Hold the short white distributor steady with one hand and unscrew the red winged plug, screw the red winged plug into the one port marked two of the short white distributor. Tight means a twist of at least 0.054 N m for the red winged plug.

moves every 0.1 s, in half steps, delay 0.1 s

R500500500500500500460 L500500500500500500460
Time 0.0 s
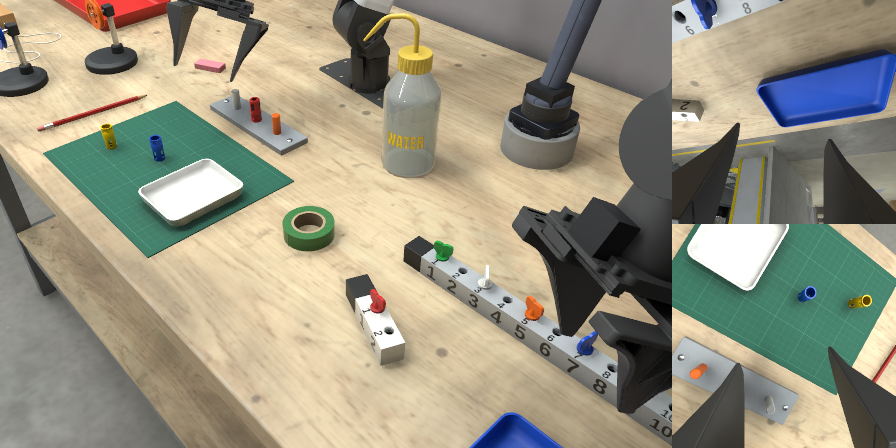C540 R458600447474591468403476510075 L552600323456589486526498404075

R497500492500494502460 L496500502500504498460
R496502478501486506460 L488498505500510496466
R494502456501474512480 L477498510501518494500
R496500434502462518500 L465496515501526494500
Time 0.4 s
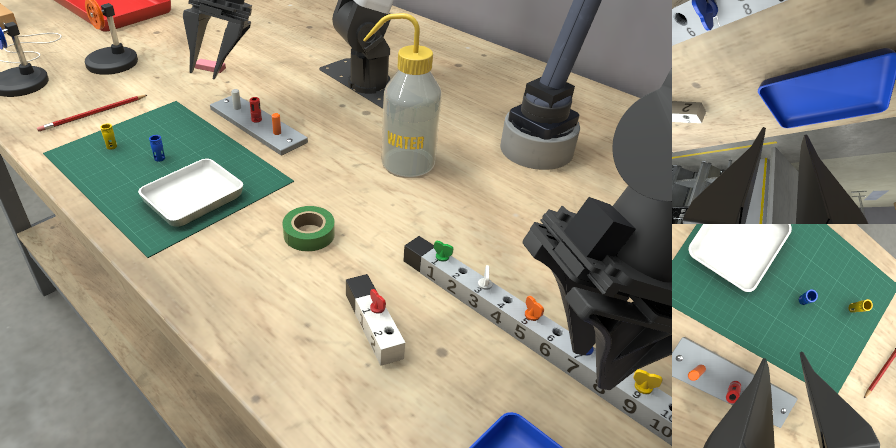C540 R458600444475591466404474502027 L550600324457590488521498402032

R498498416500454524500 L458496522499532492500
R501496400499446530500 L454496528499538492500
R510498391497442532500 L451498533499540492500
R519504386497440534500 L451500535499542490500
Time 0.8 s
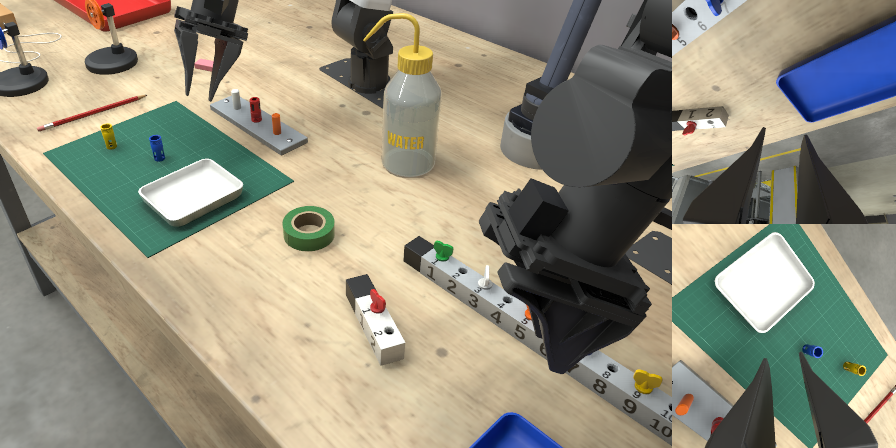C540 R460601427473586457413459472027 L542600328460592497499496400032

R533508384497440534500 L451504539499542490500
R543510381495440535500 L452504541499542492500
R555512382493440533500 L454508541499542492500
R565516383491440533500 L454512545499544492500
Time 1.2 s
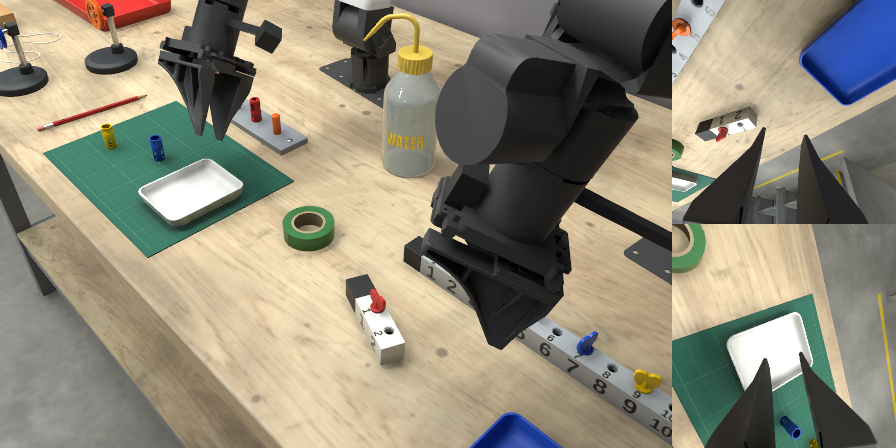C540 R468604406476580445440443444027 L534601335465594506474496404032

R576520388491440535500 L454516549499544492500
R584520390489442533500 L453516553501542492500
R593524397487444533500 L455516554501542492500
R600532412487446531500 L457518556501542492500
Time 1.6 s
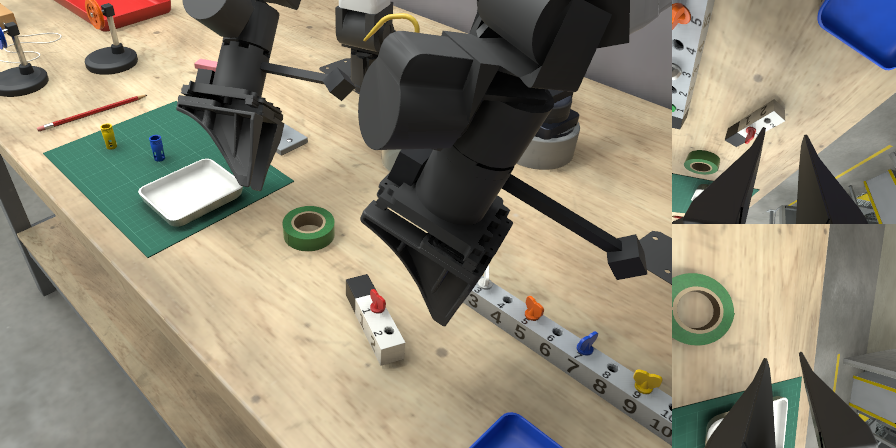C540 R484608387484571432477430432027 L526604344473595513449497414032

R602532428489450529500 L463520556499542492500
R597532443490454525500 L467522553499538492500
R586532458492462521500 L472520547501532494500
R571528469492470517500 L480516538502526496500
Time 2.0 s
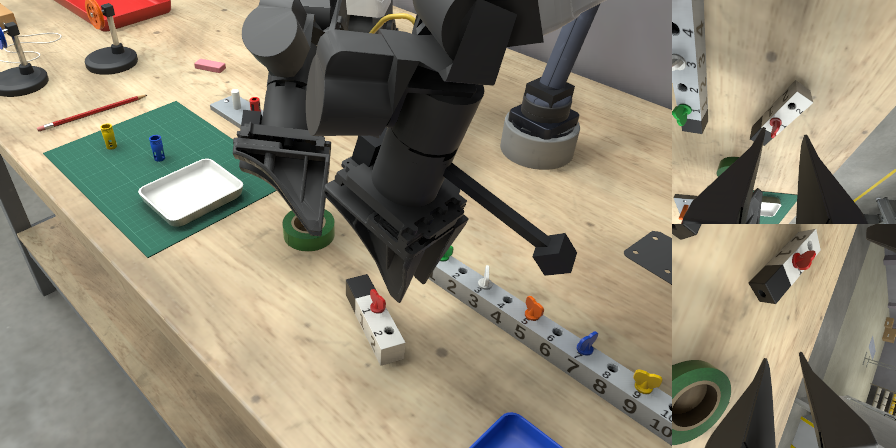C540 R502613375494564423508424436027 L520607353481596518430499428032

R556522477493478513500 L485512530502520496500
R541520486495484509500 L490510523502514496500
R526520494499490506500 L492508517502510498500
hold
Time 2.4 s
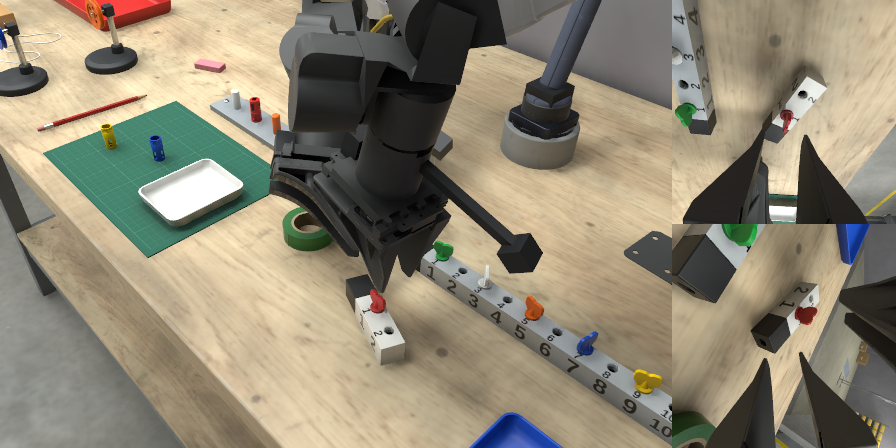C540 R510614371499560420520421441027 L518609357484597519424500435032

hold
hold
R485510493500500500500 L492504505504502500500
R472508485498502500500 L490506503506500501500
R478514482 L488508505
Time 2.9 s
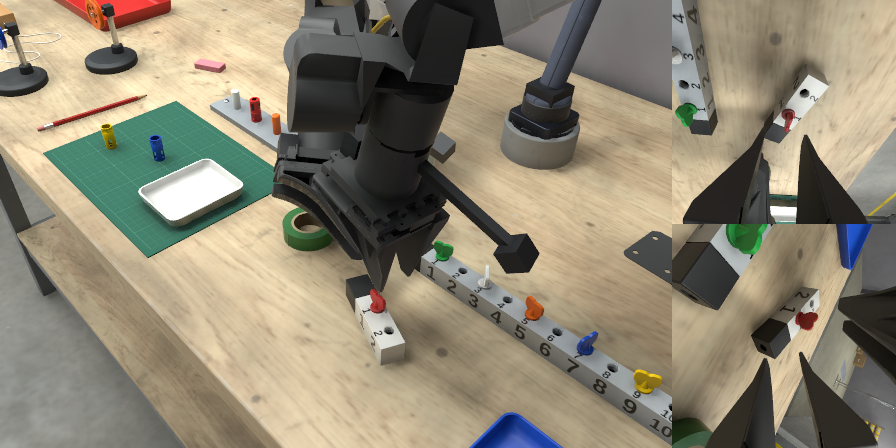C540 R508615371499560420520422441027 L518609357484597520424501435032

R490516481498502498500 L486512505504500502500
R498516480 L490520505502498500500
R498514478496500500500 L494526505502498498500
R498512480 L496528504
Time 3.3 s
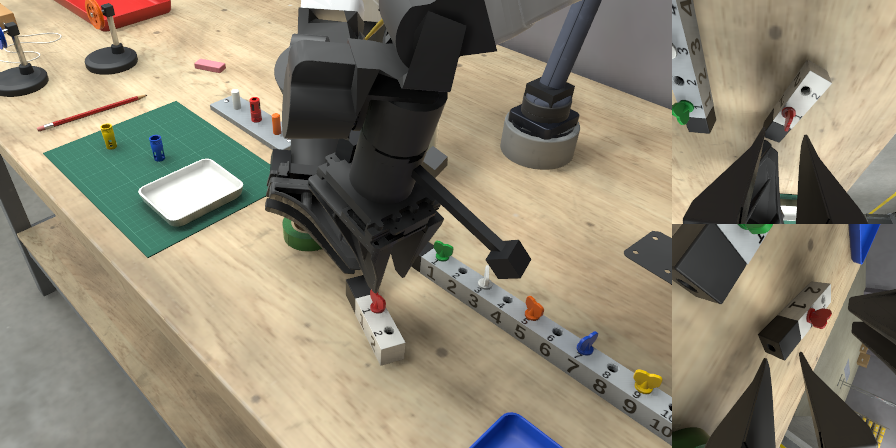C540 R507619369499560420519422441027 L516611358483596522424501435032

R498512482496500500500 L498532504502498496500
R501510486 L499532506
R501512490498500500500 L499530506
R504524502504500500500 L499526506
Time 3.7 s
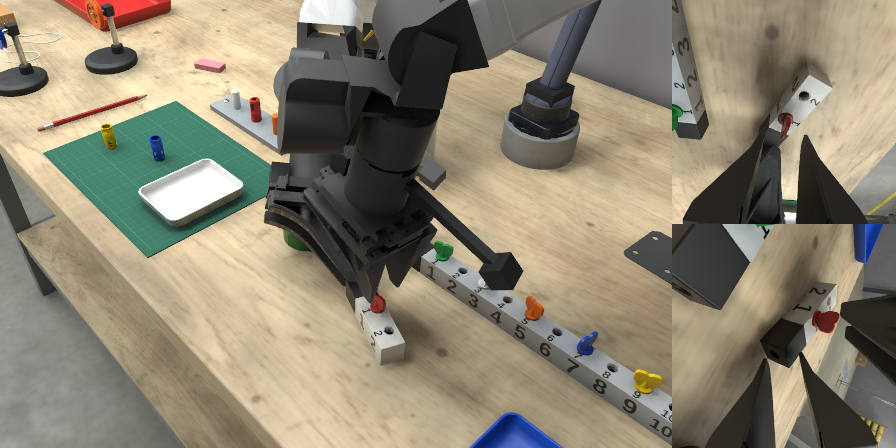C540 R507622367499560420519421441027 L515615358483596522425502434032

R506546518514500499500 L501526506
R508580545530502499500 L501524506
R511614575546502498500 L501522508
R513650611564502498500
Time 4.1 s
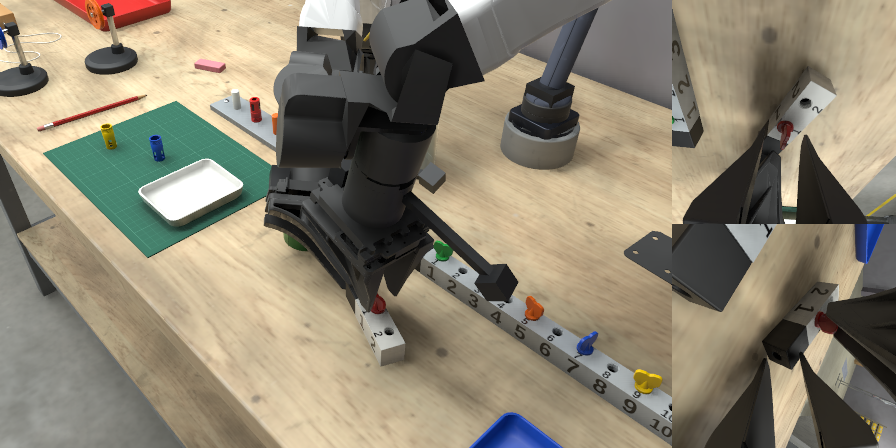C540 R507622367499560420519422441027 L515617358484596522425502434032

R516678643578500497500 L503514506
R516682649580500496500 L503514506
R518678647580500496500
hold
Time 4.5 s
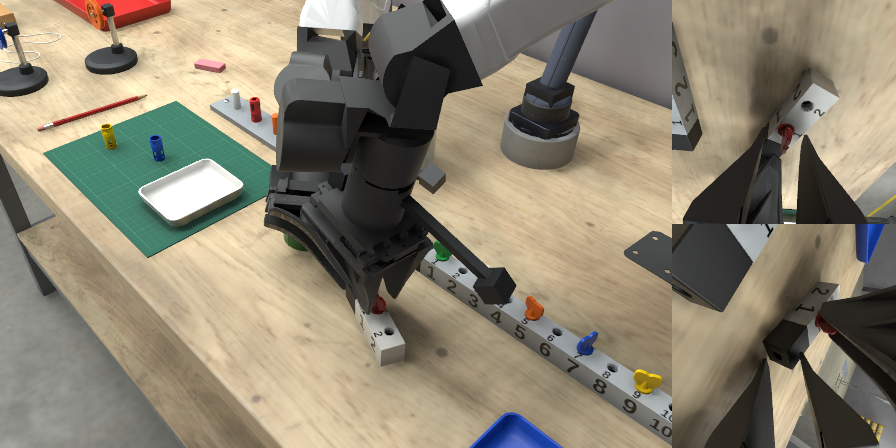C540 R507623368499561421520422440028 L515618358484596522425502434032

R516678647
R500500500500500500500 L500500500500500500500
hold
hold
hold
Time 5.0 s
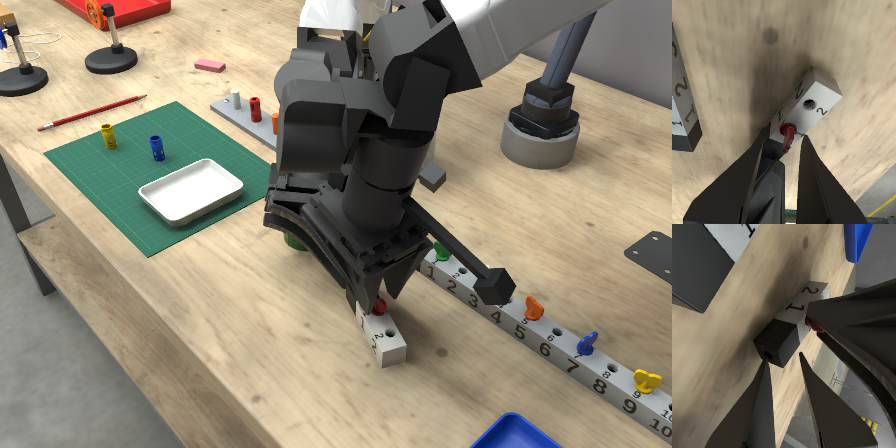C540 R507620365499556417519419445027 L515618358483596522425502434032

hold
R501520510518490494500 L500502500
R501522506523480490500 L500504498502502498500
R502522502521482490500
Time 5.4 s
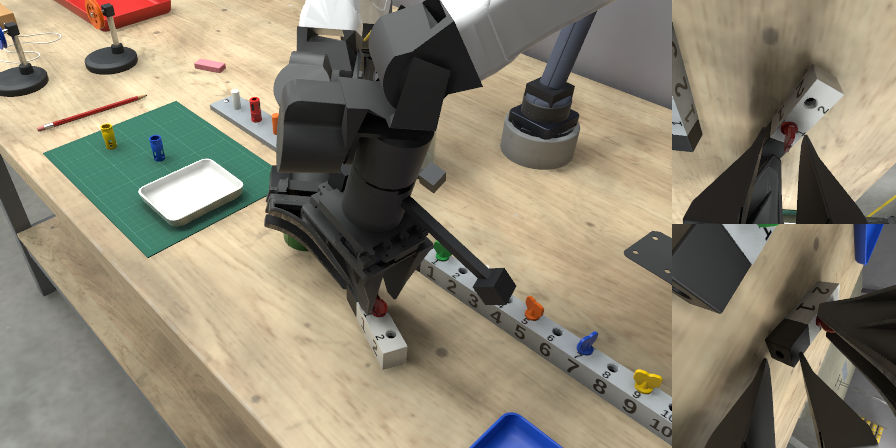C540 R507622367503561421520422440027 L515618358483596522425502434032

R501528506 L498502498
R502544520516498498500 L496500496502502498500
R501562534522500498500 L495500494
R501584554532502499500 L497502494
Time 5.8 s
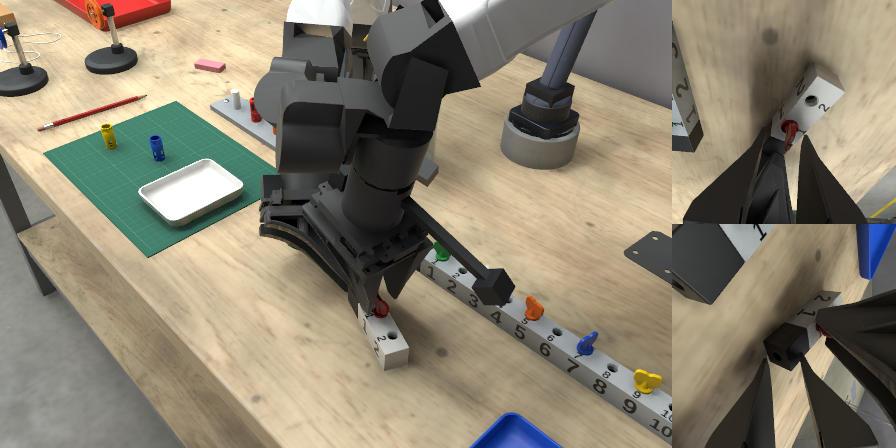C540 R508622366509564424521424439027 L515618357485596522424503435032

R505606574544502498500 L499502494
R505632600556502499500
R507654620566502498500
R508658624568502498500
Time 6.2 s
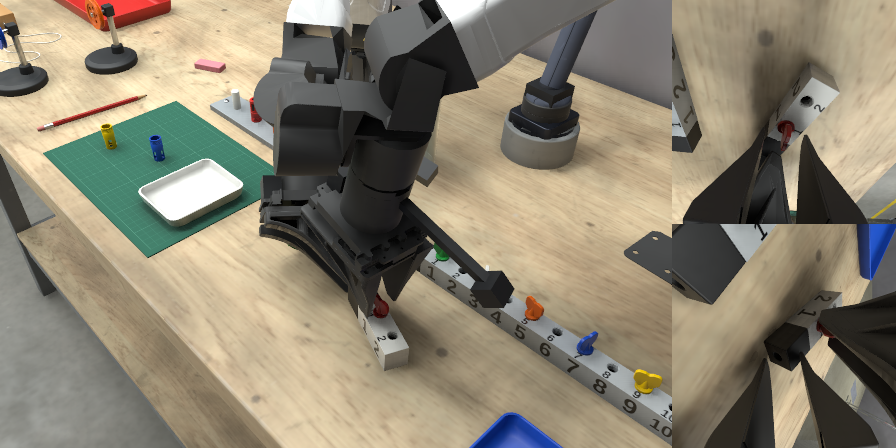C540 R507623367509565424521425438028 L515618357485596522424503435032

R508656624
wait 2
L502494496504500502468
R508656624568504498500 L503488494504498502500
L503488494502482502500
L502490496500462502500
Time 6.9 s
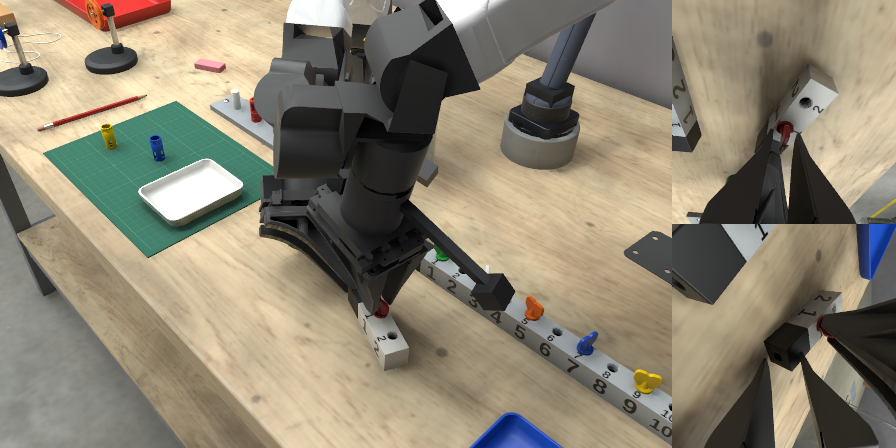C540 R508623367509565424521425438028 L515618356484596523425504434003

L500490498500434502500
L500488500500410500500
L500488498500392500500
L500486496498384498500
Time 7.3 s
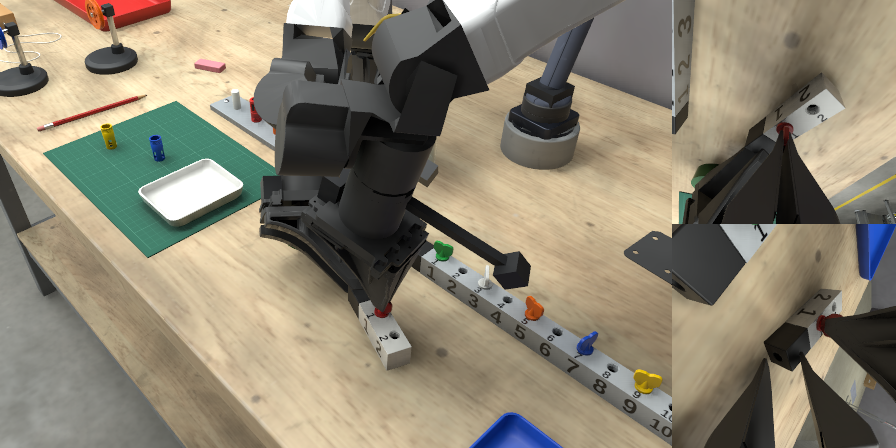C540 R508623367509565424521425438028 L515618356477596515460504408002

L500488496498382498500
L500488496498382496500
L500492496498380496500
L500496498497382494500
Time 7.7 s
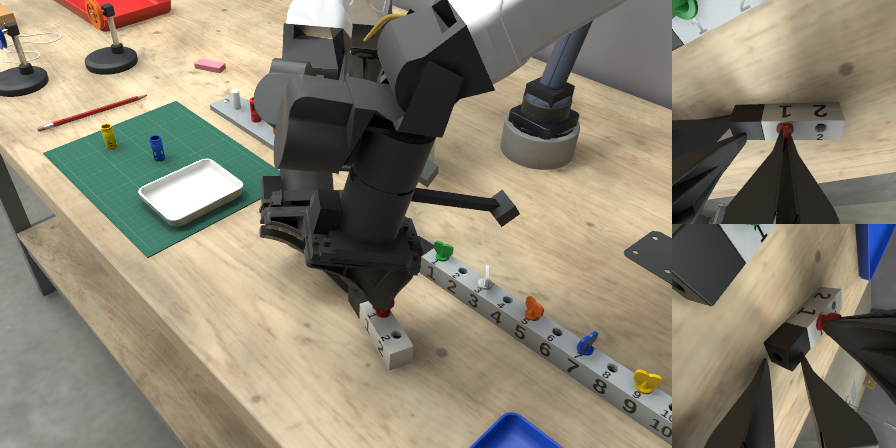C540 R508623367509565424521424438028 L515618356477597495536504407002

L500496498497384494500
L502496500497386492500
L502496500497400494500
L502496502497420494500
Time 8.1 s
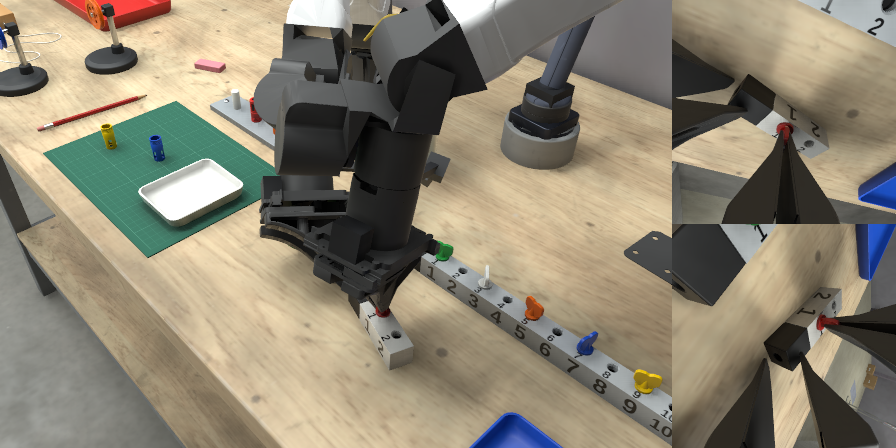C540 R508623367509565424521424438028 L515618355490598481590501457002

L500496502500450496500
hold
hold
L500494504500496502530
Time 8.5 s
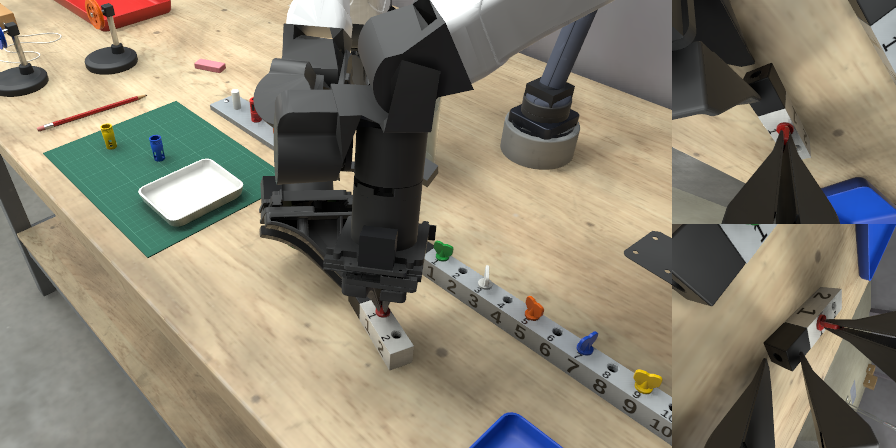C540 R508623367509565424521424438028 L515618355497598479599500485002

L502492504500498504500
L502492504500516504500
L503492506500542504500
L500492504501574506500
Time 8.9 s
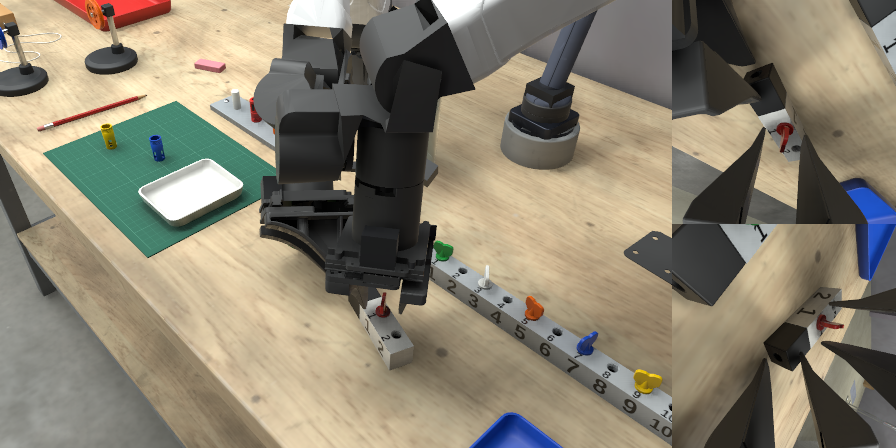C540 R508623367509565424521424438028 L516618355495598479598500480032

L500492500501600508500
L498492500501618508500
L498492500499626508500
L498494500499630510500
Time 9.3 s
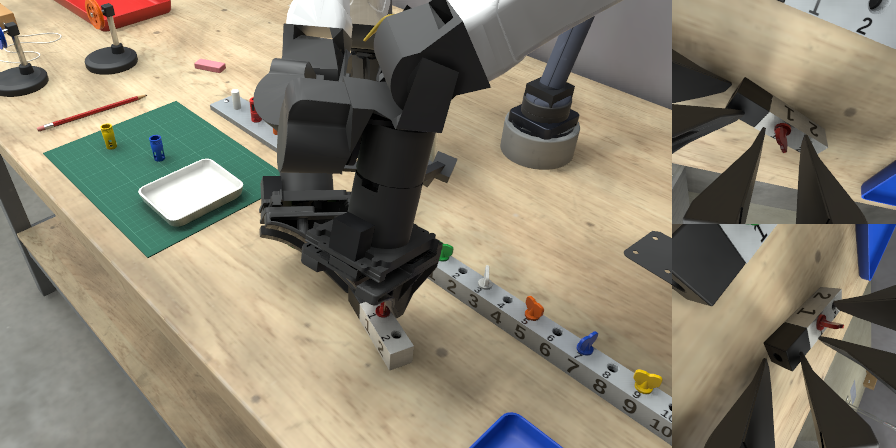C540 R508623367509565424521424438028 L516617356480597490556503418032

L498496500501630508500
L498500500503628506500
L496504498503628506500
L496504496503628506500
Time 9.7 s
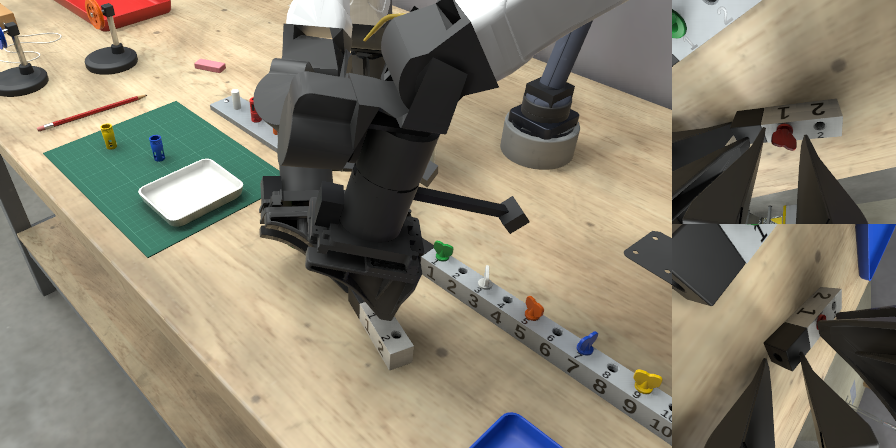C540 R508623367509565424521424438028 L516618356476597508484505401032

L494504497503624506500
L496502498504608504500
L498502500504588504500
L498502500502552502500
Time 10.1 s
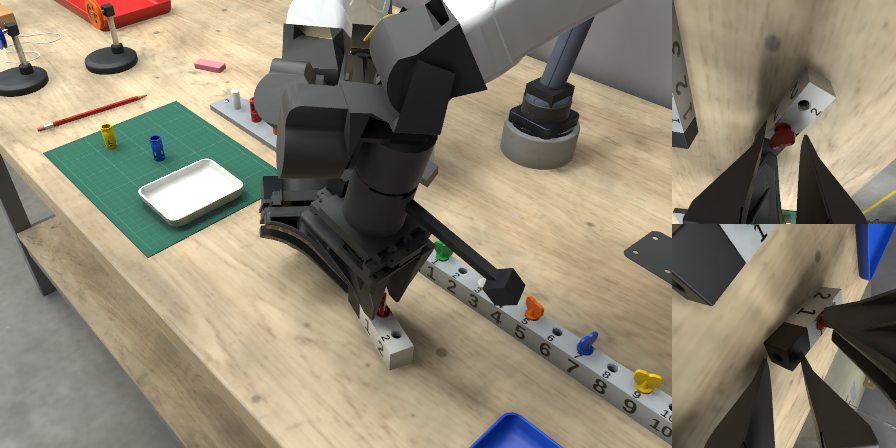C540 R508623367509565424521424438028 L516618356487596526416504445032

L498502500502522500500
hold
L498502500
L500502500502500500468
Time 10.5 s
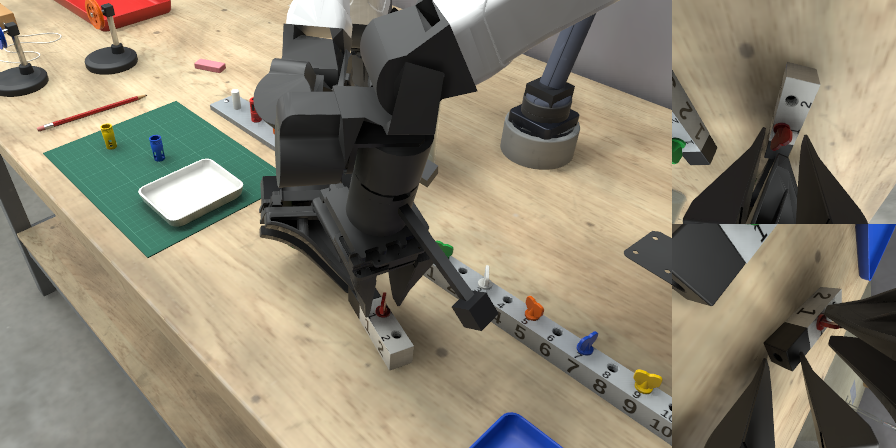C540 R508623367509565424521424438028 L516618356489596527411503454032

L502496502502498502500
L504492504500492502500
L504492502498476502500
L504492500498454500500
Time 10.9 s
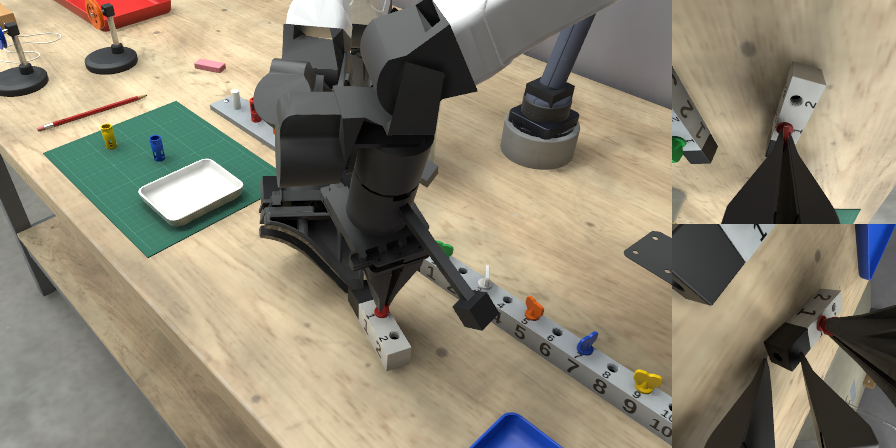C540 R508623366509565424521424438028 L516618356488596527413503451002

L504490500500426498500
L502490500500400498500
L502488502500384498500
L502488500500374498500
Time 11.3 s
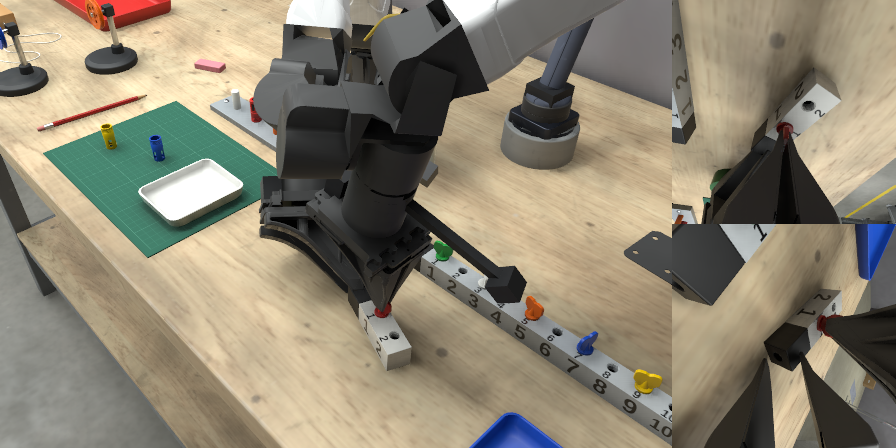C540 R508623366509565424521424438028 L515618356478596518448504415002

L502488500500370496500
L502488500500370496500
L502492500499370494500
L502496500499370494500
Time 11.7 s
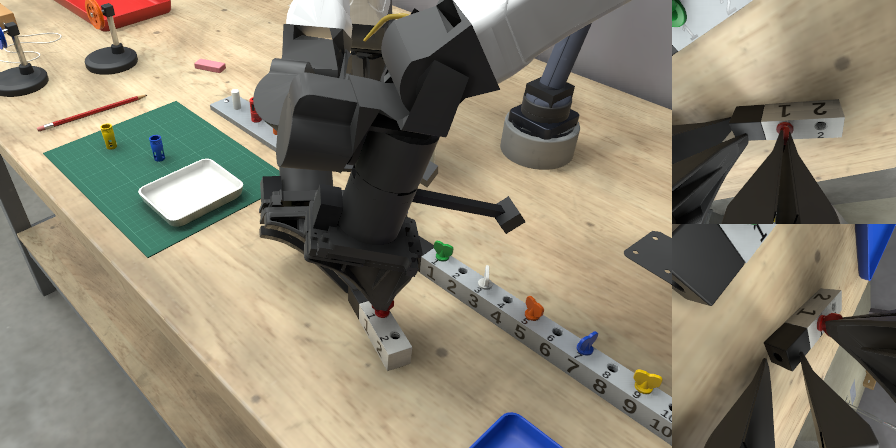C540 R508623366509565424521424438028 L515618356475597497530505405002

L502498500499370492500
L502498500499372492500
L502498500499390494500
L502498502500410496500
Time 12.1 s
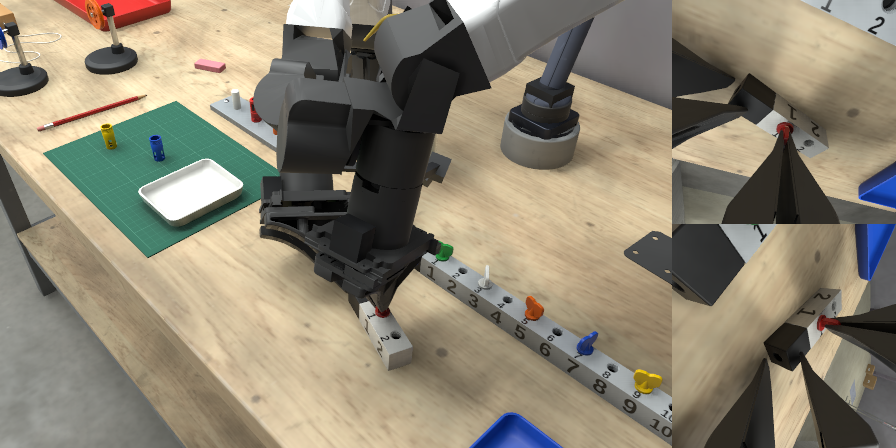C540 R508623366510565424521424438028 L515618355489597480591502459002

L502498502500446496500
hold
hold
L502498502500500498530
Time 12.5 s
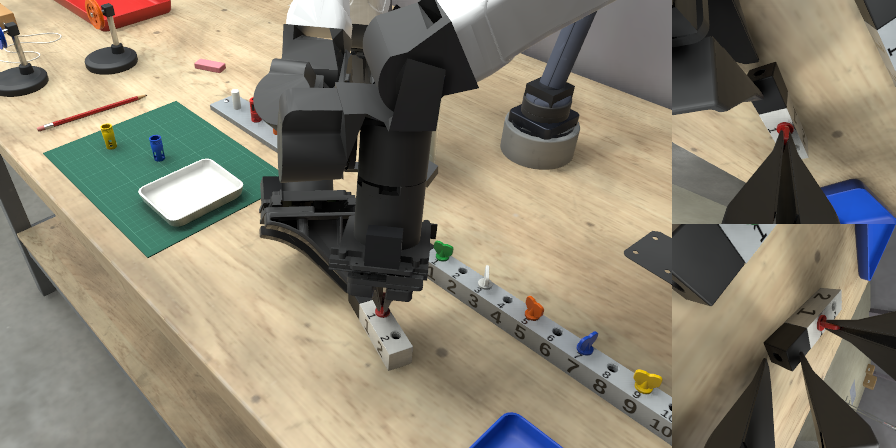C540 R508623366510565424521424438028 L515618355496597478599501489002

L504498502500504500500
L504494504500520502500
L502492504500544502500
L502492504500574504500
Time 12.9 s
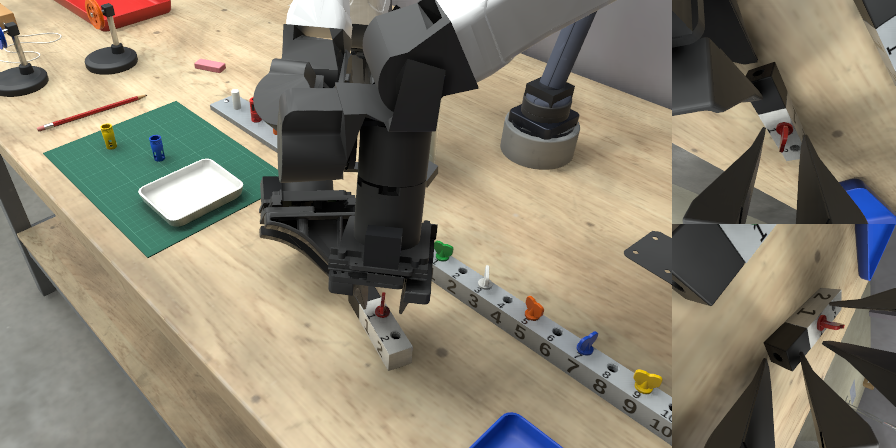C540 R508623366509565424521424438028 L516618355495597478598501482032

L500492504501600506500
L500492504501618508500
L498492504501628508500
L498492502499632510500
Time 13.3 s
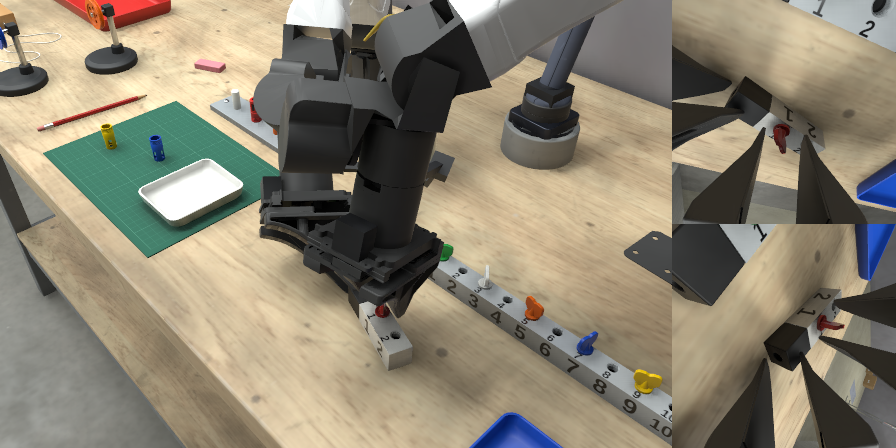C540 R508623366509565424521424438028 L516617356481597487567503426032

L498494500501630508500
L498500500501628506500
L498504500503628506500
L498504498503630506500
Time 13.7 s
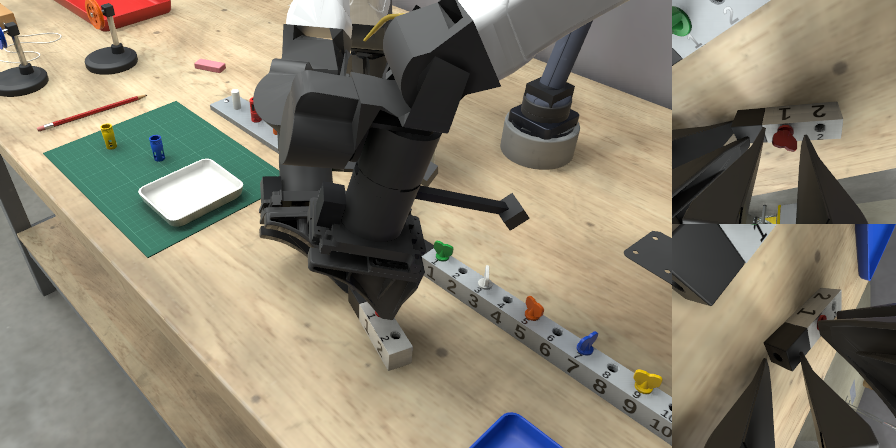C540 R508623366509565424521424438028 L516618356476597507488504401032

L498504498502626504500
L498502498502610504500
L498502500504588502500
L498502500504554502500
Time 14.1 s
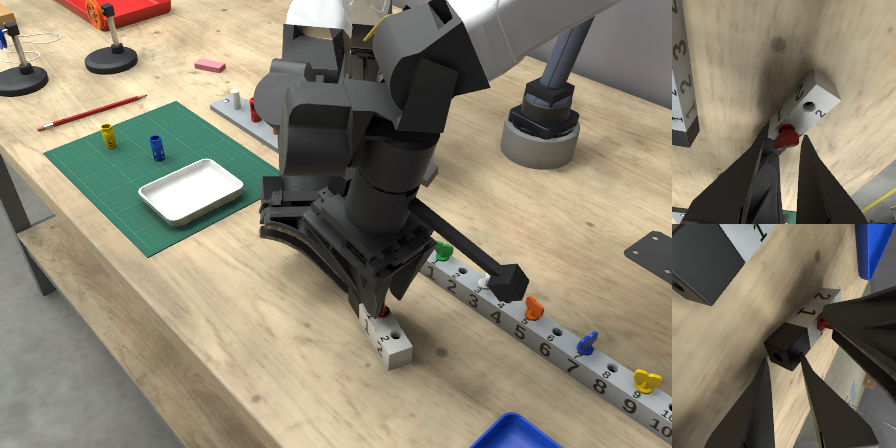C540 R508623366509565424521424438028 L516618356486596524421504438032

hold
hold
hold
L498502496502500498468
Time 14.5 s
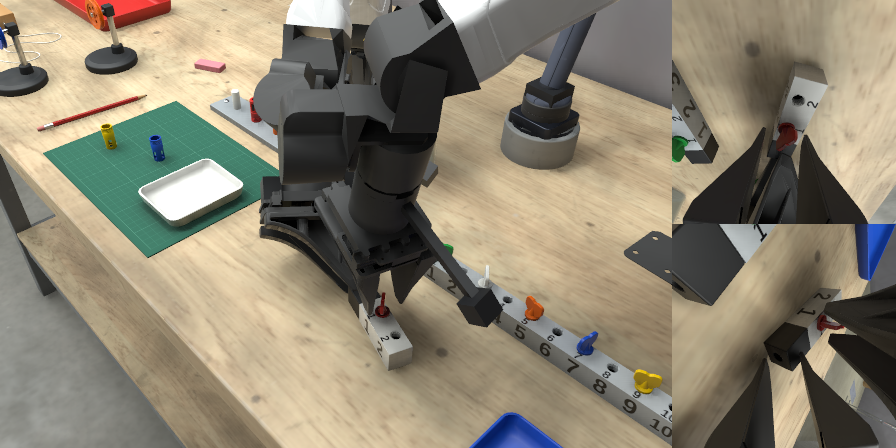C540 R508623366509565424521424438028 L516618356489596527412503452032

L497500494500498500500
L498494496500480500500
L500490498500458502500
L498488498500426502500
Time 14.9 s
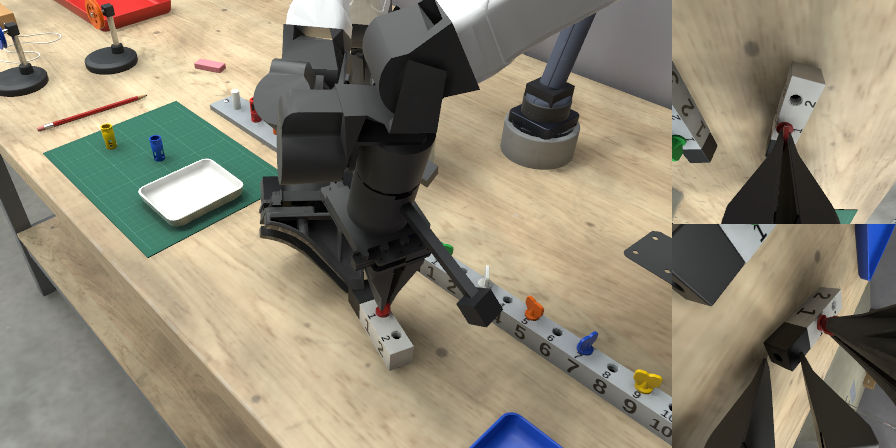C540 R508623366510565424521424438028 L516618356488596526416504446002

L498488498500400500500
L496488498500382500500
L496486498500374500500
L496486496500372500500
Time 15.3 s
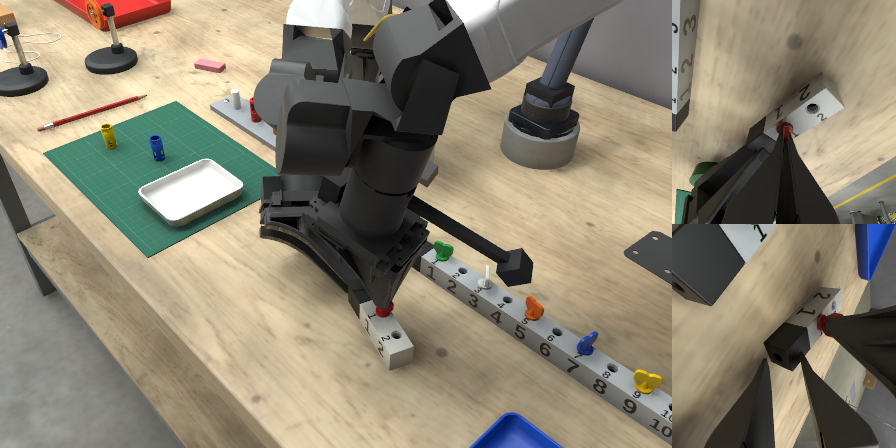C540 R508623366510565424521424438028 L515617356476596514466505406002

L496486496500370498500
L498490496498370496500
L498494498497370494500
L498496498497370494500
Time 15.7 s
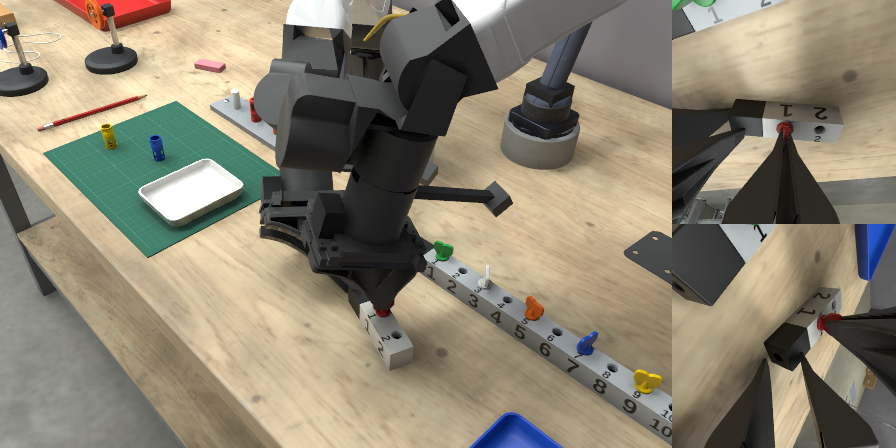C540 R508623366510565424521424438028 L515618356477597492549504413002

L498496498499374494500
L498496498500388496500
L498496500498408496500
L498498502498446498500
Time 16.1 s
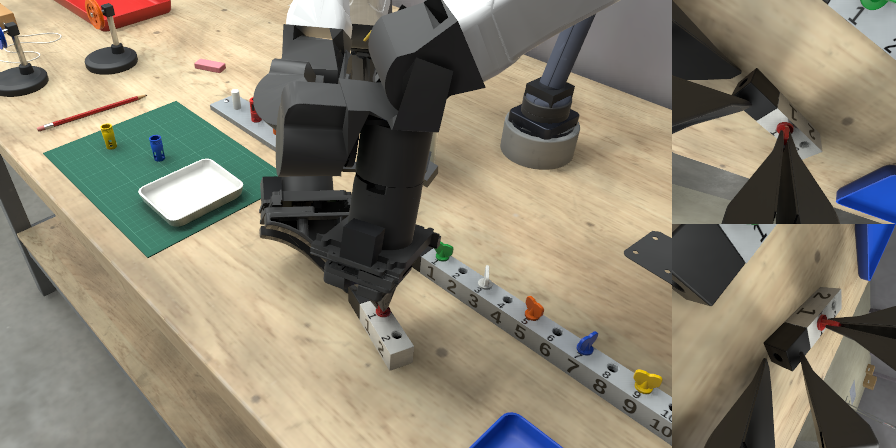C540 R508623366510565424521424438028 L515618355493598479596501473002

hold
L496498502500494500500
hold
hold
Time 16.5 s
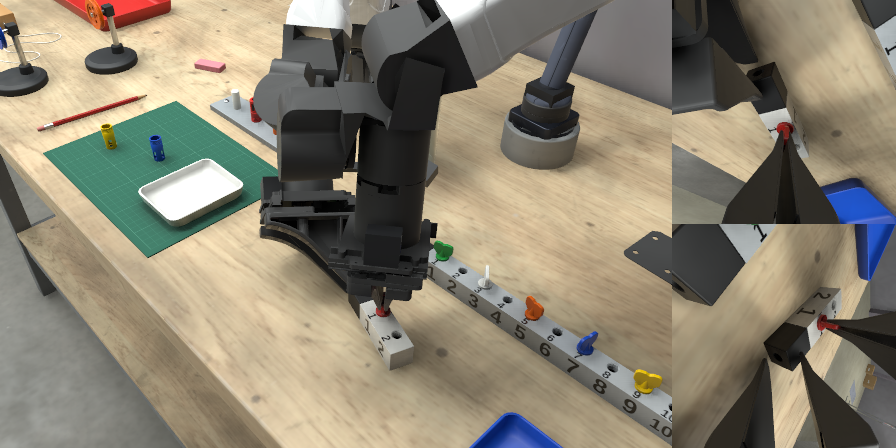C540 R508623366510565424521424438028 L515618355497597478599501489002

L502502504500498498530
L507504505502502498500
L505500506502520500500
L502494504500544504500
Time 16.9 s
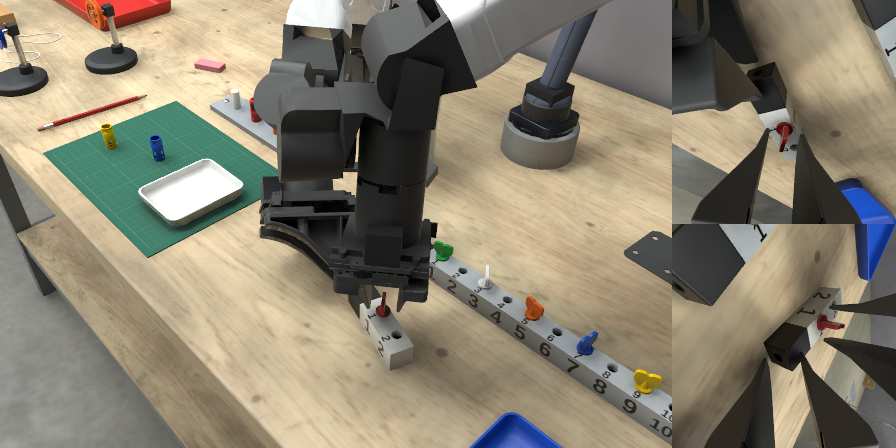C540 R508623366510565424521424438028 L516618355496598479599501485032

L500490502501574506500
L500488502501600508500
L498490502501618508500
L498492500499626510500
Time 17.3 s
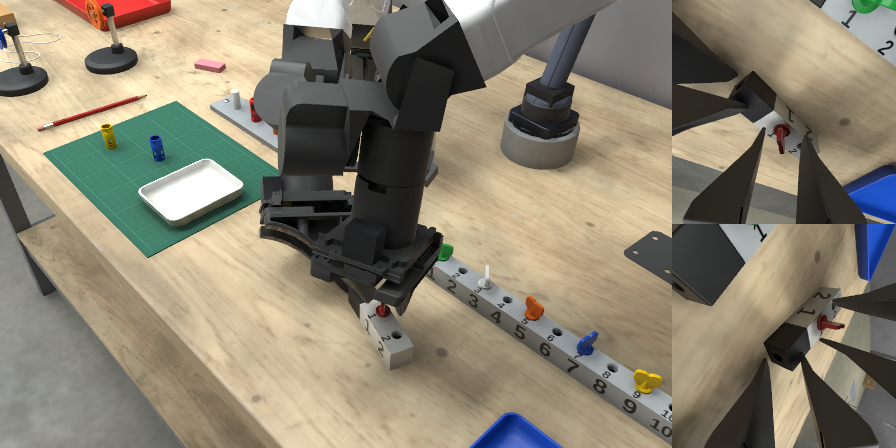C540 R508623366510565424521424438028 L516617356485598484580502440032

L498492500499628510500
L498494500501630508500
L498500498501628506500
L496504498503630506500
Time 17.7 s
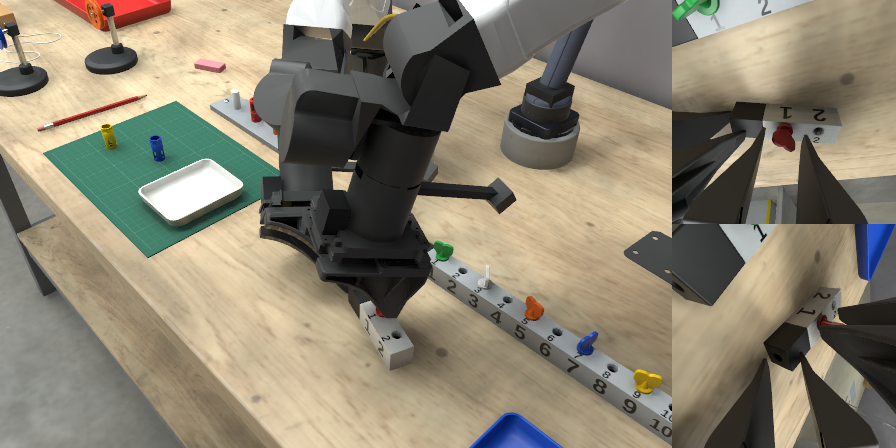C540 R508623366510564424521424438028 L516617356476597502508505400032

L496504498503628506500
L496504498504624504500
L498502498502610504500
L498504498502588504500
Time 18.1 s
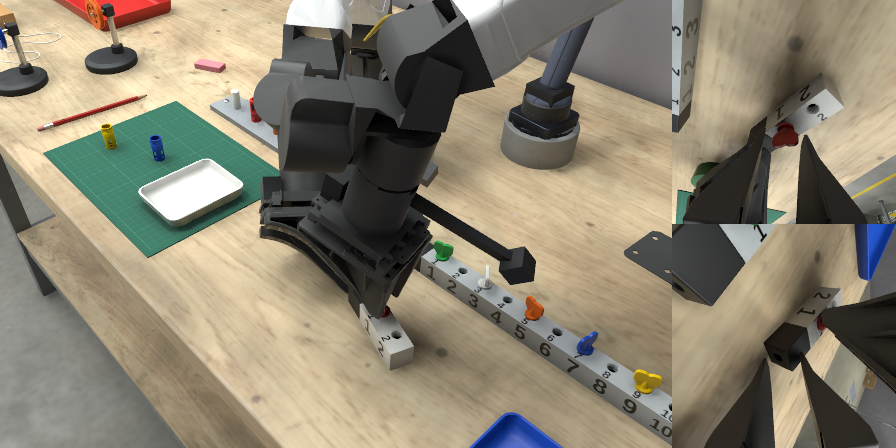C540 R508623366510564424521424438028 L516617356483596522432504427032

L500502498502554502500
L498502498
hold
hold
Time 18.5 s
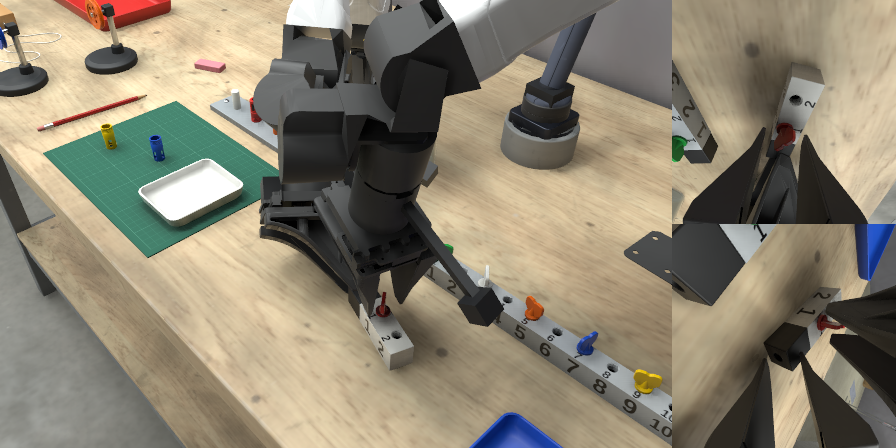C540 R508623366510564424521424438028 L516617356489596526412503452032

L500502500504498500468
L500500500504492500500
L500496498502476500500
L500492498498456500500
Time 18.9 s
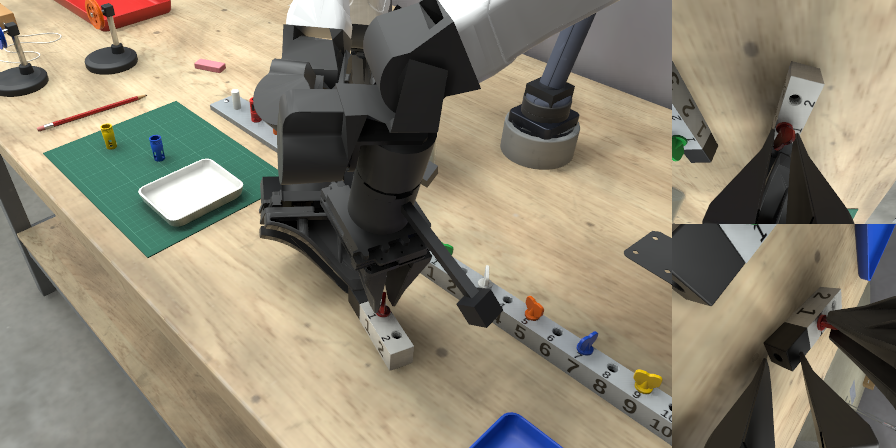C540 R508623366510564424521424438028 L516617356488596527414504450003

L500492498498428500500
L498490500498402500500
L498490498500384500500
L498490498500376498500
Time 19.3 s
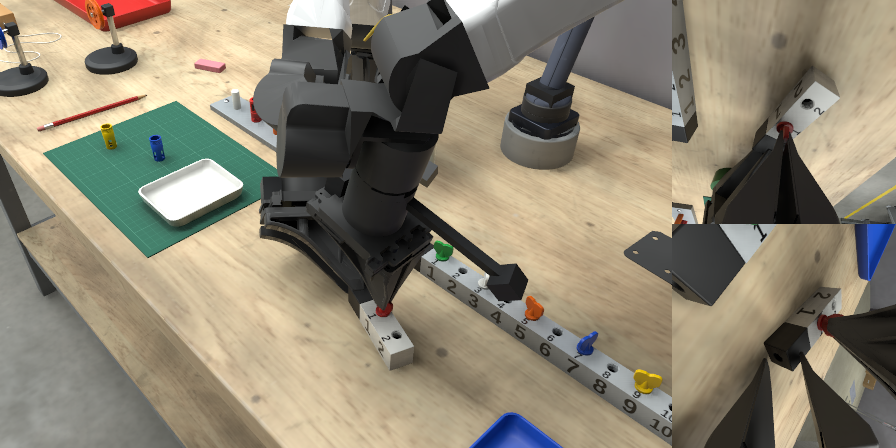C540 R508623366510564424521424438028 L516617356478596518449505414002

L498490500500372498500
L500490498500370498500
L500494498498370496500
L500498498499368492500
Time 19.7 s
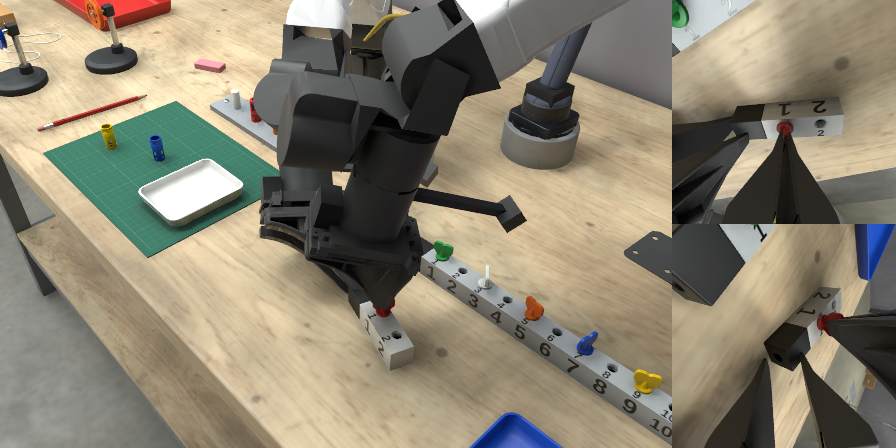C540 R508623366510564424521424438028 L515617356475597497530505405002

L500498500499368492500
L500498500499372494500
L500498500499388494500
L500498502500412496500
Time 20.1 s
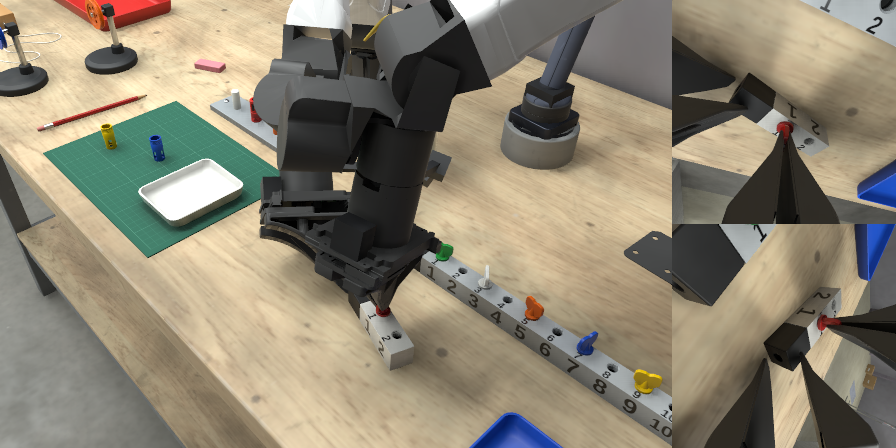C540 R508623366510564424521424438028 L515617355489597480591502459002

L498498502500446496500
hold
hold
hold
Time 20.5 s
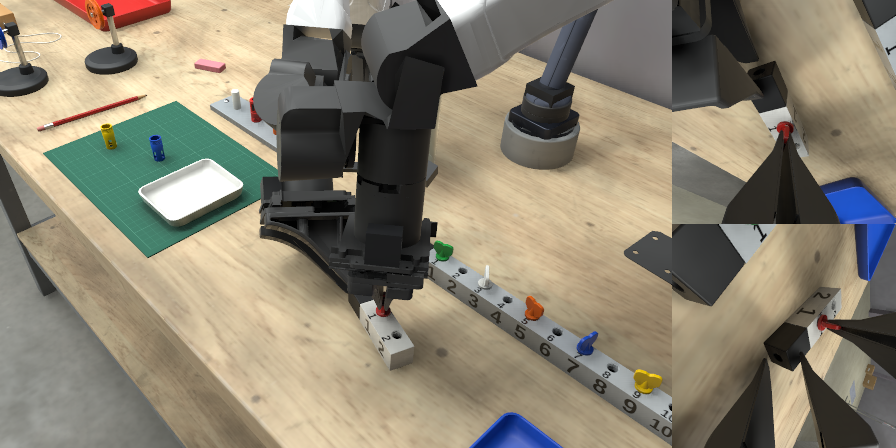C540 R508623366510564424521424438028 L515617355497597478599501490002

L498500504500500500530
L500502504500502498500
L500498504500520500500
L500492504500544504500
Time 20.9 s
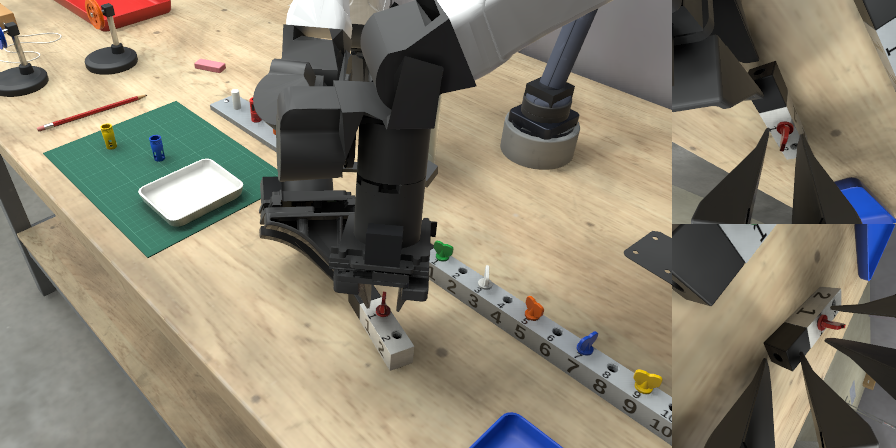C540 R508623366510564424521424438028 L516617355497597478599500486032

L500492504501576506500
L502492504501600508500
L500490504501618508500
L498490502501626508500
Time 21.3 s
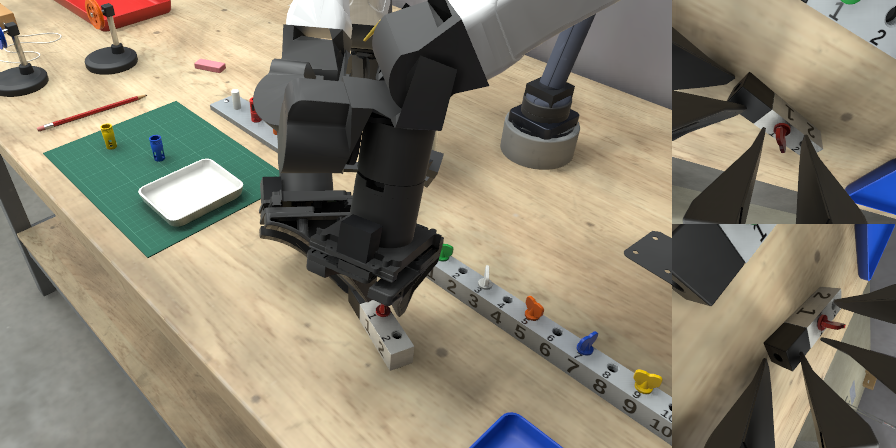C540 R508623366510564424521424438028 L516617355483597485575503434032

L498492500501630508500
L498496500501630508500
L500500500501628506500
L500506498503628506500
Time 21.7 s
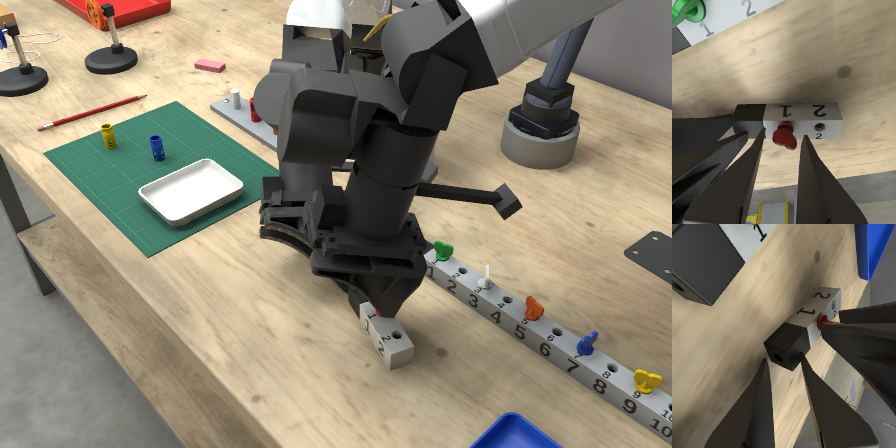C540 R508623366510564424521424438028 L516617356475597505498504400032

L500506498502628504500
L500506498504626504500
L498504498504608504500
L498504498504586504500
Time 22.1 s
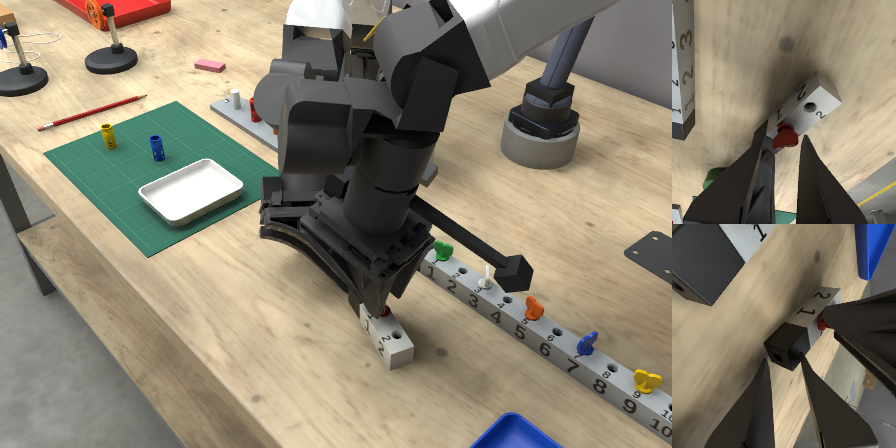C540 R508623366510564424521424438028 L516617356485596523426504433032

L498502498502552502500
hold
L498502498502506500500
hold
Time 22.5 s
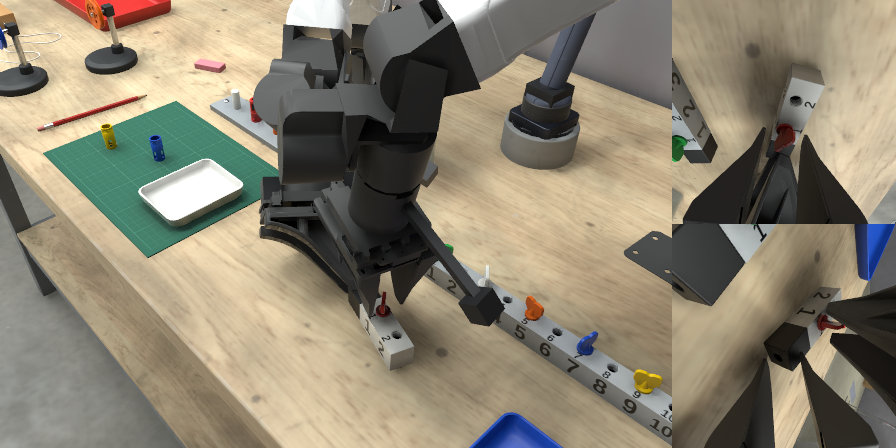C540 R508623366510564424521424438028 L516617356489596526413503451032

hold
L500502498502498498468
L500500498502494498500
L500494498502478500500
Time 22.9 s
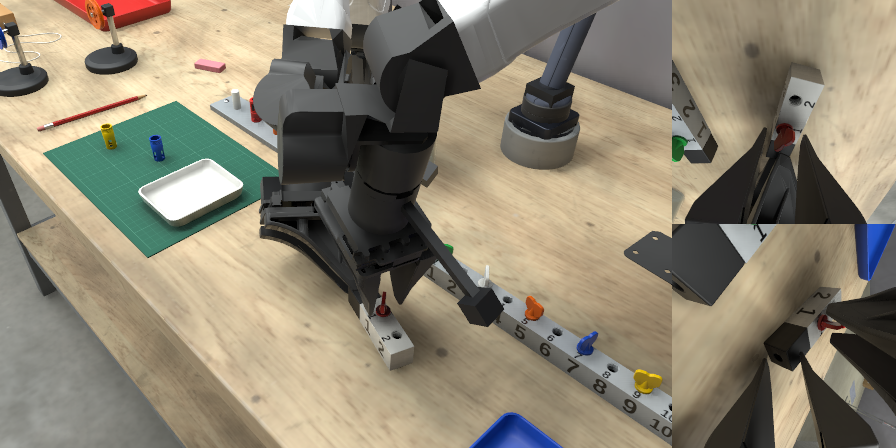C540 R508623366510564424521424438028 L516617356489596526413503451009

L500490498500456502500
L498488500500426500500
L498488500498402500500
L498488498498384500500
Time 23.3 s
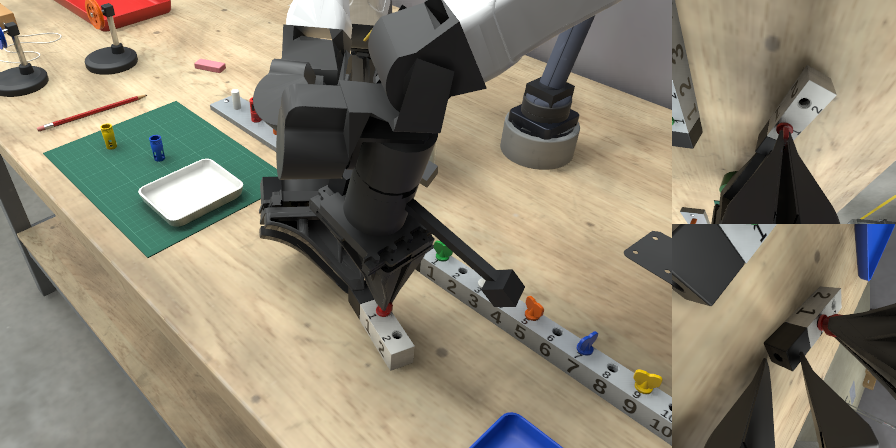C540 R508623366510564424521424438028 L516617356481596520440505420002

L498486498498374500500
L498486498498372500500
L496488498498370498500
L496492498498368496500
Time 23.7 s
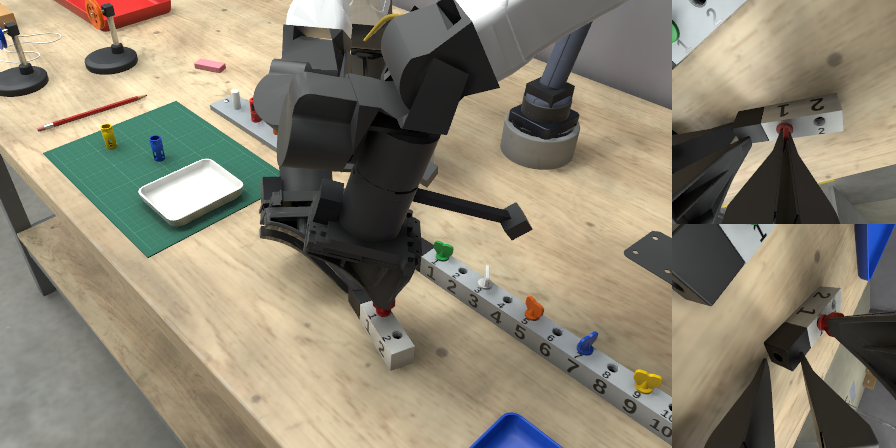C540 R508623366510564424521424438028 L515617356476597497531504405002

L496496498498370496500
L498498498499372494500
L498498498499374494500
L498498498499388494500
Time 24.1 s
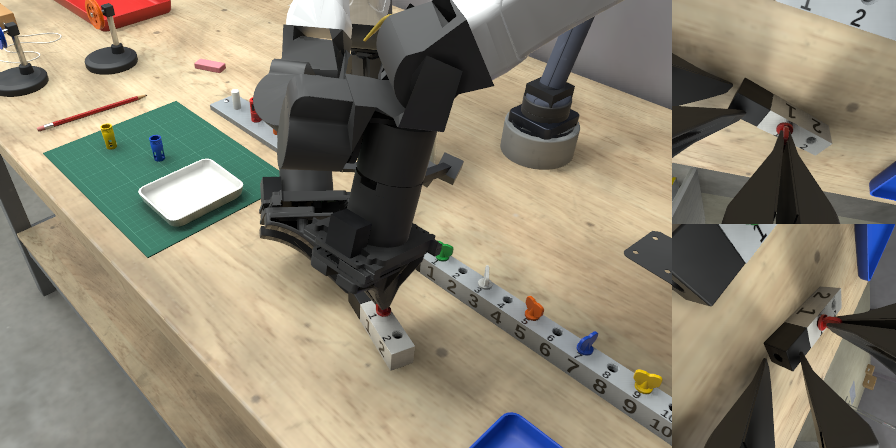C540 R508623366510564424521424438028 L515617356487598482587502450002

L498498500498408496500
L498498500498446498500
L496498500498476500500
hold
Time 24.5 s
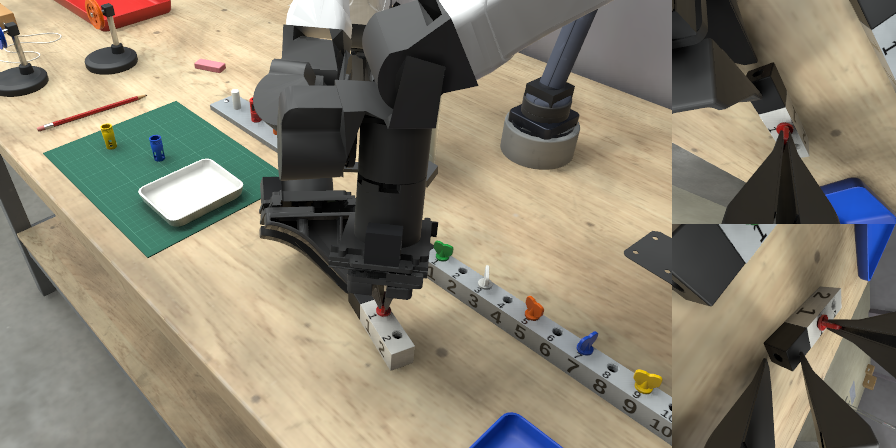C540 R508623366510564424521424438028 L516617355497598478599501490002

hold
L498498502500500500530
L500496502500502500500
L500494502500520502500
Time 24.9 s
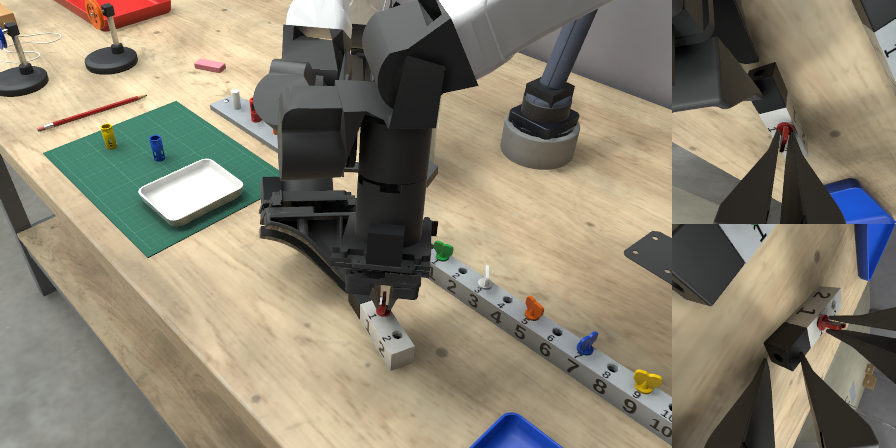C540 R508623366510564424521424438028 L516617355497598478600501490030

L500492504500544504500
L498492504501576506500
L500490502501600506500
L500492500499618508500
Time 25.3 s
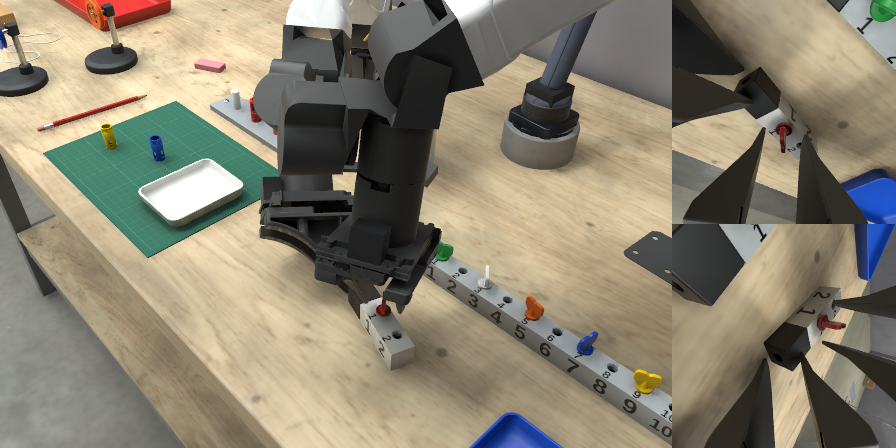C540 R508623366510564424521424438028 L516617355485598484581502441032

L500492500499626508500
L500494500499628508500
L498494500501630508500
L498500500503628506500
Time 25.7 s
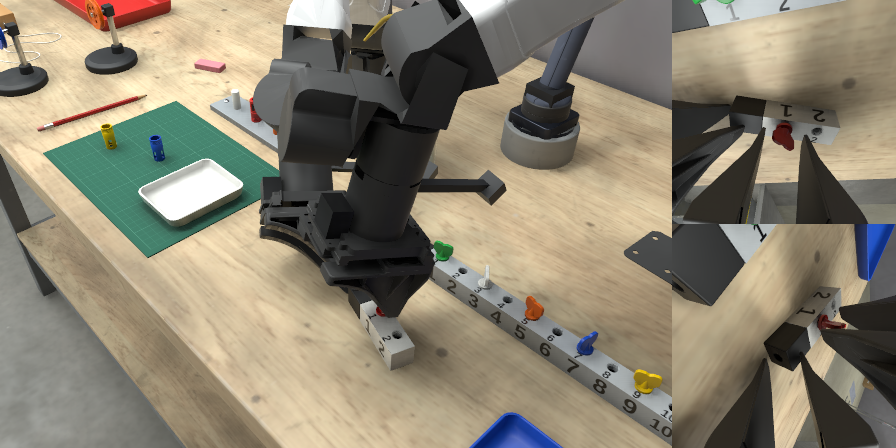C540 R508623366510564424521424438028 L516617356476597499520504402032

L498504498503628506500
L498504496502626504500
L498504496502626504500
L498504498504610504500
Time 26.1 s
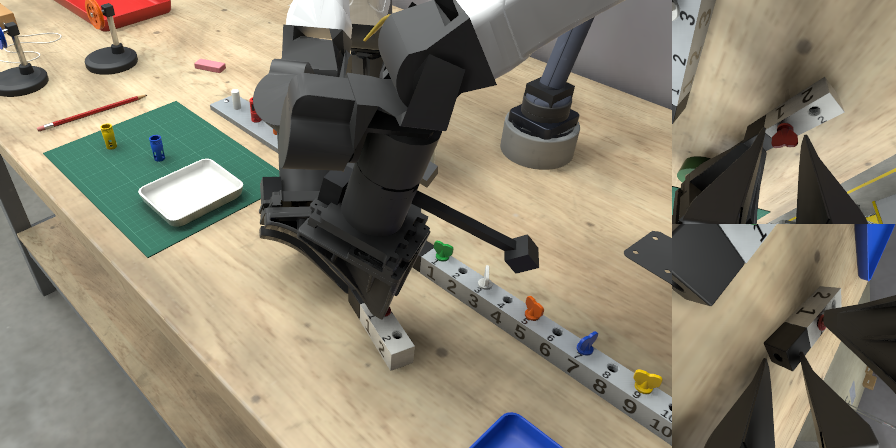C540 R508623366510564424521424438028 L516617356481596519440504420032

L498504498504588504500
L498502498504552502500
L498502498502522500500
L498502500502506500500
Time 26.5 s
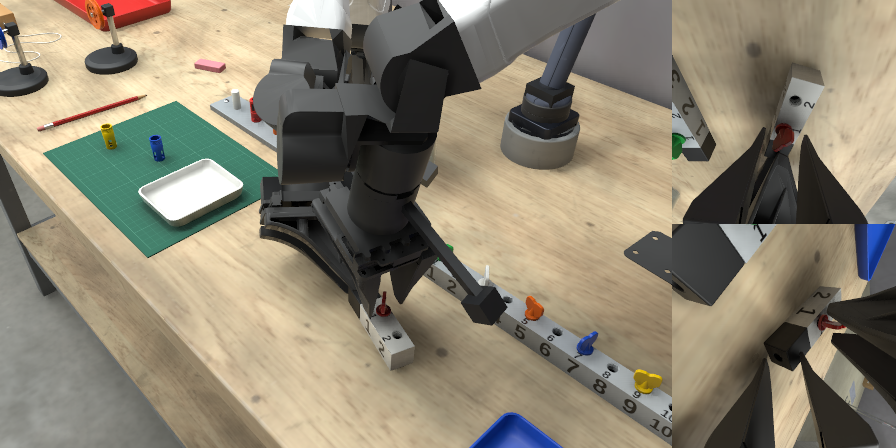C540 R508623366510564424521424438028 L516617356489596526413504450032

hold
L498502500502500500468
L500498502
L500494502500496502500
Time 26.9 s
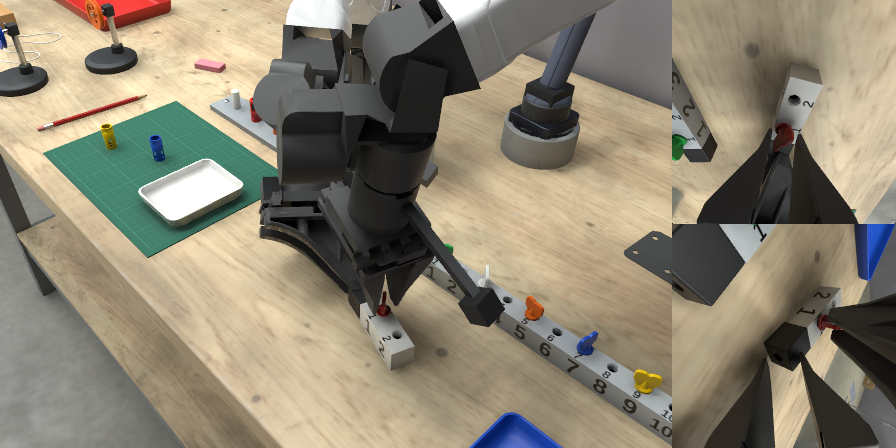C540 R508623366510564424521424438028 L516617356489596526413504451003

L498492502500480504500
L498492500500458502500
L498490500500426502500
L496490502500400500500
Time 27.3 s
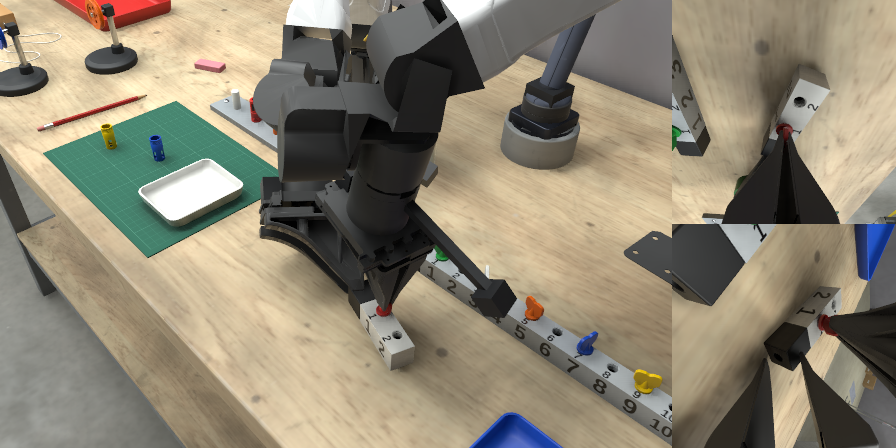C540 R508623366510564424521424438028 L516617356482596521434504425002

L496488500500382500500
L494488499498376500500
L494488499498372500500
L494488499498370500500
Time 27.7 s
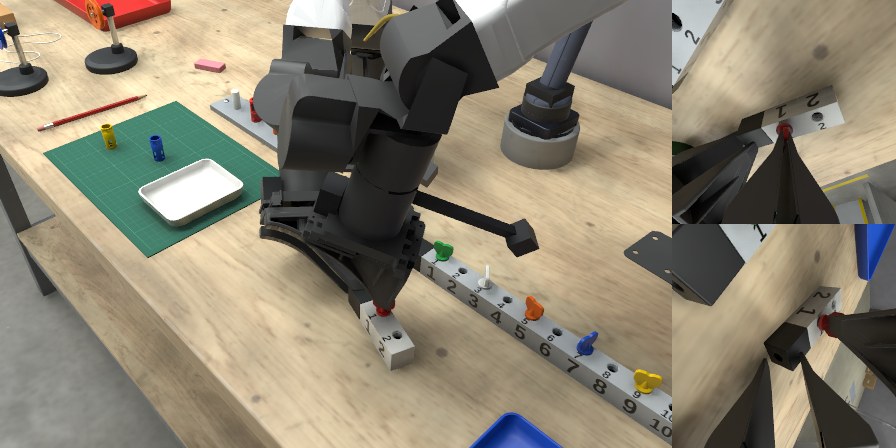C540 R508623366510564424521424438028 L516617356475597505499505400002

L494492499498370498500
L494496499498370496500
L494498499498370496500
L494498499498372496500
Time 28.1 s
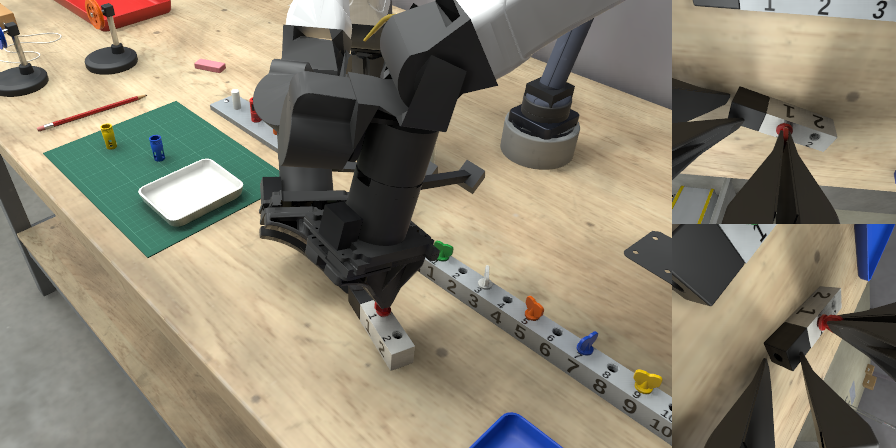C540 R508623366510564424521424438028 L516617356485597483582503442002

L496498498498388496500
L496498498498410496500
L496498498498446498500
hold
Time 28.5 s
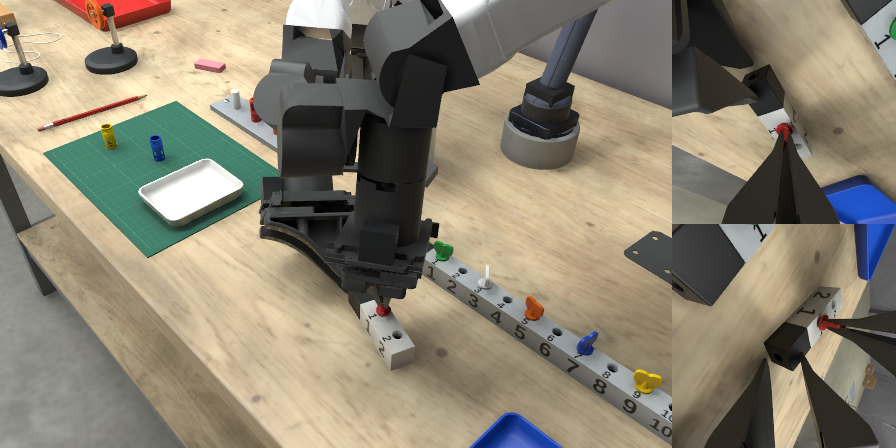C540 R508623366510564424521424438028 L516617356497598478599501488002

hold
hold
L498502498500498500530
L500504498500502498500
L500498500500520502500
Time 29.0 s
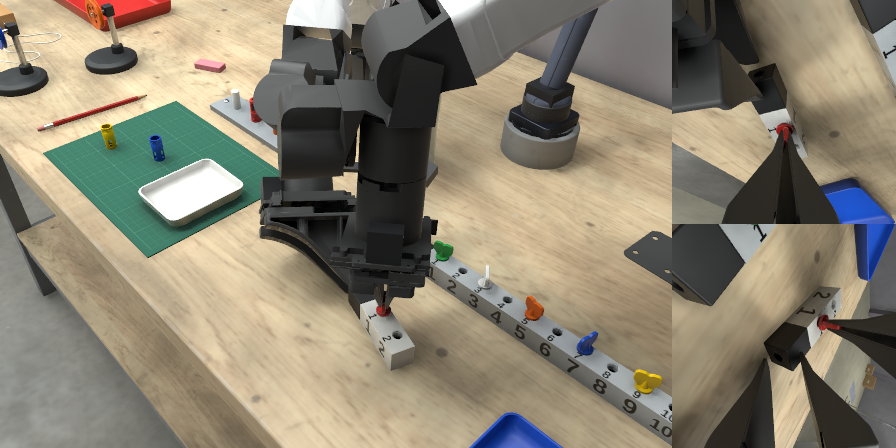C540 R508623366510564424521424438028 L516617355497598478600501491015

L500492498498542504500
L498490500499574506500
L500490500501600506500
L500490502501618508500
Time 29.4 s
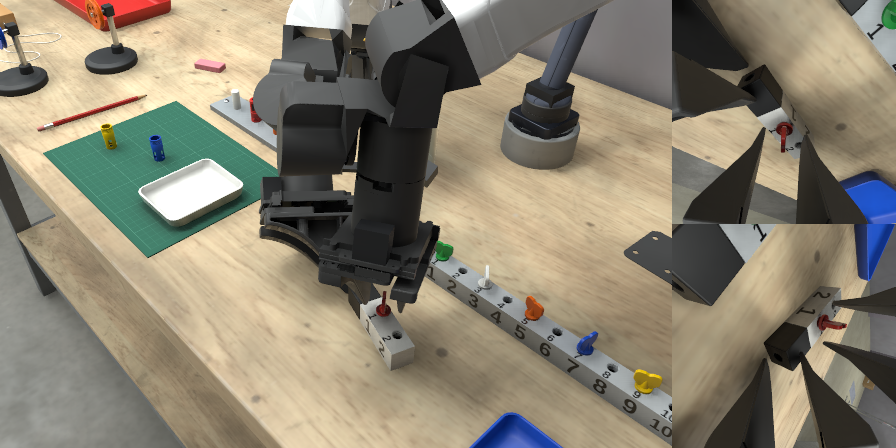C540 R508623366510564424521424438028 L516617355490597480591501459032

L500492500501626510500
L498492498501628510500
L498494498501630508500
L498500498501628506500
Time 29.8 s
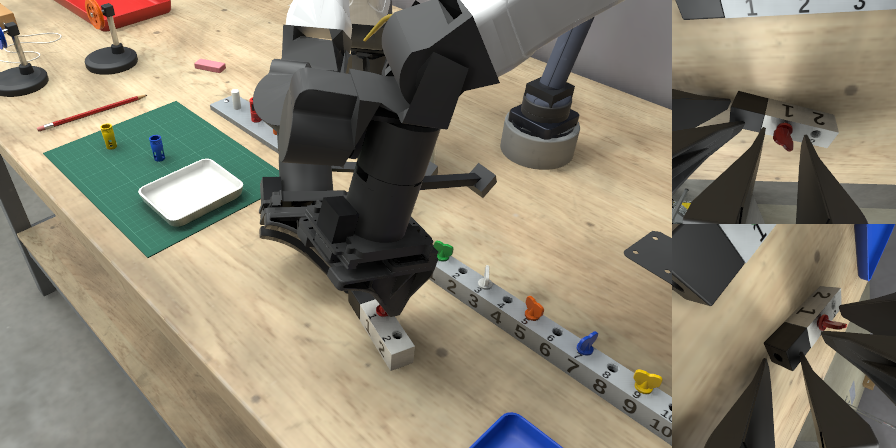C540 R508623366510564424521424438028 L516617356476597497531505405032

L498504498503630506500
L500506496502628504500
L498506496502626504500
L498504498502610504500
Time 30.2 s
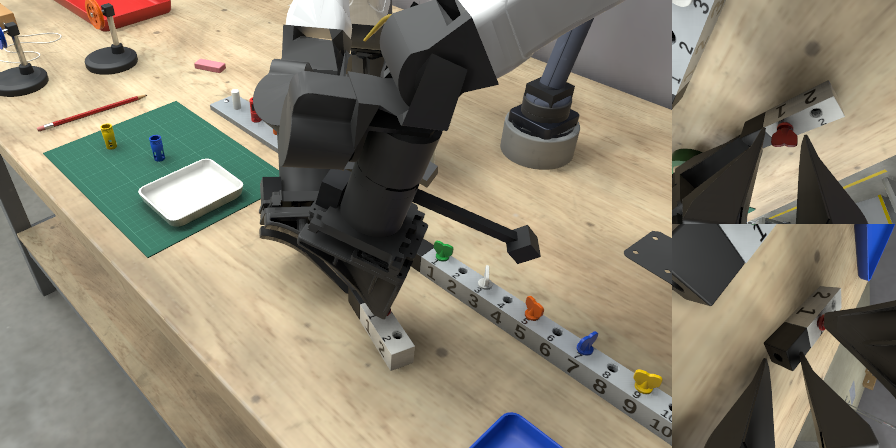C540 R508623366510564424521424438028 L516617356481596519440504420032

L498504500504586504500
L500502500504552502500
L498502498
L498502498502506500500
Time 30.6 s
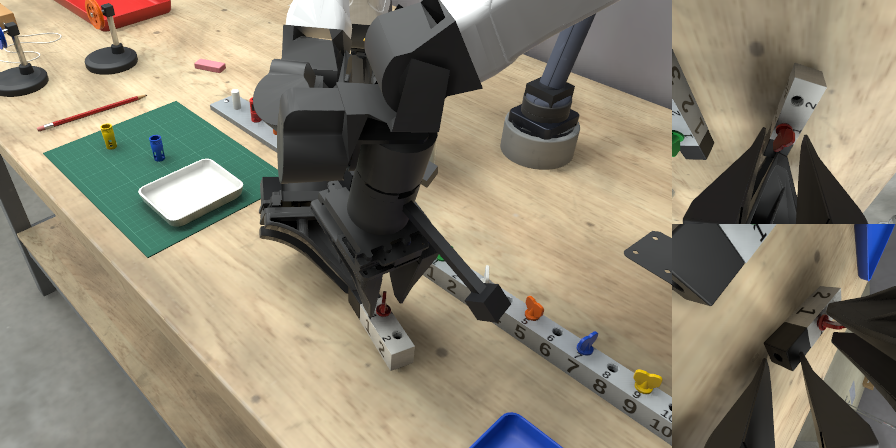C540 R508623366510564424521424438028 L516617356489596526413504450032

L498502498
hold
L498502498502500498468
L498502500
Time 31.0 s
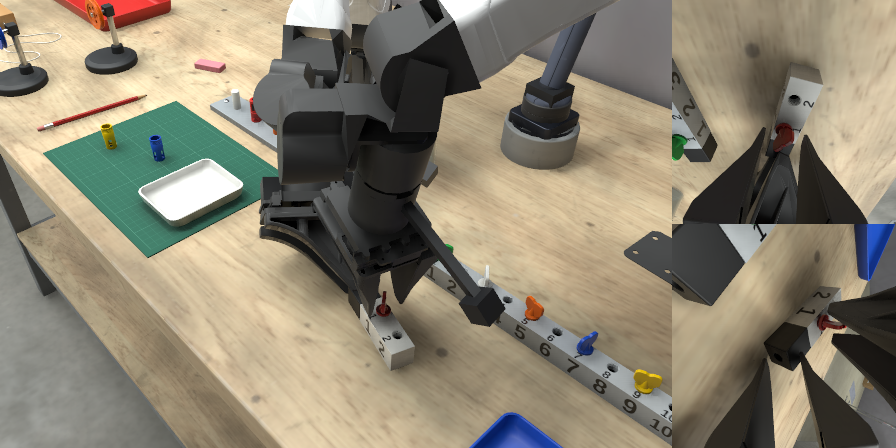C540 R508623366510564424521424438028 L516617356489596526413504451032

L500500502500496500500
L498496502500480502500
L500492500500456502500
L498490500500426502500
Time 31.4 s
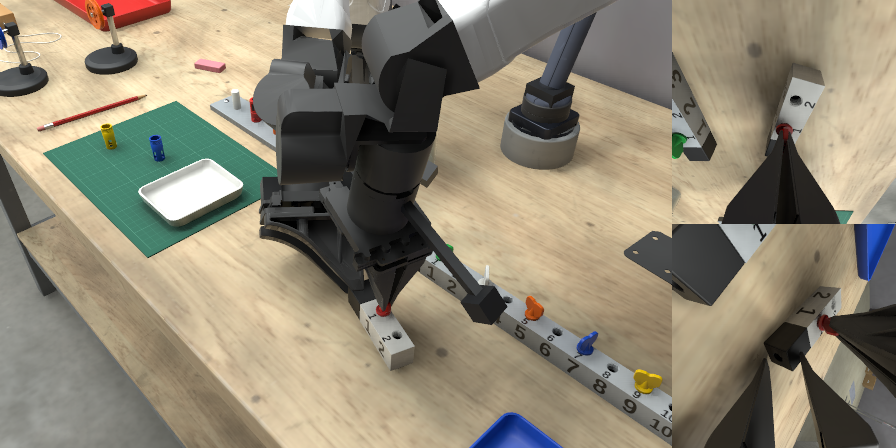C540 R508623366510564424521424438028 L516617356487596525420504440002

L496488502500402502500
L494488501500384500500
L494488499498376500500
L492486499498370500500
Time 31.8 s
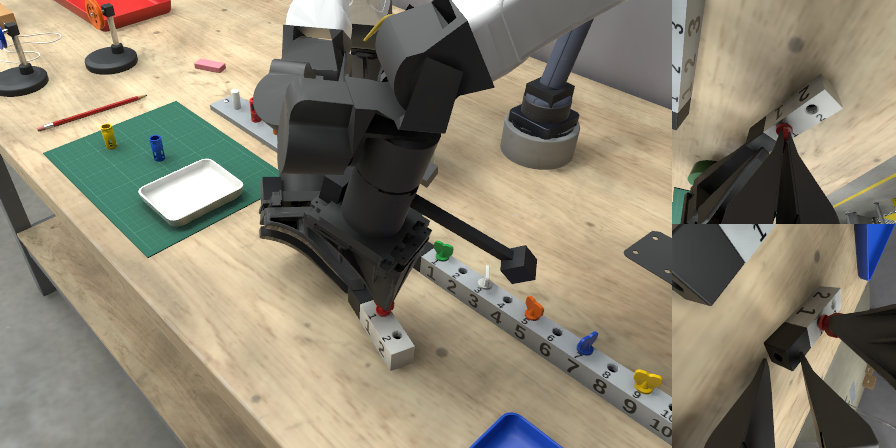C540 R508623366510564424521424438028 L516617356476597511478505403002

L492486499498370500500
L494492497498368500500
L494496497498370498500
L494496497498370496500
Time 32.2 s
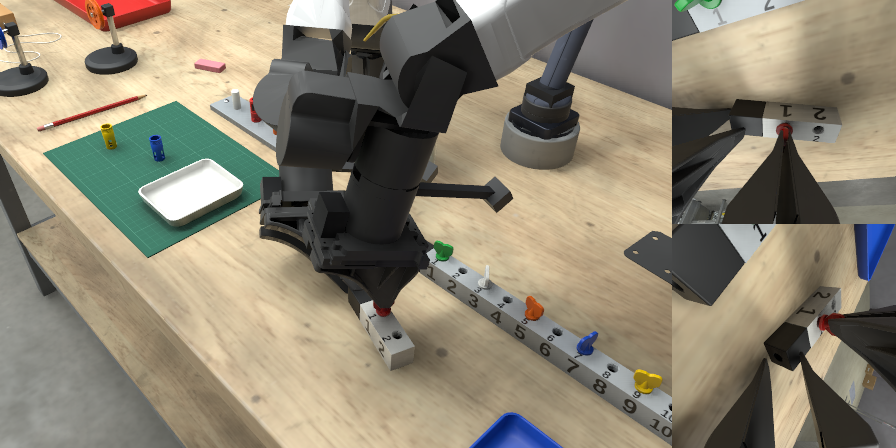C540 R508623366510564424521424438028 L516617356480597490559504420002

L494496497498372496500
L496498496498388496500
L496498496498412496500
L496498496498446498500
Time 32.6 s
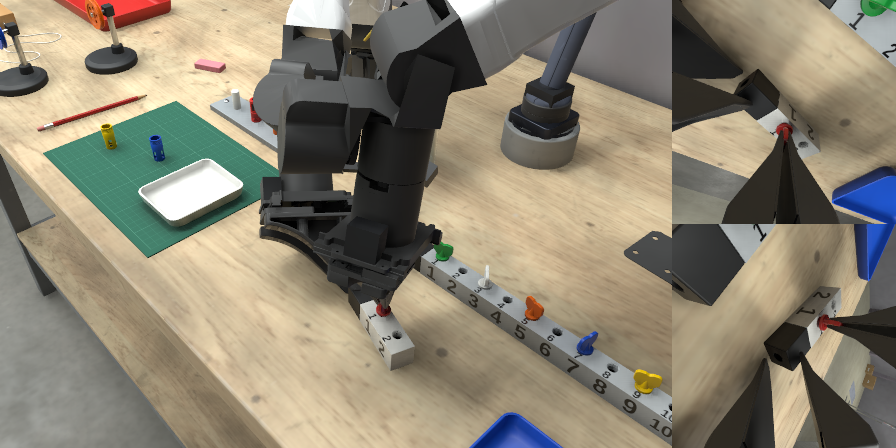C540 R508623366510564424521424438028 L516617356493598480597502475002

hold
hold
hold
L496500498498498498530
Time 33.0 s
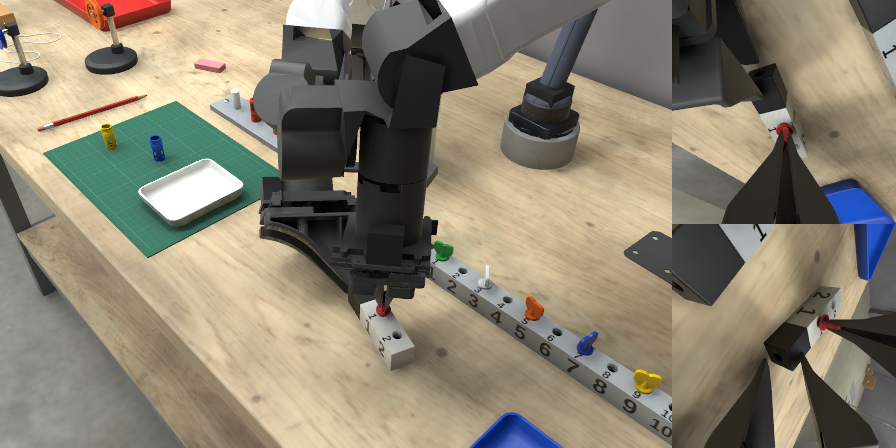C540 R508623366510564424521424438028 L516617356497598479600501490002

L498502500498500500500
L498498500498518502500
L500494500498542504500
L502492502499574506500
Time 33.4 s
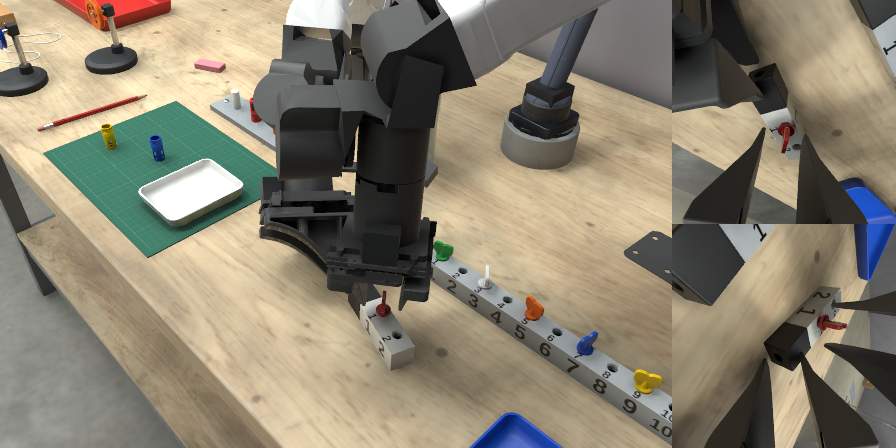C540 R508623366510564424521424438028 L515617355494598479598501480032

L504490504499600506500
L500490502499620508500
L498490502499628508500
L498492504501632508500
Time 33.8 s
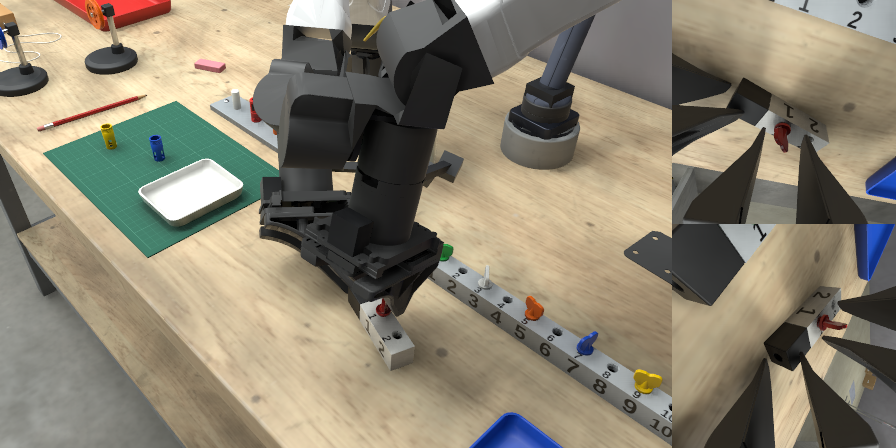C540 R508623366510564424521424438028 L516617356480597489560503420032

L498494502501630508500
L498500502503630506500
L500504500503630506500
L500506498502628504500
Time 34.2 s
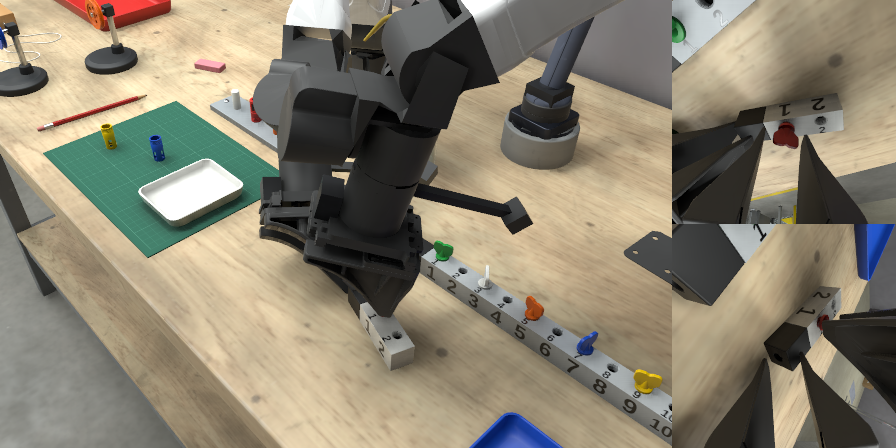C540 R508623366510564424521424438028 L516617356476597510478505403032

L498504496502624504500
L498504496504610504500
L498504498504588504500
L498502498504552502500
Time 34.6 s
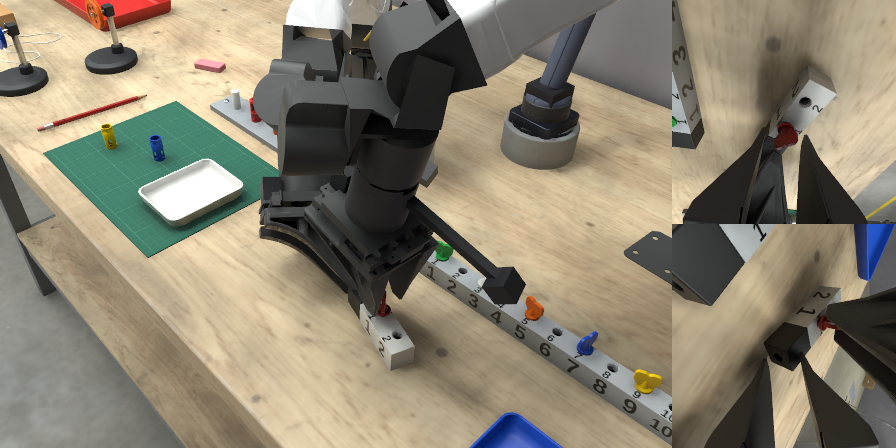C540 R508623366510564424521424438028 L516617356487596525419504442032

L498502498502522500500
hold
hold
L498496498500500500468
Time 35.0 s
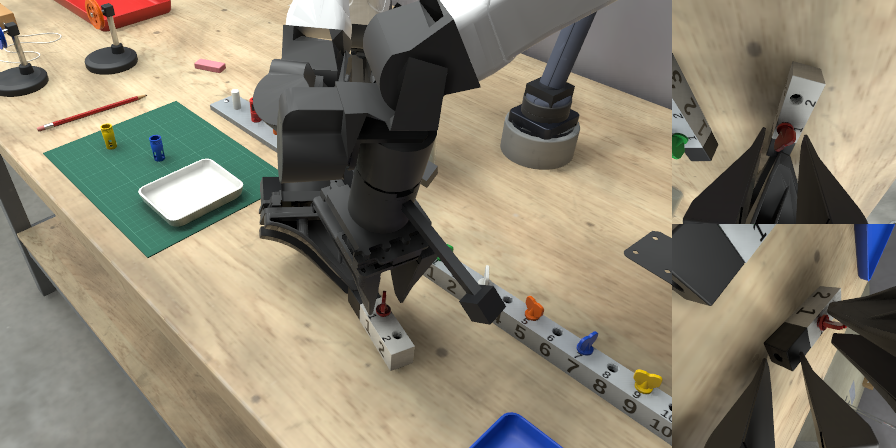C540 R508623366510564424521424438028 L516617356489596526413504450032

L496492498500498502500
L498490496500480502500
L498490498500456502500
L498488498498426502500
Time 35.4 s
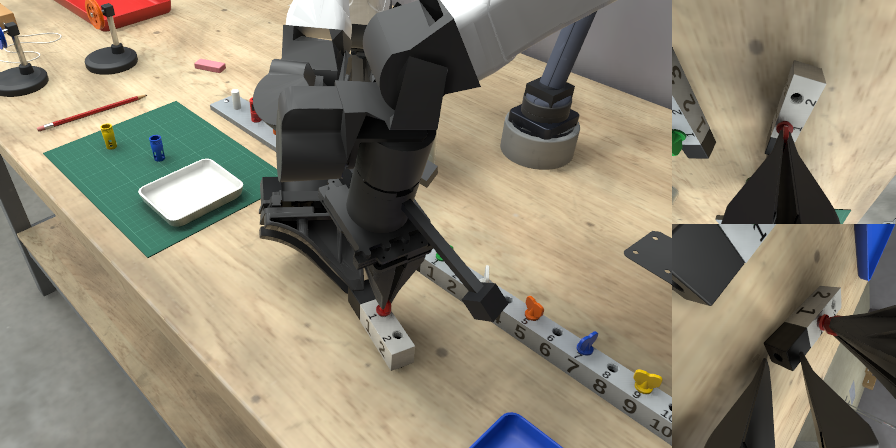C540 R508623366510564424521424438028 L516617356487596525420504440002

L496488500498400502500
L494486499500382502500
L494486499500374502500
L494484499500372502500
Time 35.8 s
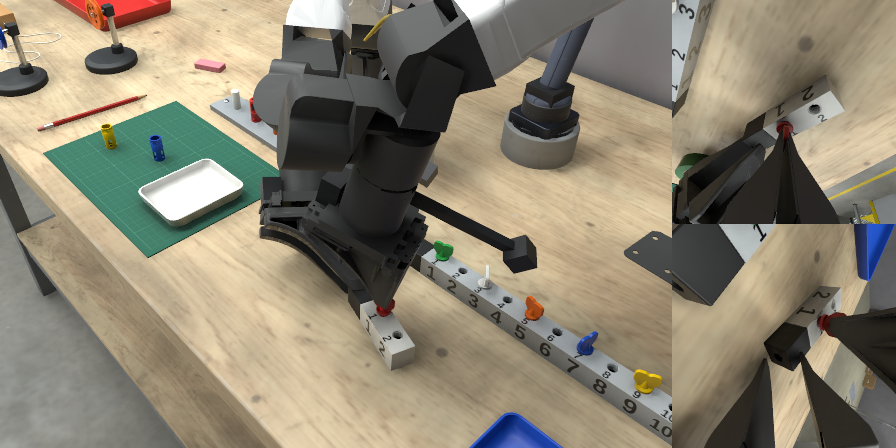C540 R508623366510564424521424438028 L516617356475596508489505401002

L494484497500372500500
L494488497500372498500
L494494499498370496500
L494494499498370496500
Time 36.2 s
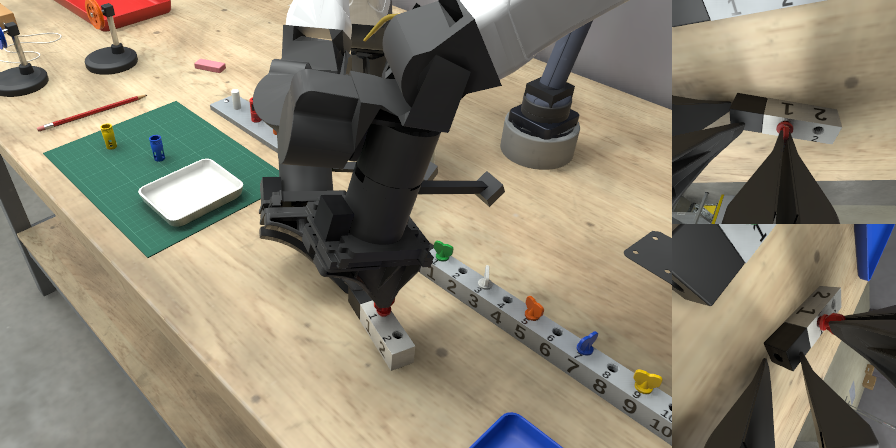C540 R508623366510564424521424438028 L515617356479597489559504419002

L494494499500372496500
L494494499500388498500
L494494501500410498500
L494494501498446500500
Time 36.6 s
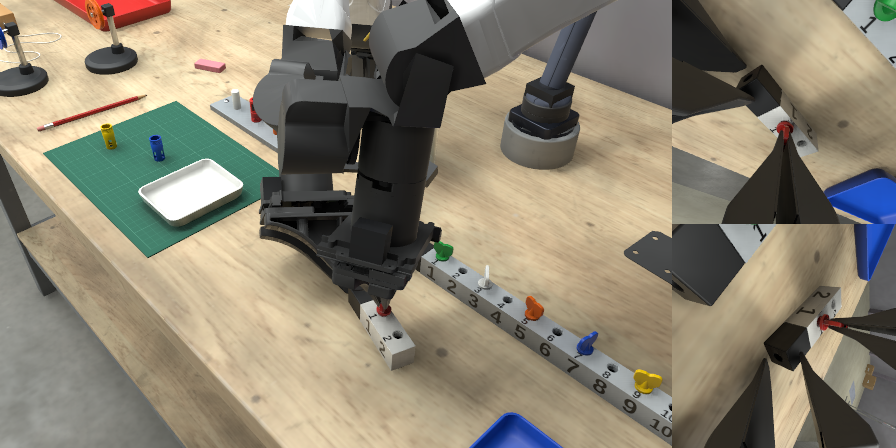C540 R508623366510564424521424438028 L516617355494598479598501481002

L492494501498476500500
hold
hold
L496498502500500500530
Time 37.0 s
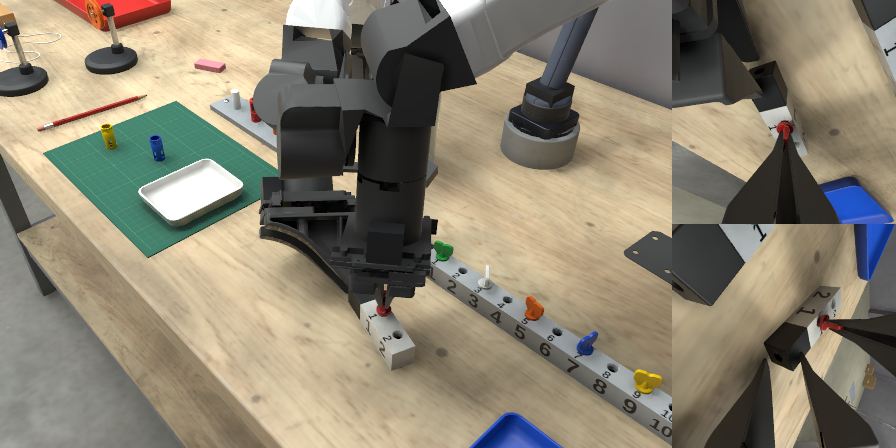C540 R508623366510564424521424438028 L516617355498597478600500491002

L500500504500502500500
L500496504500518502500
L500492504500538504500
L500492504501566506500
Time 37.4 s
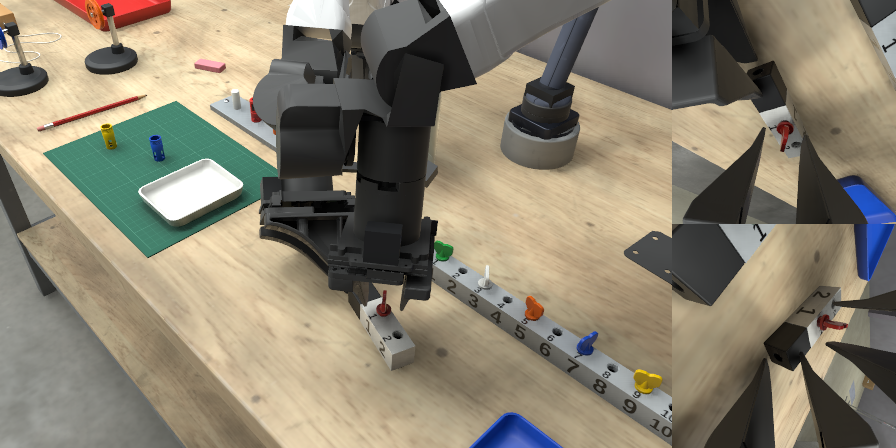C540 R508623366510564424521424438028 L515617355495597478598501481032

L502490504501588506500
L500490504499604508500
L498492502499612508500
L498494500501614508500
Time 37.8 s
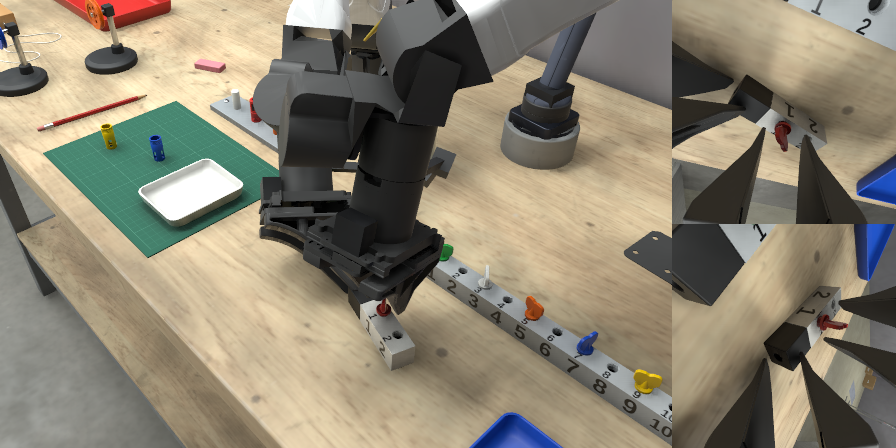C540 R508623366510564424521424438028 L516616355481597486568503426032

L498496502501614506500
L500500502501614506500
L498504498502612504500
L498502498502612504500
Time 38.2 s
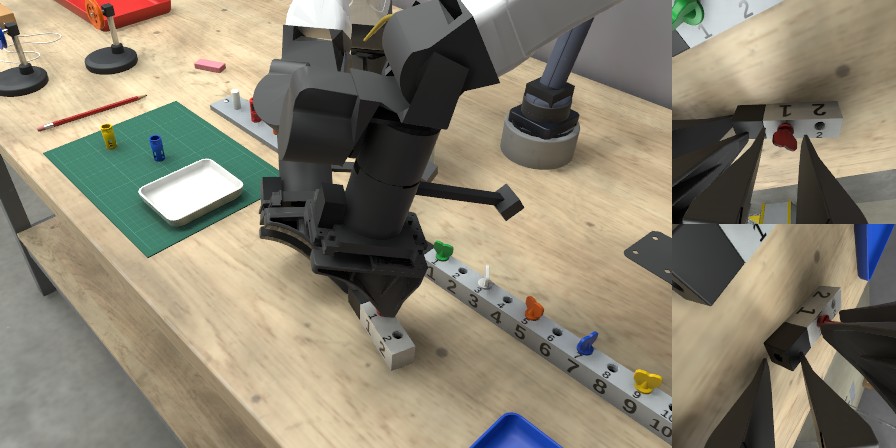C540 R508623366510564424521424438028 L516617356476597507490505401032

L498502498502612504500
L498502498502614504500
L498504498504610504500
L500504498504596504500
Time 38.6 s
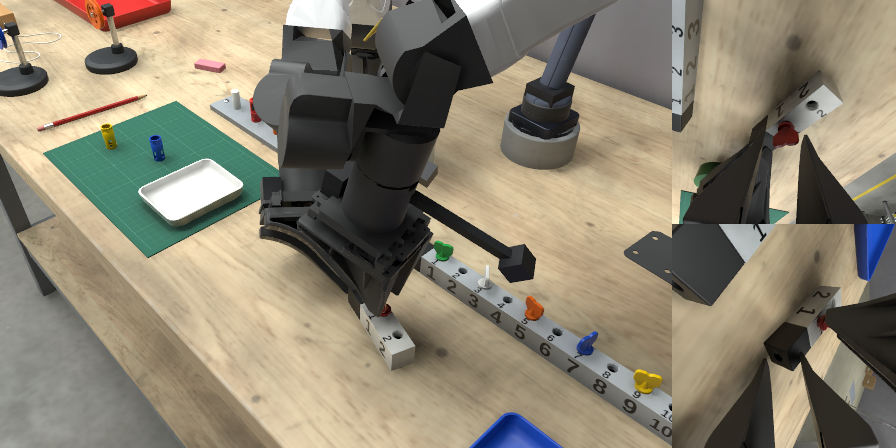C540 R508623366510564424521424438028 L516617356483596521432504427032

L500502498502576504500
L498502498502546502500
hold
hold
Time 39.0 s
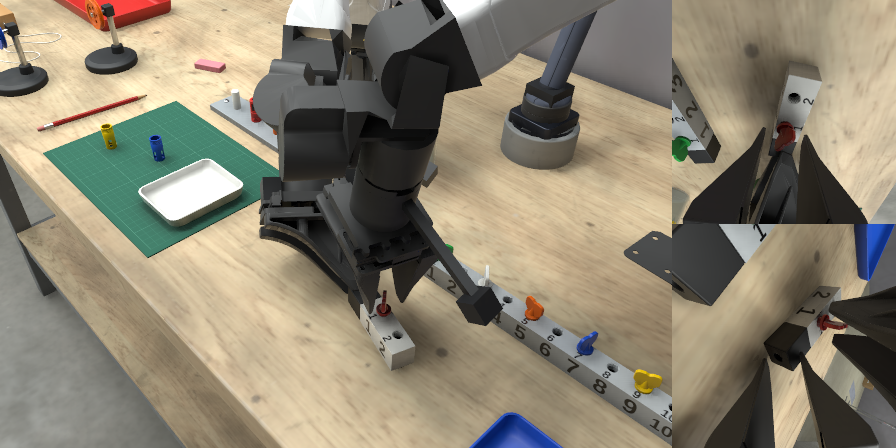C540 R508623366510564424521424438028 L516617356490596527410503456032

hold
L500500498502498498468
L500498498502494498500
L498494498500480500500
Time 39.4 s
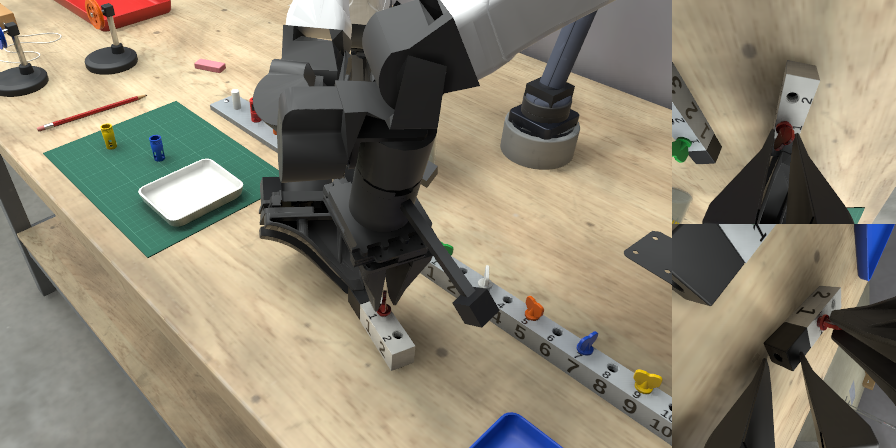C540 R508623366510564424521424438028 L516617356490596527411503455003

L498492498500460502500
L498490498500430502500
L496490500500408502500
L494488501500390502500
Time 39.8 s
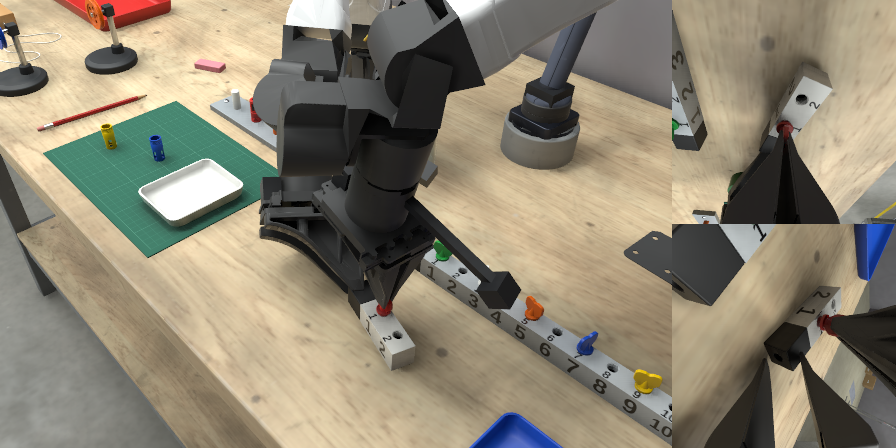C540 R508623366510564424521424438028 L516616356480596519442504419002

L494488499500384502500
L494488499500380502500
L494492499500378500500
L494498499500378496500
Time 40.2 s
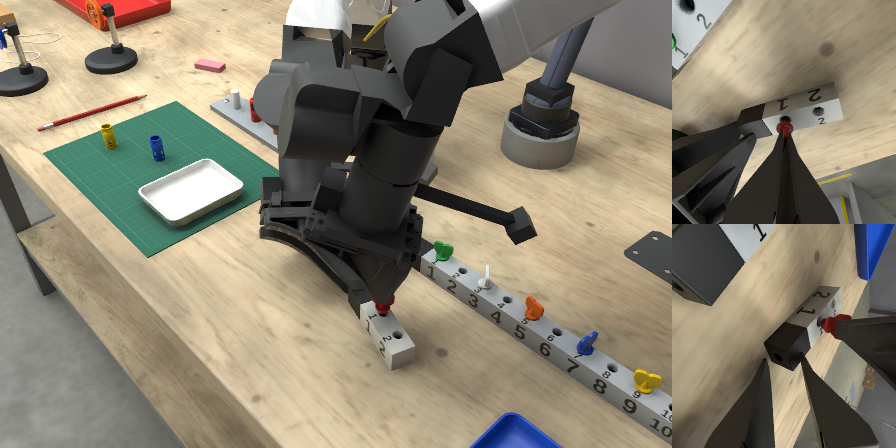C540 R508623366510564424521424438028 L515615356473596503507505400002

L496504498499380494500
L496506498499380494500
L496506500499382494500
L496504500500396496500
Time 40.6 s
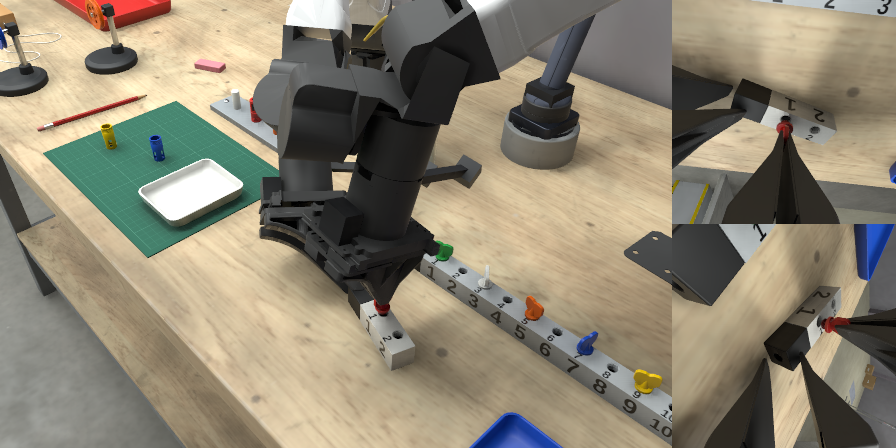C540 R508623366510564424521424438028 L515616356482597484576504435002

L498504500500416496500
L498502500500450496500
hold
hold
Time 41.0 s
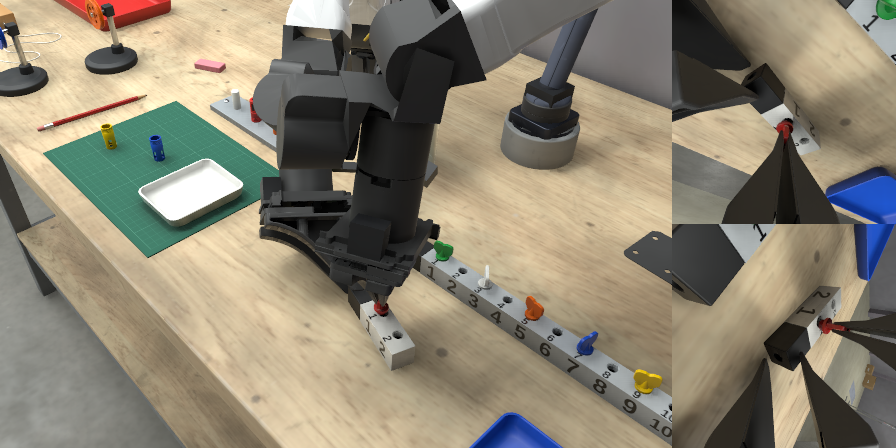C540 R508623366510564424521424438028 L515616355491597480595503469002

hold
L500498496
L501492492498500496500
L505488487498502498500
L508484483498502502500
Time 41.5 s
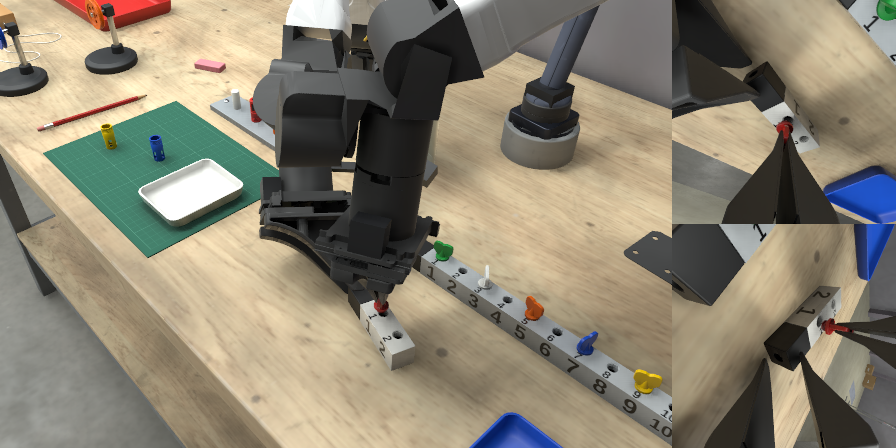C540 R508623366510564424521424438028 L515615355491597479595502469002

L512486477
L513488473
L512492475
L510496477
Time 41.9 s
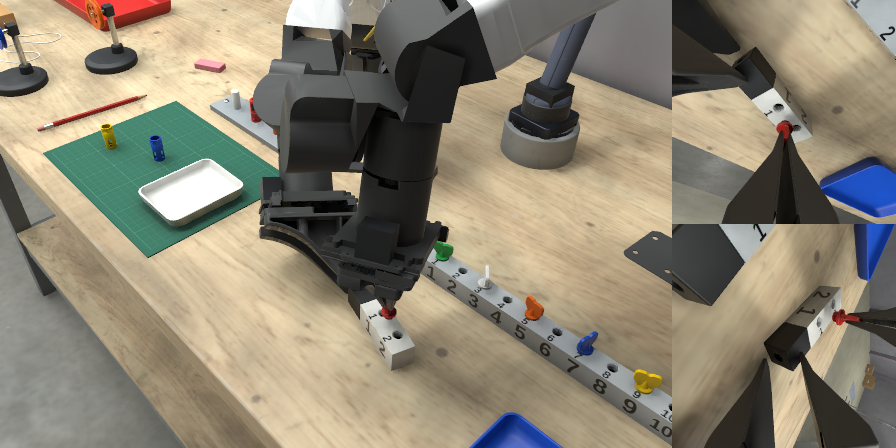C540 R508623366510564424521424438028 L517614351491597479595502469002

L508498481
L505500485
hold
hold
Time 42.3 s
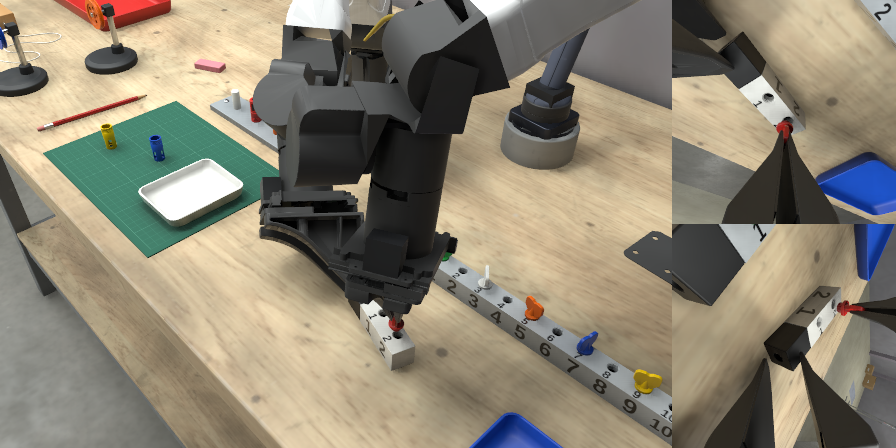C540 R508623366510564424521424438028 L518615348491597479595502469002

L502496496
hold
hold
L502506496502498500500
L506516495502496496500
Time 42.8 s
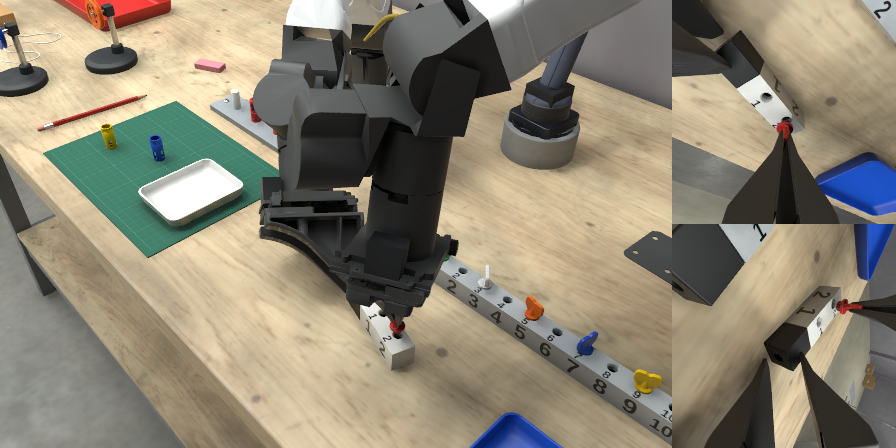C540 R508623366510564424521424438028 L518615348492597479595502469002

L506520495502496496500
L504522498
L504520498
L504518498
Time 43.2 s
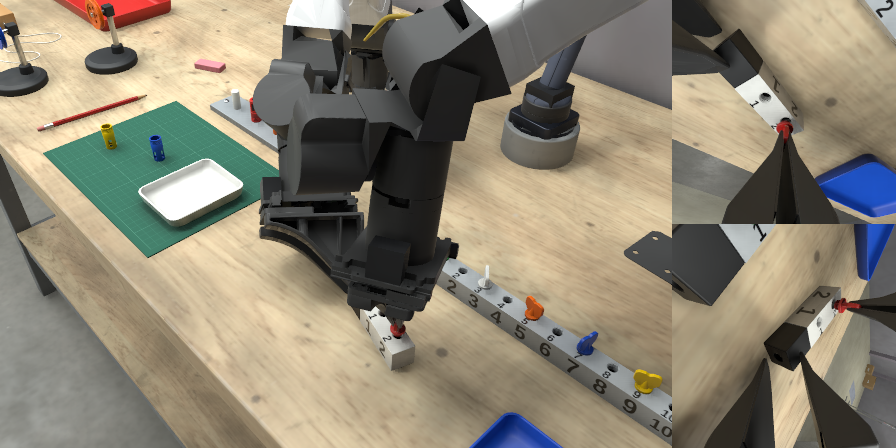C540 R508623366510564424521424438028 L518616348492597479595501470002

L506518497502498496500
L506518497
hold
L506520499
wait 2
L508514499502512496500
L510510499502528498500
L510510499502552500500
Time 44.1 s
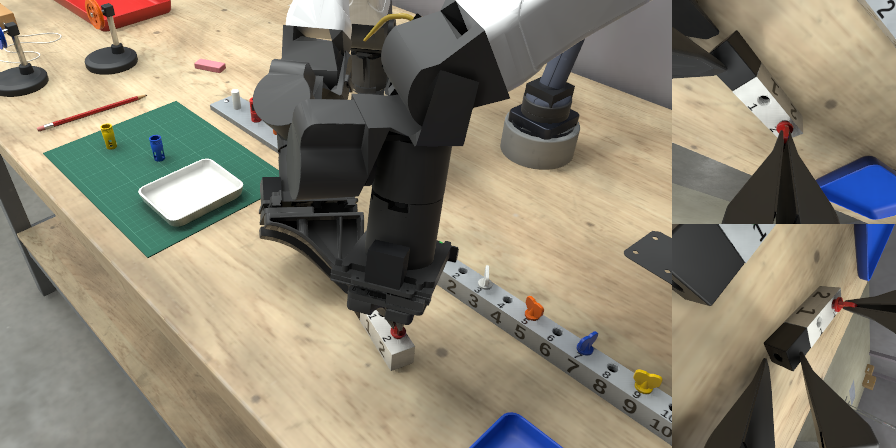C540 R508623366510564424521424438028 L519617348492598480594501465002

L510510501502572500500
L510510501502594500500
L510510503502610500500
L512510503504620500500
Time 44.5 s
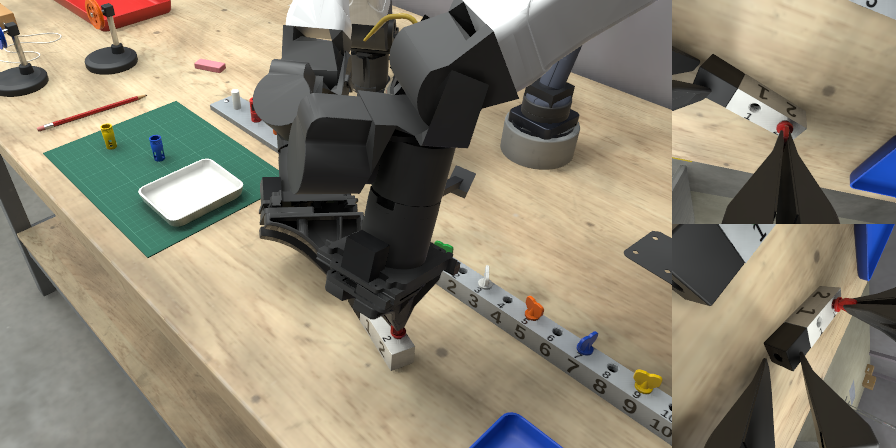C540 R508623366510564424521424438028 L518617348481597487565503424002

L512512503504622500500
L510512503504622502500
L506512501504622502500
L504508502504620502500
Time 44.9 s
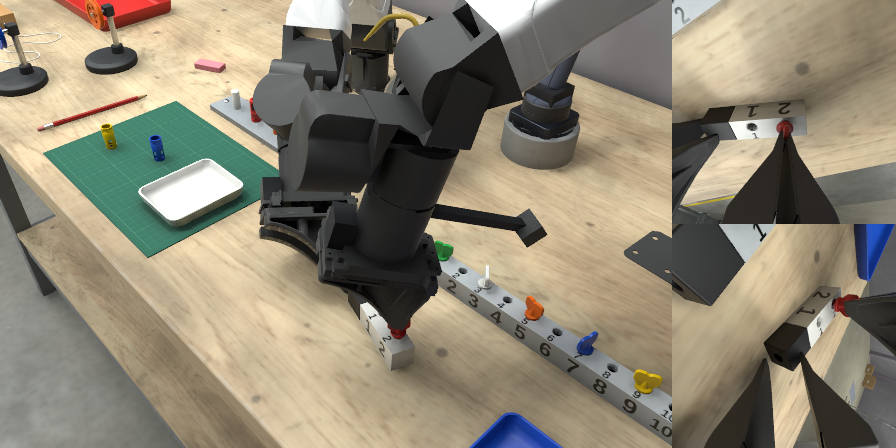C540 R508623366510564424521424438028 L519617349476597509481505402002

L500504500502616504500
L500500498502602504500
L498500498502582504500
L496500498502550502500
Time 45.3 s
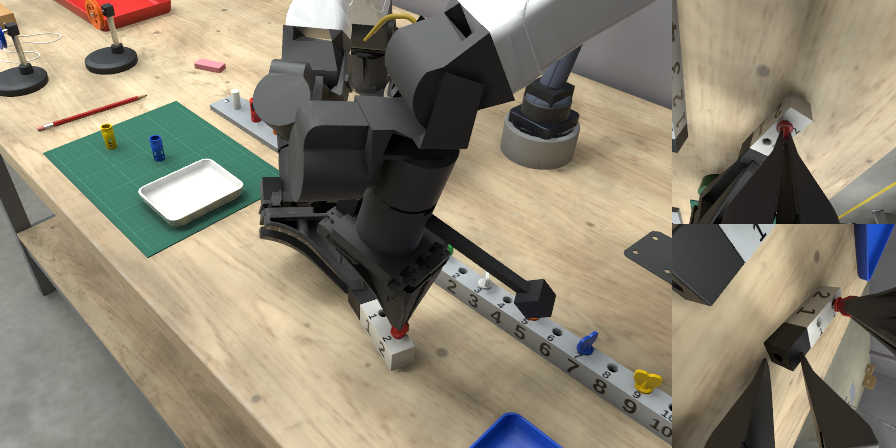C540 R508623366510564424521424438028 L519617349484596523427504431002

hold
hold
L498498496502502502530
L498496496502498502500
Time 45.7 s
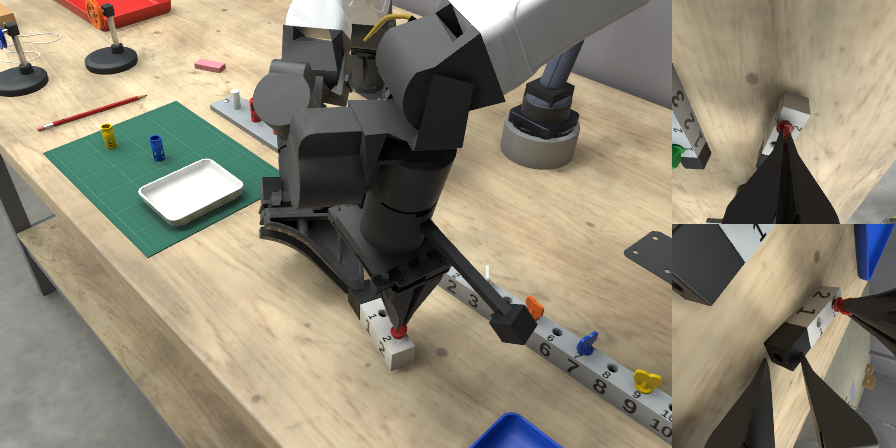C540 R508623366510564424521424438028 L519617349487596525418504443002

L498494496500482502500
L500494498500458502500
L500494498498426500500
L500494498498400498500
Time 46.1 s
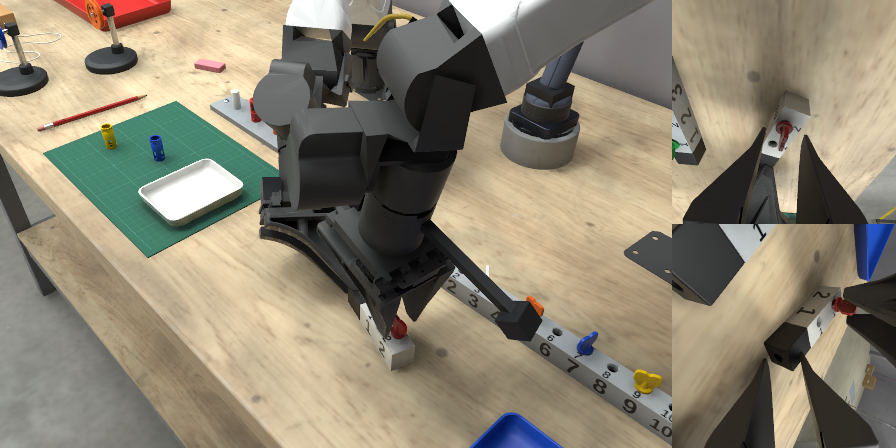C540 R508623366510564424521424438028 L519617349484596523428505430032

L498492496498382498500
L498494496498376498500
L498494498498372498500
L498496496498370498500
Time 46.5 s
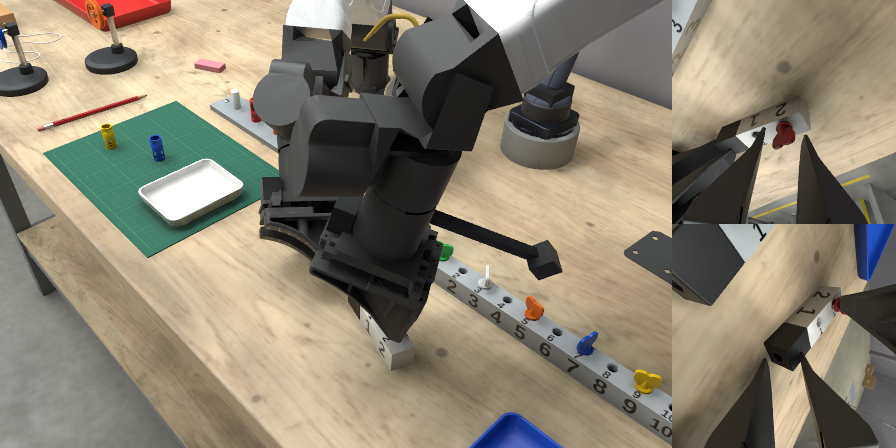C540 R508623366510564424521424438028 L519617349475597506496505400032

L498502496498370496500
L498506498497370492500
L500506500497370492500
L498504500497372492500
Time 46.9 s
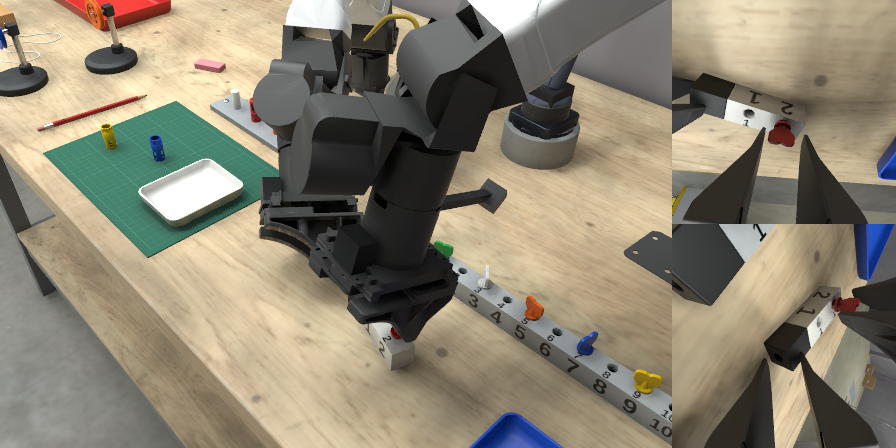C540 R508623366510564424521424438028 L519617348483598486573503432032

L498502498497388494500
L498502498497412494500
L500502500498446496500
hold
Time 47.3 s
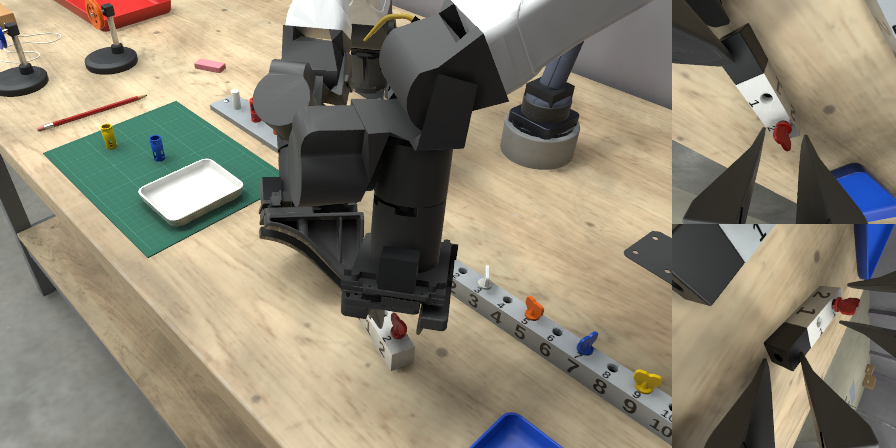C540 R508623366510564424521424438028 L519617348499598478600500494032

hold
hold
L496494502498502502468
L494488503496506504500
L496490502497522506500
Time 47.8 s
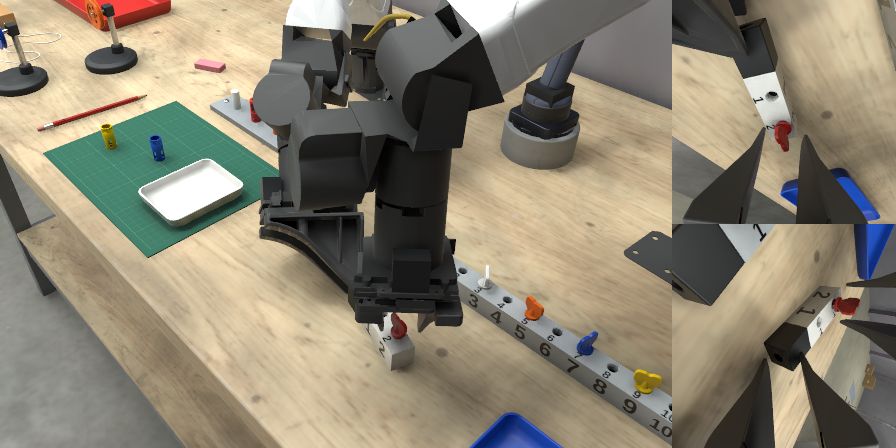C540 R508623366510564424521424438028 L519617348500598478600500499032

L498492502499544506500
L500492502498574504500
L500494502500600504500
L504498502500620504500
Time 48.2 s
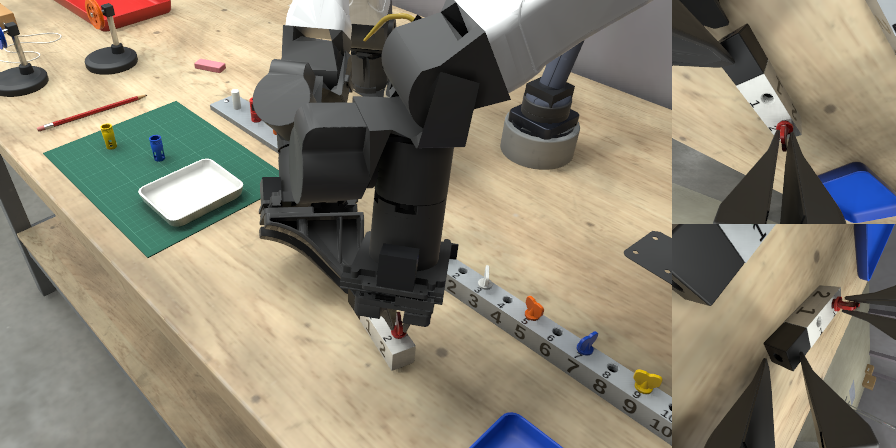C540 R508623366510564424521424439028 L519617348491597479594502467003

L507498505501630506500
L509498505500632504500
L508500503502630504500
L508504503502628502500
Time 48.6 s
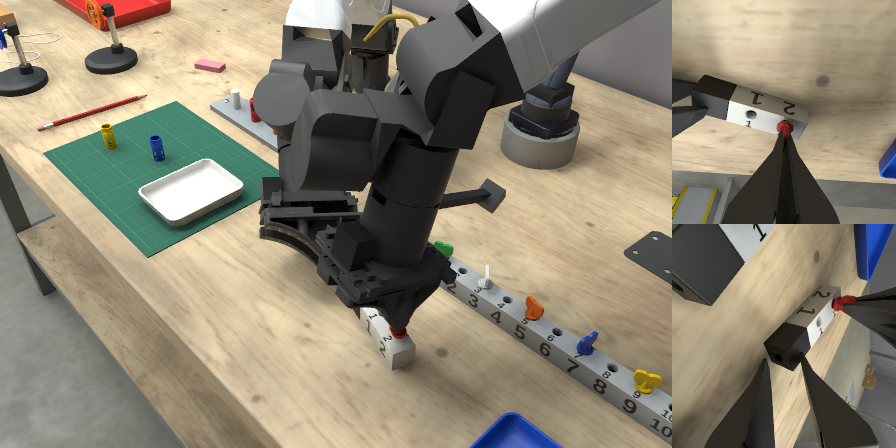C540 R508623366510564424521424439028 L518617349475597497528504404002

L508508501504630500500
L508510499502630500500
L508510499504626500500
L506510497502610500500
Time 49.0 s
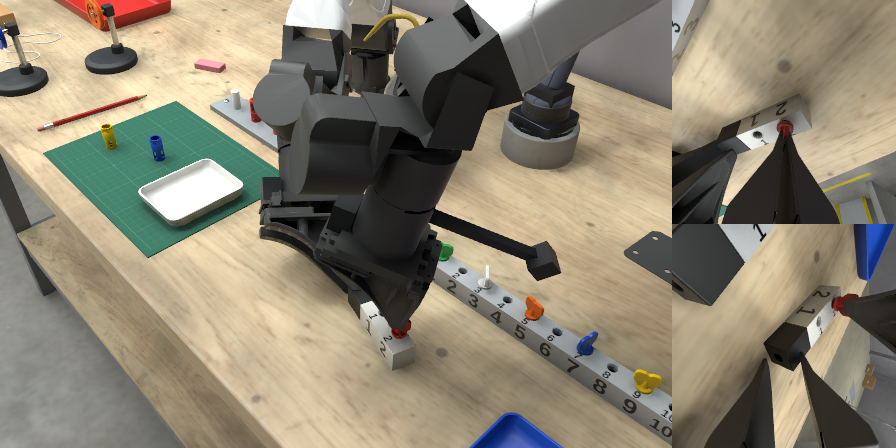C540 R508623366510564424521424439028 L519617349479596518446504416002

L506510495502586500500
L504510496502552498500
hold
L503510494500506496500
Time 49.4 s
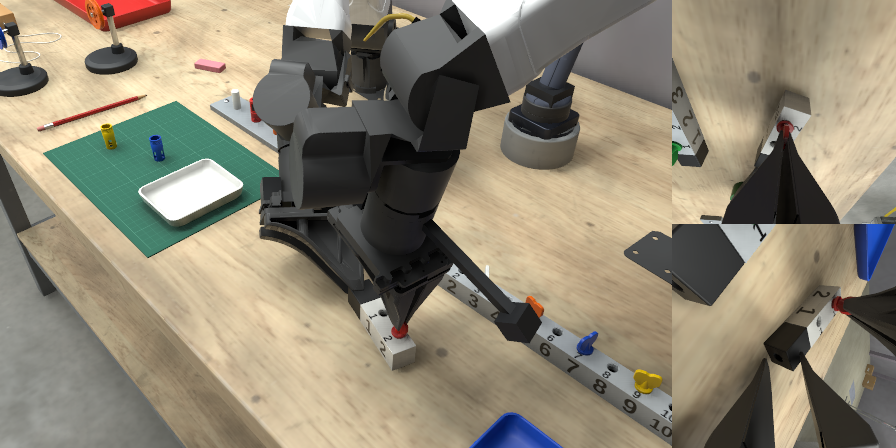C540 R508623366510564424521424439028 L519617349487596526418504444002

hold
hold
L504506496500500498530
L506500495498494500500
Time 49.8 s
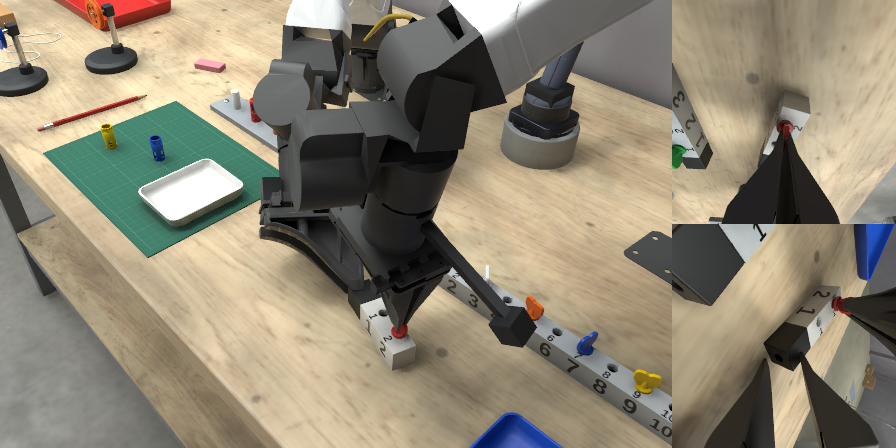C540 R508623366510564424521424439028 L519617349487596526417504444028

L504496496498478500500
L502492496496456502500
L498488496496428502500
L496488498496402500500
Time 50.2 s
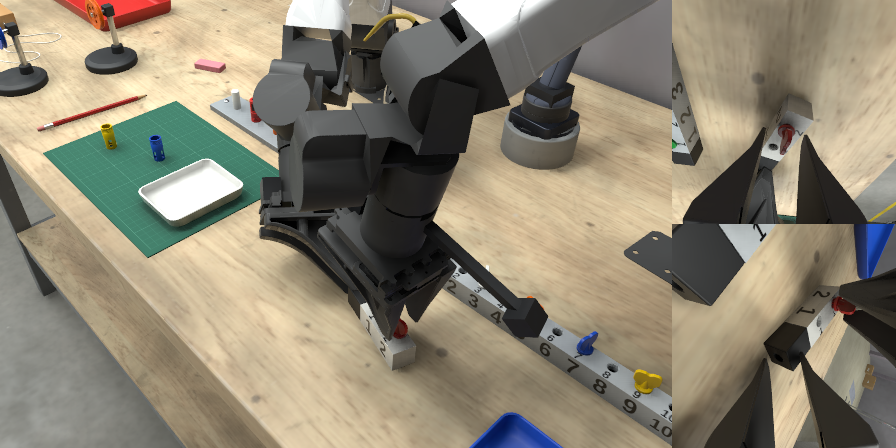C540 R508623366510564424521424439028 L520617349481596519441504420032

L494490499498384500500
L496494498498376500500
L498496500500370498500
L496498500500370498500
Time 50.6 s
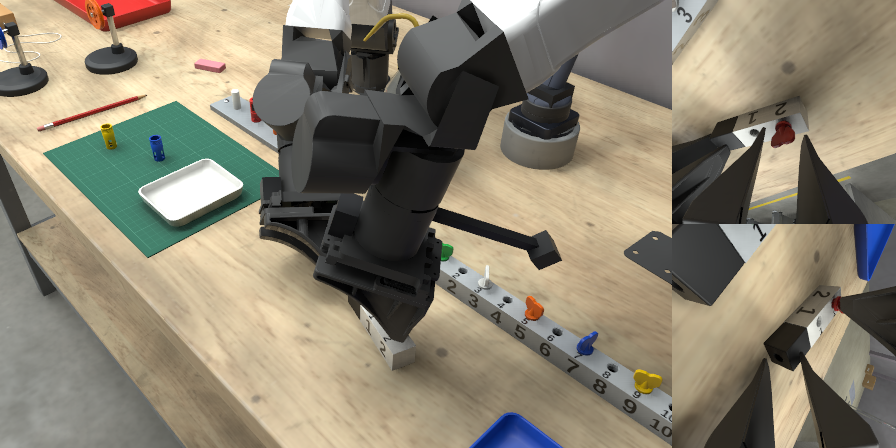C540 R508623366510564424521424439028 L519617349475597502508505400032

L494500501498372496500
L496506500497370494500
L498506498497370494500
L496506498497374494500
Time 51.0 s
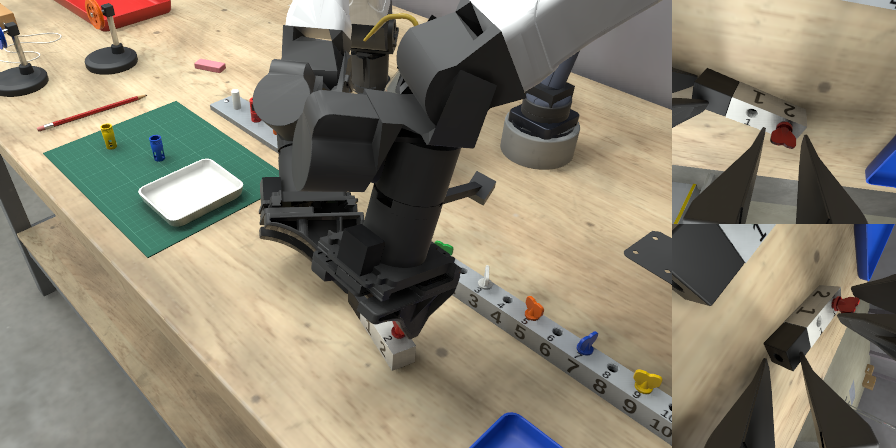C540 R508623366510564424521424439028 L519617349484597483580503441032

L496502498497388494500
L498502498498410496500
L498502500498446496500
hold
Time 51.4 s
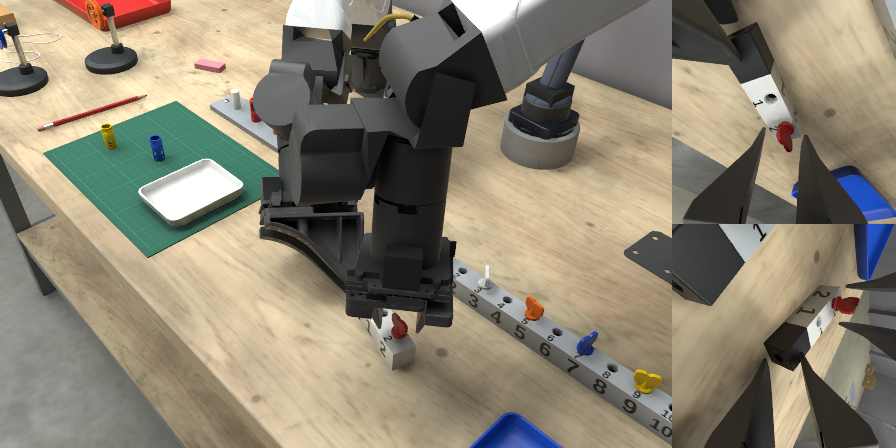C540 R508623366510564424521424439028 L519617348499597477600501497032

hold
hold
L500496500498500502468
L500492500498502504500
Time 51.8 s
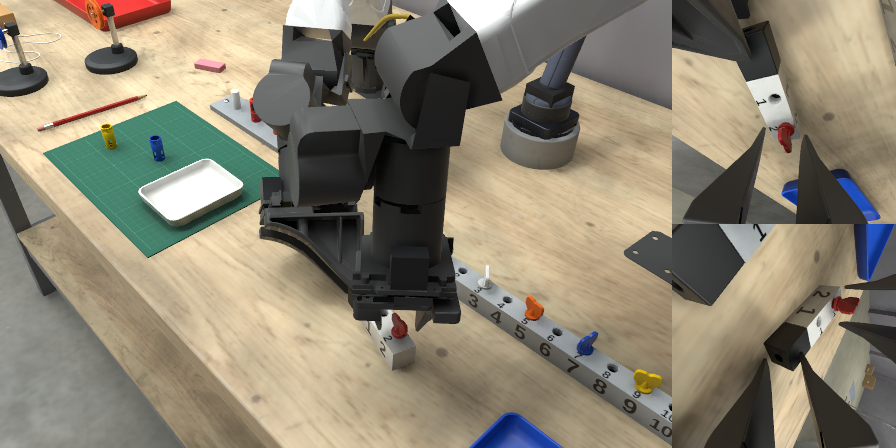C540 R508623366510564424521424439028 L519617348499597477600501500017

L502492502498520504500
L502492504500544504500
L502494504500576504500
L504494504500602504500
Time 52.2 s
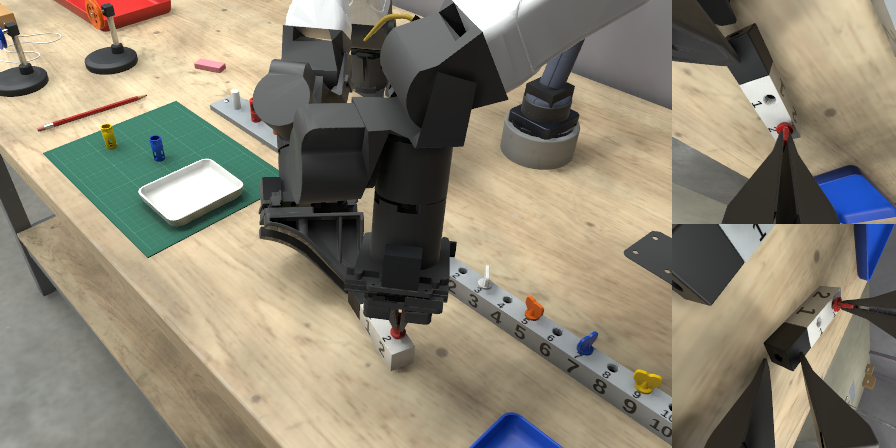C540 R508623366510564424521424439028 L519617348493597478597502474002

L506496503500618504500
L507496505500626504500
L508498503500630504500
L508498503502630504500
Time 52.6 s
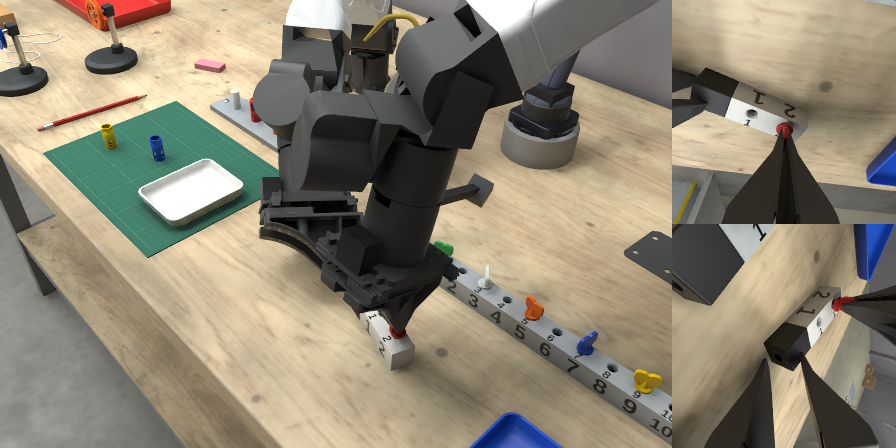C540 R508623366510564424521424439028 L519617348477597491549503413002

L508502503504630502500
L508506501504630500500
L508508501504628500500
L508508499502624500500
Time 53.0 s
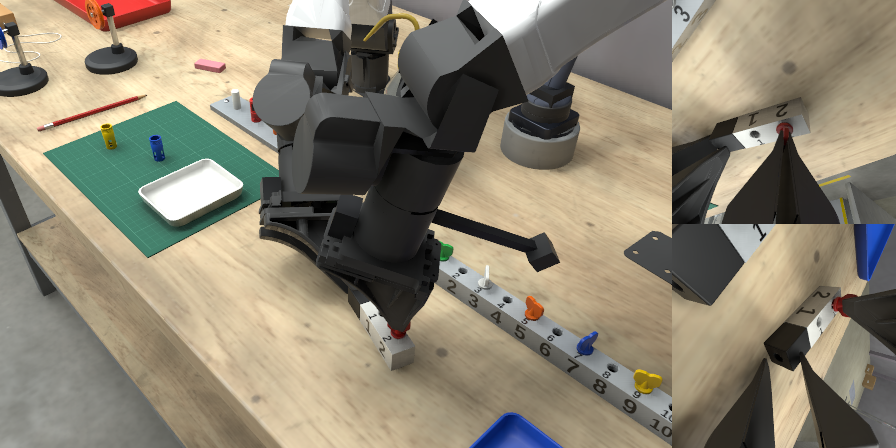C540 R508623366510564424521424439028 L519617349476596513466504406002

L508508499502610500500
L506508499502588498500
L506508499502554498500
L506508497502524496500
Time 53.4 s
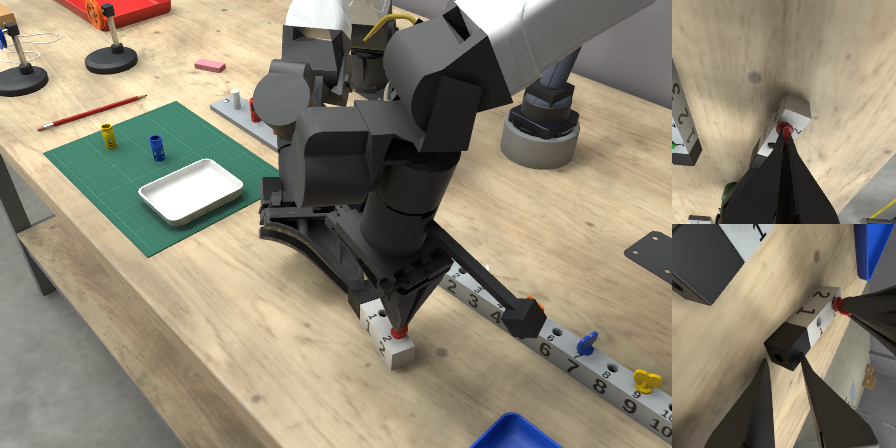C540 R508623366510564424521424439028 L519617349486596525419503442002

hold
hold
L502504498500502498530
L500502496500498498500
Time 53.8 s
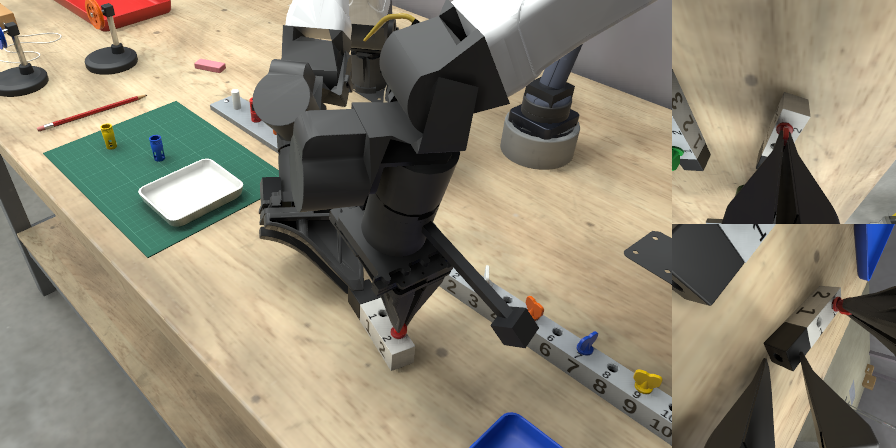C540 R508623366510564424521424439028 L519617349487596525418503443013

L502496496500482500500
L502492496498458500500
L500490496498426500500
L500490498498400500500
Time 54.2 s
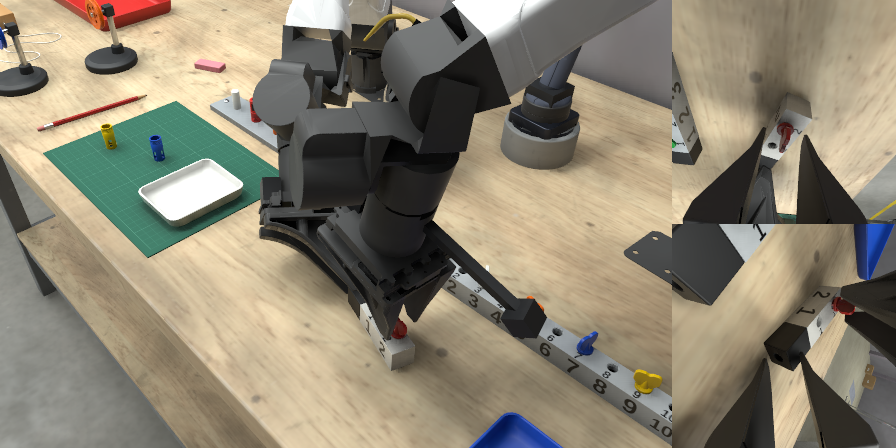C540 R508623366510564424521424439028 L519617349482596521434504425032

L498490498498382500500
L498492496498374500500
L498494498498370498500
L498496498498370498500
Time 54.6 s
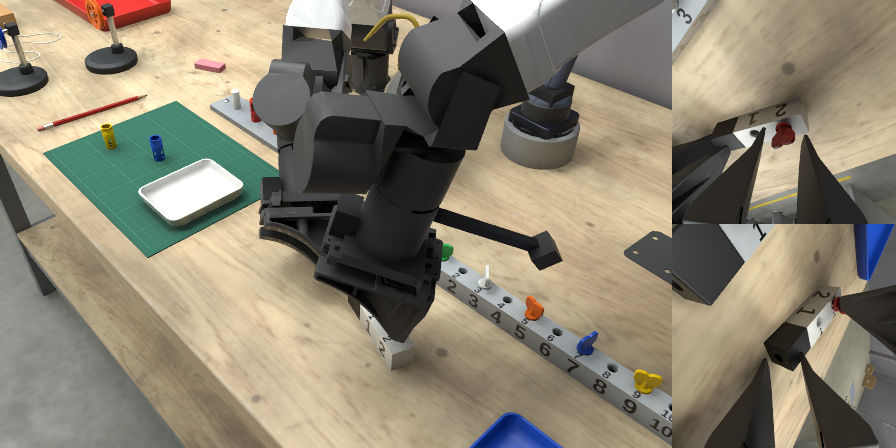C540 R508623366510564424521424439028 L519617349475597502508504400032

L496502500498372496500
L496506500497370494500
L498506500499370494500
L496506498499372494500
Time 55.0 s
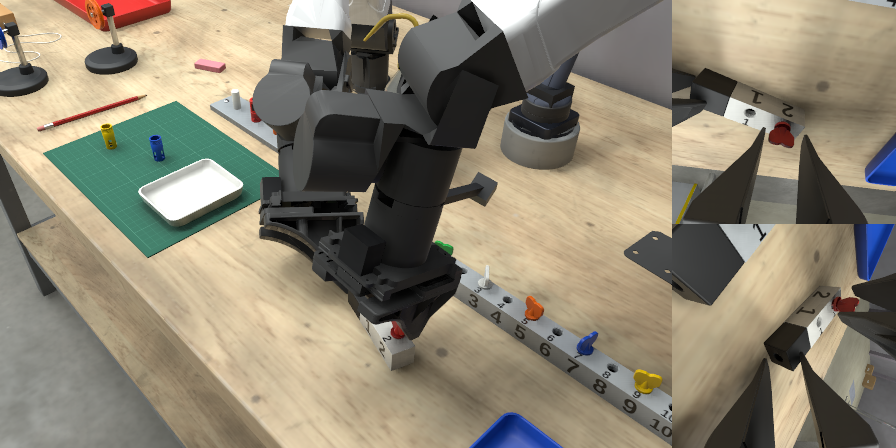C540 R508623366510564424521424439028 L519617348485597483580502441032

L496504500498388496500
L498504498498410496500
L500502500498446496500
hold
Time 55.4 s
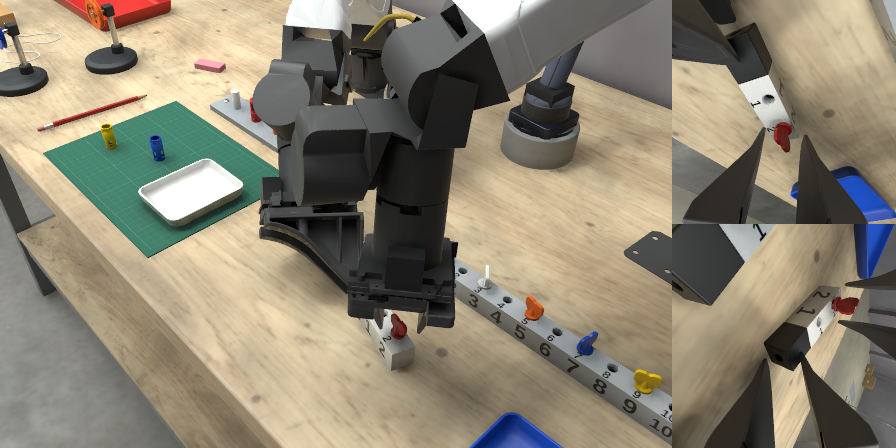C540 R508623366510564424521424439028 L519617348499597478600501497032

hold
hold
L498502500498502498468
L498500500498506498500
L498496500498522500500
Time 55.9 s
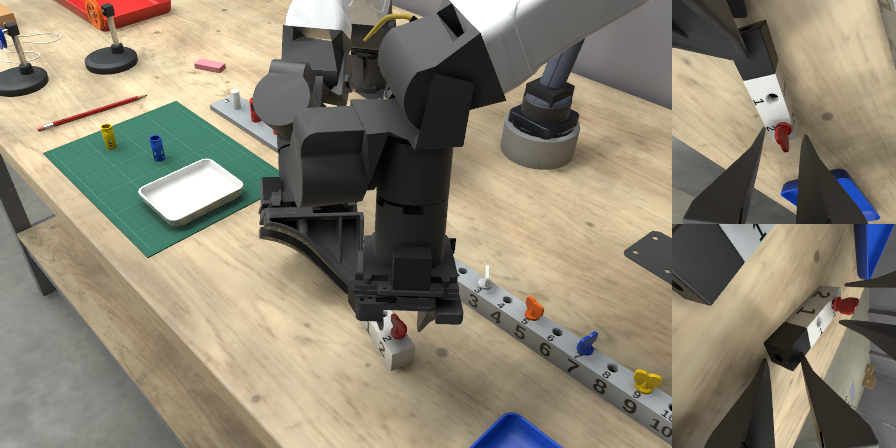C540 R508623366510564424521424439028 L519617348499597477600501499013

L500494504500544502500
L500494502500574504500
L502494502501600506500
L504496504500618504500
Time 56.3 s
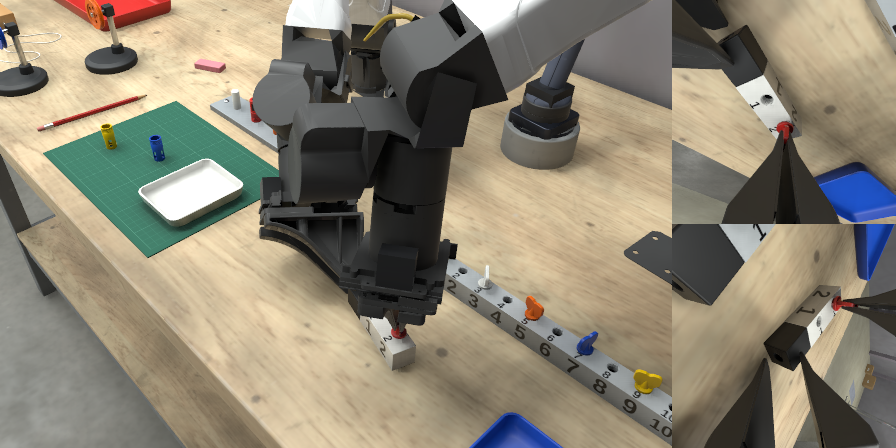C540 R508623366510564424521424439028 L519617348489597480591502458002

L505498506500628504500
L506498503500632504500
L508500501502630504500
L508504501502630502500
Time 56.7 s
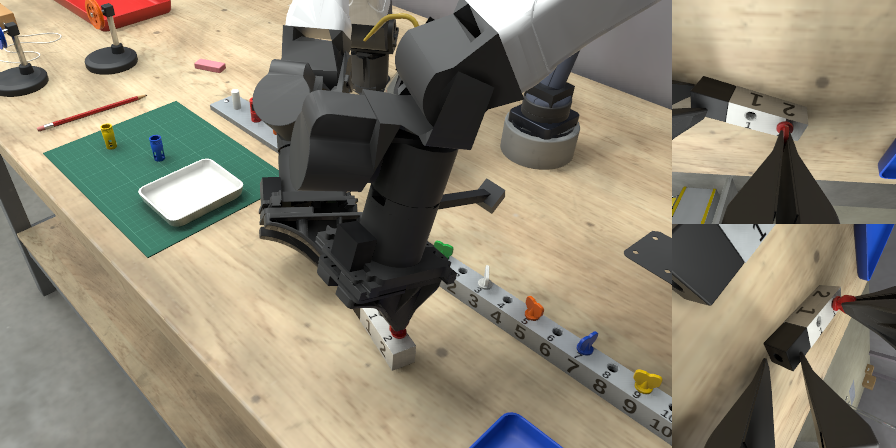C540 R508623366510564424521424439028 L519617349476597494539503408002

L506508501504630500500
L506508499504630500500
L506508497504626500500
L506508497502610500500
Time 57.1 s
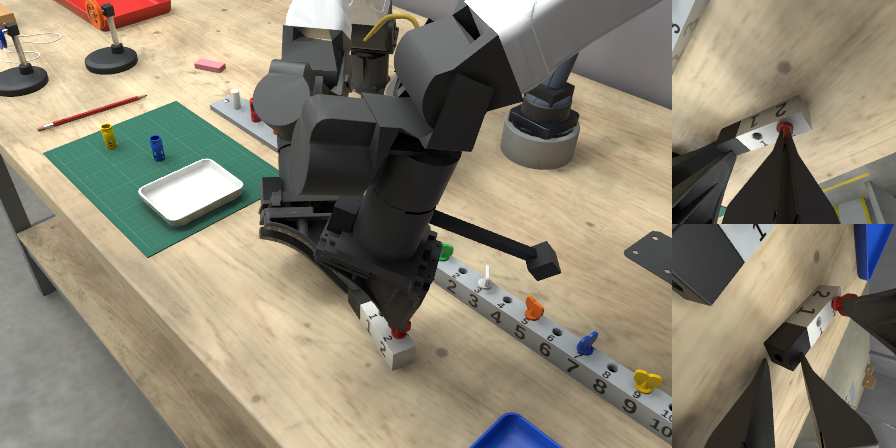C540 R508623366510564424521424439028 L519617349478596516456505410002

L504508496500588500500
L504508496500554498500
L502508496500524498500
hold
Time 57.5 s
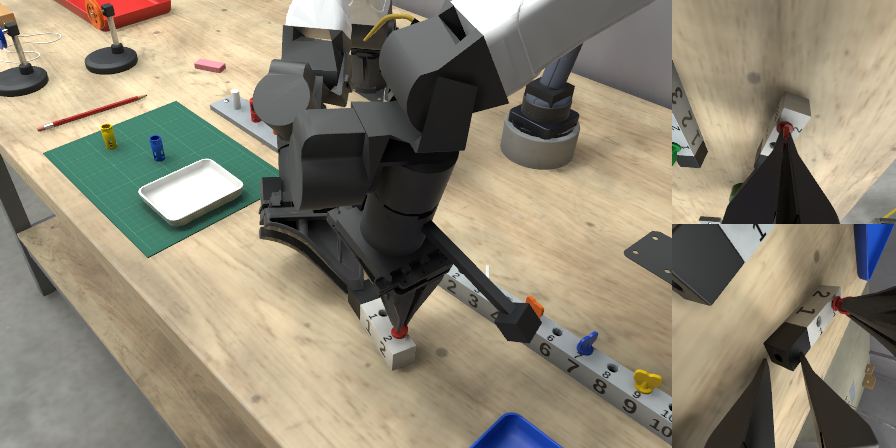C540 R508623366510564424521424439028 L519617349487596526418504443002

hold
L502506496500500498530
L500502498500496498500
L500496498498480500500
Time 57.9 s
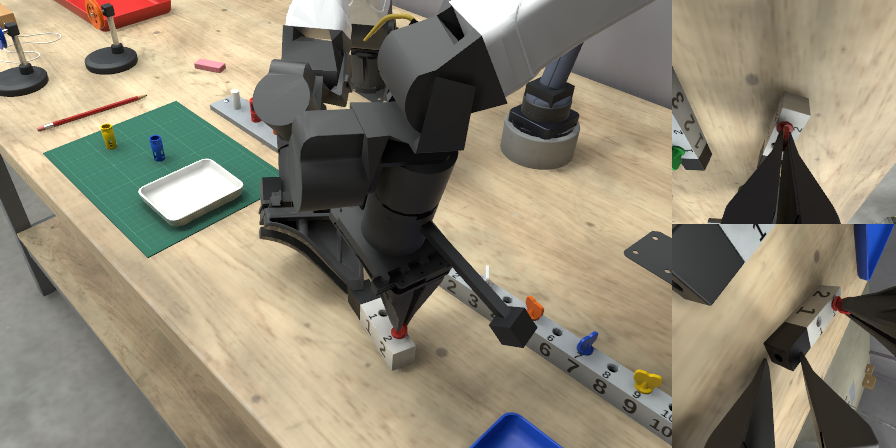C540 R508623366510564424521424439028 L519617349487596526418504444024

L500492498496458502500
L498492496496428502500
L498490498498402500500
L496490498498384500500
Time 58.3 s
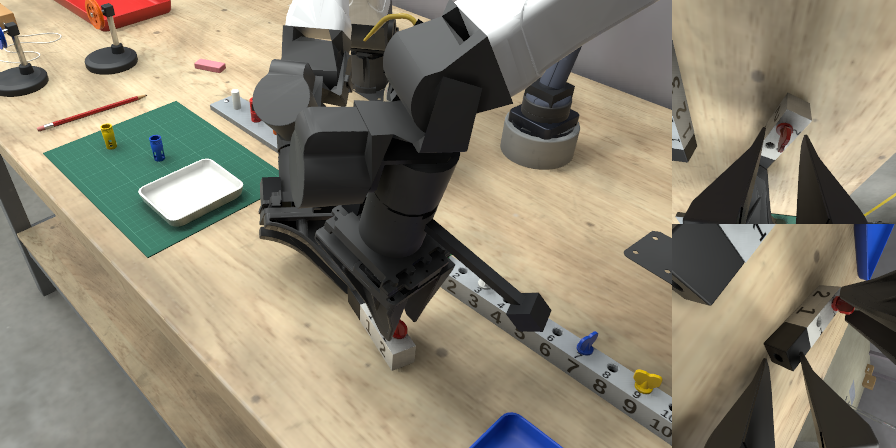C540 R508623366510564424521424439028 L519617349479596517448504415032

L496492498498374500500
L498494500498372498500
L498496500500370498500
L496500500498370496500
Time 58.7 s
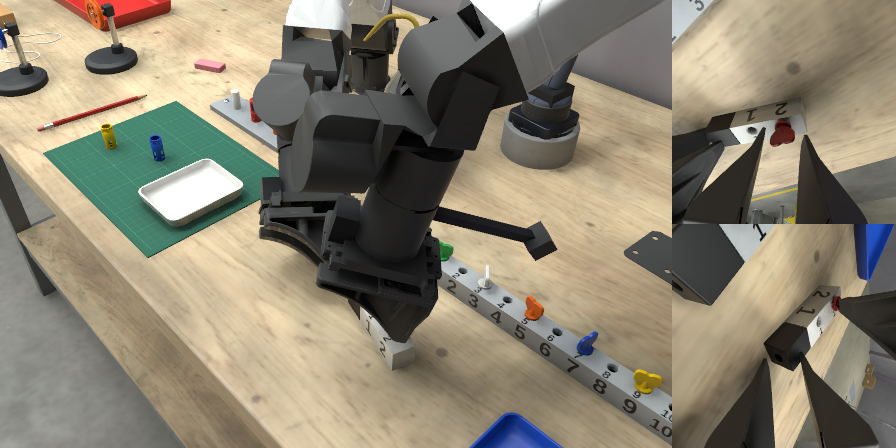C540 R508623366510564424521424439028 L519617349475597499518504402032

L496504500497370494500
L498506500497372494500
L496506498497374494500
L496504498498388496500
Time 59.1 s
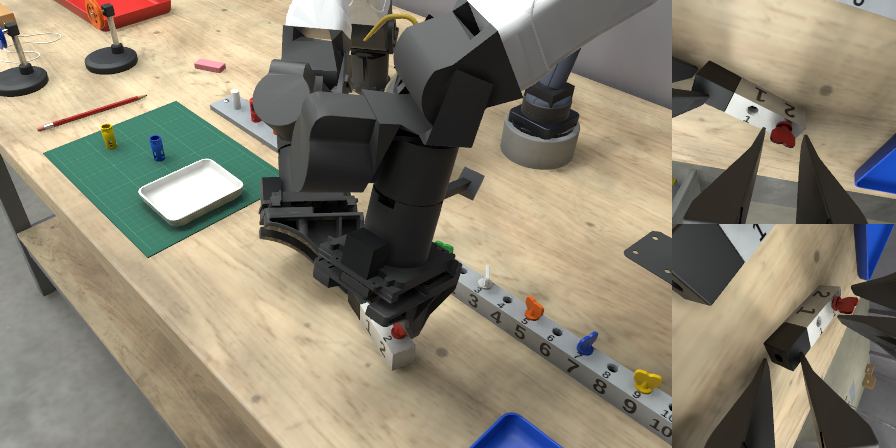C540 R508623366510564424521424439028 L519617349487597481586502449032

L498504498498412496500
L498502500498446496500
hold
hold
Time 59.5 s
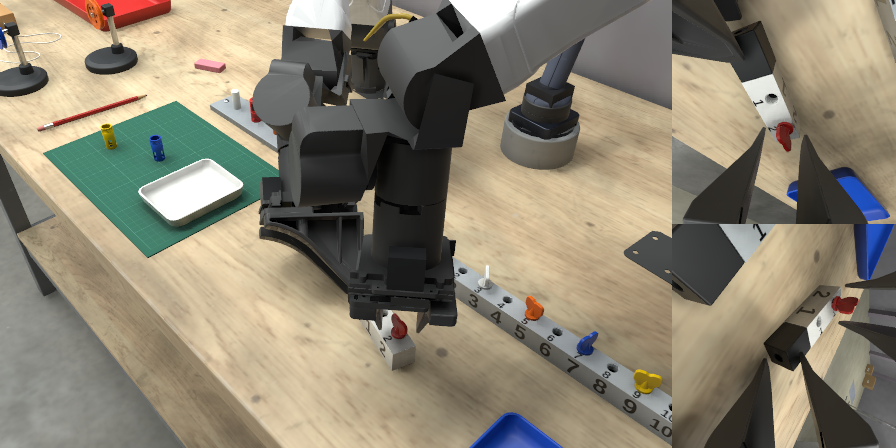C540 R508623366510564424521424439028 L519617348500597477600500499032

hold
L502498502498498500468
L504494502498502502500
L504492504498520502500
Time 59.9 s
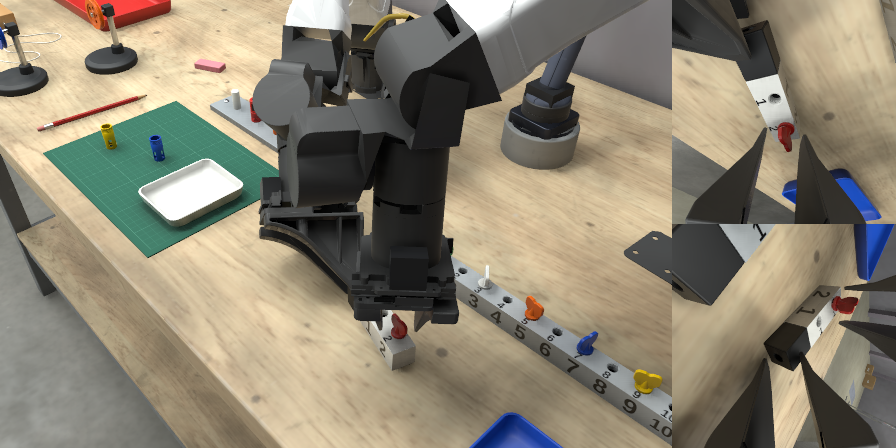C540 R508623366510564424521424439028 L519617348500597477600500499009

L503494506500544504500
L504494504500574504500
L506496503500600504500
L507496505502620502500
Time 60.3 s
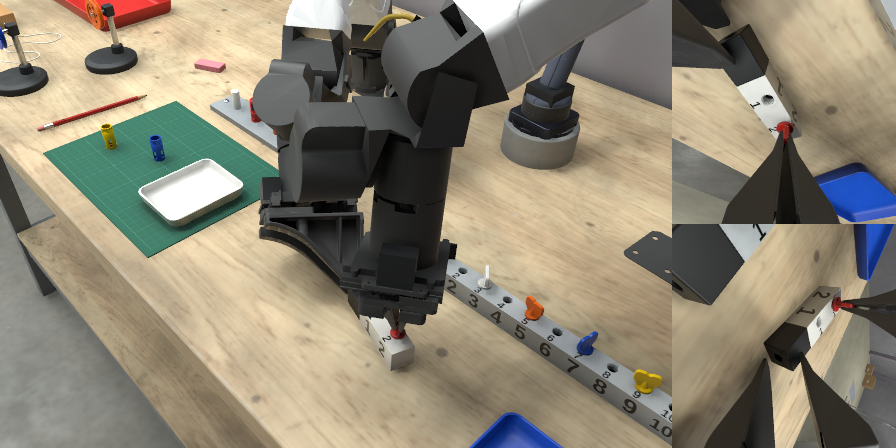C540 R508623366510564424521424439028 L518617348490597478594502467002

L509498505502626502500
L509498505502630502500
L511500505502630502500
L510504503504630500500
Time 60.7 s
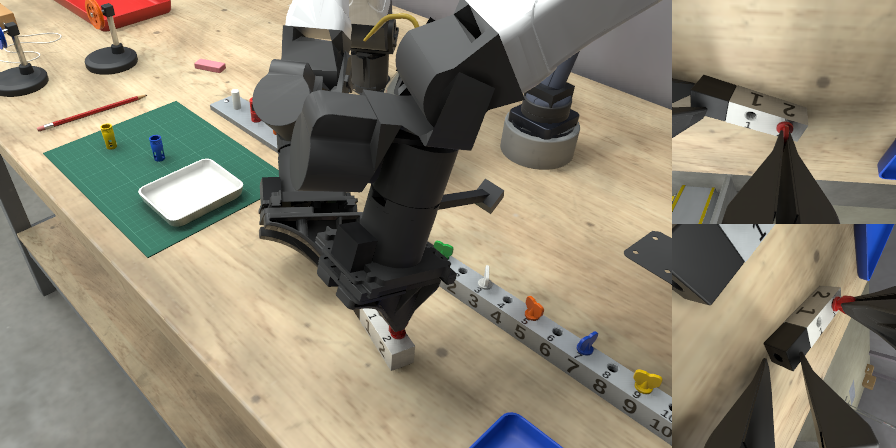C540 R508623366510564424521424439028 L518617348476597493539503408002

L510508503504628500500
L510508501504630500500
L510508501504626498500
L508508499504610498500
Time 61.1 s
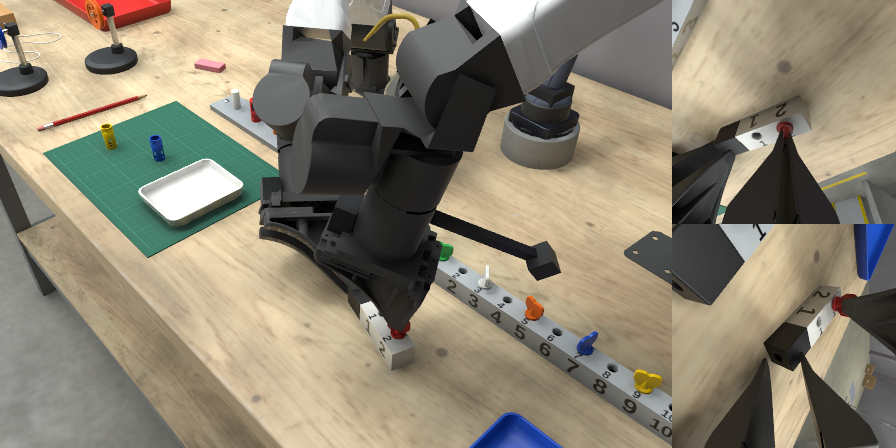C540 R508623366510564424521424439028 L519617349477596515457504410002

L508508499502590498500
L506508497502554498500
hold
hold
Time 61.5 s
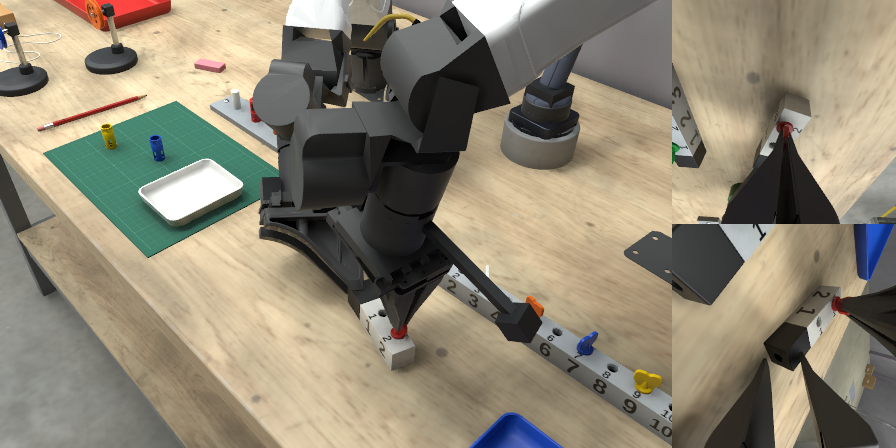C540 R508623366510564424521424439028 L519617349486596525418504442002

L504508498500502496500
L504508498500502496530
L504504496
L501502494498498498500
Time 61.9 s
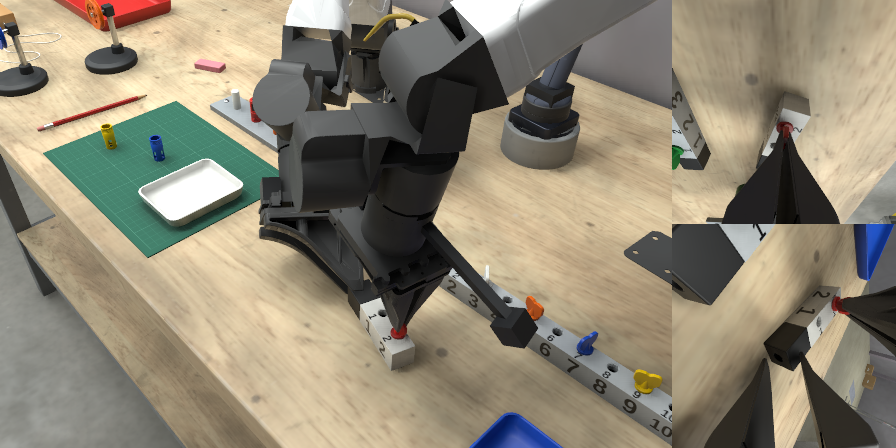C540 R508623366510564424521424439028 L519617349487596526418504443022

L500496496498482500500
L500492496498458500500
L500492500498426500500
L500492498496400500500
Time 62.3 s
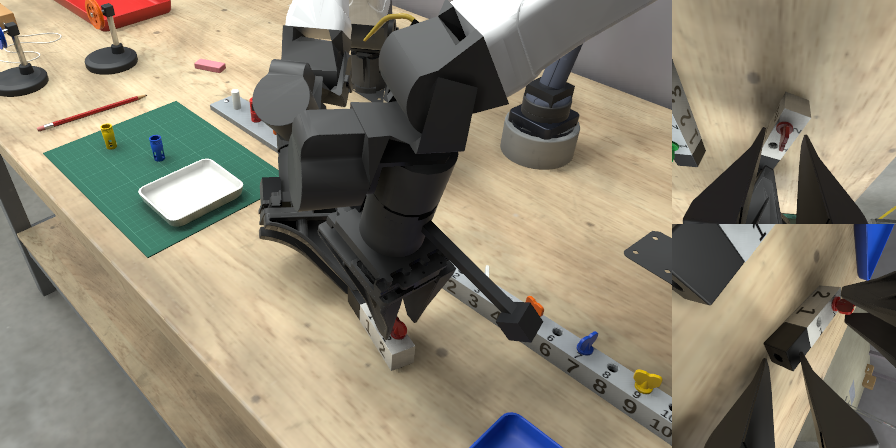C540 R508623366510564424521424439028 L519617349484596523429505430032

L498492498496382500500
L496492500498374500500
L496494502498372500500
L498496500498372498500
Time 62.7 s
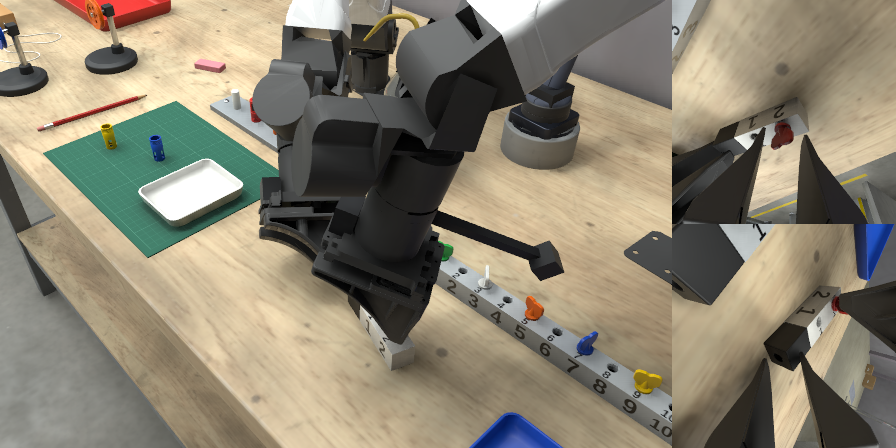C540 R508623366510564424521424439028 L519617349475597505498504400032

L498500500498372496500
L496504498499370494500
L496506498499372494500
L494506499497374494500
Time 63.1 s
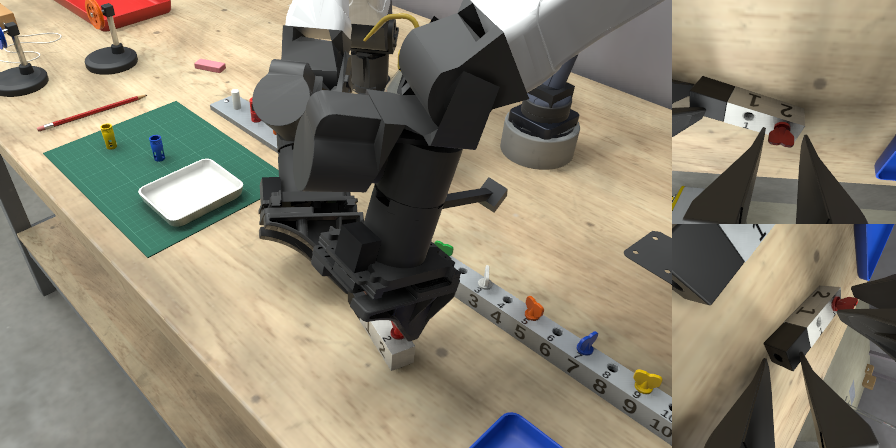C540 R508623366510564424521424439028 L519617349483597485574503433032

L496504498497388494500
L498502498498412496500
L498502500498448498500
L500502502498476498500
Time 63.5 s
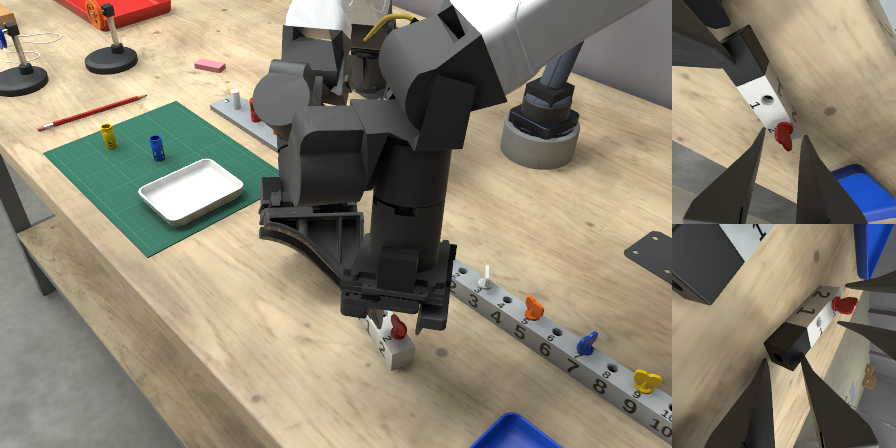C540 R508623366510564424521424439028 L519617348498597478600501494032

L498502500
L498502500
L498502500498502498468
hold
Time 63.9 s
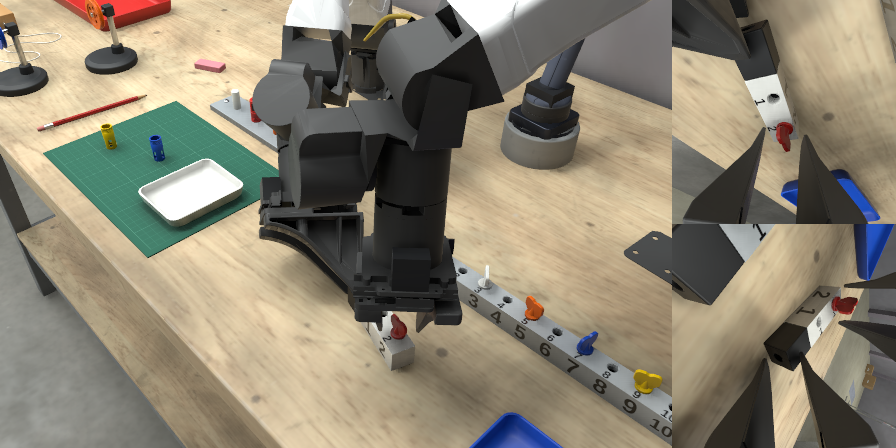C540 R508623366510564424521424439028 L519617348499597477600500500032

L500502500500506498500
L498498502500522500500
L500494504500544502500
L502494502500574504500
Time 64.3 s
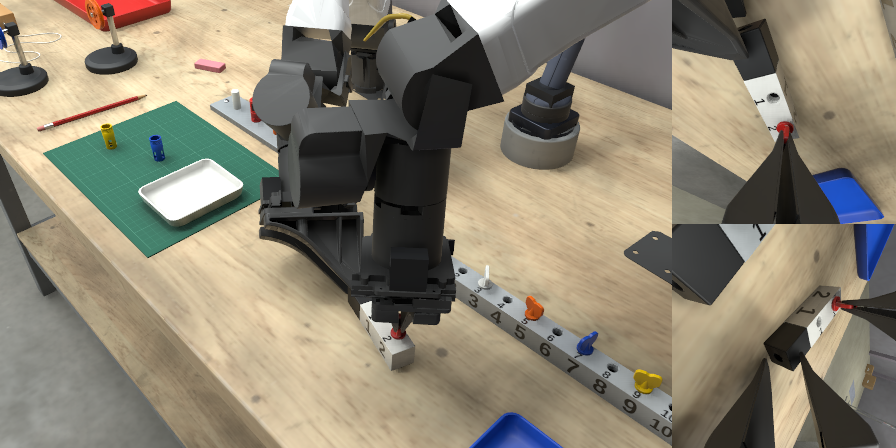C540 R508623366510564424521424439028 L519617348498597477600500491002

L504494502501600506500
L505496506500620504500
L507496505500628504500
L508498501500630504500
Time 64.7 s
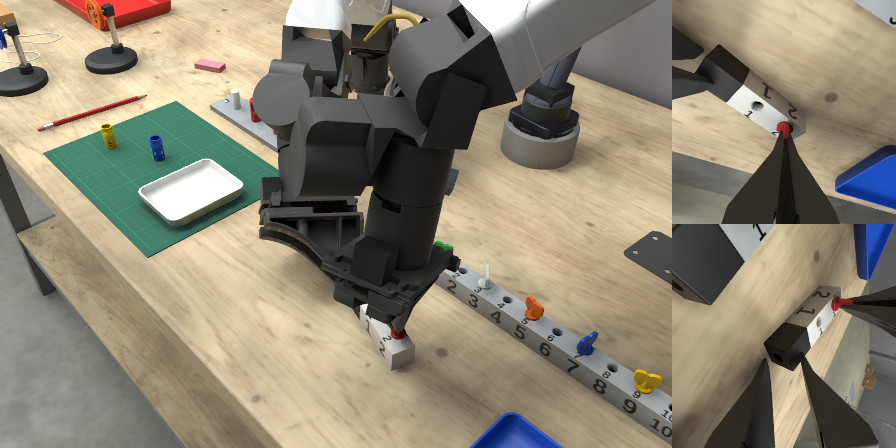C540 R508623366510564424521424439028 L518617348482597484574502432002

L508498503502630502500
L508504503502630500500
L508508503504628500500
L508508501504628500500
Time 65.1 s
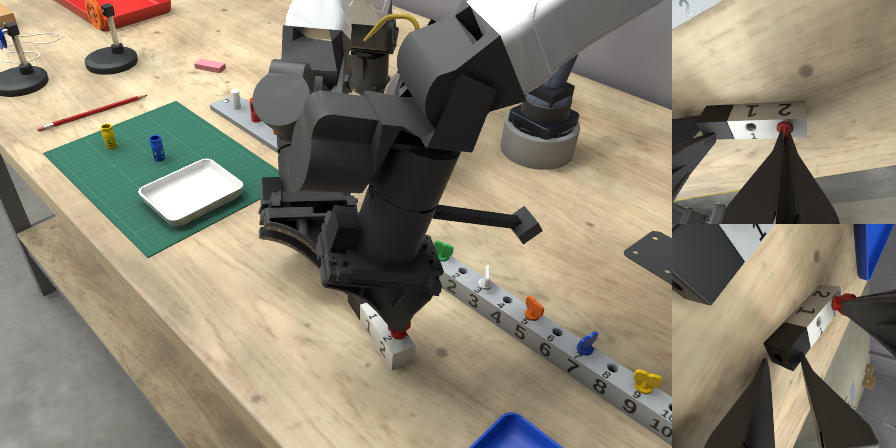C540 R508623366510564424521424439028 L519617349475597507486504401002

L508508499504626498500
L508508497502612498500
L506508497502588500500
L506508495502554498500
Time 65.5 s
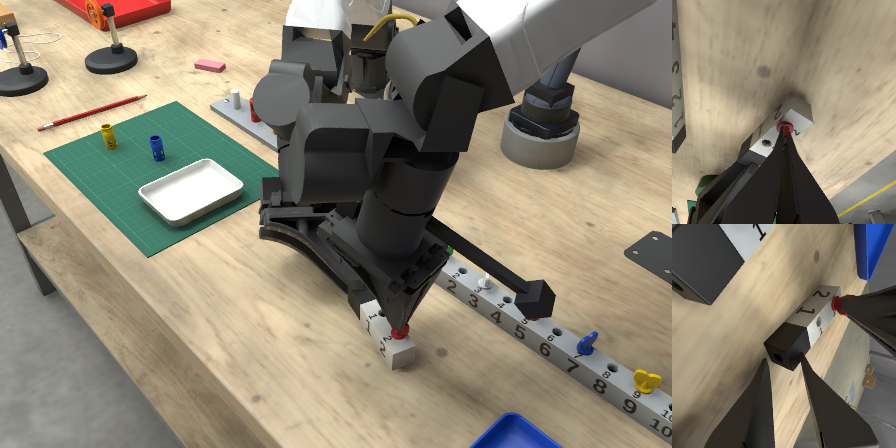C540 R508623366510564424521424439028 L519617349484596523428504431002

hold
L504508496
hold
L504508496500500496530
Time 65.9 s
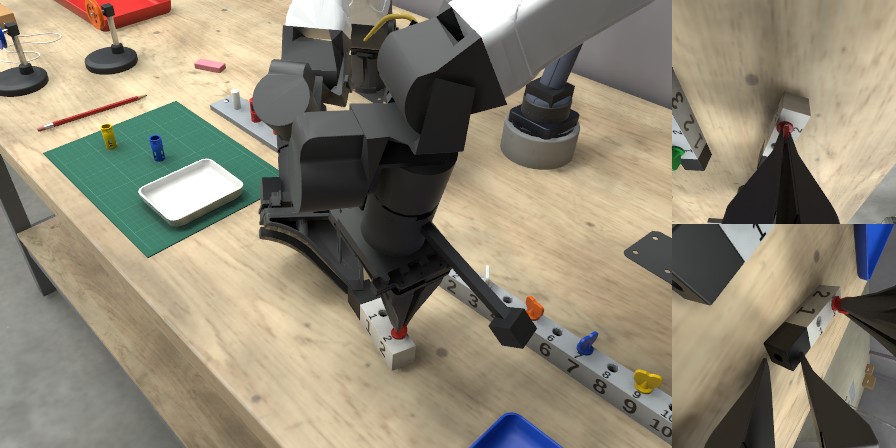C540 R508623366510564424521424439028 L519617349487596526418504444002

L504504496500500498500
L504502498498496498500
L504496496498478500500
L502492496496456502500
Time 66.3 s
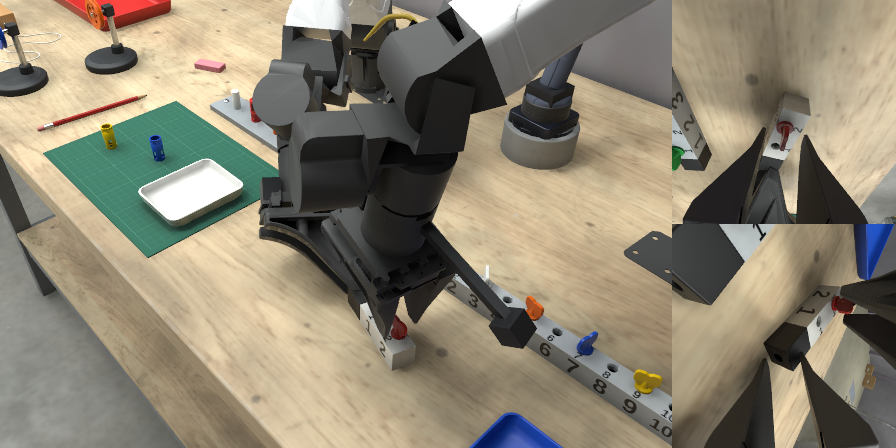C540 R508623366510564424521424439028 L519617349487596525419504442032

L500492500496428500500
L498490498498402500500
L496490498498384500500
L496492502498376500500
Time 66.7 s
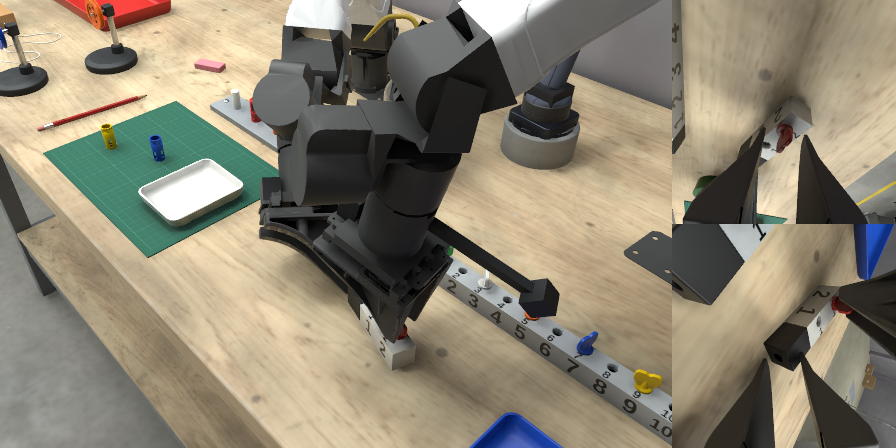C540 R508623366510564424521424439028 L519617349478596515457505410032

L496494500498372500500
L496496500498370498500
L496500500498370496500
L496504498497370494500
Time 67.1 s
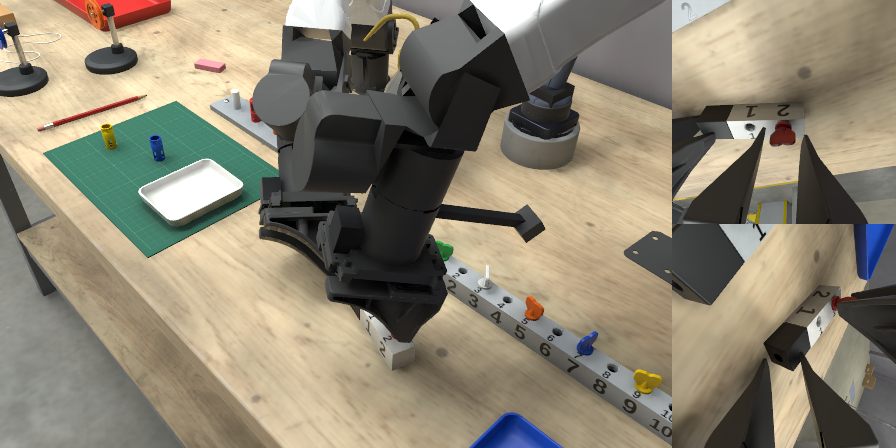C540 R508623366510564424521424439028 L519617349477597494539504408032

L496506498497370494500
L494504499498374496500
L498504500498388496500
L498504500498412496500
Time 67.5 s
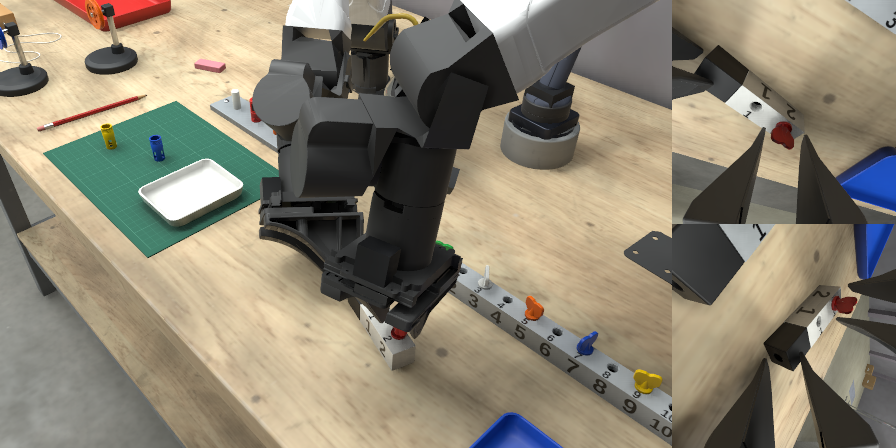C540 R508623366510564424521424439028 L519617348493597478597501476032

L498502500498448496500
L498502500498476498500
L498502500500494498500
hold
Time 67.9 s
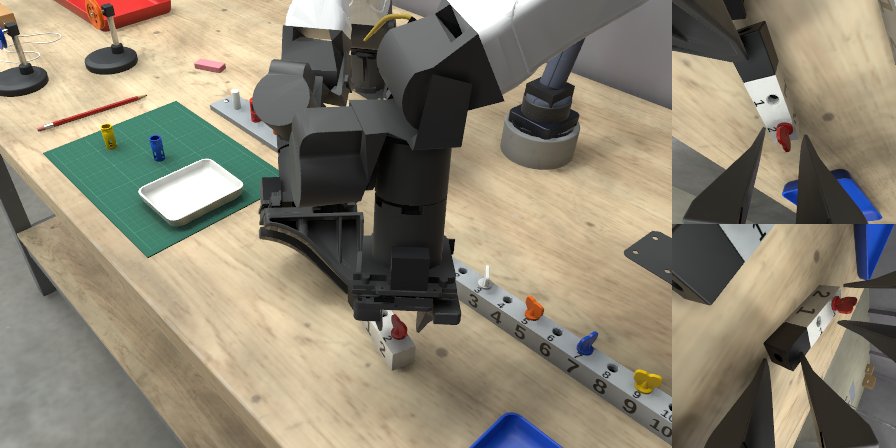C540 R508623366510564424521424439028 L519618348499597477600501500032

hold
L500496500498500500468
L502492500498504502500
L502492500498522502500
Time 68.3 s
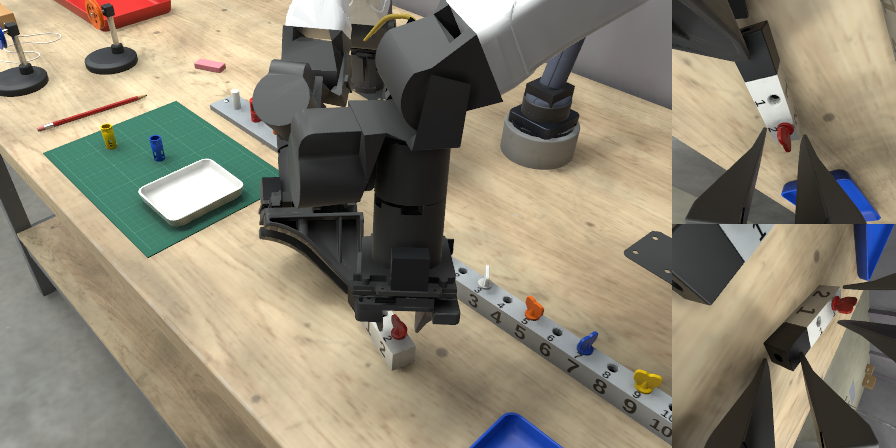C540 R508623366510564424521424439028 L519617348499597477600500499009

L502492504500544504500
L502494502500574504500
L504494502500600504500
L504494504500618504500
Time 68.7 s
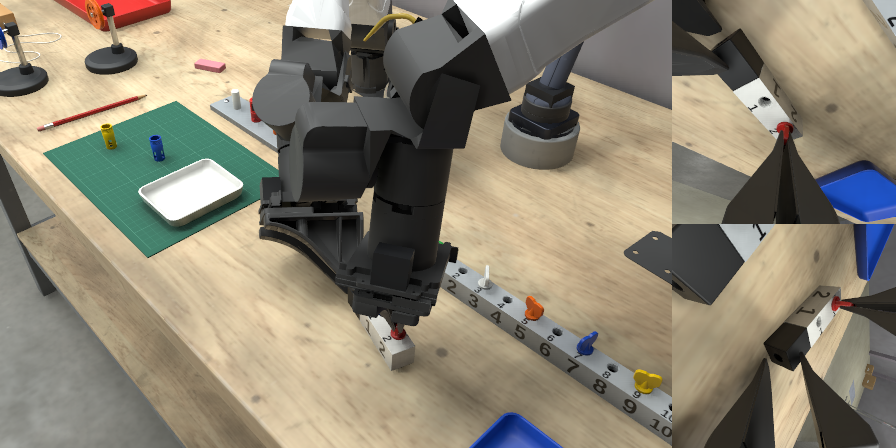C540 R508623366510564424521424439028 L519617348489597480591502458002

L506496503500626504500
L508496503502630504500
L508498503502630502500
L508502501502630500500
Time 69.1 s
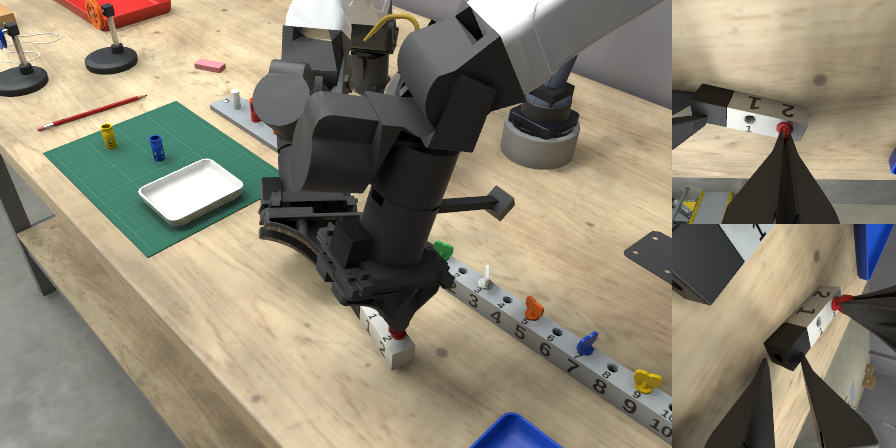C540 R508623366510564424521424439028 L519618349475597496529504404002

L508506501502630500500
L508508499504628500500
L506508499504624500500
L506508497502612500500
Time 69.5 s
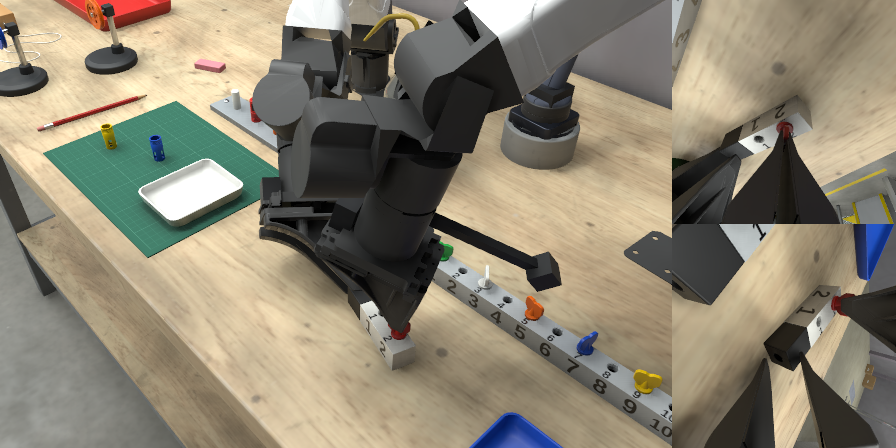C540 R508623366510564424521424439028 L519618349479596518448504415002

L506510497502590498500
L504510498500554498500
hold
L503510494500506496500
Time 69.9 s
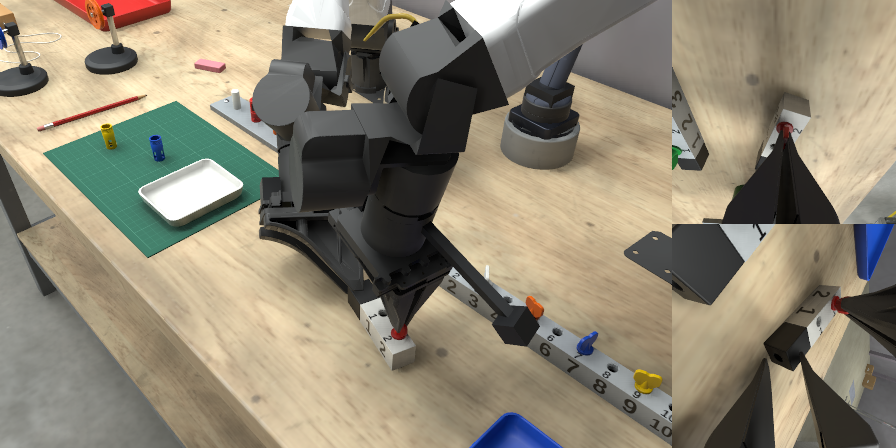C540 R508623366510564424521424439028 L519618349487596525418504443002

hold
hold
L502506498500502498530
L500502496498498498500
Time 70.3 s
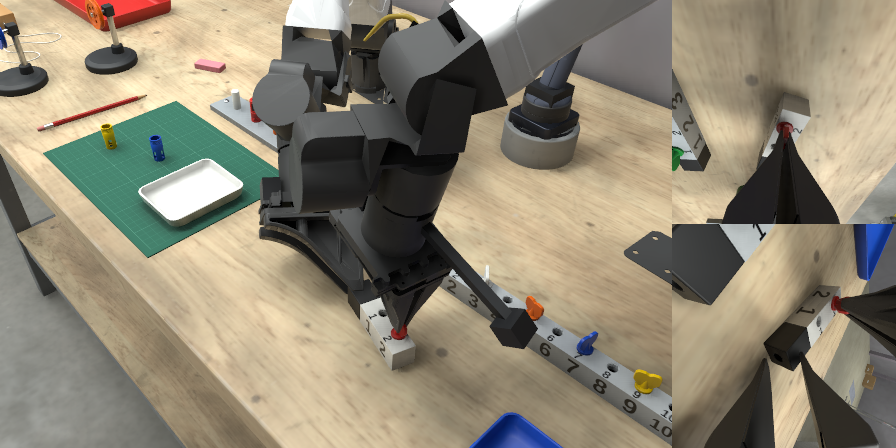C540 R508623366510564424521424439028 L519618349487596526418504443011

L502496496498480500500
L501492494498456500500
L498492500498428502500
L498492500496402500500
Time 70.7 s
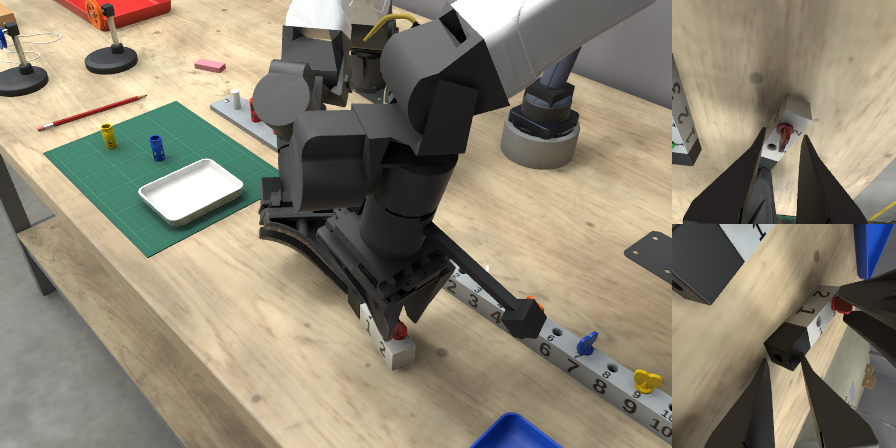C540 R508623366510564424521424439028 L519618349482596521434505425032

L498490498496384500500
L496490498498374500500
L496492500498370500500
L496496500498372498500
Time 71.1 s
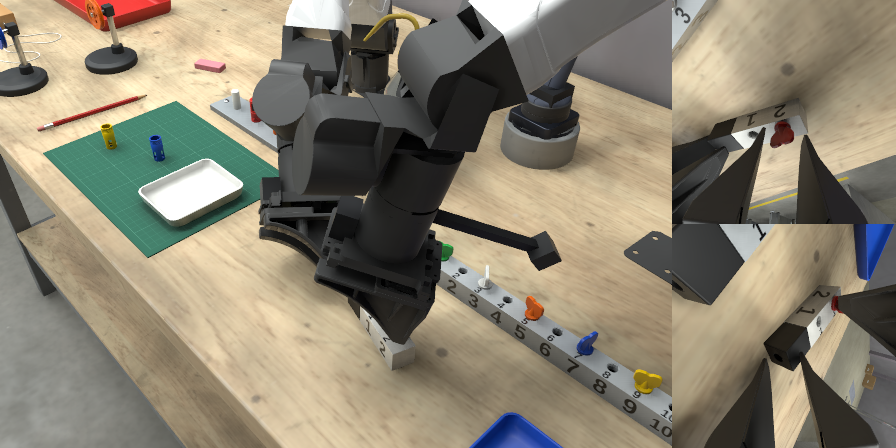C540 R508623366510564424521424439028 L519617349475597502508504400032

L496502500498372496500
L496506500500372496500
L496506500499370494500
L496506498497372494500
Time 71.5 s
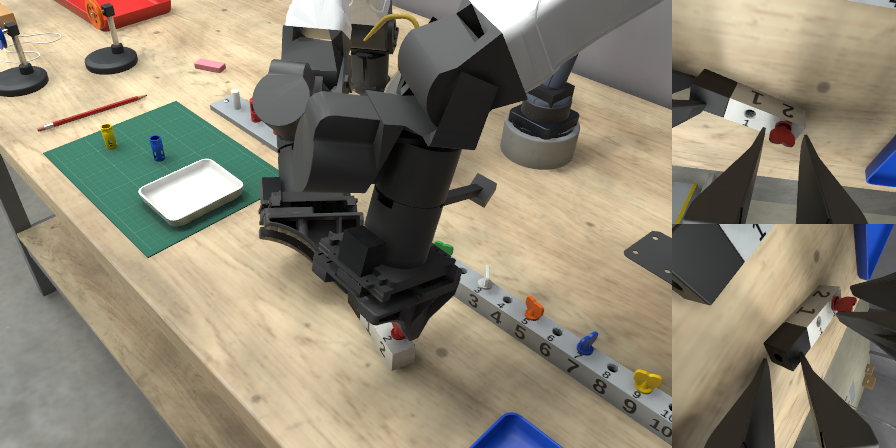C540 R508623366510564424521424439028 L519617349484597483580503440032

L496504498497388494500
L500504498498410496500
L498502500498446498500
hold
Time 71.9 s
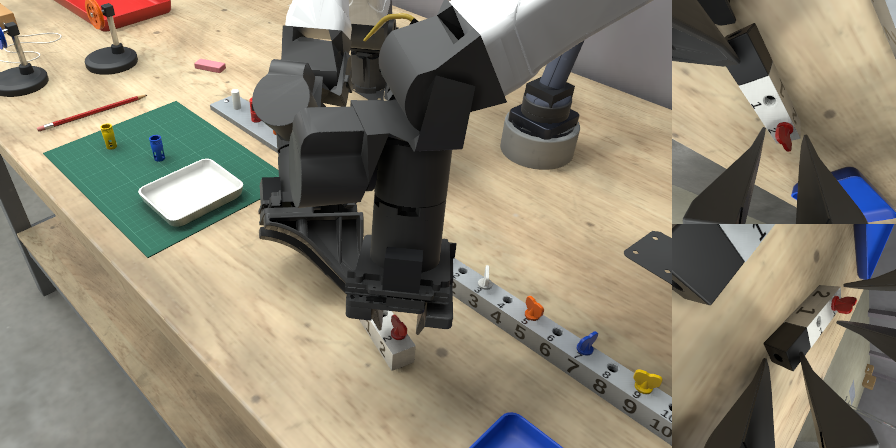C540 R508623366510564424521424439028 L519618348499597477600501497032

L498502500
hold
L498502500500500498468
hold
L498502502498504498500
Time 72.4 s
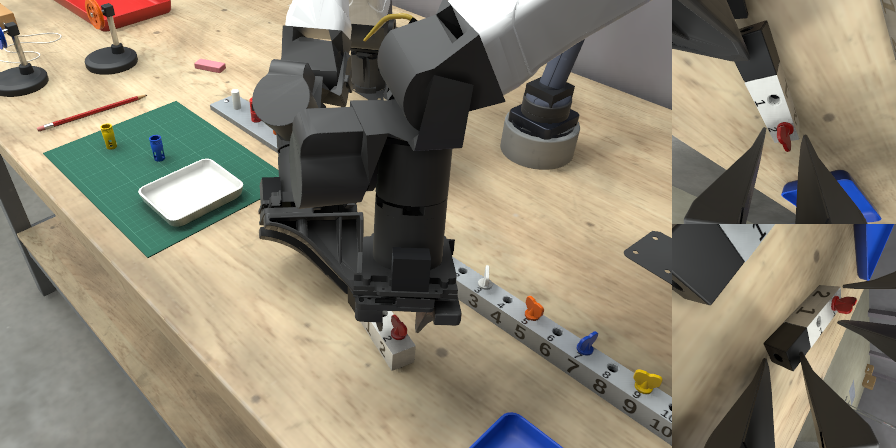C540 R508623366510564424521424439028 L519618348499597477600501499011

L500498502498520500500
L500494502498544502500
L502494502500576504500
L504496502500600504500
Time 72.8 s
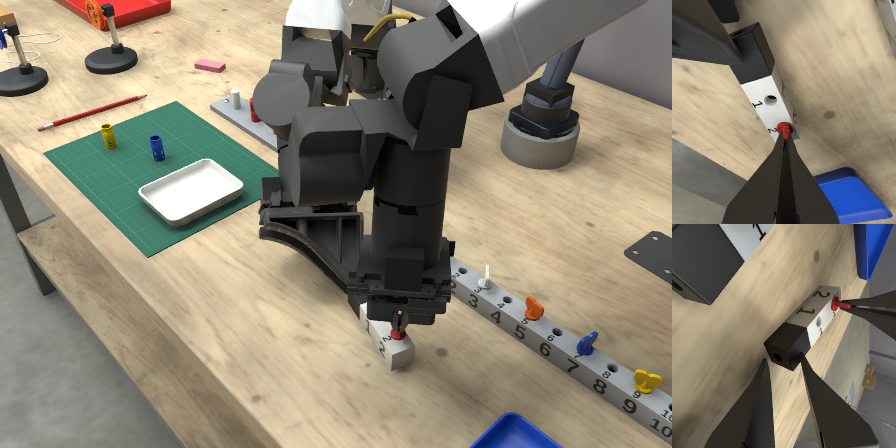C540 R508623366510564424521424439028 L519617348495597478598501482002

L504496504500618504500
L506498503500628504500
L508498503500630504500
L508500503502630504500
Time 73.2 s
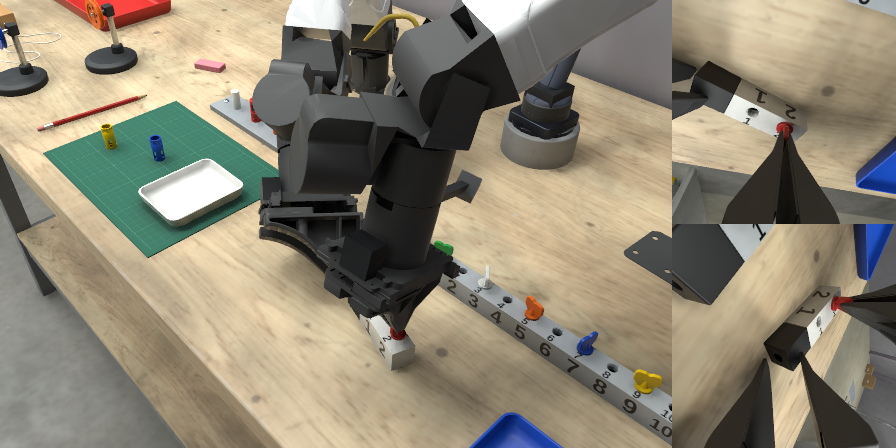C540 R508623366510564424521424439028 L519617348479597488558503418002

L508504501504630500500
L508508501504630500500
L508510499504630498500
L508510499504626498500
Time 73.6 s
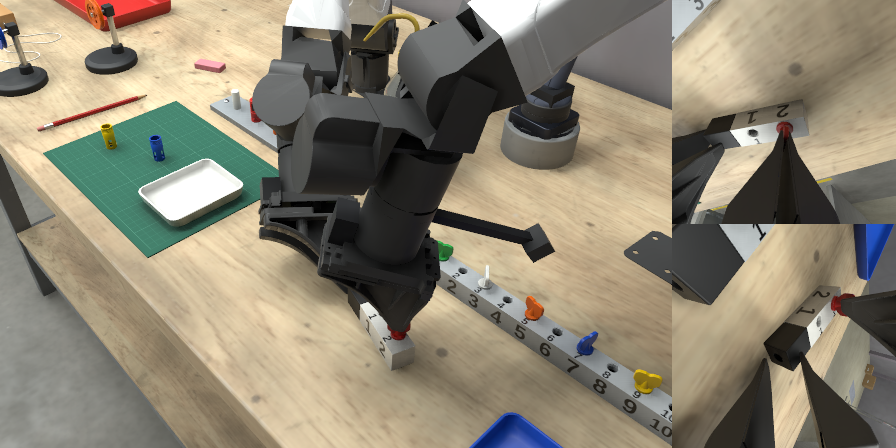C540 R508623366510564424521424439028 L519618349476596510476504403002

L508510497502610500500
L506510497502588500500
L506510497502554498500
hold
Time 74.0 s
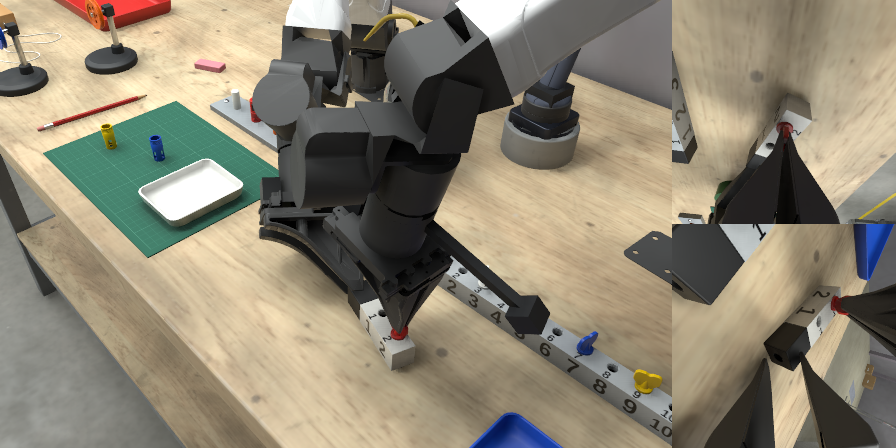C540 R508623366510564424521424439028 L519618349486596524421504439002

hold
hold
L502506498500502496530
L500504498498500498500
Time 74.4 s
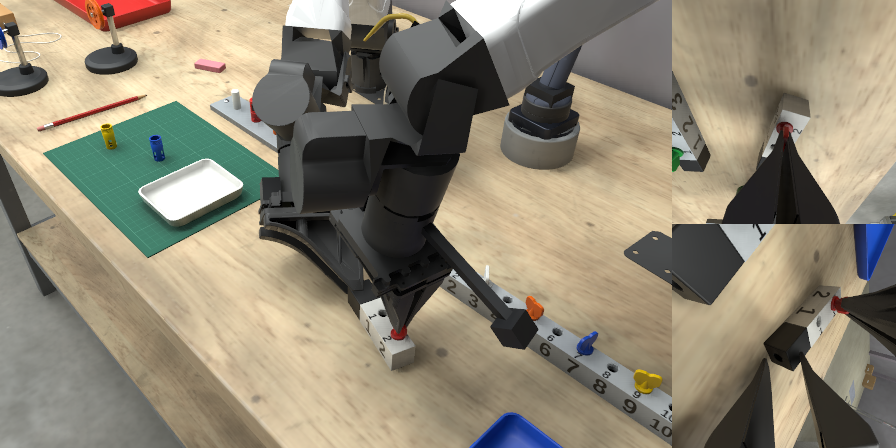C540 R508623366510564424521424439028 L519618349487596525418504443004

L500498496498484500500
L500494496498462500500
L500494500498436500500
L502494500498414500500
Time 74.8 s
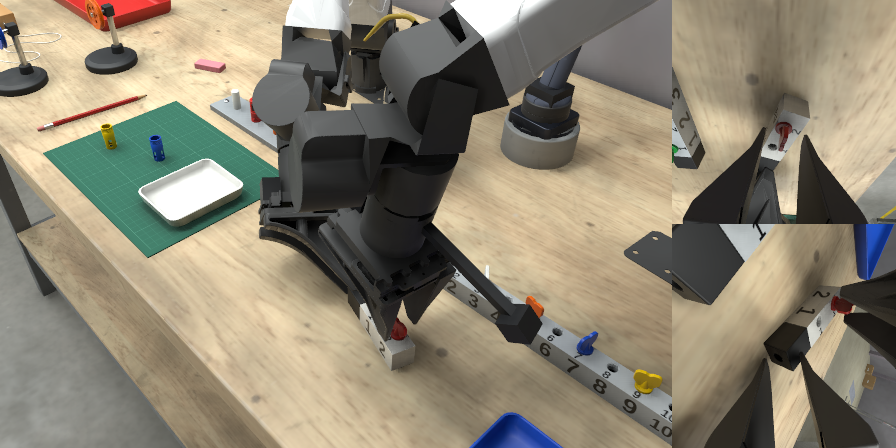C540 R508623366510564424521424439028 L519618349484596523427504432032

L498492500498398500500
L496490498498390500500
L496492498498388500500
L498496500498388500500
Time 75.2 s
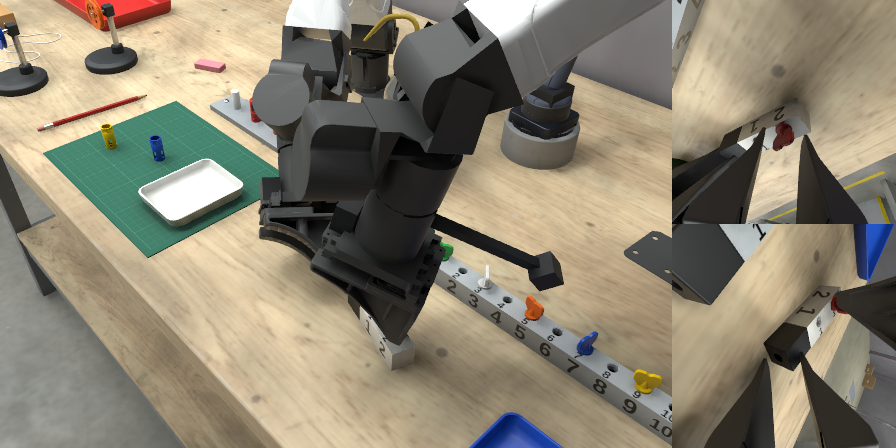C540 R508623366510564424521424439028 L519617349475597508485504401032

L498502500498388496500
L496506500497386494500
L496506500497386494500
L494504501498386496500
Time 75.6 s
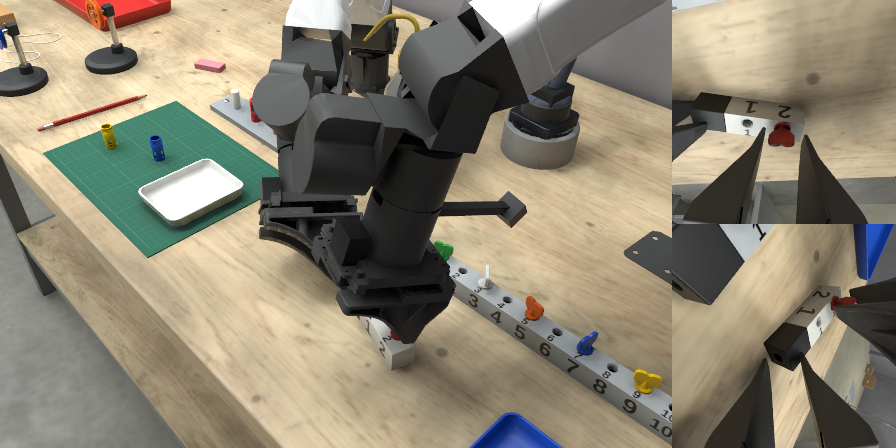C540 R508623366510564424521424439028 L519618349479597489556503417032

L496504498498386496500
L496504498498390496500
L498504500498404496500
L498502500498424496500
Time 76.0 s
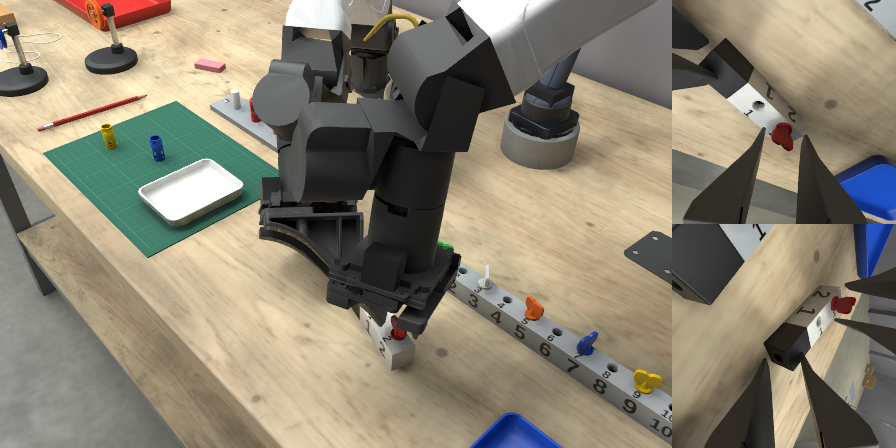C540 R508623366510564424521424439028 L519618348494597478597501477032

L498500500498452496500
hold
L498502500
hold
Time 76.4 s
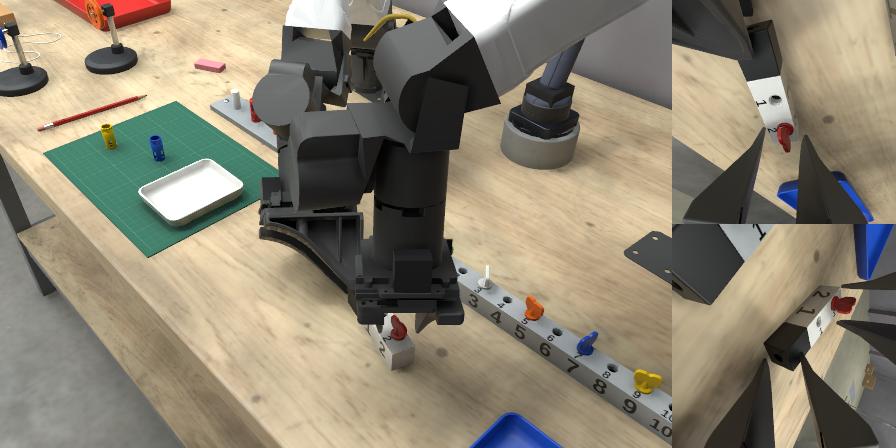C540 R508623366510564424521424439028 L519618348501597477600500505032

L498502500500500498468
L500500502500502498500
L500496502500504500500
L500494502500510502500
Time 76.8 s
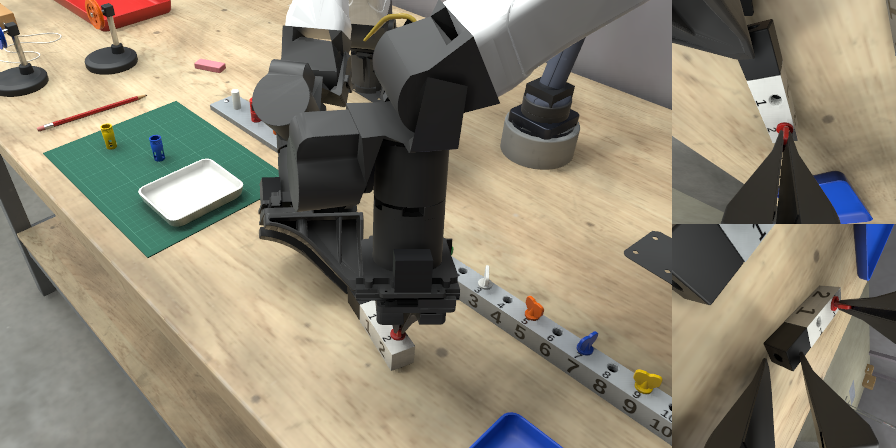C540 R508623366510564424521424439028 L519618348501597477600500503002

L500492504500518502500
L502494504500536502500
L504496502500550502500
L506498503500550502500
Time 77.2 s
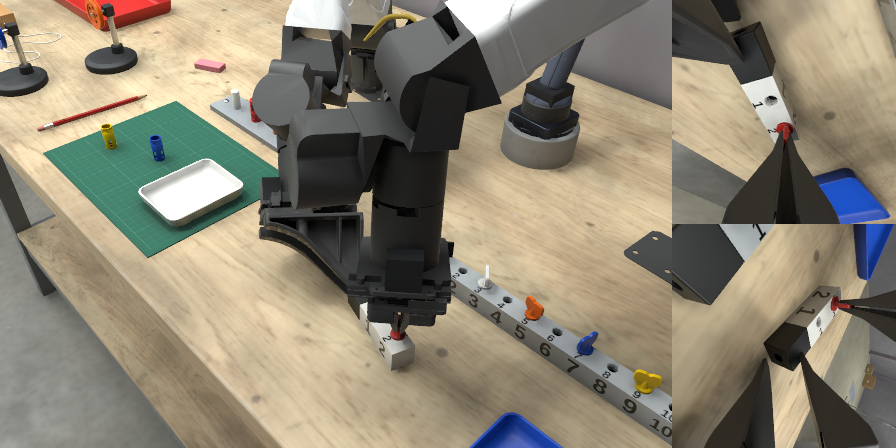C540 R508623366510564424521424439028 L519618348496597478599500485002

L509500505500540500500
L508500501500528500500
L508500501502520498500
L508500503502514498500
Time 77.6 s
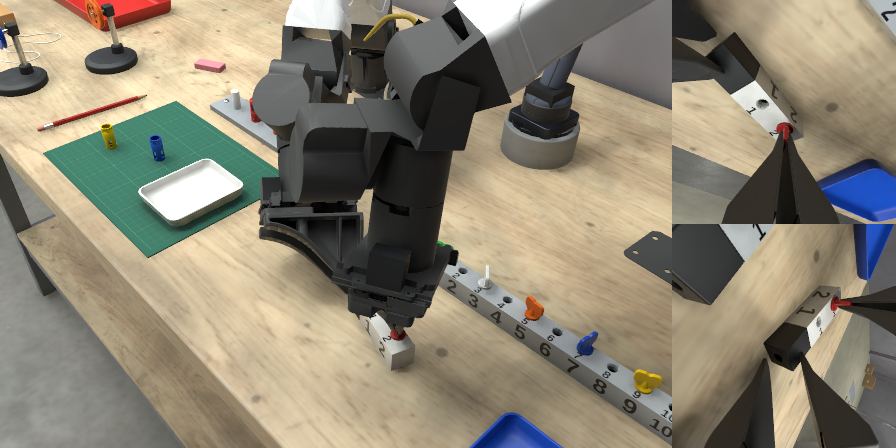C540 R508623366510564424521424439028 L519618348491597479594501467002

hold
hold
hold
R505640620566504502504 L508496503500502498537
R506620610558502502500 L504492504500500500500
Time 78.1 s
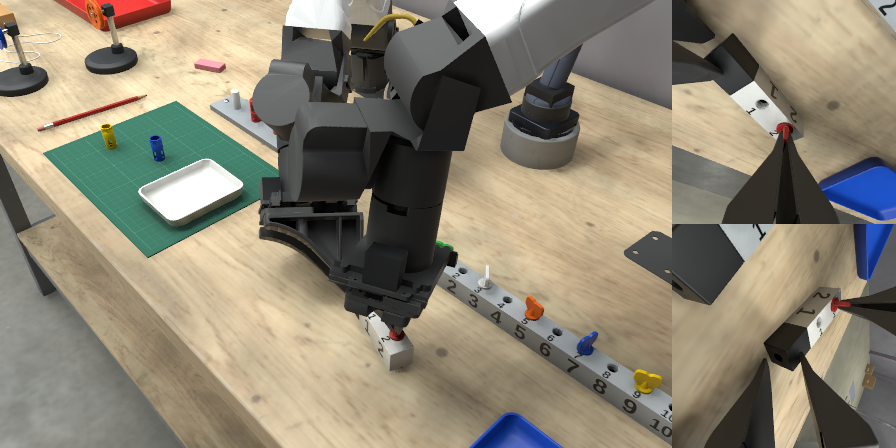C540 R508623366510564424521424439031 L518618348491597478594501466011

R502590586547502504500 L502484500500498502500
R502558560532502503500 L498476500
R498534542522502502500 L496466502
R497512528514500503500 L498458498498502504500
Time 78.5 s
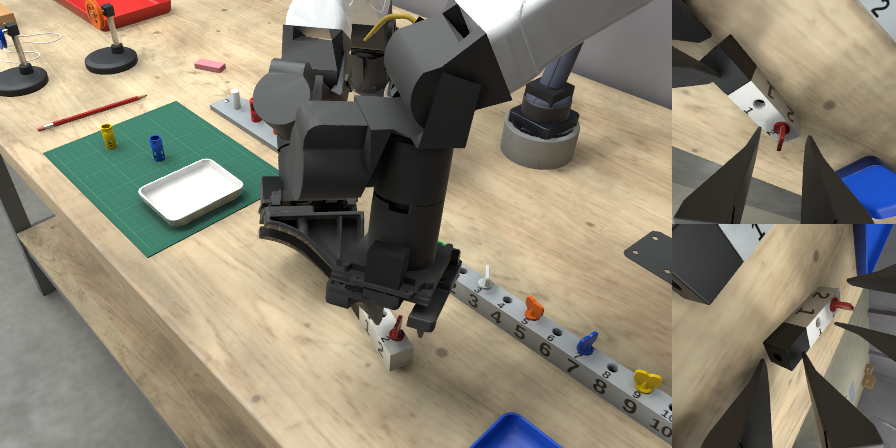C540 R508622366510563423521423440032 L519616348492597479594501466039

R500502526512500503500 L508458503500516504500
R498494526 L523458510502532502500
R495482529 L532456515504546502500
R493468531502500502500 L540454514504554500500
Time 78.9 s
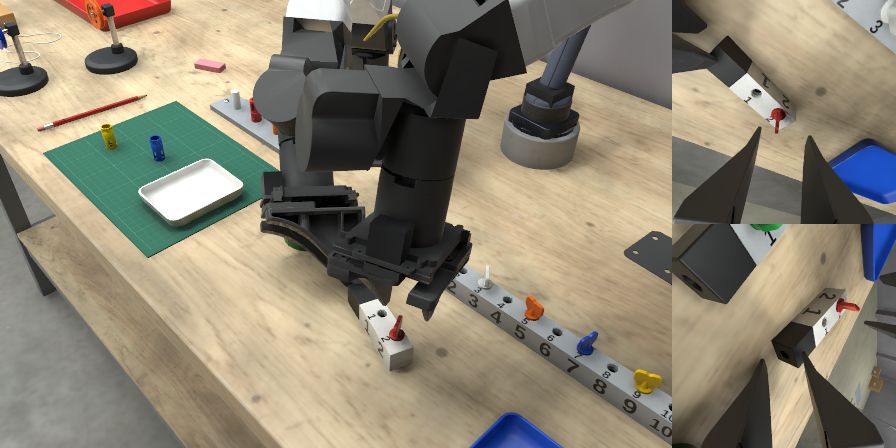C540 R508621369510567426521426436032 L522609349487597481587502451039

R490456541 L544456516502558500500
R489452553 L545460512500558502500
R494456559 L543464510500554502500
R498466558 L537470511500548502500
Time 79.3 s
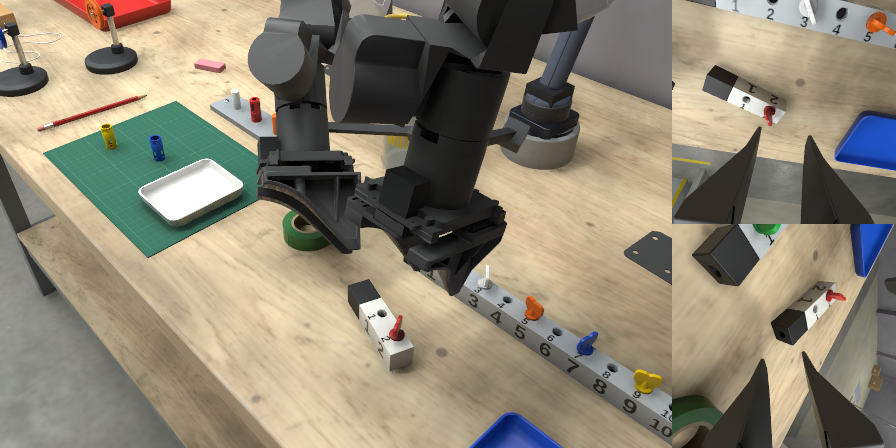C540 R506613377509566425521425437032 L528602351480597487564503423039

R503476550 L529478509500536502500
R504486538 L523484508500524500500
R502492524 L516490504500514500500
hold
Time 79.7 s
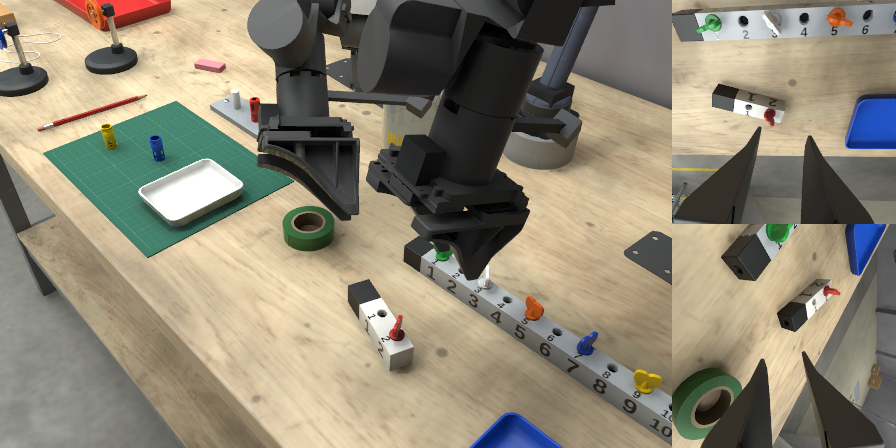C540 R507610383509566426521426437032 L532599352477597490549503413039

R501498510
hold
hold
hold
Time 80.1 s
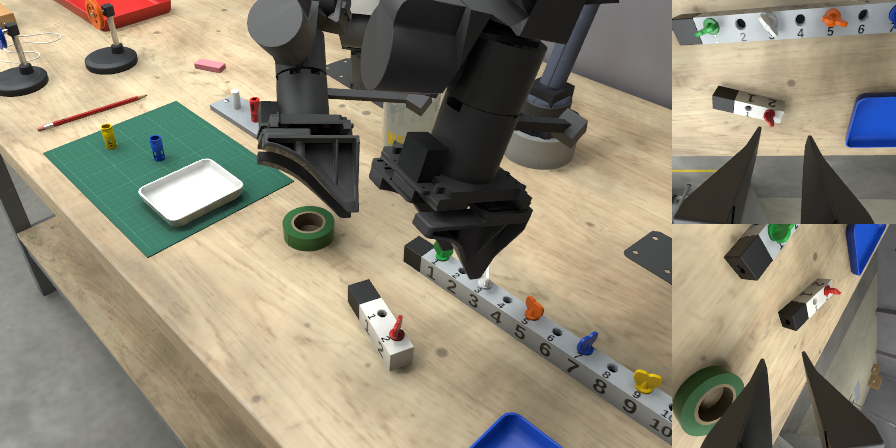C540 R507609383509566426521426437032 L532599352477597490549503413039

hold
hold
hold
hold
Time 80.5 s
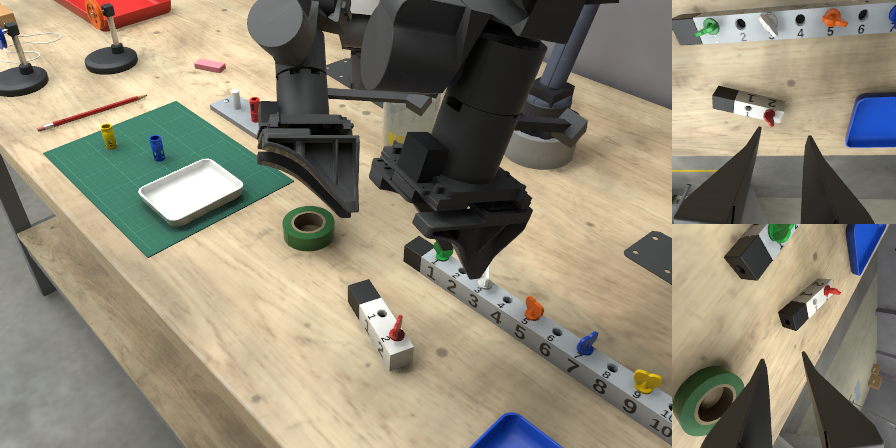C540 R507609383509566426521426437032 L532599352477597490549503413039

done
